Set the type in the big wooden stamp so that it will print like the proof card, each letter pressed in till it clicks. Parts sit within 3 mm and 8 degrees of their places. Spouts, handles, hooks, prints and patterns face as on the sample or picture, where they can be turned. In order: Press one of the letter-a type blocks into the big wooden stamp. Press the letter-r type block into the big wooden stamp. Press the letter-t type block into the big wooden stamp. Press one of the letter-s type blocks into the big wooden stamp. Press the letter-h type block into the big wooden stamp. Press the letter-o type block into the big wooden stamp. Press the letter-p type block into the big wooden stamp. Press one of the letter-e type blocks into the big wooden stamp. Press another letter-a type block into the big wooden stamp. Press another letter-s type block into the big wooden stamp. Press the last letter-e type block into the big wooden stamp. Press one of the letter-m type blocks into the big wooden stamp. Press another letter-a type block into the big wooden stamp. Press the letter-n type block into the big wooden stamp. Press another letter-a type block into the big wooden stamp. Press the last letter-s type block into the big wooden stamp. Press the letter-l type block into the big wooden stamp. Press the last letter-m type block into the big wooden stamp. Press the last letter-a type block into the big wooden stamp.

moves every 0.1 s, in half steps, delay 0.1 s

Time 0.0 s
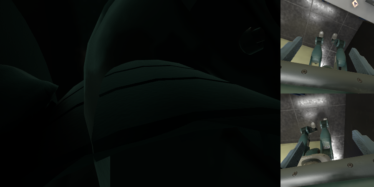C525 R488525318501600500599499515110e551453280 L408540335500600500599500515110e348469292

hold
B504501502
B513504507
B526508514
B538512520
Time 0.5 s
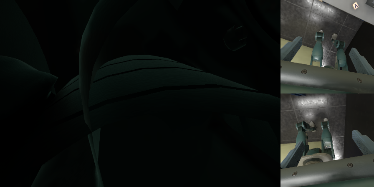C525 R486525322501600500599499517110e549453283 L405539337500600500599500516110e347469294

B548515525
B554517528
B558518530
B558518531
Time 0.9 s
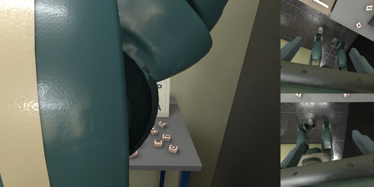C525 R469525345501600500597499524110e537453309 L387540355500600500597500524110e334469305

B556518530
B550516527
B542513523
B532510517
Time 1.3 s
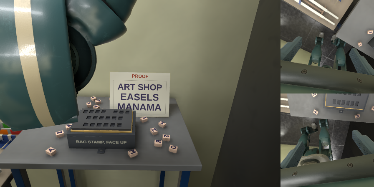C525 R447525369501600500594499533110e518453340 L366540371500600499595500532110e316469317

B520506511
B508502504
hold
hold
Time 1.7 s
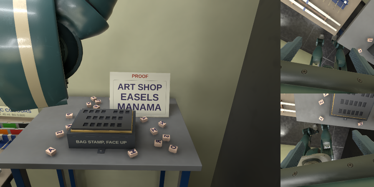C525 R441525376501600500594499535110e510453352 L359540376500600499594500535110e309469322

hold
hold
hold
hold
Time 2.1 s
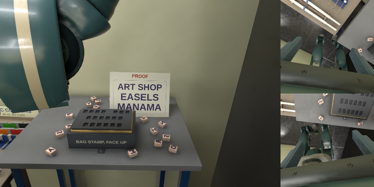C525 R441525376501600500594499535110e510453351 L359540376500600500594500535110e310469321

hold
R502500502500502500500
R507498507502506502500
R516496517502514504500
R524494524503520506500
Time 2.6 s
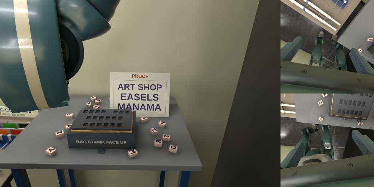C525 R442525377500600501595500532110e511454351 L359540376500600500594500535110e309469321

R533492529505526508500
R541492533505532508500
R547496536503538510500
R554500540503542512500
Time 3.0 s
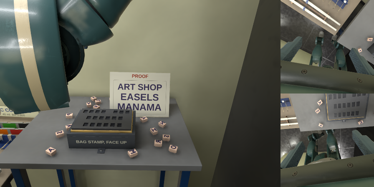C525 R450524384494600504599505511110e519459348 L359540376500600500594500535110e309469321

R558506539501546514500e555556483
R559516535497548514500e555568487
R557526533495550514500e551576492
R553536534491550515500e548582496
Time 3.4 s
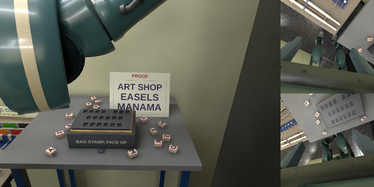C525 R463526392485599507595516475110e531471344 L359540376500600500594500535110e309469321

R543546530489546515500e539586505
R530556525485544513500e531594513
R516564523483542514500e520596522
R502570520481536510500e509596533
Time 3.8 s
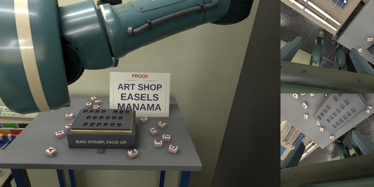C525 R471537398476597505578523442110e540491345 L359540376500600500594500535110e309469321

R483572517480530506500e500590542
R469572515482526504500e484588552
R455570514482522500500e475586558
R445564511484518495500e465566563
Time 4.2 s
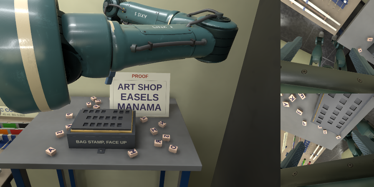C525 R467553402471596497561516423110e539511354 L359540376500600500594500535110e309469321

R438554507489512491500e457550564
R436548506491510487500e451546564
R436542504495508486500e445532563
R440534503499504484500e445518559
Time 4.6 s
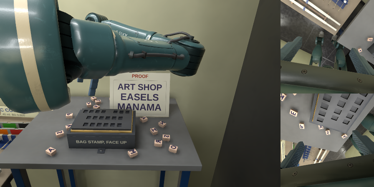C525 R453565404478597491554505416110e530524368 L359540376500600500594500535110e309469321

R446528503503504484500e443508555
R452522504505504484500e450504547
R458516504507502483500e449500543
R464512503509502485500e453496536
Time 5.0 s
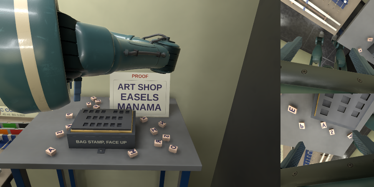C525 R442570404490599493552499415110e518527381 L359540376500600500594500535110e310469321

R470510505509502489500e462492527
R478506504507500491500e472492521
R484502503505500494500e475494516
R490502501504500496500e487496509
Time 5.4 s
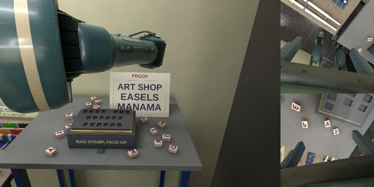C525 R436572405499600499551500414110e509526387 L359540376500600500594500535110e310469321

hold
hold
hold
hold
R500516500500500500460
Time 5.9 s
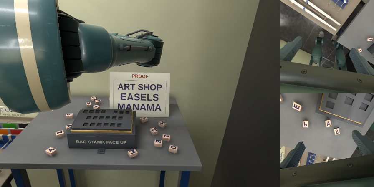C525 R435572405500600500551500414110e507525388 L359540376500600500594500535110e309469321

R500536500500500500460
R500560500500500500460
R502576498500500500460
R502580498500500500460
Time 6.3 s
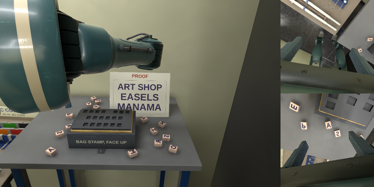C525 R435580405500600500551500414090e507528388 L359540376500600500594500535110e309469321

R502578498500500500460
R500562498500500500460
R500544498
R500522498
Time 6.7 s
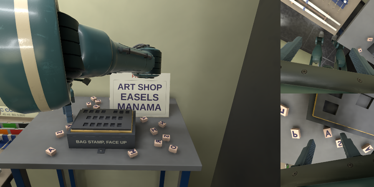C525 R435596405500600500551500414054e507534386 L359540376500600500594500535110e309469321

R500508500
hold
hold
R502514498
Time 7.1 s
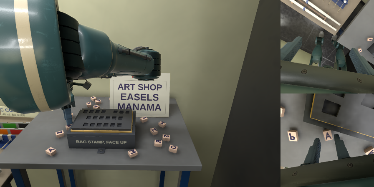C525 R435600405500600500551500414032e507536386 L359540376500600500594500535110e309469321

R502528498
R502530498
R500524500500502500468
R500514500
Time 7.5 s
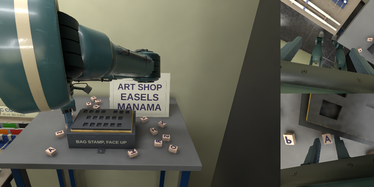C525 R435604404500600500551500414032e507537385 L359540376500600500594500535110e309469321

hold
hold
R500496500
R500480500
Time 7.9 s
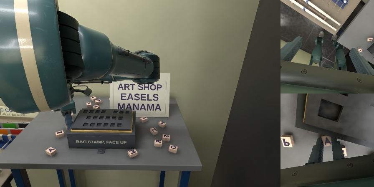C525 R435606404500600500551500414019e506538385 L359540376500600500594500535110e309469321

R500458500500496500500
R502430500500480500500
R508408501500466500500
R528408502500458500500
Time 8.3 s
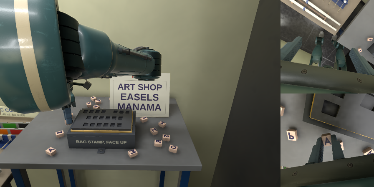C525 R435597404500600500556500417019e507534386 L359540376500600500594500535110e309469321

R552420503500456500500
R579450505500458500500
R597480508500458500500
R605496509500456498500
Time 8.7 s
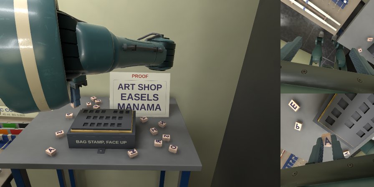C525 R446580405500600501579501439019e517525381 L359540376500600500594500535110e309469321

R605500509500456498500
R603502507500458500500
R605502509500458500500
R605502509500456498500
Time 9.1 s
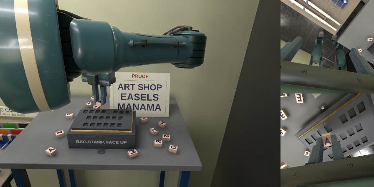C525 R470579407500600501595500468019e532519366 L359540376500600500594500535110e309469321

R599502507500458498500
R571512506500470500500
R541520505500482500500
R516514503
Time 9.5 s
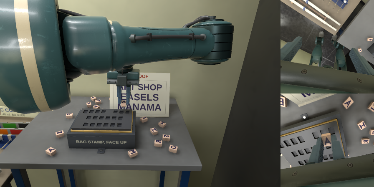C525 R490581408500600500600500496019e539513354 L359540376500600500594500535110e309469321

R504504500
hold
R500500500500498500500
hold
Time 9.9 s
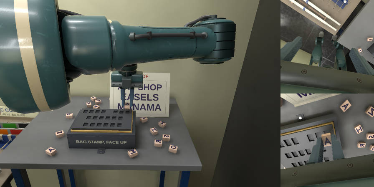C525 R492582409500600500600500500019e540513353 L359540376500600500594500535110e309469321

R500500500500500500500
R500502500
R500512500
R500520500500498500500
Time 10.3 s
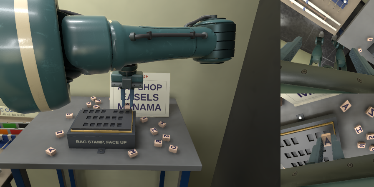C525 R492583409500600500600500500019e540513353 L359540376500600500594500535110e309469321

R500520502
R500516500
R500514500
R498514500
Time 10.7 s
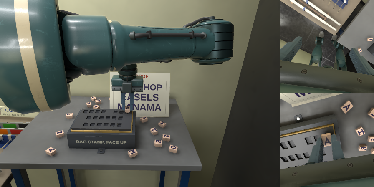C525 R492587409500600500600500501019e539513354 L359540376500600500594500535110e309469321

hold
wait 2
R500512500
R500520500
R500526500
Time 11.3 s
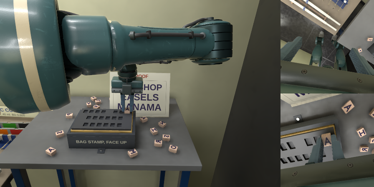C525 R492588409500600500600500501019e539514354 L359540375500600500594500535110e309469321

R500528500
R500530500
hold
hold
R500516500
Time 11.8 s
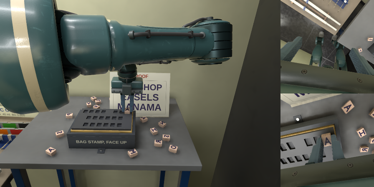C525 R492588409500600501600500501019e539514354 L359540375500600500594500535110e309469321

R500502500498500500510
R500500500500500502508
hold
R500498498500500500500
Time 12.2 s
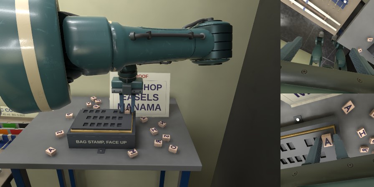C525 R492589409500600500600500501027e539514354 L359540376500600500594500535110e309469321

R500496500
R502480500
R507464493
R532464471500504500500
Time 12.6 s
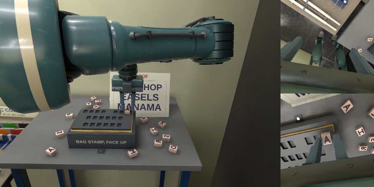C525 R492586408500600500600500501027e540513353 L359540376500600500594500535110e309469321

R560472447500508500511e526466426
R575488433500510500500
R574504431500510502500
R575522433498510500500
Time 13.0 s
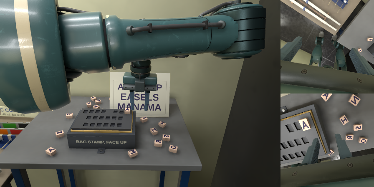C525 R505581397500600501600500495038e544506339 L359540376500600500594500535110e309469321

R569540438498510500500
R554564451500510500500
R539580466500510500500e500500496
R521570482500506498500e501512514
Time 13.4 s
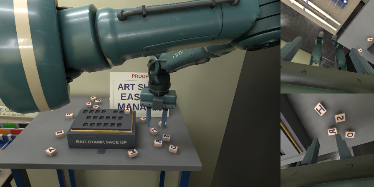C525 R519592384499600500599501488038e545499325 L359540376500600500594500535110e309469321

R507550493500504498500
R502526498
R500508500
hold
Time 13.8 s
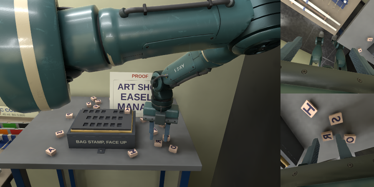C525 R521601383500600500599500485038e545501328 L359540376500600500594500535110e309469321

hold
R500510500
R500520498
R502522498
R502518498500500500462
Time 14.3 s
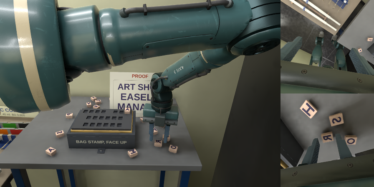C525 R521603383500600500599500485038e545501330 L359540376500600500594500535110e309469321

R500510500
R500504500
hold
hold
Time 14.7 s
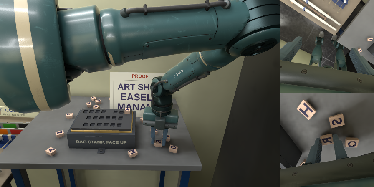C525 R521605383500600500599500485026e545502331 L359540376500600500594500535110e309469321

hold
R500498500
R500484500
R498464500500504500500
R492438505500528502500
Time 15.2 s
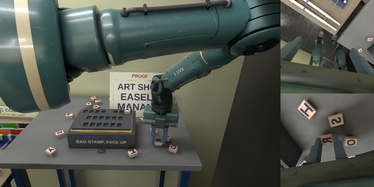C525 R521603383500600500599500485026e545501330 L359540376500600500594500535110e309469321

R487418509500554500500
R472416521498566500500e502500478
R457424534498570500500
R440446545498572500500
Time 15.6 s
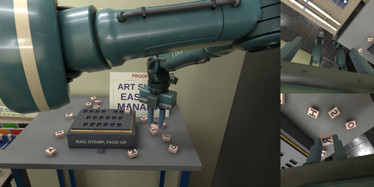C525 R516586386500600500585500447026e545499324 L359540376500600500594500535110e309469321

R428466554500572500500
R423484559500572500500
R421496559500572502500
R421502559500570502500
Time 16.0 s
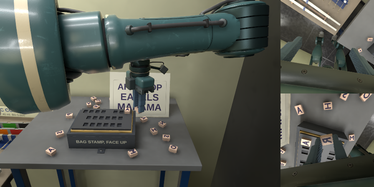C525 R501579398500600500544499410026e544505337 L359540376500600500594500535110e310469321

R426504555500568500500
R447512541500550500500
R470518523502528500500
R487512509502512500500
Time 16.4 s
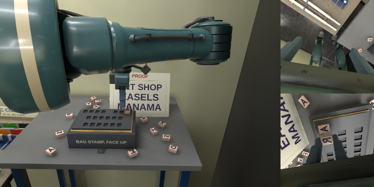C525 R487581408500600499504499400026e539514355 L359540376500600500594500535110e310469321

R496504502
hold
hold
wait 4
R502510500
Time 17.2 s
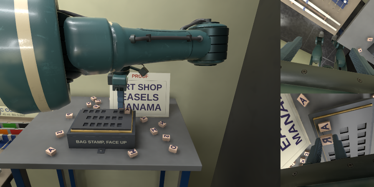C525 R486583409500600500500500400026e538515356 L359540376500600500594500535110e309469321

R500520500
R500522500
R500518500
R500514500
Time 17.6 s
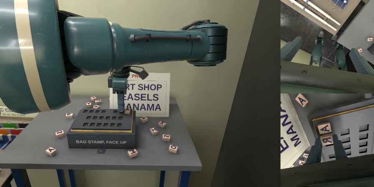C525 R486586409500600500500500400026e538515357 L359540376500600500594500535110e309469321

R500512500
R500508500
hold
hold
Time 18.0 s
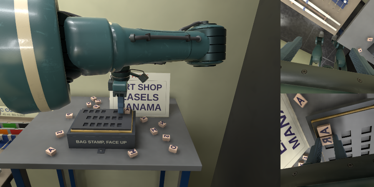C525 R486588409500600500500500400026e538516357 L359540376500600500594500535110e309469321

R500520500
R500534500
R500536500
R500534500
R500520500
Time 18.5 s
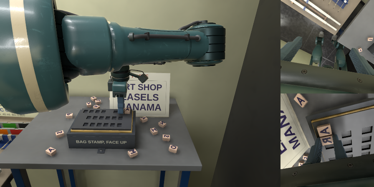C525 R486589409500600501500501400026e537516358 L359540375500600500594500535110e309469321

R500506500498500500510
R500504500498500500508
R500498500
hold
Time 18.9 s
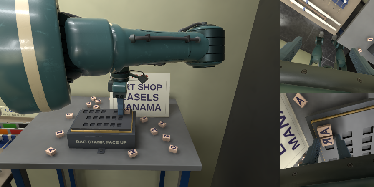C525 R486589409500600500500500400034e537516358 L359540376500600499594500535110e309469321

R500494500
R500480500
R494464503
R468460519
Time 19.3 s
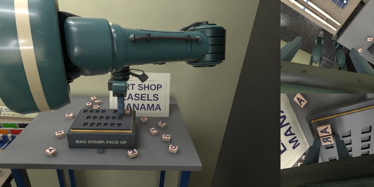C525 R486587409500600500500500400034e538516357 L359540376500600500594500535110e310469321

R439468537500500500504e469518555
R422484551500502500500e450522575
R415494558500508502500
R417500565500528504500
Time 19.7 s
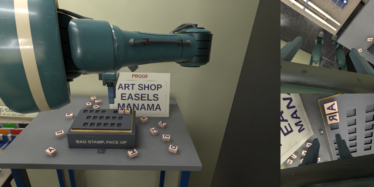C525 R475580416500600500500500400038e531519367 L359540376500600500594500535110e310469321

R426500573501546506500
R440500575501548506500
R456500576503546506500
R471500577505544506500
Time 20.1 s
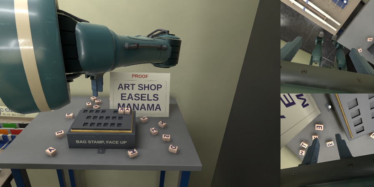C525 R459581431497600500472499404038e517524382 L359540376500600500594500535110e310469321

R481500580505544506500
R486504592505548506500
R486508592505548506500
R493506557504530502500
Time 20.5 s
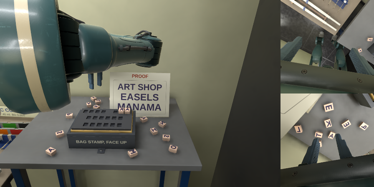C525 R453581450493600504441499420038e505526390 L359540376500600500594500535110e310469321

R500502520
hold
hold
R501512508500506502500
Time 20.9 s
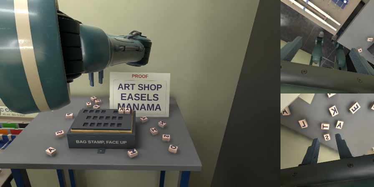C525 R452582457493600507430500428038e499526392 L359540376500600500594500535110e310469321

R499526514500514502500
R499544510502522502500
R501556508504530502500
R501560506504532502500
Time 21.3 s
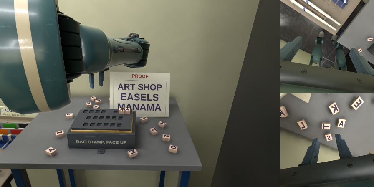C525 R452587459493599508424500435038e498528392 L359540376500600500594500535110e309469321

R498556502504530502500
R500542500502520502500
R500526500500510502500
R500512500
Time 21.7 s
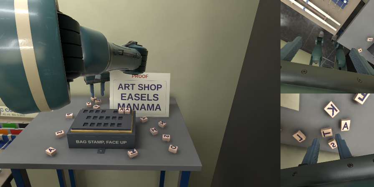C525 R452599460494599512412500453038e497533392 L359540376500600500594500535110e309469321

hold
hold
R500514502
R500526502502498500500
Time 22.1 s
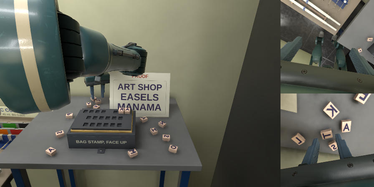C525 R452600460493599512411500454038e496534391 L359540376500600500594500535110e309469321

R500528500
R500522500500500500462
hold
hold
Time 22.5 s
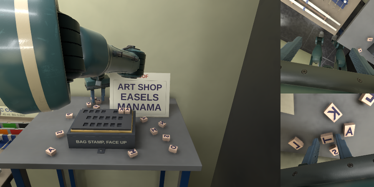C525 R452606460494599512411500454036e495536391 L359540376500600500594500535110e309469321

R500500500
hold
hold
R500498500
R500488500
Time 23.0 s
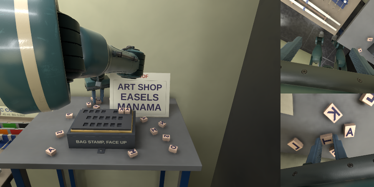C525 R452606460493599512411500454026e495536391 L359540376500600500594500535110e309469321

R500472500500498500500
R500454498500486500500
R500438496500472500500
R501422484500460500500
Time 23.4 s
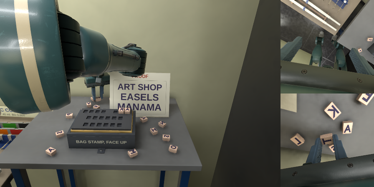C525 R452600460493599512413500450026e496534391 L359540376500600500594500535110e309469321

R501416470500450500500
R504428449500444500500
R502446430498444500500
R505470413498444498500
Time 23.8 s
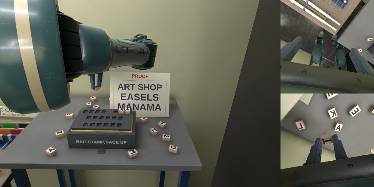C525 R452583453489599510437501422026e505527389 L359540376500600500594500535110e309469321

R511490401498440498500
R525500399498438500500
R540502402498442502500
R559504413498458500500
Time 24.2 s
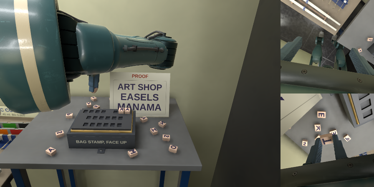C525 R455579433487599504477501403026e518525381 L359540376500600500594500535110e309469321

R574504423498474500500
R582504433498488500500
R583506441
R562514456
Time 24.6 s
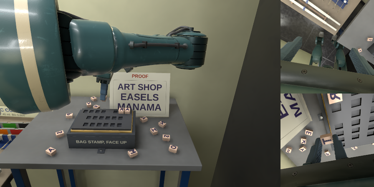C525 R470579415486599500500500400026e533519365 L359540376500600500594500535110e309469321

R538520475500500500500
R517514488
hold
hold
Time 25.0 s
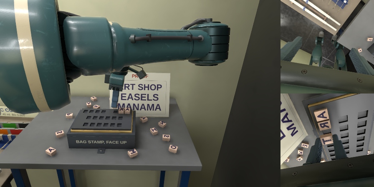C525 R480582409486599500500500400026e539514356 L359540376500600500594500535110e309469321

hold
hold
R500512500
R500522500500498500500
R500522500
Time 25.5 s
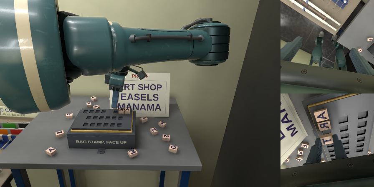C525 R480583409486599500500500400026e538514356 L359540376500600500594500535110e309469321

R500516502
R500514500
R500514500
hold
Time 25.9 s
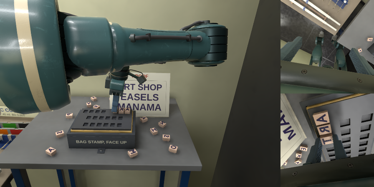C525 R480587409486599500501500400026e538515357 L359540376500600500594500535110e310469321

hold
R500520500
R500534500
R502538500
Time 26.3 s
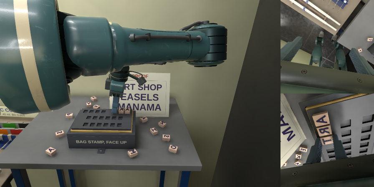C525 R480588409486599500501500400026e538516357 L359540375500600500594500535110e310469321

R502534500
R500520500
R500506500498500500510
R500504500498500500508
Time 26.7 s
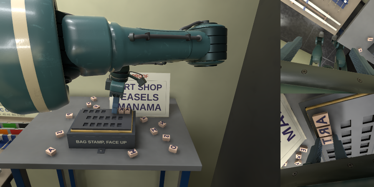C525 R480588409486599501501501400026e538516357 L359540375500600500594500535110e309469321

R500502500
hold
R500494500
R500480502500498500500
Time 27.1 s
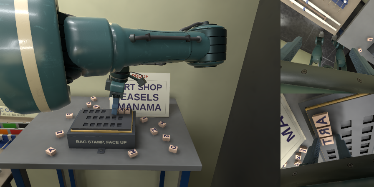C525 R480589409486599500501500400034e538516357 L359540376500600500594500535110e309469321

R495462510500494498500
R475460540501478492500
R456470574503462486504e447532583
R445486589503456484500e428532597
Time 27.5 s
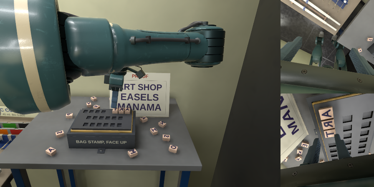C525 R478582413489599499509500400034e536517360 L359540375500600500594500535110e310469321

R446496591505454486500e421528589
R449500587507456485500e422518577
R453500580507460487500e423514565
R456500572507464489500e430508552
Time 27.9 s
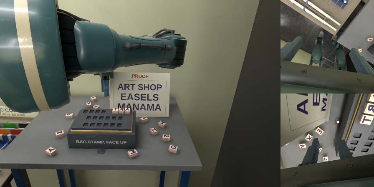C525 R466581432500600500541500409038e519523380 L359540376500600500594500535110e310469321

R460504568507466489500
R458508574509464489500
R453518582511462491500
R449532587507474493500
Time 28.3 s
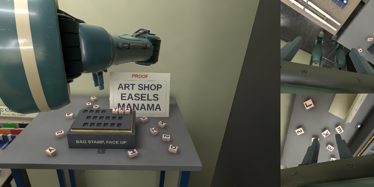C525 R457581448508600506565499424038e503524391 L359540376500600500594500535110e310469321

R453542578504490498500
R472530549
hold
R502502502
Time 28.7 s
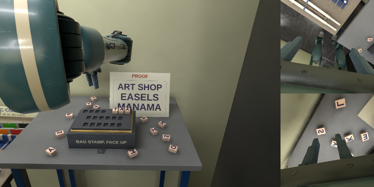C525 R447588464510599509574499432038e484527397 L359540376500600500594500535110e310469321

hold
R498504502
R493510511
R488520519
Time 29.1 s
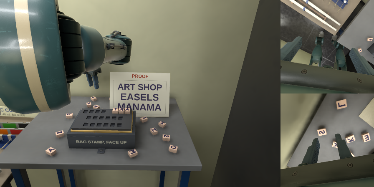C525 R448588464509599510573500432038e484527397 L359540376500600500594500535110e310469321

R488540519
R491556513
R497548506
R500530502
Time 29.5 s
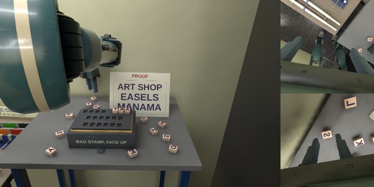C525 R445597468509599510573500432038e476530398 L359540376500600500594500535110e309469321

R500514500
hold
hold
hold
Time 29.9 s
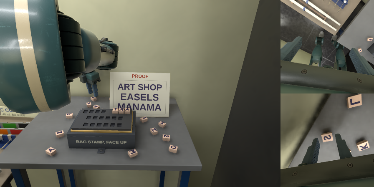C525 R445601468509599510573500432038e474532397 L359540376500600500594500535110e310469321

R500512500
R500524500
R500528500
R498522500
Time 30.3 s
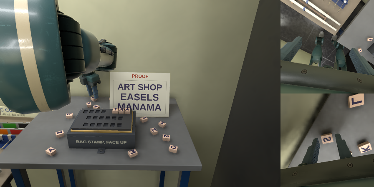C525 R445604468509599510573500432038e473533397 L359540376500600500594500535110e309469321

R500512500
hold
R500500500
R500500500500500500462
hold
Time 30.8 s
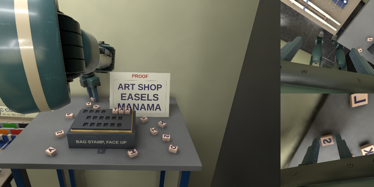C525 R445606468509599510573500432038e472534397 L359540376500600500594500535110e309469321

hold
hold
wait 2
R500498500
R500488500
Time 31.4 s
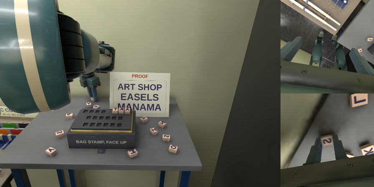C525 R445606468509599510573500432026e472534397 L359540376500600500594500535110e309469321

R500474500500502500500
R502454496500508500500
R503438492500514500500
R508428479500520500500
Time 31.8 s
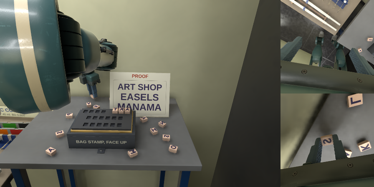C525 R445601467510599510571500430026e475531397 L359540376500600500594500535110e309469321

R515426461500526500500
R525436440498530500500
R533450423498532500500
R537466415498532500500
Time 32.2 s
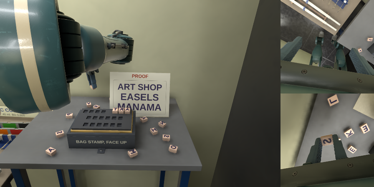C525 R448585459512599509557500418026e488526396 L359540376500600500594500535110e309469321

R538480408498532500500
R538490404498532500500
R538498402498534500500
R538502404498534500500
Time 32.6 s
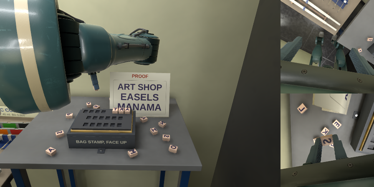C525 R456579440513599506536501407026e507524389 L359540376500600500594500535110e309469321

R540504404498532500500
R540506404498532500500
R536508409496530500500
R526514433496522500500
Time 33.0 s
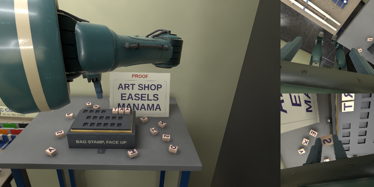C525 R465579419514599503512501401026e521523378 L359540376500600500594500535110e309469321

R515520461498514500500
R507516483
R502506496
hold
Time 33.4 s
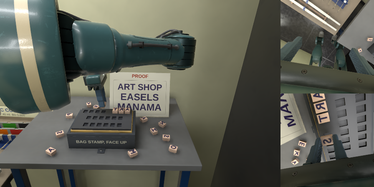C525 R469582409514599500500500400026e526522373 L359540376500600500594500535110e309469321

hold
R500512500
R500522500
R500522500
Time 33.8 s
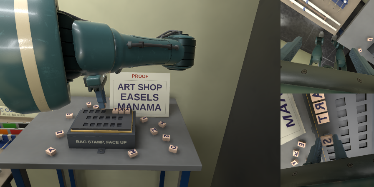C525 R469584409514599500500500400026e526523373 L359540376500600500594500535110e309469321

R500516500
R500514500
R500514500
hold
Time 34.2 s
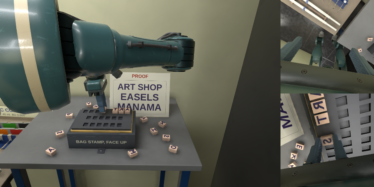C525 R469588409514599500500500400026e526524373 L359540376500600500594500535110e310469321

hold
hold
R500520500
R500536500
R500538500
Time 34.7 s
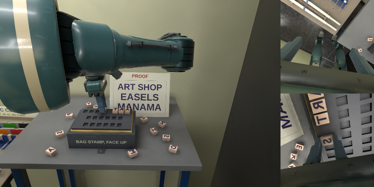C525 R469589409515599501500501400026e526524373 L359540375500600500594500535110e310469321

R500534500
R500520500
R500506500498500502510
R500504500498500502508
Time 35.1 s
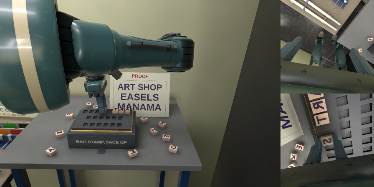C525 R469589409514599500500500400026e526524373 L359540375500600500594500535110e309469321

hold
hold
R500494500
R500480500
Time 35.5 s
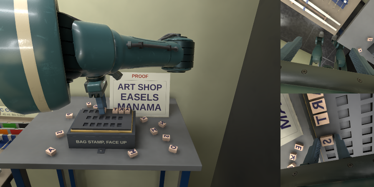C525 R469589409514599500500500400034e526524373 L359540376500600500594500535110e309469321

R508464499502498500500
R540462493500492502500
R575470485499484506504
R595482484501482508500
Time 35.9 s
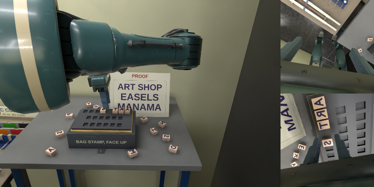C525 R475582408512599501505500400034e529521370 L359540376500600500594500535110e309469321

R601496483501482506500
R599506483499480506500
R599514483499480506500
R597526484499482506500
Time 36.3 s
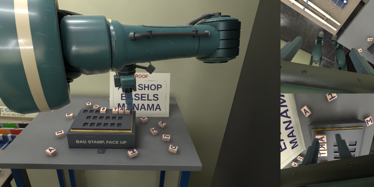C525 R497581404507600502519500402038e541511351 L359540376500600500594500535110e309469321

R591540484497482506500
R575560487497480506500e508492471
R557572491499480506500
R534564495500486504500
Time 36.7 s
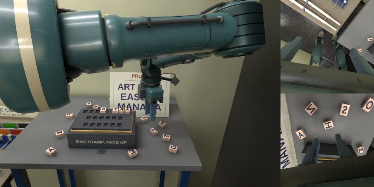C525 R515592401502600500533500406038e544506339 L359540376500600500594500535110e309469321

R514548497498492502500
R502524500
hold
hold
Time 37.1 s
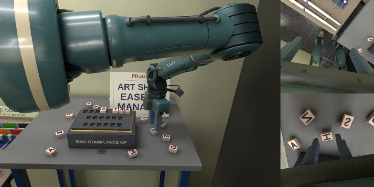C525 R518601400500600500538500408038e544507341 L359540376500600500594500535110e309469321

hold
hold
R498512500
R498524500
R498526500500498500500
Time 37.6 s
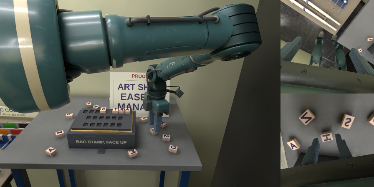C525 R518602400500600500538500408038e543507342 L359540376500600500594500535110e309469321

R500520500
R500510500
hold
hold
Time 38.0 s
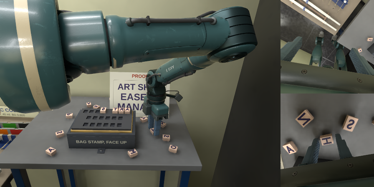C525 R518606400500600500539500408038e543508344 L359540376500600500594500535110e309469321

R500500500500500500462
hold
hold
hold
R500498500
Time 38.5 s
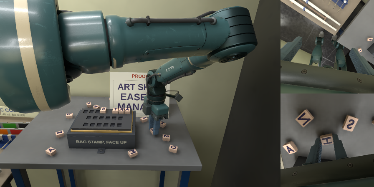C525 R518606400500600500539500408026e543508344 L359540376500600500594500535110e309469321

R500484500
R498464502502502500500
R490436503500508500500
R480418502500512500500
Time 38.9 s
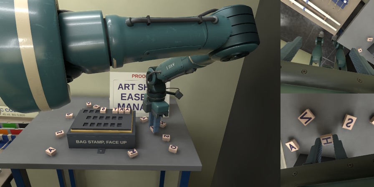C525 R518602400500600500538500408026e543507342 L359540376500600500594500535110e309469321

R460418505500514500500
R440430507498516500500
R421450511498518500500
R409466514500516500500
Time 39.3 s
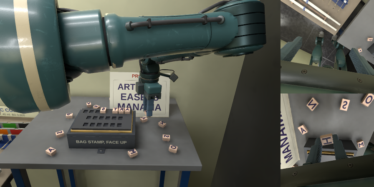C525 R509585401500600500528500404026e544505340 L359540376500600500594500535110e309469321

R405482516500516500500
R403492516500516500500
R403498514500516500500
R403500514500516502500
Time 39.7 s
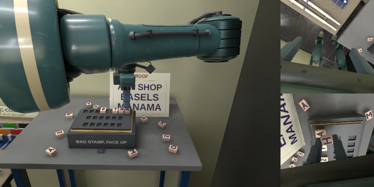C525 R489580405501600500516500401026e540512352 L359540376500600500594500535110e309469321

R403502514500518502500
R409504514500516500500
R435512510500510500500e460518552
R462518505500506500500e476512528
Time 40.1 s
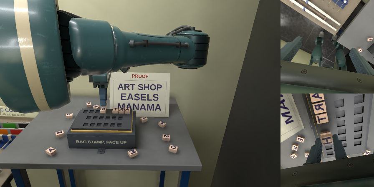C525 R468580408500600500503500400026e531520368 L359540376500600500594500535110e310469321

R484512503e491508511
hold
R500500500
hold
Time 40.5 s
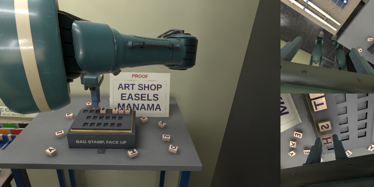C525 R462583409500600500501500400026e527522372 L359540376500600500594500535110e310469321

R502502500
R502512500
R500520500
R500520500
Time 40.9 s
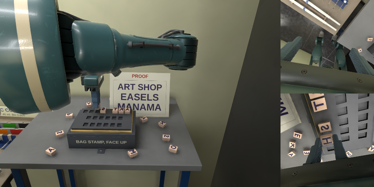C525 R463584409500600500501500400026e527522372 L359540376500600500594500535110e310469321

R500516500
R500514500
R500514500
hold
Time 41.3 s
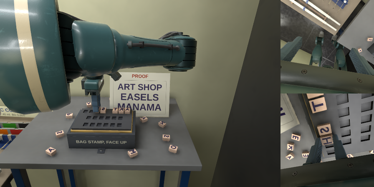C525 R463588409500600500501500400026e527523372 L359540376500600500594500535110e309469321

hold
R500502500
hold
R500506500
R500520500
R500534500
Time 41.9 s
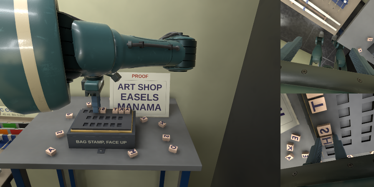C525 R463588409500600500501500400026e527524372 L359540376500600500594500535110e309469321

R500538500
R500534500
R500520500
R500506500498500500510
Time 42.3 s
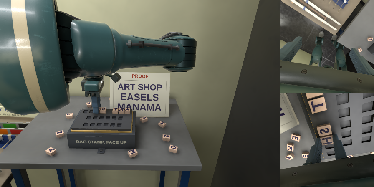C525 R463589409500600501501501400026e527524372 L359540375500600500594500535110e310469321

R500504500500500500508
hold
hold
R500494498
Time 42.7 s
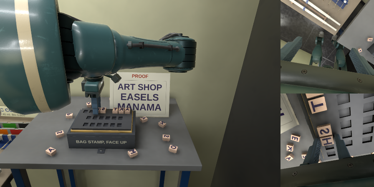C525 R463589409500600501501501400034e527524372 L359540376500600500594500535110e309469321

R502478500
R508462497500496500500
R540462480500482500500
R575470465500468500504
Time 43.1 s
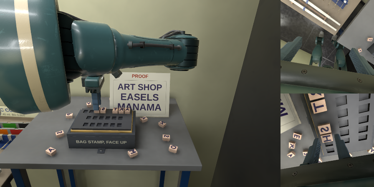C525 R464584408500600501504501400034e528522371 L359540376500600500594500535110e310469321

R593482458500460500500
R596494454498458500500
R596500453498458500500
R599502455500458500500
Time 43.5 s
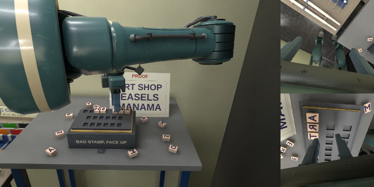C525 R485580398500600500533500406038e540513353 L359540376500600500594500535110e310469321

R599502455500460500500
R597502455500460500500e512456407
R597506455500458500500e505464413
R597512457500458498500e499466422
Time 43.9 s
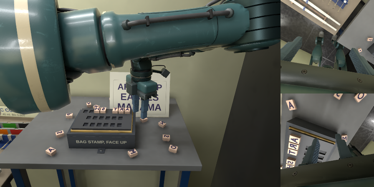C525 R506581388500600500560501420038e545502331 L359540376500600500594500535110e309469321

R595524458500458498500e495474438
R589538460500458500500
R575556465500458500500
R560572473500460498500
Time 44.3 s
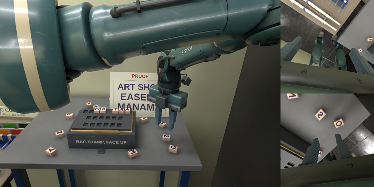C525 R526587379500600500582501443038e544496317 L359540376500600500594500535110e309469321

R537566485500470498500
R515550493500480500500
R504526498500490500500
hold
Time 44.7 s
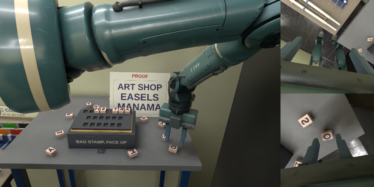C525 R533600376500600500592500461038e544496319 L359540376500600500594500535110e309469321

hold
hold
hold
R498512498
R498524498
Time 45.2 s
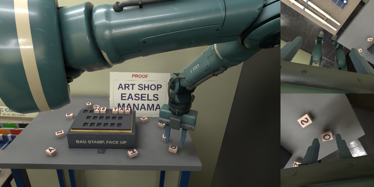C525 R533600376500600500592500461038e544497320 L359540376500600500594500535110e309469321

R500526500
R500520500
R498510498e502508500
R500502500
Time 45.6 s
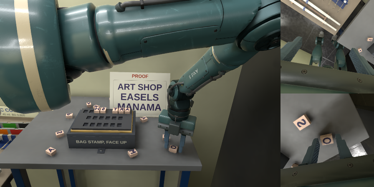C525 R533605375500600500592500461038e545498323 L359540376500600500594500535110e309469321

hold
R500500500500500500462
hold
hold
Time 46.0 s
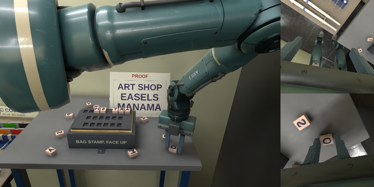C525 R533606376500600500592500461028e545499323 L359540376500600500594500535110e309469321

hold
R500498500
R500482500
R498462500500502500500
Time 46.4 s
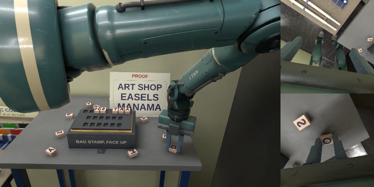C525 R533605375500600500592500461026e545499323 L359540376500600500594500535110e309469321

R488436505500514500500
R475416510500528500500
R454420520500536500500
R432434528500538500500e501506506
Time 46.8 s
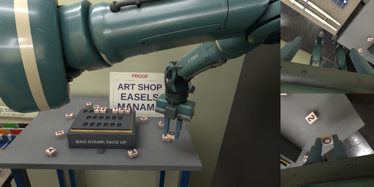C525 R529590377500600501586500448026e544495316 L359540376500600500594500535110e309469321

R419452535498536500500e507520530
R411468540498536502500
R407482540500538502500
R407492540500538500500
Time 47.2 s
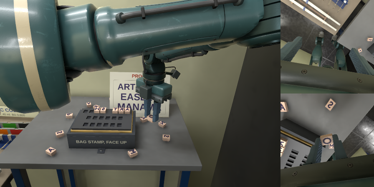C525 R511580385500600500568500426026e545498322 L359540376500600500594500535110e310469321

R405496540500538500500
R405498542500538500500
R405500542500538500500
R407500540500536502500
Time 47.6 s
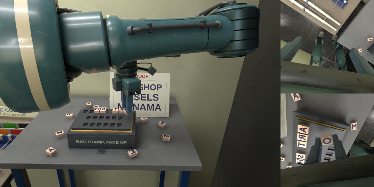C525 R490580394501600500544499410026e543506342 L359540376500600500594500535110e309469321

R407500540502536502500
R405500540502538500500
R405500542500538500500
R413504538500536500500
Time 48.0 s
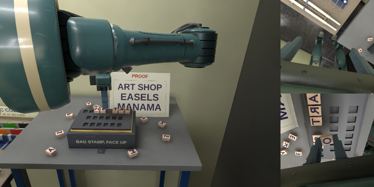C525 R469580403500600500517500401026e535517362 L359540376500600500594500535110e309469321

R436512528500526500500
R461518515500514500500
R485514507
R496504502502502502500
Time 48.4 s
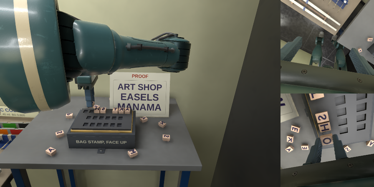C525 R457583409501600500501500400026e524525375 L359540376500600500594500535110e309469321

Re502490500
R500500500500500500500
hold
hold
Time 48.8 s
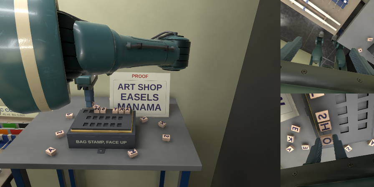C525 R457583409500600500500500400026e524524376 L359540376500600500594500535110e310469321

R502510498
R500520498
R500522500
R500516502
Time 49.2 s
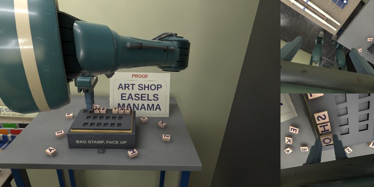C525 R457586409500600500500500400026e524525376 L359540376500600500594500535110e309469321

R500514500
R500514500
R500508500
hold
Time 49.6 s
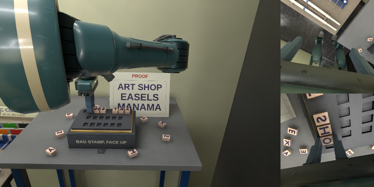C525 R457588409500600500500500400026e523526376 L359540376500600500594500535110e309469321

hold
R500520500
R500534500
R500536500
R500534500
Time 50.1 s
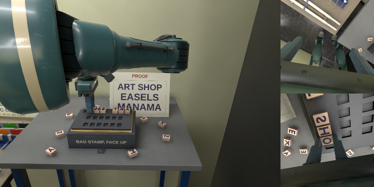C525 R457589409500600501500501400026e523526376 L359540375500600500594500535110e310469321

R500520500
R500506500498500500510
R500504500498500500508
hold
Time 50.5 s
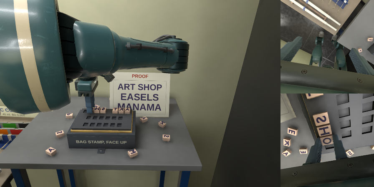C525 R457589409501600500500500400031e523526376 L359540376500600500594500535110e309469321

hold
R500494500
R500482500
R496468502500494500500
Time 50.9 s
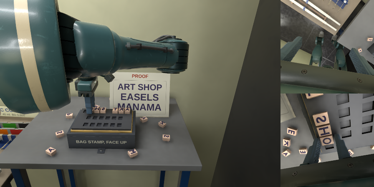C525 R457588409500600500500500400034e523526376 L359540376500600500594500535110e309469321

R479464512500470500500
R460466524500444500504
R446478531500430500500
R443490533500424500500
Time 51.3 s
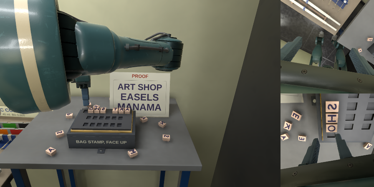C525 R451581412500600500529500404038e520525379 L359540376500600500594500535110e310469321

R441498533500424500500
R443504533502424500500
R445514533502424500500
R448526531500424500500
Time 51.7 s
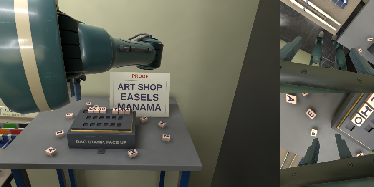C525 R438581420500600500577500436038e507527388 L359540376500600500594500535110e310469321

R458542526500424500500
R466554519500424500500
R477560514502424502500
R487560509502428502500
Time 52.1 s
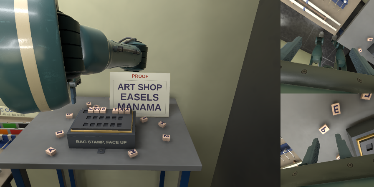C525 R429591425500600500599500489038e497531392 L359540376500600500594500535110e310469321

R494550503500448500500
R496534502500468500500
R500518500
hold
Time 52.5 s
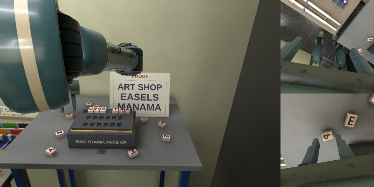C525 R428601426500600500597500523038e494534392 L359540376500600500594500535110e310469321

R500500500500500500500
hold
R500498500
R500500500
R502510498
R502522498
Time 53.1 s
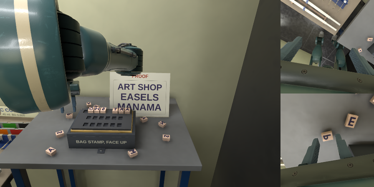C525 R428601426500600500597500524038e494534392 L359540376500600500594500535110e309469321

R502524498
R500520500500500500462
R500512500
hold
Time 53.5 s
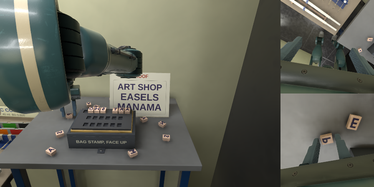C525 R428606425500600500597500524031e493536392 L359540376500600500594500535110e309469321

hold
R500498500
R500484500
R500466500500506500500
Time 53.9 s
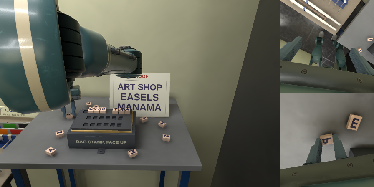C525 R428606425500600500597500524026e493536392 L359540376500600500594500535110e309469321

R502450500500530500500
R504440498500556500500e512474503
R508438495500570500500
R511440491500576500500
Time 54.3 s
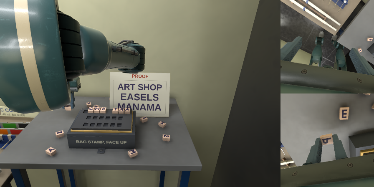C525 R429594425500600500600500495026e495532392 L359540376500600500594500535110e309469321

R519444484500578500500
R528450479500576500500
R538460475498576500500
R543474468498576500500
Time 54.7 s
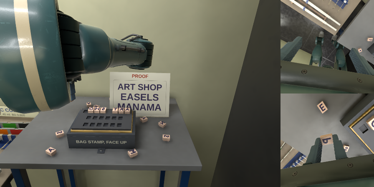C525 R434582421500600501580500440026e501528391 L359540376500600500594500535110e309469321

R549488466500578500500
R549496464500578500500
R549504464498576500500
R547508466498570500500
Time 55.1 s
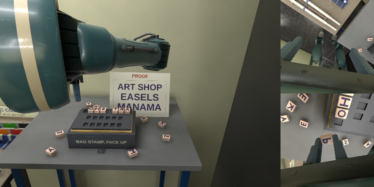C525 R444580413500600500533500406026e512527385 L359540376500600500594500535110e309469321

R534514475500552500500
R519516486500530500500
R508512495500512500500
hold
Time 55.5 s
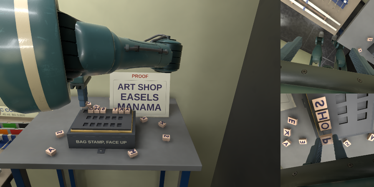C525 R451582409500600500501500400026e519526379 L359540376500600500594500535110e309469321

R502500500
hold
R500502500
R500512500
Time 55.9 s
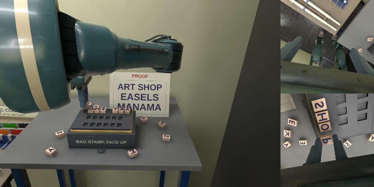C525 R451583409500600500500500400026e520526379 L359540376500600500594500535110e309469321

R500522500
R500520500
R500516500
R500514500
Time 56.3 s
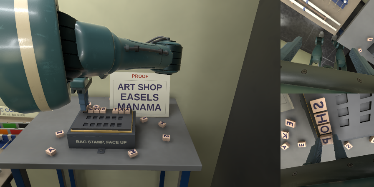C525 R451586409500600500501500400026e520528379 L359540376500600500594500535110e309469321

R500512500
R500508500
hold
hold
R500520500
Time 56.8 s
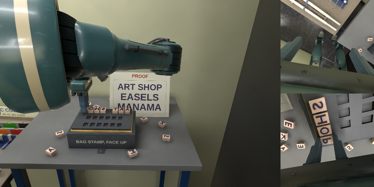C525 R451588409500600501501501400026e519528378 L359540376500600500594500535110e309469321

R500534500
R500538500
R500534500
R500520500
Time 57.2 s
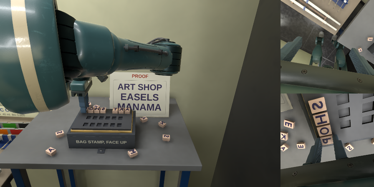C525 R451589409500600501501501400026e519529378 L359540375500600500594500535110e309469322

R500506500498500500510
R500502500498500500508
R500502500
hold
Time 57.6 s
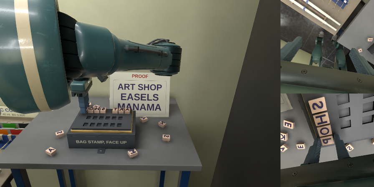C525 R451589409500600500501500400036e519529379 L359540376500600500594500535110e309469321

R500496500
R500484500
R498470504
R488462529500504500500e485486517
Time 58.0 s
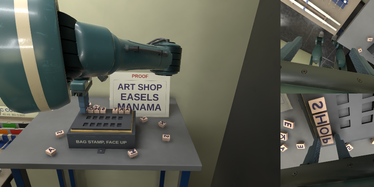C525 R451588409500600500501500400034e519528379 L359540376500600500594500535110e309469321

R479464556500508500504
R471478577500510500500
R469498583500510500500
R471526577500510500500
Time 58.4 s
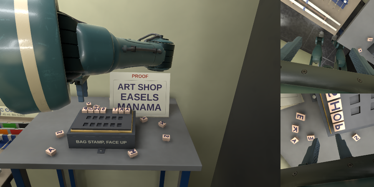C525 R447581420500600500495500400038e513527384 L359540376500600500594500535110e310469321

R475550564500510500500
R484572546502512500500
R490580527502510500500
R495568512502508500500
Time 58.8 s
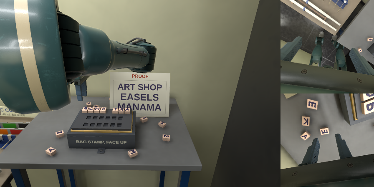C525 R442590434500600500487500401038e502531390 L359540376500600500594500535110e310469321

R498544504
R500522500
R500508500500500500500
R500502500
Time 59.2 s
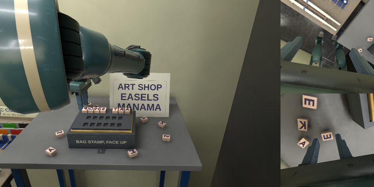C525 R441601435500600500484500401038e500535390 L359540376500600500594500535110e310469321

hold
hold
R500512500500502500500
R500522500500504500500
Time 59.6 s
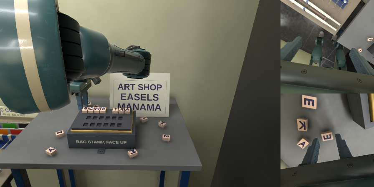C525 R441601435500600500483500401038e499536390 L359540376500600500594500535110e310469321

R500524500
R500520500500502500462
R500512500
hold
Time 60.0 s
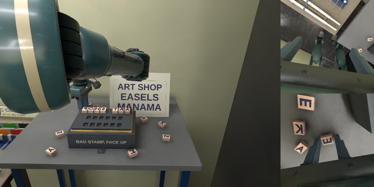C525 R441606435500600500481500402028e499537389 L359540376500600500594500535110e309469321

hold
R500498500
R500482500
R500460500500506500500
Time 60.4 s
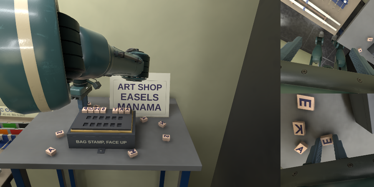C525 R441606435500600500481500402026e499538389 L359540376500600500594500535110e309469321

R504444496500536500500
R509436493500566500500
R517438486500580500500
R524442480498582500500
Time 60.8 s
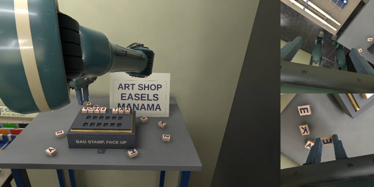C525 R443593434500600501450500414026e501534389 L359540376500600500594500535110e309469321

R534450473498584500500
R539458466500584500500
R545468462500582500500
R549478460498582500500
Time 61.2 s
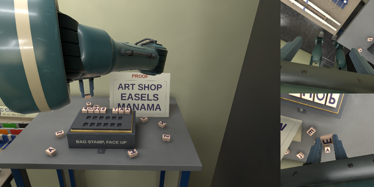C525 R450583428500600501408500460026e510530385 L359540376500600500594500535110e309469321

R553486457498584500500e551480463
R553492457498584500500e553476459
R553496457498584500500
R552500455498584500500
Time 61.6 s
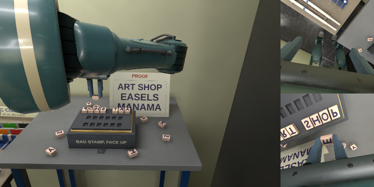C525 R462580418500600500403500522026e522526377 L359540376500600500594500535110e309469321

R552500455500584500500
R552500455500582500500
R553500457498582500500
R553502457498584500500
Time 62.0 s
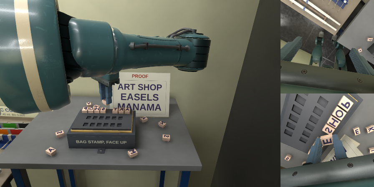C525 R473579408500600501435500576026e532521365 L359540376500600500594500535110e309469321

R553504457498584500500
R551506459500578500500
R537512469500558500500
R522516480498534500500
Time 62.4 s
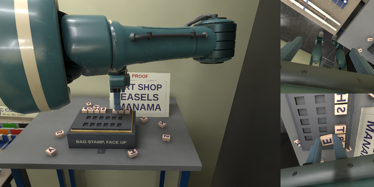C525 R484580399500600501489499599026e540512353 L359540376500600500594500535110e309469321

R509512493498516500500
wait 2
R500500500
R500502500
R500512500
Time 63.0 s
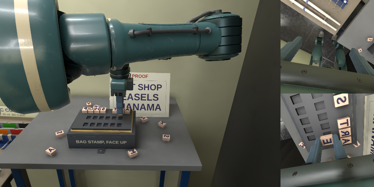C525 R486582398500600500500500600026e541510350 L359540376500600500594500535110e309469321

R502520500500498500500
R502520500
R500516500
R498514500
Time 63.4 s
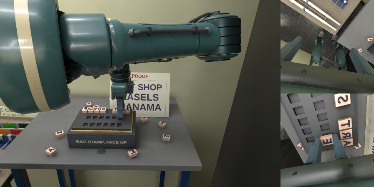C525 R487586398500600500499500600026e541511350 L359540376500600500594500535110e310469321

R500514500
hold
R500502500
hold
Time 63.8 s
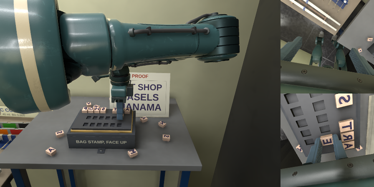C525 R486588398500600500499500600026e541511351 L359540376500600500594500535110e309469321

hold
R500520500
R500534500
R500538500500500500500
R502534500
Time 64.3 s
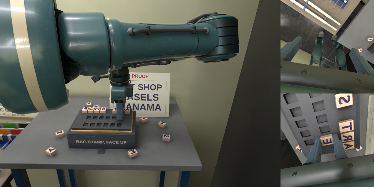C525 R486588398501600501499499600026e540512351 L359540375500600500594500535110e310469321

R502520500
R502506500498500500510
R502502500498500500508
hold
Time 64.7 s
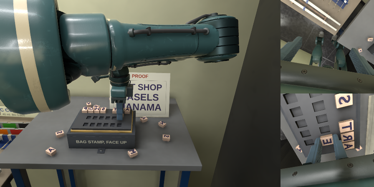C525 R486589398501600500499500600031e541511351 L359540376500600500594500535110e309469321

hold
R498496498
R498482500
R494466497500498500500
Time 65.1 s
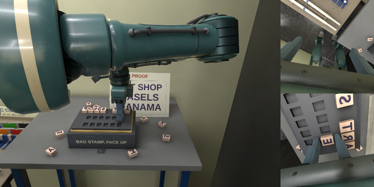C525 R486588397500600500499500600034e540511351 L359540376500600500594500535110e310469321

R464462481500482500500
R433468466500464500504
R416482457500456500500
R410492456500456500500
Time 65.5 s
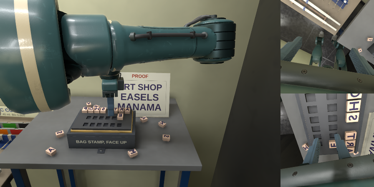C525 R476581392500600500481500598038e540513353 L359540376500600500594500535110e310469321

R408500454500456500500e462544566
R410504454500456500500e448548571
R410508454500456500500
R412516453500456500500
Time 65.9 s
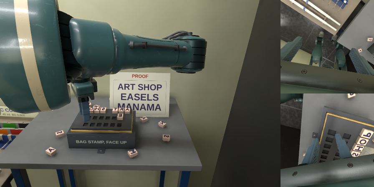C525 R456581382500600500449500586038e531523367 L359540376500600500594500535110e310469321

R414526455500456500500
R418540459498456500500
R433558466498458500500
R449572472500460500500
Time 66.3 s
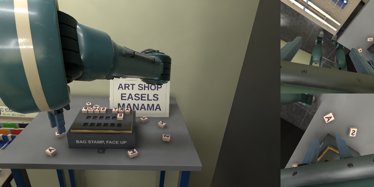C525 R437588373501600500423501564038e513537381 L359540376500600500594500535110e310469321

R471564484500468502500
R488546495500480502500
R498524498
R500508500
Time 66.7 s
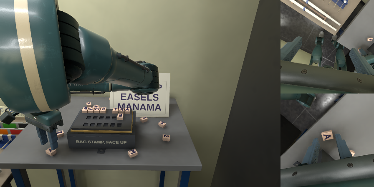C525 R432600370500600500412500547038e506545382 L359540376500600500594500535110e310469321

hold
R500500500500500500500
R500502500
R500510500
R500522502
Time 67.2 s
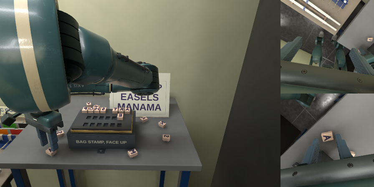C525 R432601370500600500412500547038e506545382 L359540376500600500594500535110e309469321

R500524502
R500520500500502500462
R500510500
R500504500500500500500
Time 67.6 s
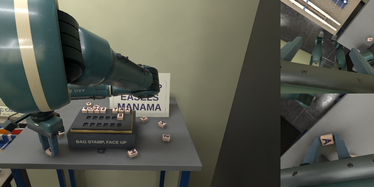C525 R432606370500600500412500548029e506547381 L359540376500600500594500535110e309469321

hold
R500498500
R500484500e501488508
R502464500500502500500
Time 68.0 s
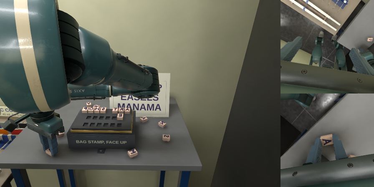C525 R432605370500600500412500548026e506547381 L359540376500600500594500535110e309469321

R508436503500518500500
R517416511500534500500
R534418519500542500500
R553428530500544500500
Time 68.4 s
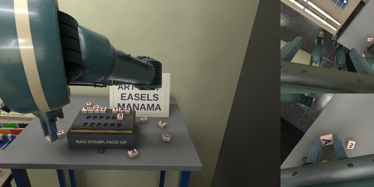C525 R435590372500600500422500562026e508542382 L359540376500600500594500535110e309469321

R570446538498546500500
R578466543498546500500
R583482549500546500500
R587492549500546498500
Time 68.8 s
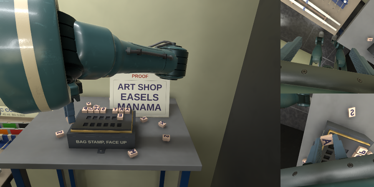C525 R450580380499600500448500585026e523530375 L359540376500600500594500535110e309469321

R587498549500544498500
R585500551500544500500
R585502549500544500500
R580506545502542500500
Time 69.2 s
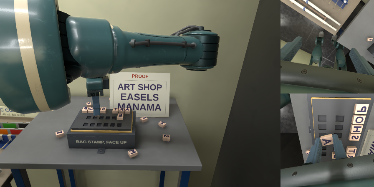C525 R469579391500600499480500598026e536519361 L359540376500600500594500535110e309469321

R559514533502530500500
R534518519500516500500
R515512509500508498500
hold
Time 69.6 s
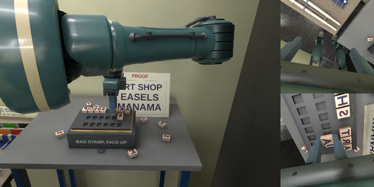C525 R481582398500600500499500600026e539513354 L359540376500600500594500535110e309469321

R498500498500500500500
hold
R500502500
R498512500500498500500
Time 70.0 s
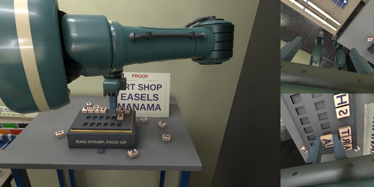C525 R481582397500600500500500600026e539513354 L359540376500600500594500535110e309469321

R496520500
R498520500498498500500
R500516500
R500514500
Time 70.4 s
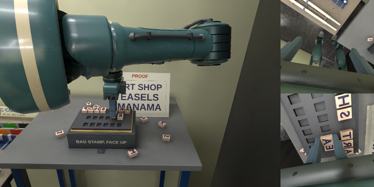C525 R480586398500600499499501600026e539514355 L359540376500600500594500535110e309469321

R500514500
hold
R500510500500500500500
hold
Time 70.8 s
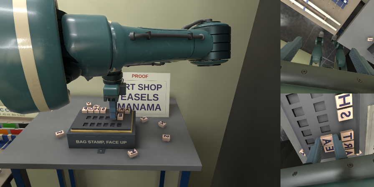C525 R480587397500600500499500600026e539515355 L359540375500600500594500535110e310469321

hold
R500504500
R500498500
hold
R500502502
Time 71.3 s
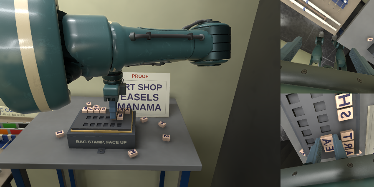C525 R480587398500600500499500600026e539515355 L359540376500600500594500535110e309469321

R500508502
R500510500
hold
R500510500
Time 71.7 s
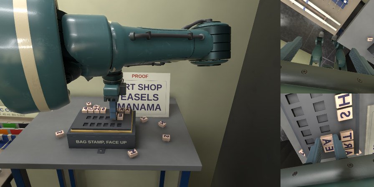C525 R480587398500600500499500600026e539515355 L359540375500600500594500535110e310469321

hold
R498504500
hold
R498512500
R498520500
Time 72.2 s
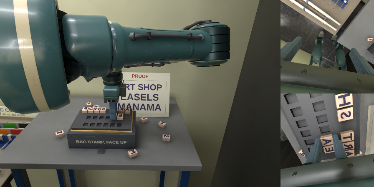C525 R480588398500600500499500600026e539515355 L359540376500600500594500535110e309469321

R498526500
R498530500
hold
R498530500
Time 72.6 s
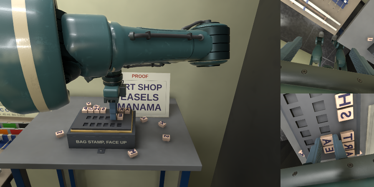C525 R480588398501600500499500600026e539515355 L359540375500600500594500535110e310469321

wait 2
R498516500
R498504500498500502510
R498500500498500500508
R498500500500500500500
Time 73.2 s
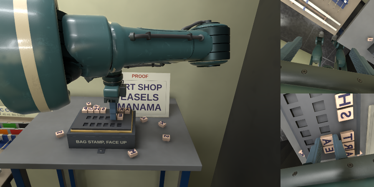C525 R480588398500600499499501600026e539515355 L359540376500600500594500535110e309469321

hold
R500496500
R502482500
R508466499500496500500
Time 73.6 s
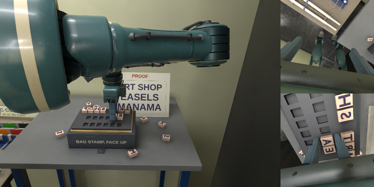C525 R480588398500600499499501600034e539515355 L359540376500600500594500535110e309469321

R540464495500470500500
R573470490500444502504
R593484486500432502500e522442426
R599498485502428500500e516452426
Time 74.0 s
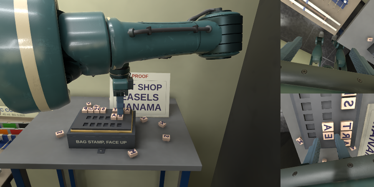C525 R489581397500600499477501597037e542507347 L359540376500600500594500535110e309469321

R599508487502428500500
R599516485500428500500
R597528486500426500500
R589540486502426500500
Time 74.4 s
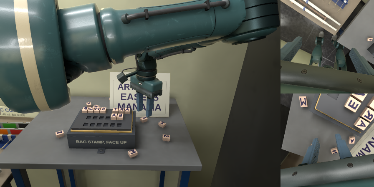C525 R510582393500600500430500572038e544498333 L359540376500600500594500535110e309469321

R573558490502428500500
R556572493500432500500
R530566495500448500500
R512548497500468500500
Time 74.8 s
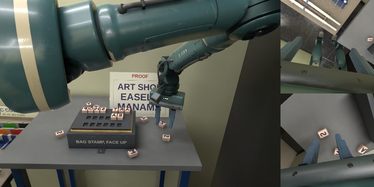C525 R527594391499600499403499526038e544496332 L359540376500600500594500535110e309469321

R502524500502486498500
R500506500502496498500
hold
hold
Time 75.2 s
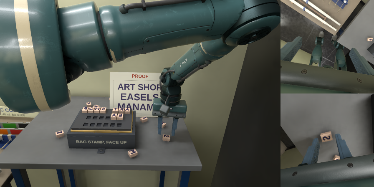C525 R529601391500600500401500511038e544498335 L359540376500600500594500535110e309469321

R500510500
R502522502
R502524502
R500518500500500500462
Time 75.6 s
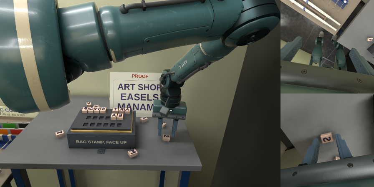C525 R529603390500600500401500511038e544499336 L359540376500600500594500535110e309469321

R500510500
hold
hold
hold
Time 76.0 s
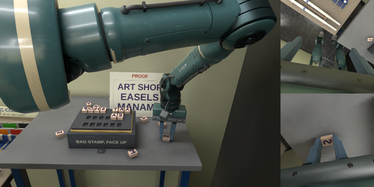C525 R529606391500600500401500512026e544500337 L359540376500600500594500535110e309469321

hold
R500498500
R500484500
R498464500500504500500e502490478
R492438501500524500500e501484470
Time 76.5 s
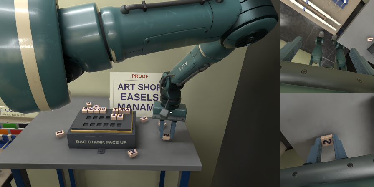C525 R529603391500600500401500512026e544499337 L359540376500600500594500535110e309469321

R482418502498546500500e501476464
R462418505498556500500e500482474
R443430509498560500500e501494488
R424448509498562500500
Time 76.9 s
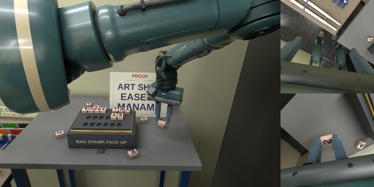C525 R523586392500600500411500545026e544495330 L359540376500600500594500535110e310469321

R411464512500562500500
R407482512500562500500
R403492512498562500500
R403498512498562500500
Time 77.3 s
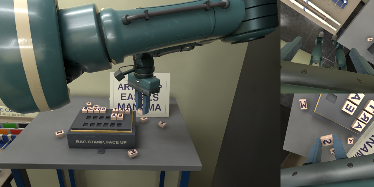C525 R503579394500600500441500581026e544498335 L359540376500600500594500535110e310469321

R403500512500562500500
R405502510500562500500
R411506510500558500500
R434512508500542502500
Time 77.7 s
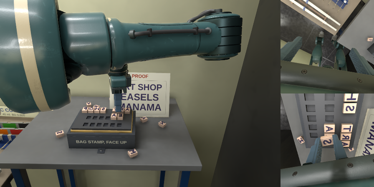C525 R482580397500600499483501599026e541510350 L359540376500600500594500535110e310469321

R462516505500524502500
R484512501500512500500
R496506500500504500500
hold
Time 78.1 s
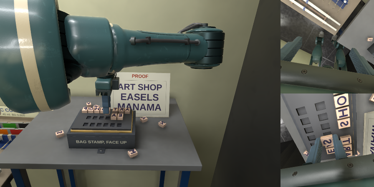C525 R474582398500600500500500600026e537517358 L359540376500600500594500535110e310469321

R502500500
R502502500
R500512500
R500522500500498500500
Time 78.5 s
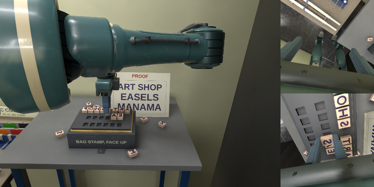C525 R475583398500600500500500600026e537517358 L359540376500600500594500535110e309469321

R500522500
R500516500
R500514500
R498514500
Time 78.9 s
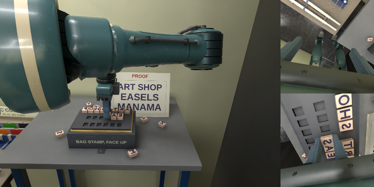C525 R475587398500600500499500600026e537518358 L359540376500600500594500535110e309469321

hold
hold
hold
R500518500
R500532500
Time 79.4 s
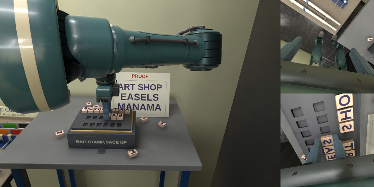C525 R474588398500600500499500600026e537518359 L359540376500600500594500535110e309469321

R500534500
R500530500
R500518500
R500506500498500500510
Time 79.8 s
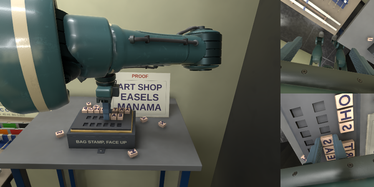C525 R474589398500600501499499600026e537519359 L359540375500600500594500535110e309469321

R500502500498500500508
hold
hold
R500496500500498500500
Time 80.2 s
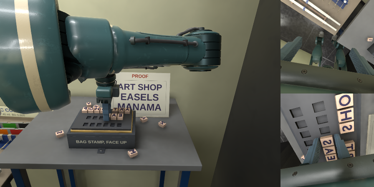C525 R474589398500600500499500600034e536519359 L359540376500600500594500535110e309469321

R500488500500492502500
R498480500500484502500
R496480502500472504500
R494484505499462506504
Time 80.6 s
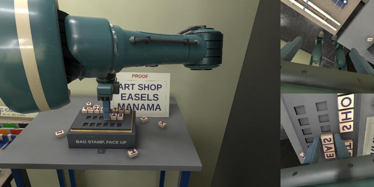C525 R474586398499600500489500599034e537518358 L359540376500600500594500535110e309469321

R493488507499458506500
R491492509498458504500
R491494513498458504500
R489496515498458504500
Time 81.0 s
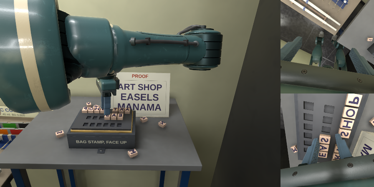C525 R472584399495600497459501591038e537518359 L359540376500600500594500535110e309469321

R487496517498458504500
R486498519496458504500
R486500521496458504500e482512526
R486500523496458504500
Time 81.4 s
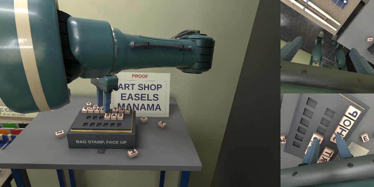C525 R470583403493600493432501573038e534521363 L359540376500600500594500535110e309469321

R486500523496458502500
R484500523496458502500
R484502525496458502500
R486502525496458502500
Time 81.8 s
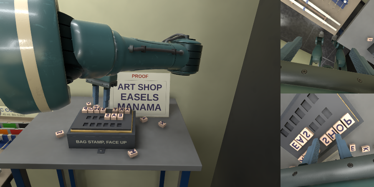C525 R466583409494599487412501548038e529525369 L359540376500600500594500535110e310469321

R486504523496458500500
R486506523496458500500
R486506525496458500500
R488506525496458500500
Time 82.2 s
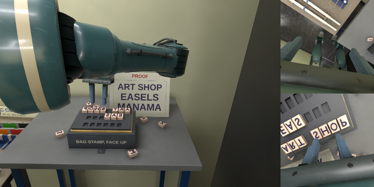C525 R463584414498598482401501517038e523528375 L359540376500600500594500535110e310469321

R488508523496458500500
R488510523498460500500
R488512523498460498500
R490512523496458498500
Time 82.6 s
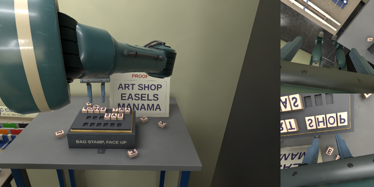C525 R461586419504598480401501486038e516531381 L359540376500600500594500535110e310469321

R488514523496456498500
R490516523498458498500
R490516525498458498500
R492516525498458498500
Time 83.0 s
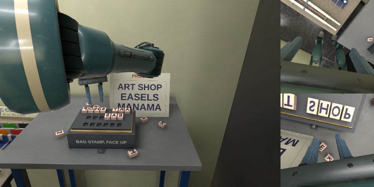C525 R458589425512597479411502454038e508533386 L359540376500600500594500535110e310469321

R494520525498458498500
R498522524498458498500
R504522524498462498500
R508522523500468500500
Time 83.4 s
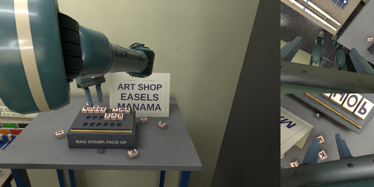C525 R457594430520596482430501429038e502534389 L359540376500600500594500535110e310469321

R514524523500474502500
R518524521498478502500
R516520517498484502500
R511516509500492502500
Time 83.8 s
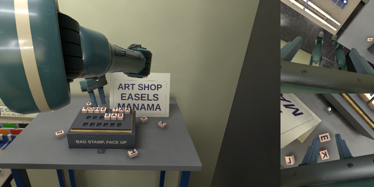C525 R461599435522596485445500417038e500535390 L359540376500600500594500535110e310469321

hold
R502502502500498500500
hold
R500500500
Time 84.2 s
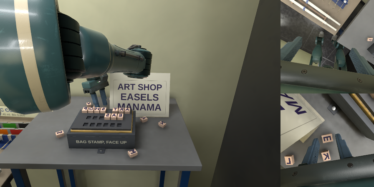C525 R462600436522597486447499415038e500535389 L359540376500600500594500535110e310469321

R500502500
R498512500500502500500
R496524502
R498528502500502500500
R500522502
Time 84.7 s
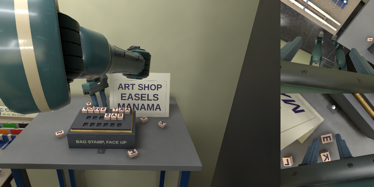C525 R461603436522597485447499415038e499536390 L359540376500600500594500535110e310469321

R500512500
hold
hold
R500500500500500500462
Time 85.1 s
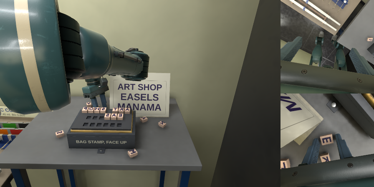C525 R461606436522597485446499416038e498537390 L359540376500600500594500535110e310469321

hold
hold
hold
R500498500
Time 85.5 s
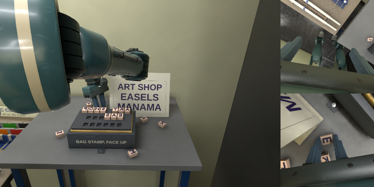C525 R461606436522597485446499416026e498537390 L359540376500600500594500535110e310469321

R500486500
R500472500
R500456498500494500500
R502444496500488500500
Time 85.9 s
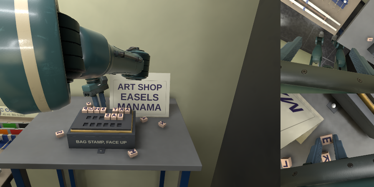C525 R461603436522597485446499416026e499536390 L359540376500600500594500535110e310469321

R503440492500484500500
R503440488500482500500
R504444480500482500500
R507448467500480500500
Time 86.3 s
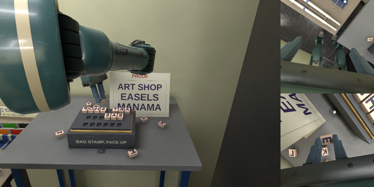C525 R462590434523597489456500410026e503531389 L359540376500600500594500535110e310469321

R511454445498476498500
R516462424498472500500
R518478412500472500500
R520494406500472500500
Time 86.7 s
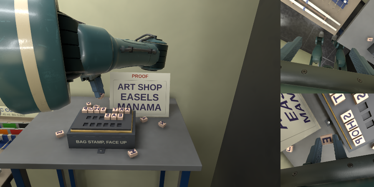C525 R464580423525597493474500404026e512527385 L359540376500600500594500535110e310469321

R520504404498472500500
R518508410498472500500
R512514435498480500500
R507518463498490500500
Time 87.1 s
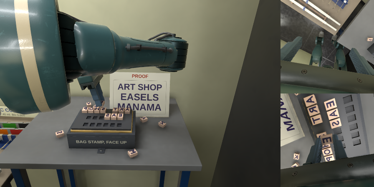C525 R468579403526597499495501400026e523525376 L359540376500600500594500535110e309469321

R503514484498496500500
hold
R500502500
hold
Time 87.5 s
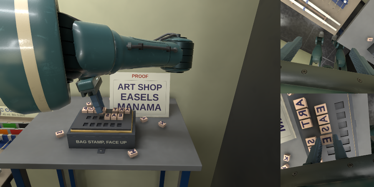C525 R469582397526597500500500400026e526525373 L359540376500600500594500535110e309469321

hold
hold
R498512500
R496524500500498500500
R496524500
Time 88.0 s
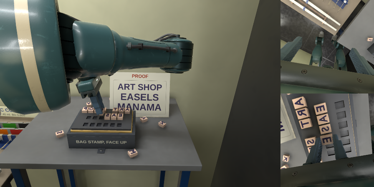C525 R469584397526597499500499400026e525525374 L359540376500600500594500535110e310469321

R498518500
R500514500
R500512500e498496502
R500510500
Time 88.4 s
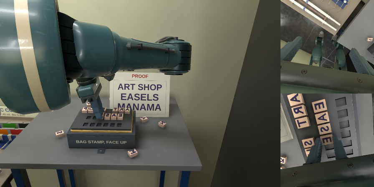C525 R468588397526597500501499400026e525527374 L359540376500600500594500535110e310469321

hold
hold
R500510500
R500518500
R500522500
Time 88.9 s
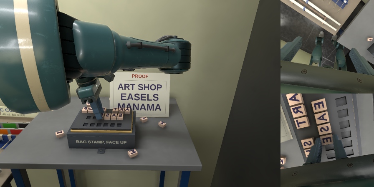C525 R468588398526597500501500400026e524526374 L359540376500600500594500535110e310469321

R500528500
hold
hold
R500514498
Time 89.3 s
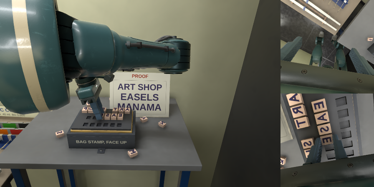C525 R468589398527596500501500400026e524526374 L359540375500600500594500535110e310469321

R500502498500500502510
R500500498500500502508
R500498500
hold
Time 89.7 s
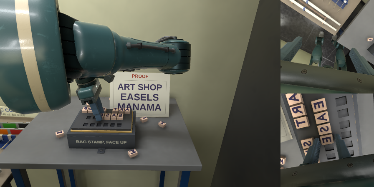C525 R468589398526597500501500400034e525526374 L359540376500600500594500535110e309469321

R500496500
R500480500500502500500
R504464496500508502500
R526462478501534508500
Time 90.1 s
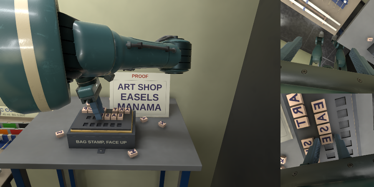C525 R468587397526597500500500400034e525525374 L359540376500600500594500535110e309469321

R549472458501560514504
R563486442504572518500
R569496436506574518500
R571500434509576515500
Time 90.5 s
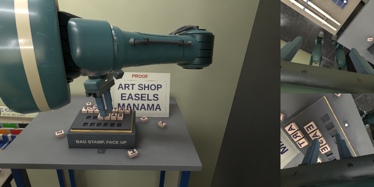C525 R478581389515599494463500407038e536517360 L359540376500600500594500535110e309469321

R571502434511574513500e538420358
R571512438511568511500e516428366
R563528444509556509500e502442387
R541562464504532504500e499474460
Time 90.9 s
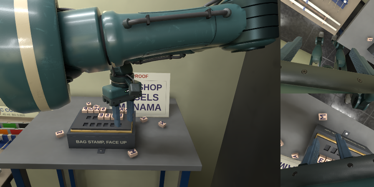C525 R493581375502600497419500441038e545500330 L359540376500600500594500535110e309469321

R517586486502510500500e500508526
R504578498e502522544
R502554500e501522532
R500526498
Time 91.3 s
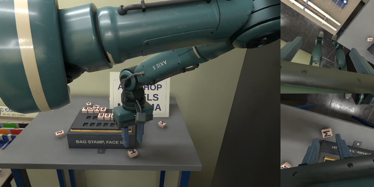C525 R498597370500600500412500453038e545499329 L359540376500600500594500535110e309469321

R500508500
hold
hold
hold
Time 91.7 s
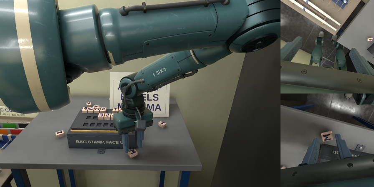C525 R499600370500600500412500453038e545501331 L359540376500600500594500535110e309469321

hold
R500512500
R500522502
R500524502
R500520500500500500462
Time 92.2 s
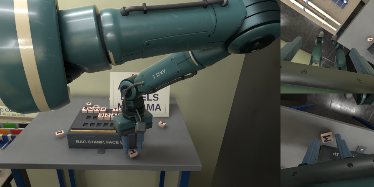C525 R499603370500600500412500453038e545502333 L359540376500600500594500535110e309469321

R500512500
hold
R500500500
hold
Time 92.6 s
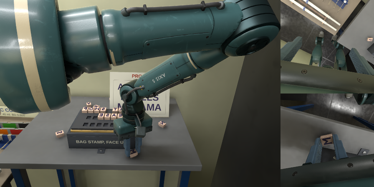C525 R499605370500600500412500453026e544503335 L359540376500600500594500535110e309469321

hold
R500496500
R500482500
R500462500
R500434500500492500500
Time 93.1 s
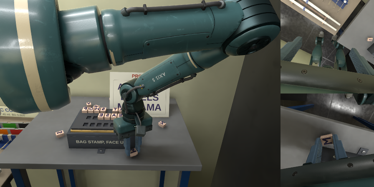C525 R499604370500600500412500453026e544502334 L359540376500600500594500535110e309469321

R498416502500480500500
R493418509500456500500
R486428519500430500500e499496484
R473448534500420500500e502518518
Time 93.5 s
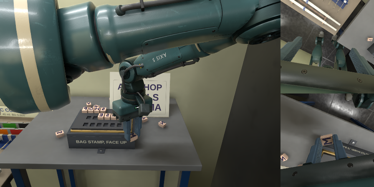C525 R498587371500600500421500438026e544496325 L359540376500600500594500535110e310469321

R462468549500418500500
R457486558500420500500
R457500556500424500500
R469512539500444500500
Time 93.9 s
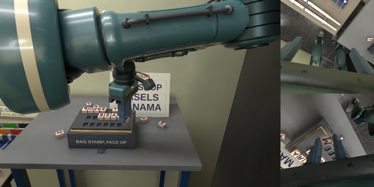C525 R491579381500600500471500404026e544502334 L359540376500600500594500535110e310469321

R484518521500468500500
R495514508500486500500
R498506502
hold
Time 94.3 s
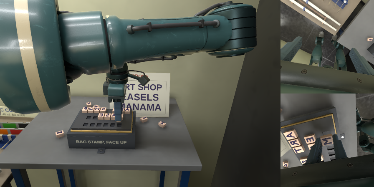C525 R486582386501600499500499400026e543507343 L359540376500600500594500535110e310469321

hold
R500510500
R502520500
R502522500
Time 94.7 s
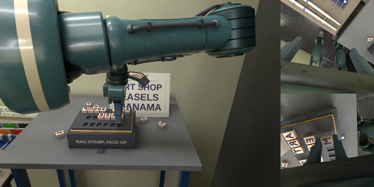C525 R486584386500600499500499400026e543507344 L359540376500600500594500535110e310469321

R500516500
R498514500
R500512500
R500508500
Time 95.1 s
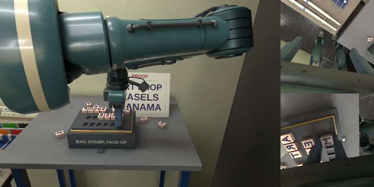C525 R486588387501600499500499400026e543508345 L359540376500600500594500535110e309469321

hold
hold
R500518500
R500530500
R502534500500498502500
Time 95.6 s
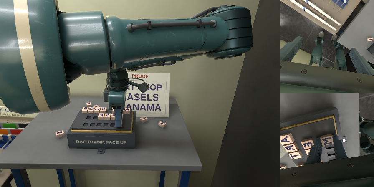C525 R486588387501600500500500400026e542508345 L359540375500600500594500535110e310469321

R500530500
R500518498
R500504498498500500510
R500502498498500500508
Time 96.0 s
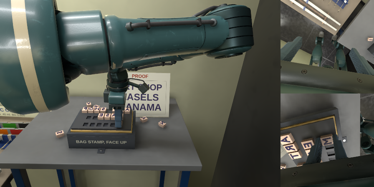C525 R486588387500600501500501400026e543507345 L359540375500600500594500535110e309469321

hold
R500498500
R500496502
R500482502
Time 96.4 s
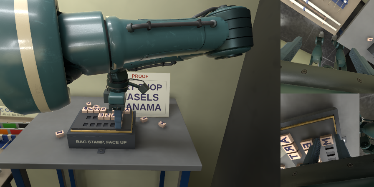C525 R486589386500600500500500400034e542508345 L359540376500600500594500535110e310469321

R497466506500506500500
R480462528500534500500
R462468553500564500504
R454482570500578500500
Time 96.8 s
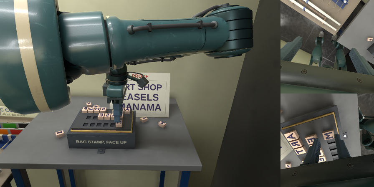C525 R484583389500600500489500401034e542508346 L359540375500600500594500535110e310469321

R452494574500580500500
R452498572500580500500
R450498573500580500500e454536570
R450500573500580500500e448528569
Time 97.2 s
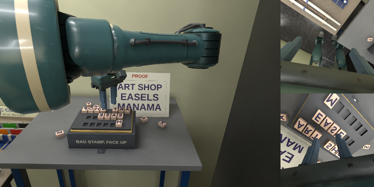C525 R474580405500600500435500424038e535518362 L359540376500600500594500535110e310469321

R450500573500582500500e447522563
R452500572500582500500e445524557
R452502572502580498500
R450506573502580498500
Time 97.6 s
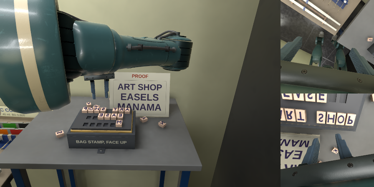C525 R463580421500600499403499477038e523524376 L359540376500600500594500535110e310469321

R450508573502580500500
R452514572500582500500
R454524570500582500500
R456538566502580500500
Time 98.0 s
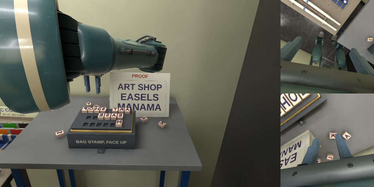C525 R452582437500600499407501537038e507529387 L359540376500600500594500535110e310469321

R461550558502580500500
R472562543502578500500
R482566530502570500500
R491554517502548500500
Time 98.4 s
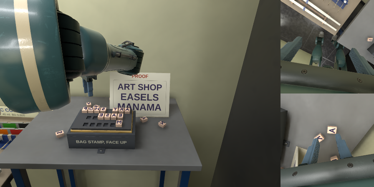C525 R444593450500600499445501584038e492534393 L359540376500600500594500535110e310469321

R496534504502526500500
R500516500
hold
hold
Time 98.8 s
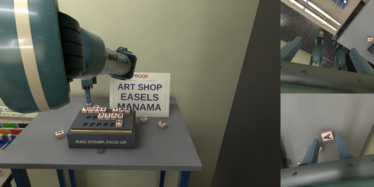C525 R443601452500600500467500595038e488538393 L359540376500600500594500535110e310469321

hold
R502512500
R504524502500498500500
R502526502
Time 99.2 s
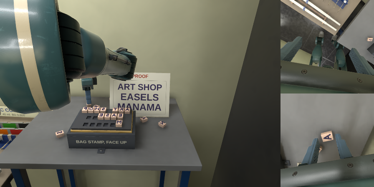C525 R443603452500600500467500594038e488538393 L359540376500600500594500535110e309469321

R500518500500498500462
R500510500
hold
hold
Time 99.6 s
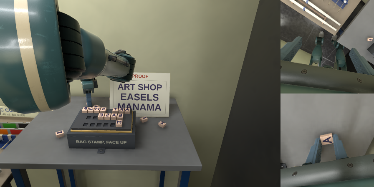C525 R443606452500600500466500594026e487540392 L359540376500600500594500535110e309469321

R500498500
R500486500
R500470500500496500500
R502452498500478500500
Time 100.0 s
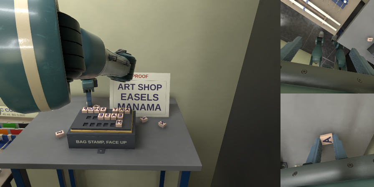C525 R443604452500600500465500594026e487539393 L359540376500600500594500535110e309469321

R505440492500458500500
R512432477498438500500
R521430464498424500500
R530442449500420500500
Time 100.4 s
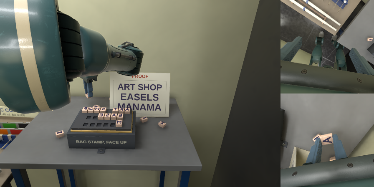C525 R445591448500600500433500575026e493534393 L359540376500600500594500535110e309469321

R535454439500420500500
R540468432498418500500
R542478428498418500500
R542488424498418500500
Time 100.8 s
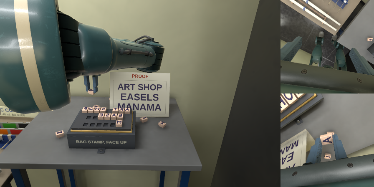C525 R453581435500600500402500522026e508529387 L359540376500600500594500535110e309469321

R542492424498418500500
R544498424500418500500
R544500424500418500500
R544502424498418500500
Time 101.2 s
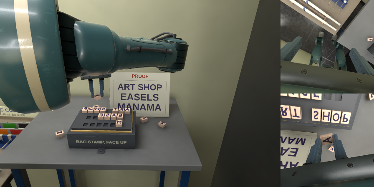C525 R463579418500600501408501460026e522525377 L359540376500600500594500535110e309469321

R542502426498420500500
R544500426498420500500
R544500424500418500500
R544504424500418500500
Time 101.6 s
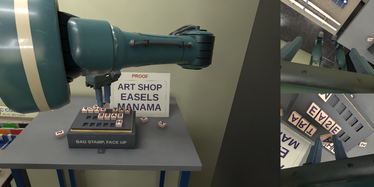C525 R472579401500600500449500414026e534519364 L359540376500600500594500535110e309469321

R540506428498424500500
R530512449498444500500
R518518470500466500500
R509512487500484500500
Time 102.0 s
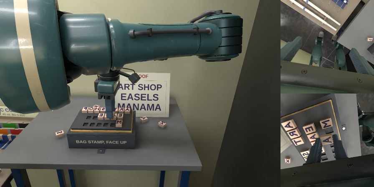C525 R479581388500600500496500400026e541510350 L359540376500600500594500535110e309469321

R504504496
hold
hold
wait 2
R498512500500498500500
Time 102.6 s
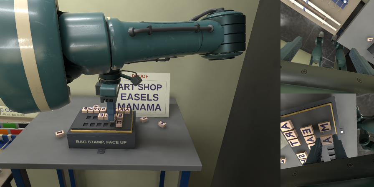C525 R480582387500600500500500400026e542509348 L359540376500600500594500535110e309469321

R498522500
R500522500
R500516500
R500514500
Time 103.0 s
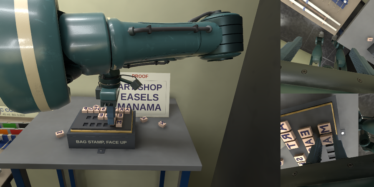C525 R480586386500600500501500400026e541510349 L359540376500600500594500535110e309469321

R500514500
hold
R500502500
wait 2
R500518500
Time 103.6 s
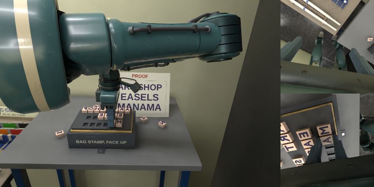C525 R480588387500600500501500400026e541511350 L359540376500600500594500535110e309469321

R500532500
R500534500
R500530500
R500518500
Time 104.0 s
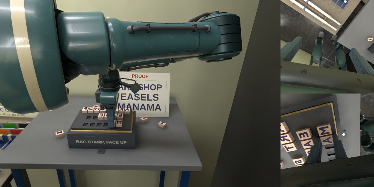C525 R480588387501600501501501400026e541511350 L359540375500600500594500535110e309469321

R500506500498500502510
R500502500498500502508
hold
hold
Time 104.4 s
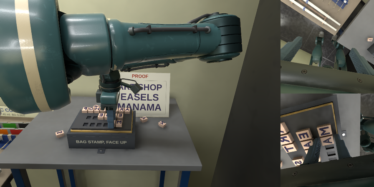C525 R480589387500600500501500400034e541511350 L359540376500600500594500535110e309469321

R500496500
R502480502
R508462505500496500500
R540460521500482498500e512484471
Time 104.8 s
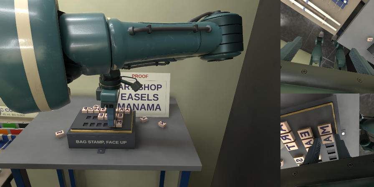C525 R480586387500600500501500400034e541510349 L359540376500600500594500535110e309469321

R574470540500468500504
R591484548500462500500
R595496550500460500500
R595506552500460500500
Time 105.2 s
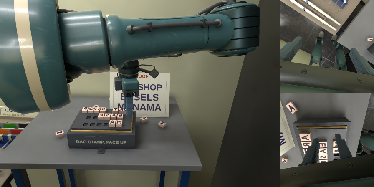C525 R496580395500600500525500403038e543506342 L359540376500600500594500535110e309469321

R593514550502460500500
R591524548502460500500
R586538547500460500500
R574558542500460498500
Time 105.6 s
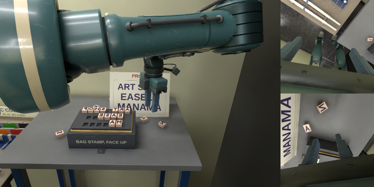C525 R517584406499600500552500415038e544505340 L359540376500600500594500535110e309469321

R557572533502462498500
R534568519502470500500
R513552507502482500500
R502528500502492498500
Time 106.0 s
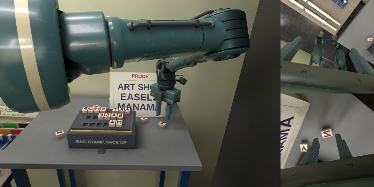C525 R528598412499600499571500430038e542509347 L359540376500600500594500535110e309469321

R500508498500496498500
R498500500
hold
hold
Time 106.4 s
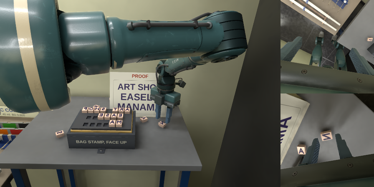C525 R528600412500600500573499432038e542510348 L359540376500600500594500535110e309469321

hold
R498512500
R498524500
R500524500
R502520500
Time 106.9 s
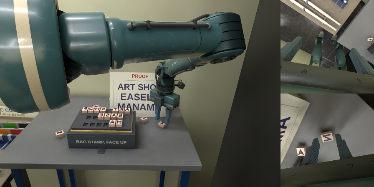C525 R527603412500600500573500432038e541511349 L359540376500600500594500535110e309469321

hold
R500504500
hold
R500500500500500500462
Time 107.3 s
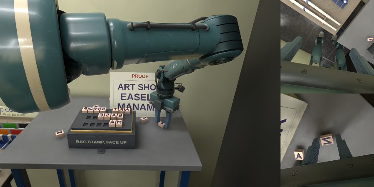C525 R528606412500600500573499432038e541512350 L359540376500600500594500535110e309469321

hold
hold
hold
hold
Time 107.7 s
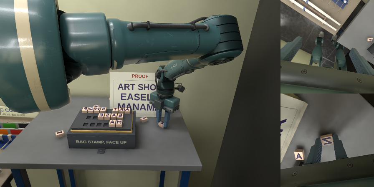C525 R528606412500600500573500432026e541512350 L359540376500600500594500535110e309469321

hold
R500490500
R500472500
R494448497500508500500
R485422493500522502500
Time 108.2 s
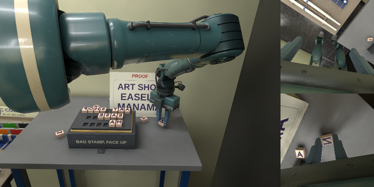C525 R528603412500600500573499432026e541511349 L359540376500600500594500535110e309469321

R469414485500530502500e511482465
R450424474500534500500
R431440468498534500500
R418460461498534500500
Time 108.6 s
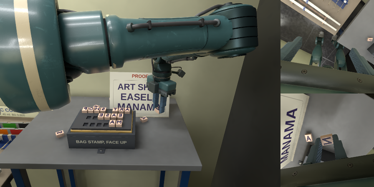C525 R521586409500600501558501418026e543506342 L359540376500600500594500535110e309469321

R412476457498534500500
R410488456498534500500
R408496456500534502500
R408500454500536500500
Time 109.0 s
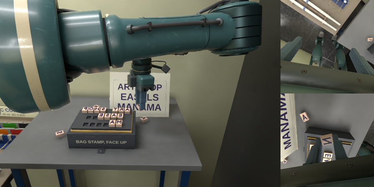C525 R502579400500600500535500406026e543505341 L359540376500600500594500535110e310469321

R408502456500536500500
R410504456498534502500
R425508464498528502500
R450516476500520500500
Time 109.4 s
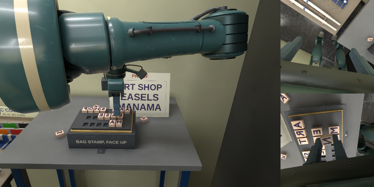C525 R481580390500600500510500400026e542509348 L359540376500600500594500535110e310469321

R475516488500512500500
R492508495
hold
R500500500
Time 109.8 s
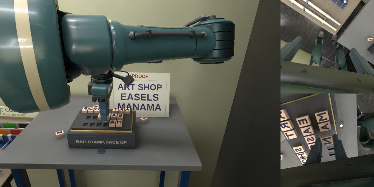C525 R474582387500600500500500400026e540513353 L359540376500600500594500535110e310469321

hold
R500506502
R500518500500498500500
R500522500
R500518500
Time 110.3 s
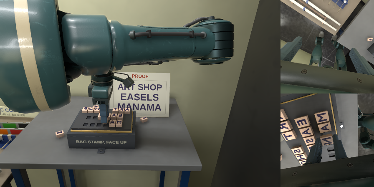C525 R474585387500600500501500400026e539513354 L359540376500600500594500535110e309469321

R500514500
R500514500
R500512500
hold
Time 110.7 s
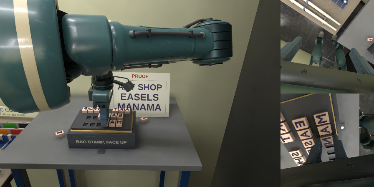C525 R474588387500600500501500400026e539514354 L359540376500600500594500535110e309469321

hold
hold
R500518500
R500532500
R500534500
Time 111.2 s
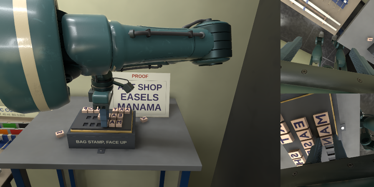C525 R474588387500600501501501400026e539514354 L359540375500600500594500535110e309469321

R500530500
R500518500
R500506500498500500510
R500504500498500500508
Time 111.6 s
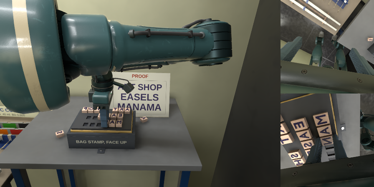C525 R474589387500600500501500400026e539514354 L359540375500600500594500535110e309469322

R500500500
hold
R500494500
R500482502
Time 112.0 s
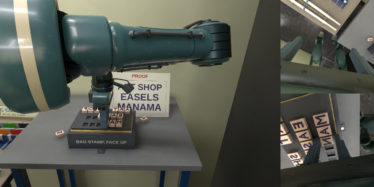C525 R474589386500600499501499400034e539515355 L359540376500600500594500535110e309469321

R502468504500502502500
R520460520501516506500
R540464541501534512504
R557478557503542516500
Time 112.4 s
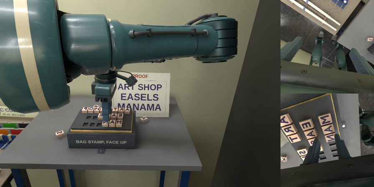C525 R477582390497600500492500400034e540512352 L359540376500600500594500535110e309469321

R566494567503544516500e515484461
R570500568505544516500
R570500570507544515500
R570502568507542513500
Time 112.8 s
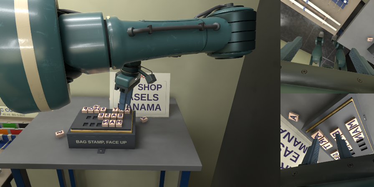C525 R492580404486599507459500409038e543507343 L359540376500600500594500535110e309469321

R568504568507542513500
R564518565509544513500
R555536555511544511500
R533562533513544509500
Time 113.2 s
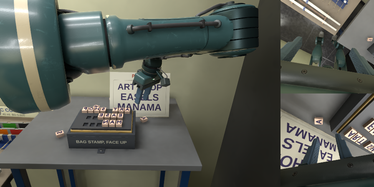C525 R507583419479596518432499427038e543507342 L359540376500600500594500535110e309469321

R511582513513542509500
R500572502508530505500
R498548498506518503500
R498522498
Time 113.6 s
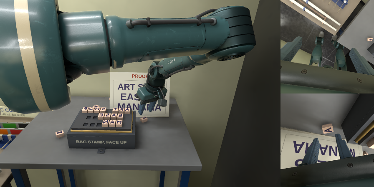C525 R510598422481593531415500448038e543508344 L359540376500600500594500535110e309469321

hold
hold
R498514502
R496526504
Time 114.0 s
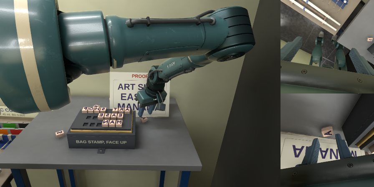C525 R509600422481593532414500449038e543508345 L359540376500600500594500535110e309469321

R496528504
R498522502500500500462
R500512500
hold
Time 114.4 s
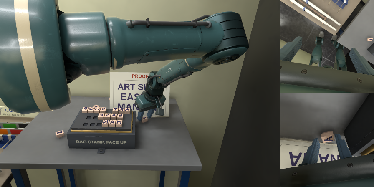C525 R509605422481593532414500449033e542510348 L359540376500600500594500535110e309469321

hold
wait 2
R500498500
R500484500
R500462500500498500500
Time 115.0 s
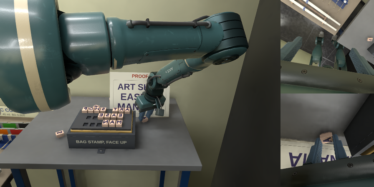C525 R509605422481593532414500449026e542511348 L359540376500600500594500535110e309469321

R496436496500482500500
R489416489500466500500
R476412478500460500500
R461422465500456500500e507486465
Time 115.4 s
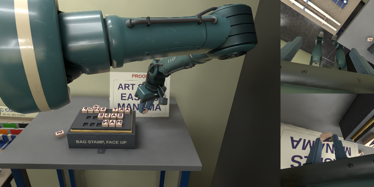C525 R508592421477593530421500438026e543506343 L359540376500600500594500535110e310469321

R444444453500456500500e506492471
R433470442498456500500e503496484
R426488436498456500500e501496492
R426496436500456502500e501500494
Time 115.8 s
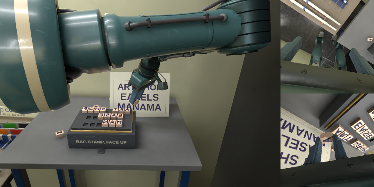C525 R496579411469593520446500416026e544504336 L359540376500600500594500535110e310469321

R426500434500456502500
R424502434500456500500
R424502436500458500500
R431506440498460500500
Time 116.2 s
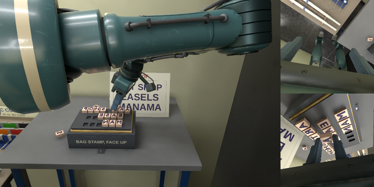C525 R480579397464593509477501403026e544504337 L359540376500600500594500535110e310469321

R450512454498470500500
R470518475500484500500
R487514489500492500500
hold
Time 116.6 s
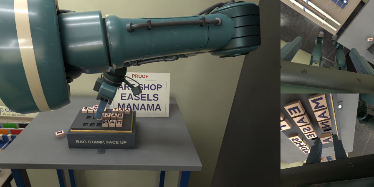C525 R468581387463593500499500400026e543506342 L359540376500600500594500535110e310469321

hold
hold
R500510500
R500520500
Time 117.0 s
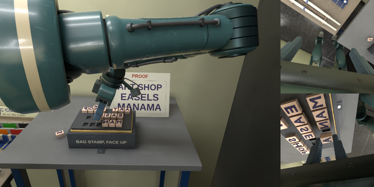C525 R468582387463593500501500400026e543507342 L359540376500600500594500535110e310469321

R500522500
R500516500
R500514500
R500514500
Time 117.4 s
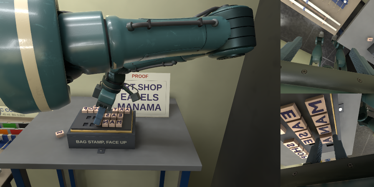C525 R468586386463593500500500400026e543507344 L359540376500600500594500535110e309469321

hold
hold
R500510500
R500516500
R500522500
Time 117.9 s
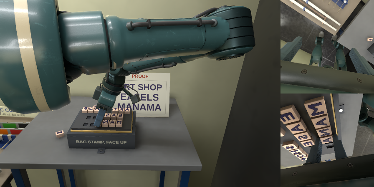C525 R468588387463593500500500400026e543508344 L359540376500600500594500535110e310469321

R500526500
hold
R500528500
R500526500
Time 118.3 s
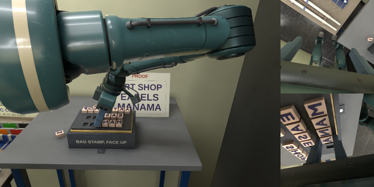C525 R468588386462593500500500400026e543508344 L359540375500600500594500535110e309469321

hold
R500524500
R500512500
R500502500500500500510
R500500500500500500508
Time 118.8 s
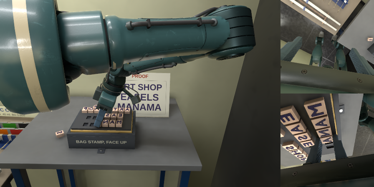C525 R468588386462593500500500400026e543508344 L359540375500600500594500535110e309469321

hold
hold
R500496500
R498480500
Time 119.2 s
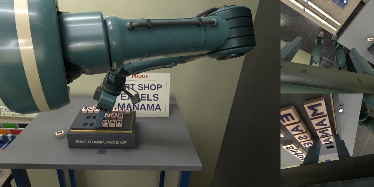C525 R468588386462593500500500400034e543508344 L359540376500600500594500535110e310469321

R494466501500494498500
R474466504501468494500
R455476510503440490504
R445486511503426488500
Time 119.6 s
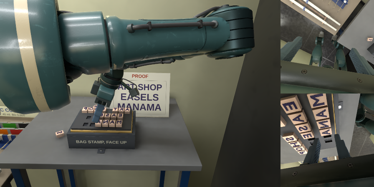C525 R465582387465593497511500401034e542509346 L359540375500600500594500535110e310469321

R441494511505424488500
R439498511507424487500e438544598
R439502511509424489500e432534590
R441506511511424491500e427534579
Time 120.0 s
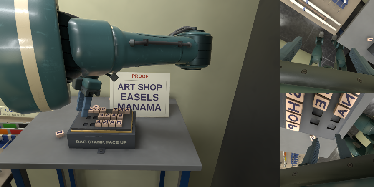C525 R453580389480596483563500423038e531520367 L359540376500600500594500535110e310469321

R443514509511424493500e424530569
R445522511514424495500e429526556
R449530510516424497500
R454540506514424499500
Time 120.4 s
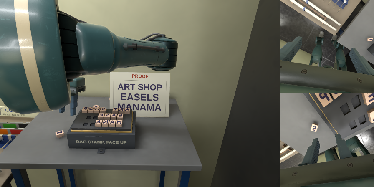C525 R440583392495599485596500471038e515527383 L359540376500600500594500535110e310469321

R462546505514426501500
R474552504514426503500
R484554503512428505500
R492546503508446503500
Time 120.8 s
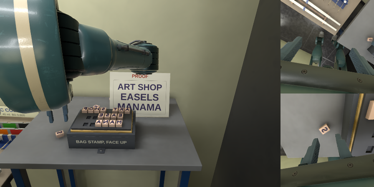C525 R431593393501600495596500528038e505532388 L359540376500600500594500535110e310469321

R496534500506466503500
R498518500504484502500
hold
hold
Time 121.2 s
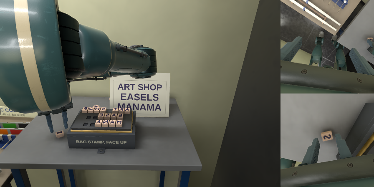C525 R430601393500600500584500555038e504535388 L359540376500600500594500535110e309469321

hold
R500510500
R502522498
R502526498
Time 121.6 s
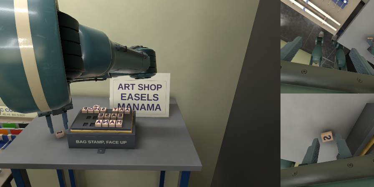C525 R430602393500600500584500555038e504535388 L359540376500600500594500535110e309469321

R500520500500500500462
hold
R500504500
hold
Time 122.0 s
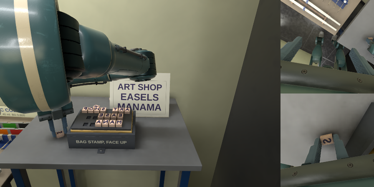C525 R430606393500600500584500555027e503537387 L359540376500600500594500535110e309469321

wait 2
R500498500
R500484500
R500466500500506500500
R500454502500532500500
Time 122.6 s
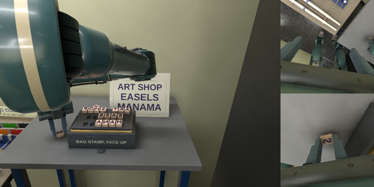C525 R430604393500600500584500555026e503536387 L359540376500600500594500535110e309469321

R502446502500560500500
R506446501500572500500
R510448501500576500500
R516450503498578500500
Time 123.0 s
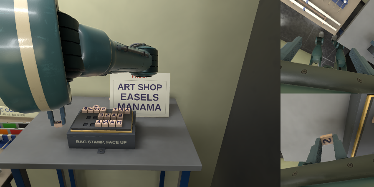C525 R431593393500600500598500520026e505533387 L359540376500600500594500535110e309469321

R520454502498578500500e522478494
R528460504500578500500
R537466507500578500500
R545476508500578500500
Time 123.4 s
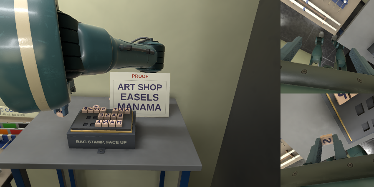C525 R435583394500600500592500461026e510529386 L359540376500600500594500535110e309469321

R549488508500578500500
R551496508500578500500
R551500510500578500500
R551504508500576500500
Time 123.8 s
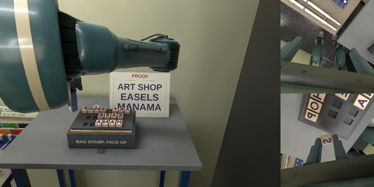C525 R446579396500600500554500416026e519526379 L359540376500600500594500535110e309469321

R549508508500572500500
R537514505498552500500
R520516504500530500500
R508510503500514498500
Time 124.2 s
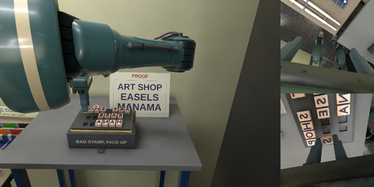C525 R456581397500600500506500400026e527524372 L359540376500600500594500535110e309469321

hold
R500500500
hold
R500502500
R498512500
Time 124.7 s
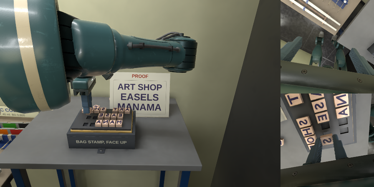C525 R457583398500600500500500400026e527524372 L359540376500600500594500535110e309469321

R498520500500498502500
R498520500
R500516500
R500514500
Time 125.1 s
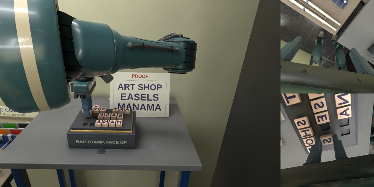C525 R457586398500600500501500400026e527525372 L359540376500600500594500535110e309469321

R500514500
hold
hold
R500510500
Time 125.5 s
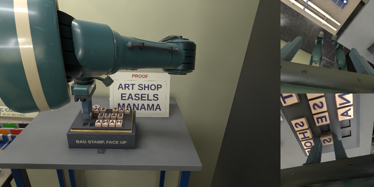C525 R457588398500600500501500400026e527525372 L359540376500600500594500535110e309469321

R500518500
R500522500
R500528500
hold
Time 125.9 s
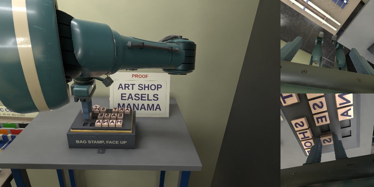C525 R457588398500600500501500400026e527526372 L359540375500600500594500535110e309469321

hold
R500514500
R500502500500500500510
R500500500500500500508
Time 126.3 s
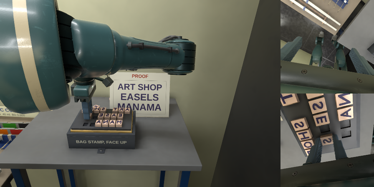C525 R457588398500600500501500400026e527526372 L359540375500600500594500535110e309469321

hold
hold
R500494500
R500480500
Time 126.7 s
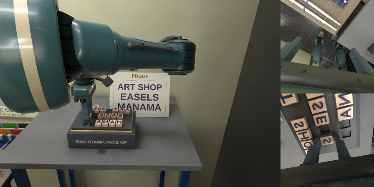C525 R457588397500600500501500400034e527526372 L359540376500600500594500535110e309469321

R500462500
R500454500
R500458500
R500476500
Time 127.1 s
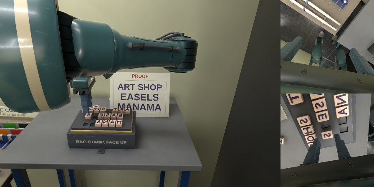C525 R457580398500600500501500400034e527524372 L359540376500600500594500535110e309469321

R500492500
hold
hold
B499498502
B497491507
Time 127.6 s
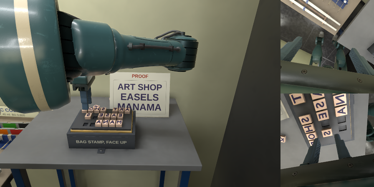C525 R457578398500600500501500400034e527523372 L359540376500600500594500535110e309469321

B495482514
B494476519
B494476519
B495480516
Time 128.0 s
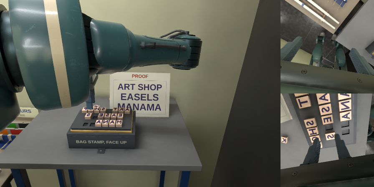C525 R461578400500600500505500400034e531523376 L364540374500600500592500539110e315469318

B497488510
hold
hold
hold
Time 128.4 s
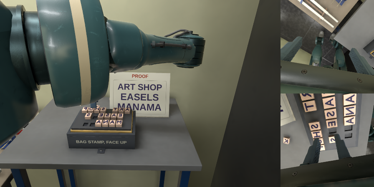C525 R462578402500600500508500400034e534523381 L366540373500600500591500541110e321469315

hold
hold
hold
hold
R500482500500496500504
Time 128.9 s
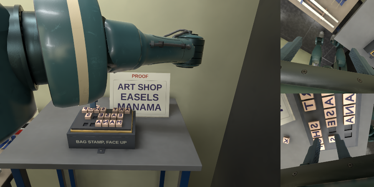C525 R462578401500600500508500400034e534523381 L366540373500600500591500541110e320469315

R500458502500492500500
R502430506500484500500
R502410514500478500500
R502404528500476500500
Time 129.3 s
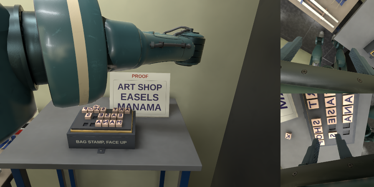C525 R462569402500600500514500401038e534521381 L366540373500600500591500541110e320469315

R505410544500476500500
R507432566500476498500
R507456586500474498500
R510478598500474500500
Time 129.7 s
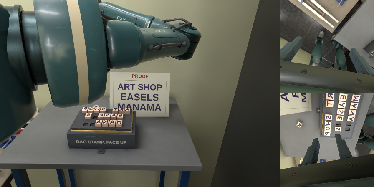C525 R463551412500600500532500405038e530517385 L366540373500600500591500541110e320469315

R510494602500476500500e468496525
R510502604502476500500e468480525
R510502606502476500500
R512502606502476500500
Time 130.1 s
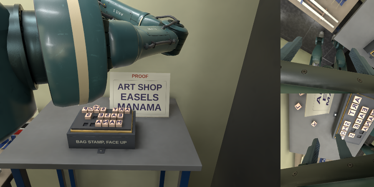C525 R465548434500600499550500413038e522515391 L366540373500600500591500541110e320469315

R512510604502474498500
R510534592502474498500
R507560578504476500500
R507582560504482500500
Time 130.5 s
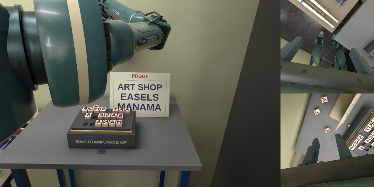C525 R468551455500600499566499425038e511514398 L366540373500600500591500541110e320469315

R505590542502488498500
R502560522502494498500
R500522506
hold
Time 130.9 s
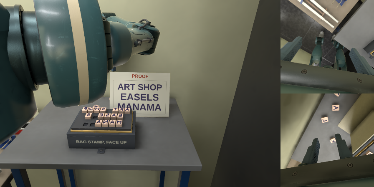C525 R469566465500600499573499432038e505519400 L366540373500600500591500541110e320469315

hold
hold
hold
hold
R500502502
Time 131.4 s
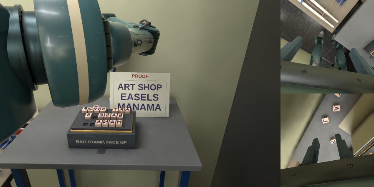C525 R469567465500600500573500432038e505519400 L366540373500600500591500541110e320469315

hold
hold
hold
R500510504
R500522508
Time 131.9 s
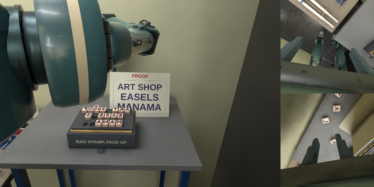C525 R469567465500600500573500432038e505519400 L366540373500600500591500541110e320469315

R500540510
R500552508
R502560506
R502562504
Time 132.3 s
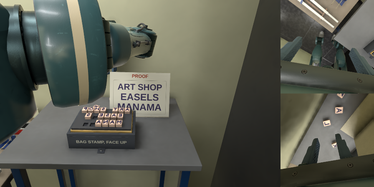C525 R469575467500600500573500432038e503522400 L366540373500600500591500541110e320469315

R500562502
R498562502500498502500
R500562502
R500558500
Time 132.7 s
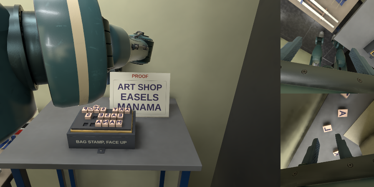C525 R469589467500600500573500432038e501527400 L366540373500600500591500541110e320469315

R498544500
R500528500
R500514500
hold
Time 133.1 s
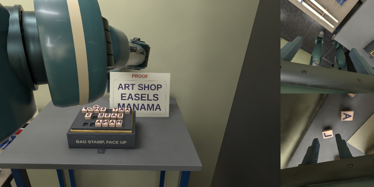C525 R469599467500600500574500432038e498531400 L366540373500600500591500541110e320469315

hold
R500500500
hold
R500506500
R500514500
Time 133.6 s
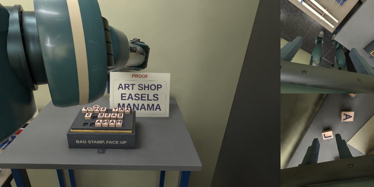C525 R469599467500600500574500432038e498532400 L366540373500600500591500541110e320469315

R500522500500502500500
R500526500
R502524500
R502520500500500498462
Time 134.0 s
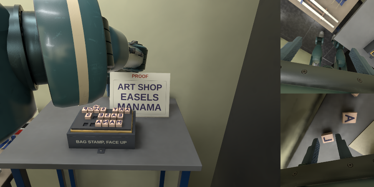C525 R469604467500600500573500432038e497534399 L366540373500600500591500541110e320469315

R500510500
hold
R500500500
R500498500
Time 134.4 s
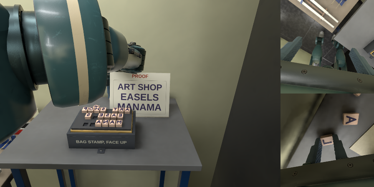C525 R469606467500600500573500432026e495535399 L366540373500600500591500541110e320469315

R498492498502502500500
R492484496502508500500
R482482488500520496500
R474482482498534492500
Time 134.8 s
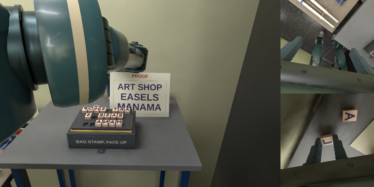C525 R468604467501600501570500428026e497534399 L366540373500600500591500541110e320469315

R468484479498542492500
R466488477498546494500
R470490477498550494500
R472488476498554496500
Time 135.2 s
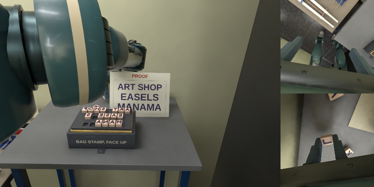C525 R461601462506600498543496410026e496533400 L366540373500600500591500541110e320469315

R473482470498562498500
R475478466498572498500
R479478462498578500500
R483480458500578500500
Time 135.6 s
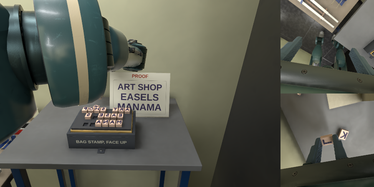C525 R455597455506600494494494400026e496533400 L366540373500600500591500541110e320469315

R489480456500578500500
R491478454502576500500
R493478456502572500500
R495482458500568500500
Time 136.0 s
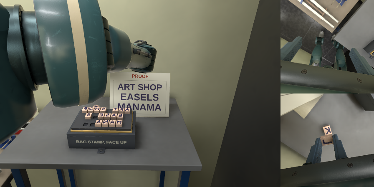C525 R453592446503600493441496420026e504533398 L366540373500600500591500541110e320469315

R499486464500560500500
R501488468500554500500
R503486464500556500500
R505484460502562500500
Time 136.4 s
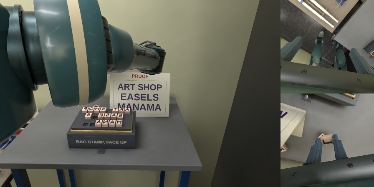C525 R452589438499600494411496454026e510533395 L366540373500600500591500541110e320469315

R507484456502568500500
R509484452500574500500
R511484450500578498500
R513486448500578498500
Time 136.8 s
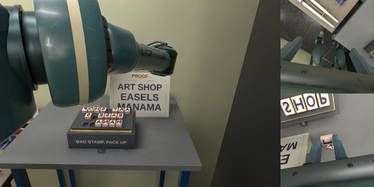C525 R454585427497600497400497505026e518533391 L366540373500600500591500541110e320469315

R515488448500578498500
R517488448500578498500
R517490448500578498500
R517492448500576498500
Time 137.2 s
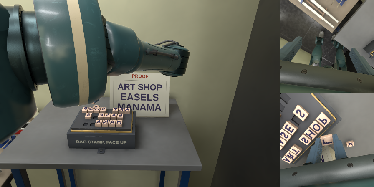C525 R458582416497600500420498560026e526531386 L366540373500600500591500541110e320469315

R517498446498576498500
R517502448498578498500
R515506450498576498500
R513508454498568498500
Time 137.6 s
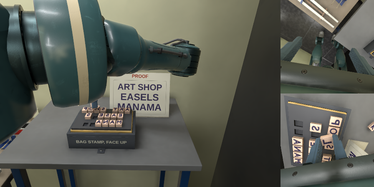C525 R461582404499600501467499594026e532529381 L366540373500600500591500541110e320469315

R511508466498550498500
R508508480498530498500
R504504490500514500500
R500502496500504500500
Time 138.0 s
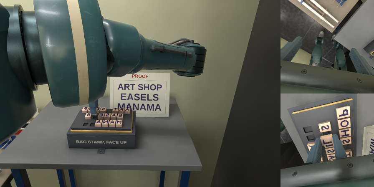C525 R463583397500600500499500600026e535529378 L366540373500600500591500541110e320469315

hold
hold
R498502504
R498506504
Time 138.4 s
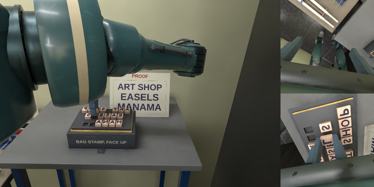C525 R463583397500600500499500600026e535529378 L366540373500600500591500541110e320469315

R500510502
R500514502
R500514502
R500512500
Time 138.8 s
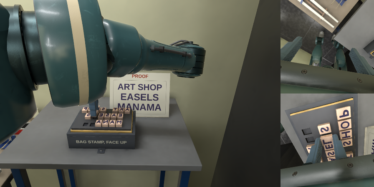C525 R463586398500600500499500600026e535529378 L366540373500600500591500541110e320469315

R500514500
R500514500
hold
hold
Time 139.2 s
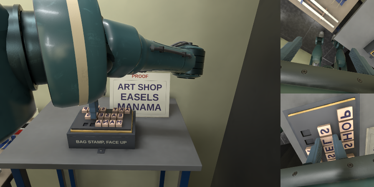C525 R463588398500600500499500600026e535530378 L366540373500600500591500541110e320469315

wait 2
R500510500
R500518500
R500524500
R500528500
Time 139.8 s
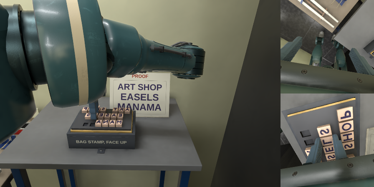C525 R463588398500600501499499600026e535530377 L366540372500600500591500541110e320469315

hold
hold
R500514502
R500502502498502500510
R500500500500502500508
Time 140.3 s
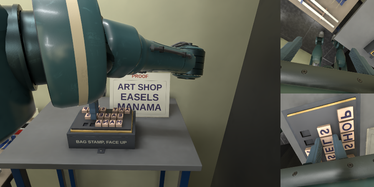C525 R463589398500600500499500600026e535531377 L366540372500600500591500541110e320469315

hold
R500498500
R500496500
R500484502
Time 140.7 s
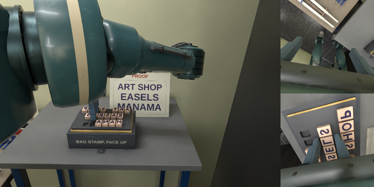C525 R463589398500600500500500600034e535531378 L366540373500600500591500541110e320469315

R500468502e502482504
R502454504
R502444504500500500495
R502440506
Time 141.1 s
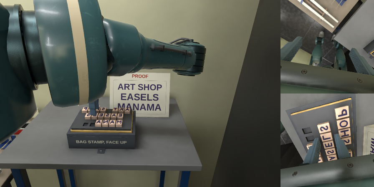C525 R463582398500600500500500600034e535528378 L366540373500600500591500541110e320469315

R504438508
R506440510
R506440512500498502500
R506440516
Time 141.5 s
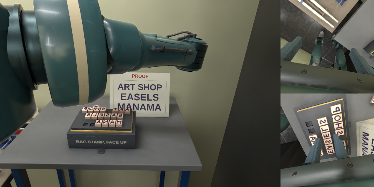C525 R464569400500600500500500600029e535524379 L366540373500600500591500541110e320469315

R508442518
R510446522
R512448528500500502500
R515452536502500502500
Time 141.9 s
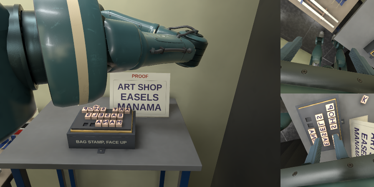C525 R466556404499600500499500600029e534521380 L366540373500600500591500541110e320469315

R519460542504500502500
R521468546504500502500
R523476550504500502500
R525482554506500504500
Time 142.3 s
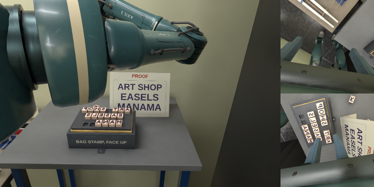C525 R470546413497600502499498600029e534519381 L366540373500600500591500541110e320469315

R525488556506500504500
R527494556506502502500
R527500558508502502500
R525504556506500504500
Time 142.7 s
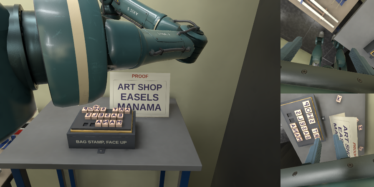C525 R476544425495600506500494600029e534519381 L366540373500600500591500541110e320469315

R525506556506500504500
R527510556506500502500
R527516554506502502500
R527520552506502502500
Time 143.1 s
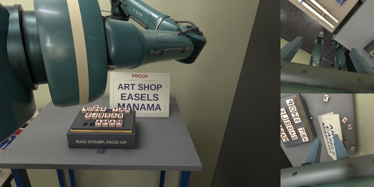C525 R482545437492599510500490599029e533519382 L366540373500600500591500541110e320469315

R525522552506502504500
R525526550504502504500
R525532548504502502500
R521536546504502502500
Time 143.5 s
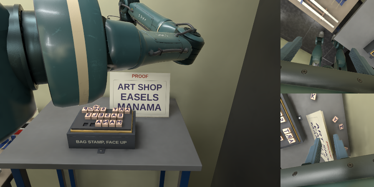C525 R487550449490599514502486599029e532521383 L366540373500600500591500541110e320469315

R519538542502502502500
R519538538
R515538534502500502500
R513542532500500502500
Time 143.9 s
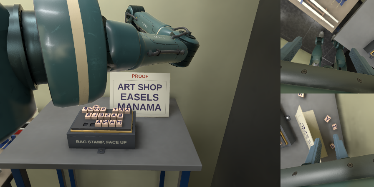C525 R492558458489598515503485599029e530523385 L366540373500600500591500541110e320469315

R513548532
R511552532500500502500
R510552528
R508548522
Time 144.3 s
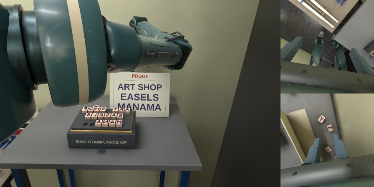C525 R495569465487598515503486599029e526526387 L366540373500600500591500541110e320469315

R504542516500498500500
R504538512
R502538510
R502538510502500500500
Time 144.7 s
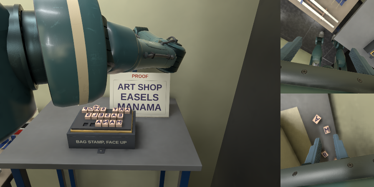C525 R496578469487598514502486599029e523529389 L366540373500600500591500541110e320469315

R502536508504498500500
R502538504504498500500
R500538502504498500500
R500538502504498500500
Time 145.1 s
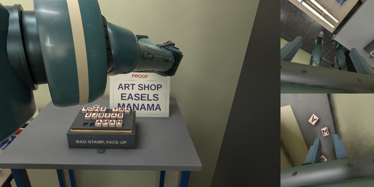C525 R497587470487598516501484599029e521532389 L366540373500600500591500541110e320469315

R500538502504498500500
R500540500504498500500
R500538500504498502500
R500530500
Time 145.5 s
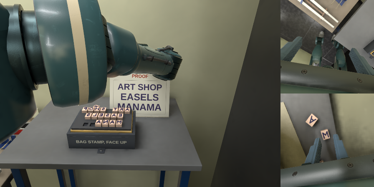C525 R497595471486597519499481598029e521535388 L366540373500600500591500541110e320469315

R500522500502500500500
hold
R500504500502500500500
hold
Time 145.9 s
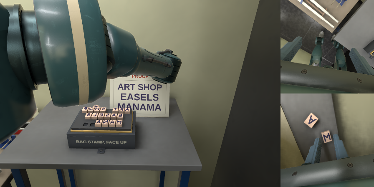C525 R497601471486597520499480598029e521537387 L366540373500600500591500541110e320469315

hold
hold
hold
R500504502500496500500
R502510504500492500500
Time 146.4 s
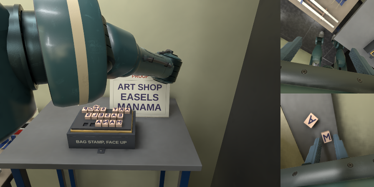C525 R497601471486597521499479598029e521537387 L366540373500600500591500541110e320469315

R500516504
R500518502
R502518500
R500516500
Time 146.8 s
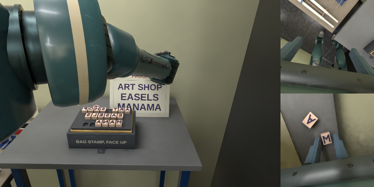C525 R497604471485597520496479598029e519538388 L366540373500600500591500541110e320469315

hold
hold
R502500500500500500471
hold
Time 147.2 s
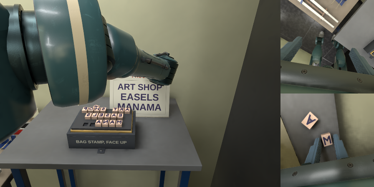C525 R497606471485597520496479598029e519539388 L366540373500600500591500541110e320469315

hold
hold
hold
R500492500
R500482500
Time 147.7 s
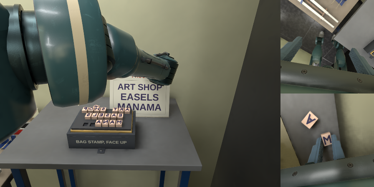C525 R497606471485597520496479598020e519539388 L366540373500600500591500541110e320469315

R502470500498502500500
R500464500498504500500
R500462500498506500500
R500462500
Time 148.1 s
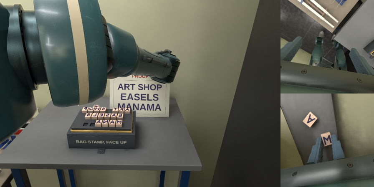C525 R497600471485597520497480598020e520537388 L366540373500600500591500541110e320469315

R500460500498504500500
R498462500498504500500
R496462498
R496462498498502500500
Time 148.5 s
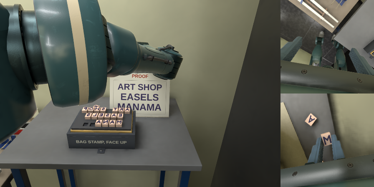C525 R497592471486597519500481598020e521534388 L366540373500600500591500541110e320469315

R494464498498504500500
R490464496
R488464494
R484466494500498500500
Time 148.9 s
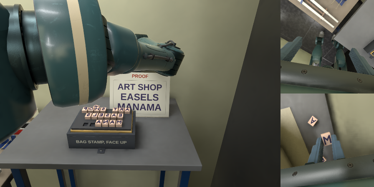C525 R496583471486597518502482598020e522531388 L366540373500600500591500541110e320469315

R480470492
R476472490498498500500
R470474489
R464478489500496500500
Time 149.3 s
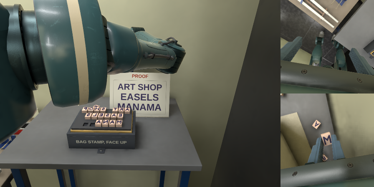C525 R491576469486597518501482598020e523529389 L366540373500600500591500541110e320469315

R454482485
R448484483
R444490481
R442496481
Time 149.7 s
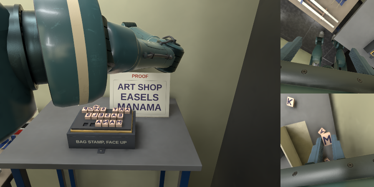C525 R482572466486597518499482598020e521529390 L366540373500600500591500541110e320469315

R446500481
R452504481
R458508481500498500500
R464510483e494500504
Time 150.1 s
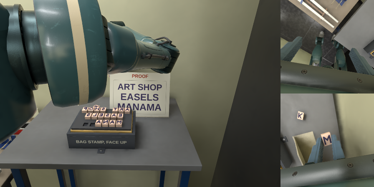C525 R469572462486597518500482598020e519530391 L366540373500600500591500541110e320469315

R466514485
R466516483
R462522479500498500500
R458528477502498500500
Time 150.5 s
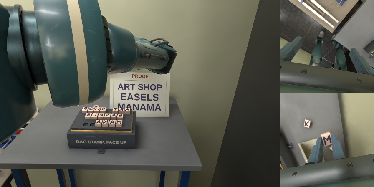C525 R462575458486597518499482598020e517531392 L366540373500600500591500541110e320469315

R458534477
R460536477
R464536479502498500500
R470534481
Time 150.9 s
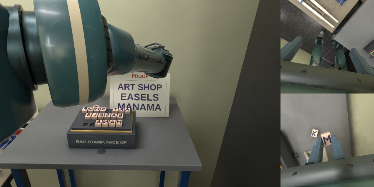C525 R452582453486597518498481598020e514535392 L366540373500600500591500541110e320469315

R474532482
R478530484500498500500
R480528488
R480530488
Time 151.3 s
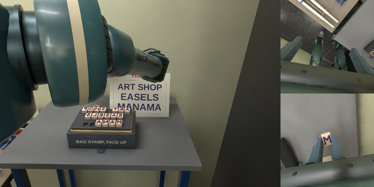C525 R446589449486597519497480598020e512539392 L366540373500600500591500541110e320469315

R478532486
R478532486502500502500
R478538486502498502500
R478542486
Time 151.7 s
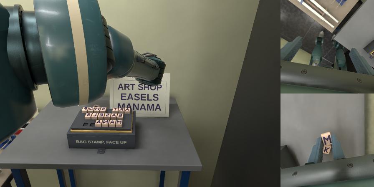C525 R441596446485597519496480598020e510542391 L366540373500600500591500541110e320469315

R482538490
R488532492
R494522496
R498512500
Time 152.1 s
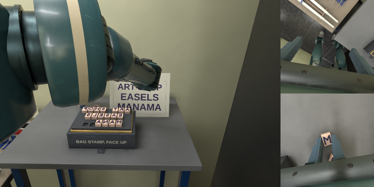C525 R437604443485597520496479598020e507546391 L366540373500600500591500541110e320469315

hold
hold
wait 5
R500498500500500500511
hold
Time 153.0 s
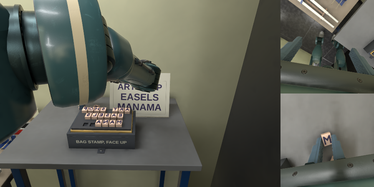C525 R437606443485597520496479598020e507547391 L366540373500600500591500541110e320469315

R500500500
hold
R500496500500498500500
R500488500500494498500
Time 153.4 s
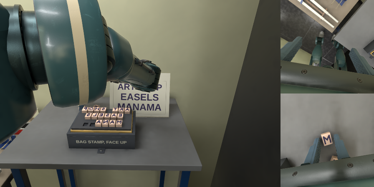C525 R437606443485597520496479598031e507547391 L366540373500600500591500541110e320469315

R500484500498482498500
R500490500496468496500
R500494500496460496507
R500496500496456494500
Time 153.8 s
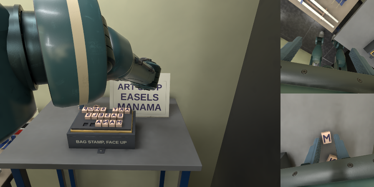C525 R437603443484597516482481596031e507545392 L366540373500600500591500541110e320469315

R500496500496450492500
R500494500496442492500
R500494500496434490500
R500494500498430488500
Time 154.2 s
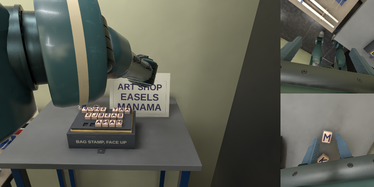C525 R437602443485599507446486583038e504543394 L366540373500600500591500541110e320469315

R498494500500428488500
R500494500500426488500
R500494500502426488500
R500492500504428490500
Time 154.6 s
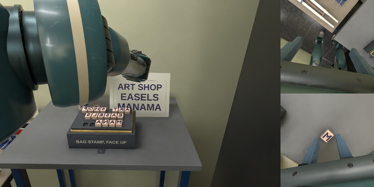C525 R437601443492600499410494542038e499540397 L366540373500600500591500541110e320469315

R500496498504440492500
R500502498504458494500
R498506500504476496500
hold
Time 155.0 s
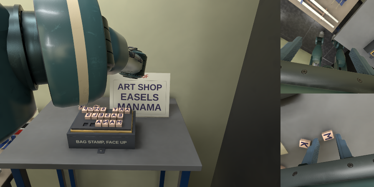C525 R437600443500600499400500499038e496538398 L366540373500600500591500541110e320469315

hold
hold
R500512500500500500500
R498524500498498500500
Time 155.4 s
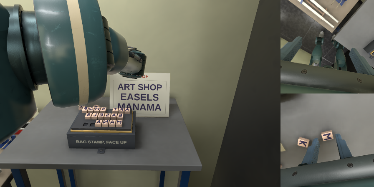C525 R437601443500600500400500495038e496538398 L366540373500600500591500541110e320469315

R498528498
R500522500500498500462
R500512500
hold
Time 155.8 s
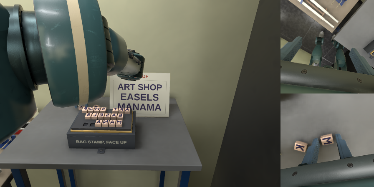C525 R437606443500600499400500494036e495540398 L366540373500600500591500541110e320469315

hold
R500496500
R500480500
R502458498500506500500
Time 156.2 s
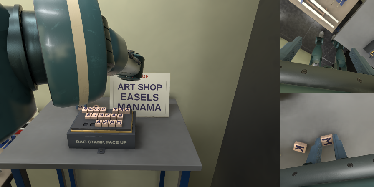C525 R437606443500600500400500493026e495540398 L366540373500600500591500541110e320469315

R506430488500530500500
R512412476500554500500
R521416454500564500500
R533432433498568500500
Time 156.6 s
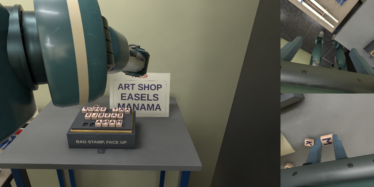C525 R438592441500600500401500515026e499536398 L366540373500600500591500541110e320469315

R539454417498568500500
R542470409498568500500
R544486405498568500500
R546496401496568500500e567488463
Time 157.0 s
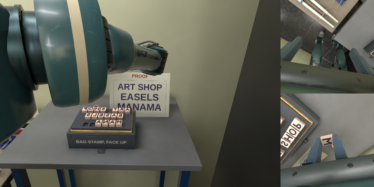C525 R446580424500600501422499562026e514533393 L366540373500600500591500541110e320469315

R546500401496568500500e565484461
R546502401498568500500e561482457
R544504403498568500500
R542506409498564500500
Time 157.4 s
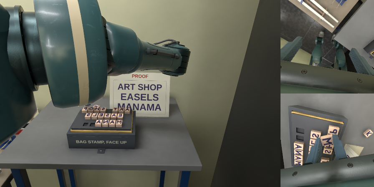C525 R456579402500600501462499593026e528530384 L366540373500600500591500541110e320469315

R527508440498542500500
R512508472498518500500
R504510488498508500500e506516490
R498508490e494552488
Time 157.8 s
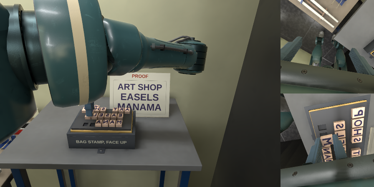C525 R462580389500600501494499600026e536527378 L366540373500600500591500541110e320469315

R498508488500504500500e488582478
R508510490500508500500e491586464
R510506496500508500500e498552472
R504502498
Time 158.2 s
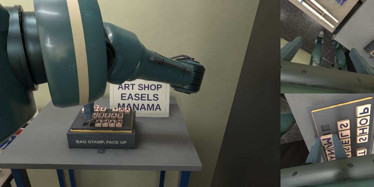C525 R462582387500600500499500600026e534541373 L366540373500600500591500541110e320469315

R500500500
hold
R500502500
R500512500
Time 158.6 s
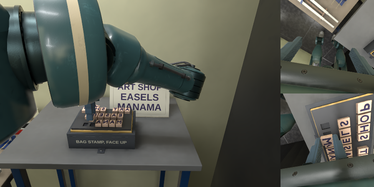C525 R463582386500600500500500600026e534543371 L366540373500600500591500541110e320469315

R500520500498498500500
R500520500
R500516500
R500514500
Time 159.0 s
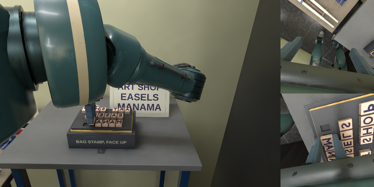C525 R463586386500600499499501600026e535544370 L366540373500600500591500541110e320469315

R500512500
R500508500
hold
hold
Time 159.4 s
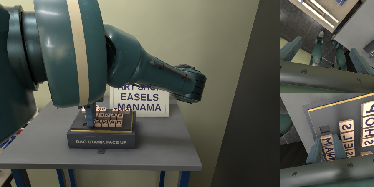C525 R463588387500600500499500600026e535545370 L366540373500600500591500541110e320469315

R500518500
R500530500
R500532498500500500500
R500530498
R500518498
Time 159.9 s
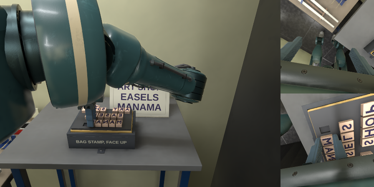C525 R463588387500600501499499600026e535545369 L366540372500600500591500541110e320469315

R500504498496500500510
R500502498498500500508
hold
R500498500
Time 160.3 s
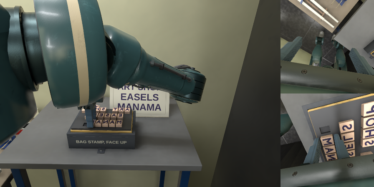C525 R463589387500600500499500600034e535545370 L366540373500600500591500541110e320469315

R500496502
R502486504
R502472506500498500500
R504456512500496500500
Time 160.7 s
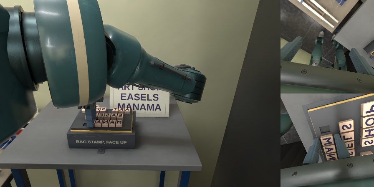C525 R463587387500600500499500600034e535544370 L366540373500600500591500541110e320469315

R506448520500496500504
R508448528500494500500
R511450532500492500500e502464518
R511454536500492500500e502458518
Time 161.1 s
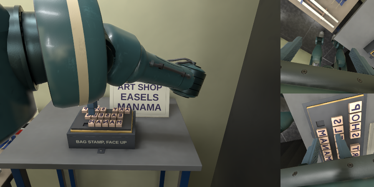C525 R464577391500600500495500600038e534541373 L366540373500600500591500541110e320469315

R511458540498492500500e504460516
R511462546498490500500e502462516
R511466550500488500500e496472516
R511470550500488500500e494476514
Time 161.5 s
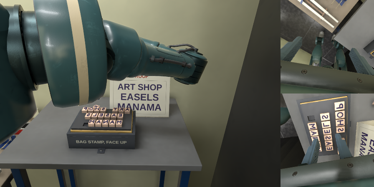C525 R467567400500600499489501599038e535532377 L366540373500600500591500541110e320469315

R511472552500488500500e492482514
R511474554500488500500e490480516
R511478554498488500500e490484516
R513480556498488500500e488484516
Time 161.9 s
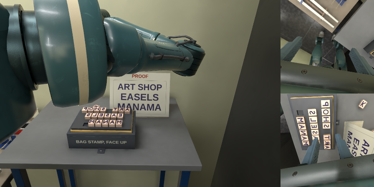C525 R469561411500600499479501598038e533527380 L366540373500600500591500541110e320469315

R513480556500488500500e484484518
R513482556500486500500e484482518
R513486558500486500500e482486518
R513488558500486500500e482486518
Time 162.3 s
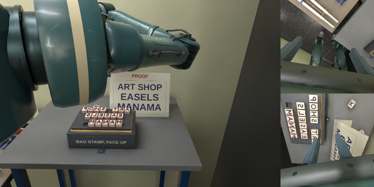C525 R472557424500600497470503595038e530524384 L366540373500600500591500541110e320469315

R513490558502486498500e478486520
R513492558502488498500e478492518
R515496558502488498500e476496518
R517500558502486498500e476496518
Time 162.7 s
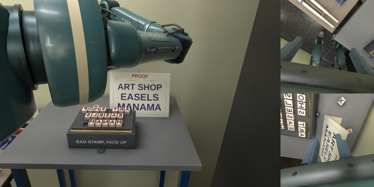C525 R475554437501600497460503592038e526521388 L366540373500600500591500541110e320469315

R517504558502486498500
R519510556504488498500
R519518554504488498500
R517524546502488498500
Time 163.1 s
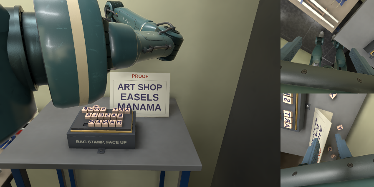C525 R479555449503600498451503587038e520521392 L366540373500600500591500541110e320469315

R513526536500488498500
R508528528500490498500
R508532522498492498500
R508538520498490498500
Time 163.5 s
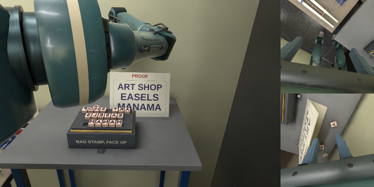C525 R482561458504600498444504583038e516521395 L366540373500600500591500541110e320469315

R506542520496490498500
R504546518496492500500
R504546516496492500500
R504544512
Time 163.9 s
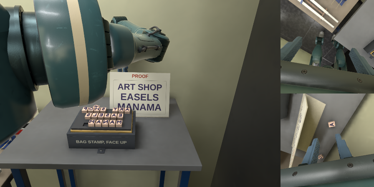C525 R484570462505600495438507578038e511524397 L366540373500600500591500541110e320469315

R502540508500498500500
R502538506
R502536504
R502538504500502502500
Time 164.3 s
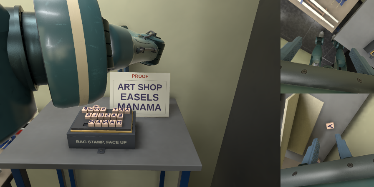C525 R484579464505600494436508576038e509527397 L366540373500600500591500541110e320469315

R500538504
R500536502502504502500
R500536502504506502500
R500538500504508504500
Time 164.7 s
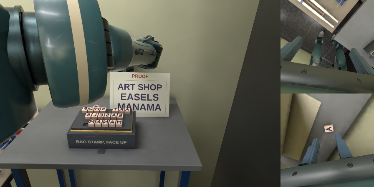C525 R485588465504600495437507578038e508530397 L366540373500600500591500541110e320469315

R500538500504508504500
R500536500504508502500
R500536500504508502500
R500532500504506502500
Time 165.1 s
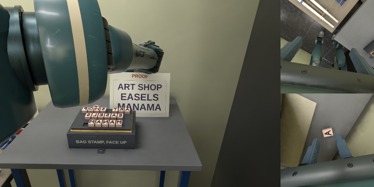C525 R485596465502600497442503581038e508533396 L366540373500600500591500541110e320469315

R500522500504504502500
R500510500
R500502500
R500500500500502500500
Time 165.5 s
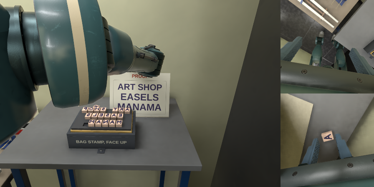C525 R485601464500600500445500583038e509535395 L366540373500600500591500541110e320469315

hold
hold
R502510502500494500500
R504522504500488500500
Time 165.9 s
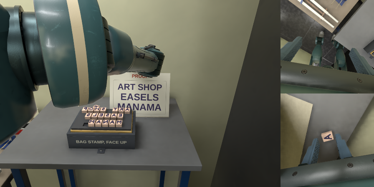C525 R485601464500600500445500584038e509535395 L366540373500600500591500541110e320469315

R502526502
R500520500500498500462
R500510500
hold
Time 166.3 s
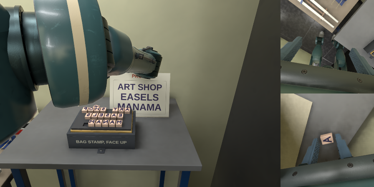C525 R485606465500600500441500581037e507537395 L366540373500600500591500541110e320469315

hold
hold
hold
R500500500500498500500
R494494500500496500500
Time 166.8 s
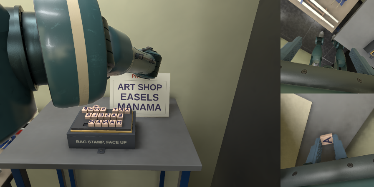C525 R485606465500600500441500581026e507537395 L366540373500600500591500541110e320469315

R486488498502492500500
R470488497504482498500
R456492495506472496500
R446496495508466496500
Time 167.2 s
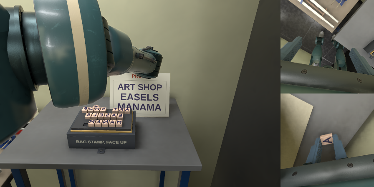C525 R482604465501600501435499576026e508537395 L366540373500600500591500541110e320469315

R448498495506464498500
R450500493506464500500
R452500493506462500500
R456500491504462500500
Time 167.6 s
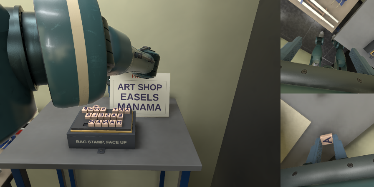C525 R470604463502600507417497556026e506537395 L366540373500600500591500541110e320469315

R458498489502462502500
R462498487502462502500
R464496485502462502500
R468494485500462502500
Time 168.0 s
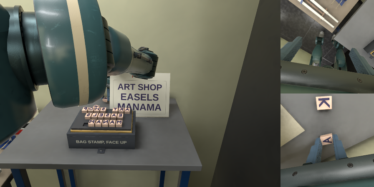C525 R461603461499600509404496529026e505538396 L366540373500600500591500541110e320469315

R472494482498462500500
R472492480496462500500
R474492480496462500500
R476490478496458500500
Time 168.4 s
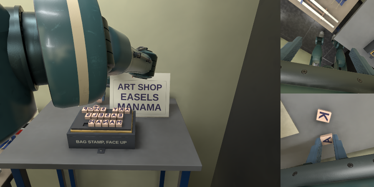C525 R454602457496600507400496500026e504538396 L366540373500600500591500541110e320469315

R476486474496456500500
R475482466494450498500
R479480456492444496500
R481476446492442494500
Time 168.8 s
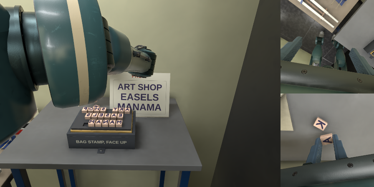C525 R449599451494600502406495466026e503536397 L366540373500600500591500541110e320469315

R487470440494442494500
R495464434494448494500
R505462428494454494500
R511462426496460496500
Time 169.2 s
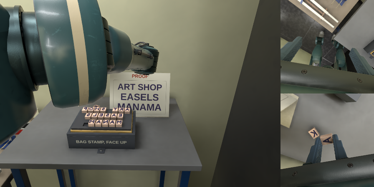C525 R446592438499600496429497430026e506534396 L366540373500600500591500541110e320469315

R517462428498468498500
R521462430498474500500
R525466428498474502500
R525476426500472504500
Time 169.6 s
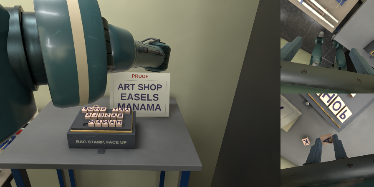C525 R449584422503600495450497413026e515530393 L366540373500600500591500541110e320469315

R523484422502472504500
R521492420502470502500
R519500420502466502500
R515506420502464502500
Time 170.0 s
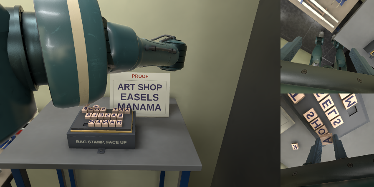C525 R454580405501600497471497404026e525528387 L366540373500600500591500541110e320469315

R513510424502464502500
R509510442502472502500
R507510462502482502500
R504506480
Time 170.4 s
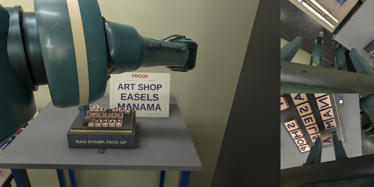C525 R457581389500600499496499400026e531527383 L366540373500600500591500541110e320469315

R500502494500498500500
hold
R500500502
R500502502
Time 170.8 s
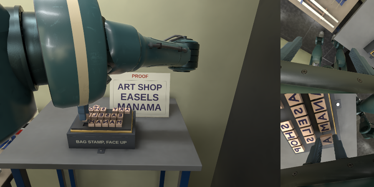C525 R457582386500600500500500400026e532527382 L366540373500600500591500541110e320469315

R498512500
R498522500
R498522500
R500516500
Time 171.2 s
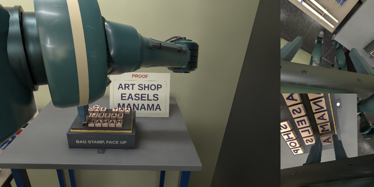C525 R457585386500600500500500400026e532528382 L366540373500600500591500541110e320469315

R500514500
R500514502
hold
R500502500
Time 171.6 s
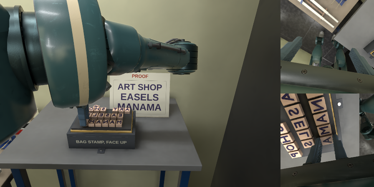C525 R457588387500600500500500400026e531529382 L366540373500600500591500541110e320469315

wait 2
R500510500
R500518500
R500522500
R500528500e498504500
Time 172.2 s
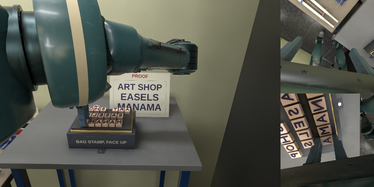C525 R457588387500600500500500400026e531529382 L366540372500600500591500541110e320469315

Re500502500
hold
hold
hold
R500512500
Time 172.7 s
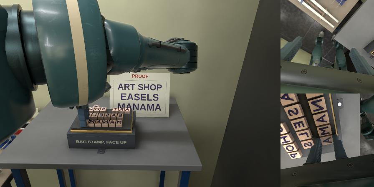C525 R457588387500600500500500400026e531528382 L366540372500600500591500541110e320469315

R500502500498500500510
R500500500500500500508
hold
hold
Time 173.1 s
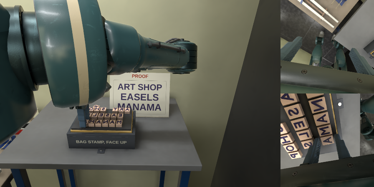C525 R457589387500600500500500400034e531528382 L366540373500600500591500541110e320469315

R500496500
R500486500
R500470500
R500448500
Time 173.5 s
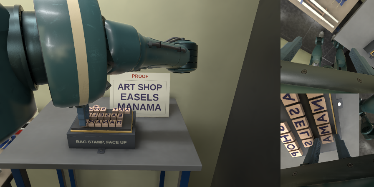C525 R457586386500600500500500400034e531528382 L366540373500600500591500541110e320469315

R500428502500500500540
R500420500500500500540
R500422500500500500540
R500440500498500500540
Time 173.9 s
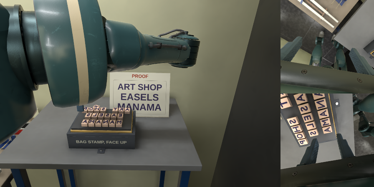C525 R457571387500600500500500400047e531524383 L366540373500600500591500541110e320469315

R500462500498500500540
R500484500500500500540
R500496500500500500540
R500500500500500500532
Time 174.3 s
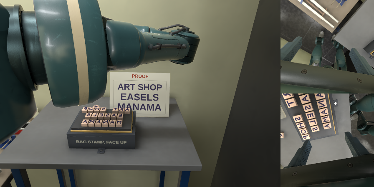C525 R457563387500600500500500400083e531521384 L366540373500600500591500541110e320469315

hold
hold
hold
hold
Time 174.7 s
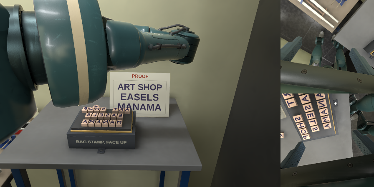C525 R457563387500600500500500400110e531521384 L366540373500600500591500541110e320469315

hold
hold
hold
hold
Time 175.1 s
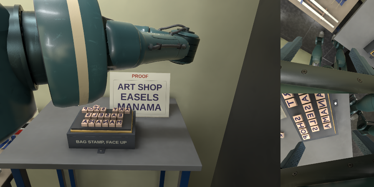C525 R457563387500600500500500400110e531521384 L366540373500600500591500541110e320469315

hold
hold
hold
hold
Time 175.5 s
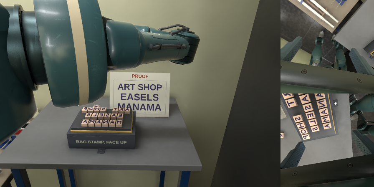C525 R457563387500600500500500400110e531521384 L366540373500600500591500541110e320469315

done
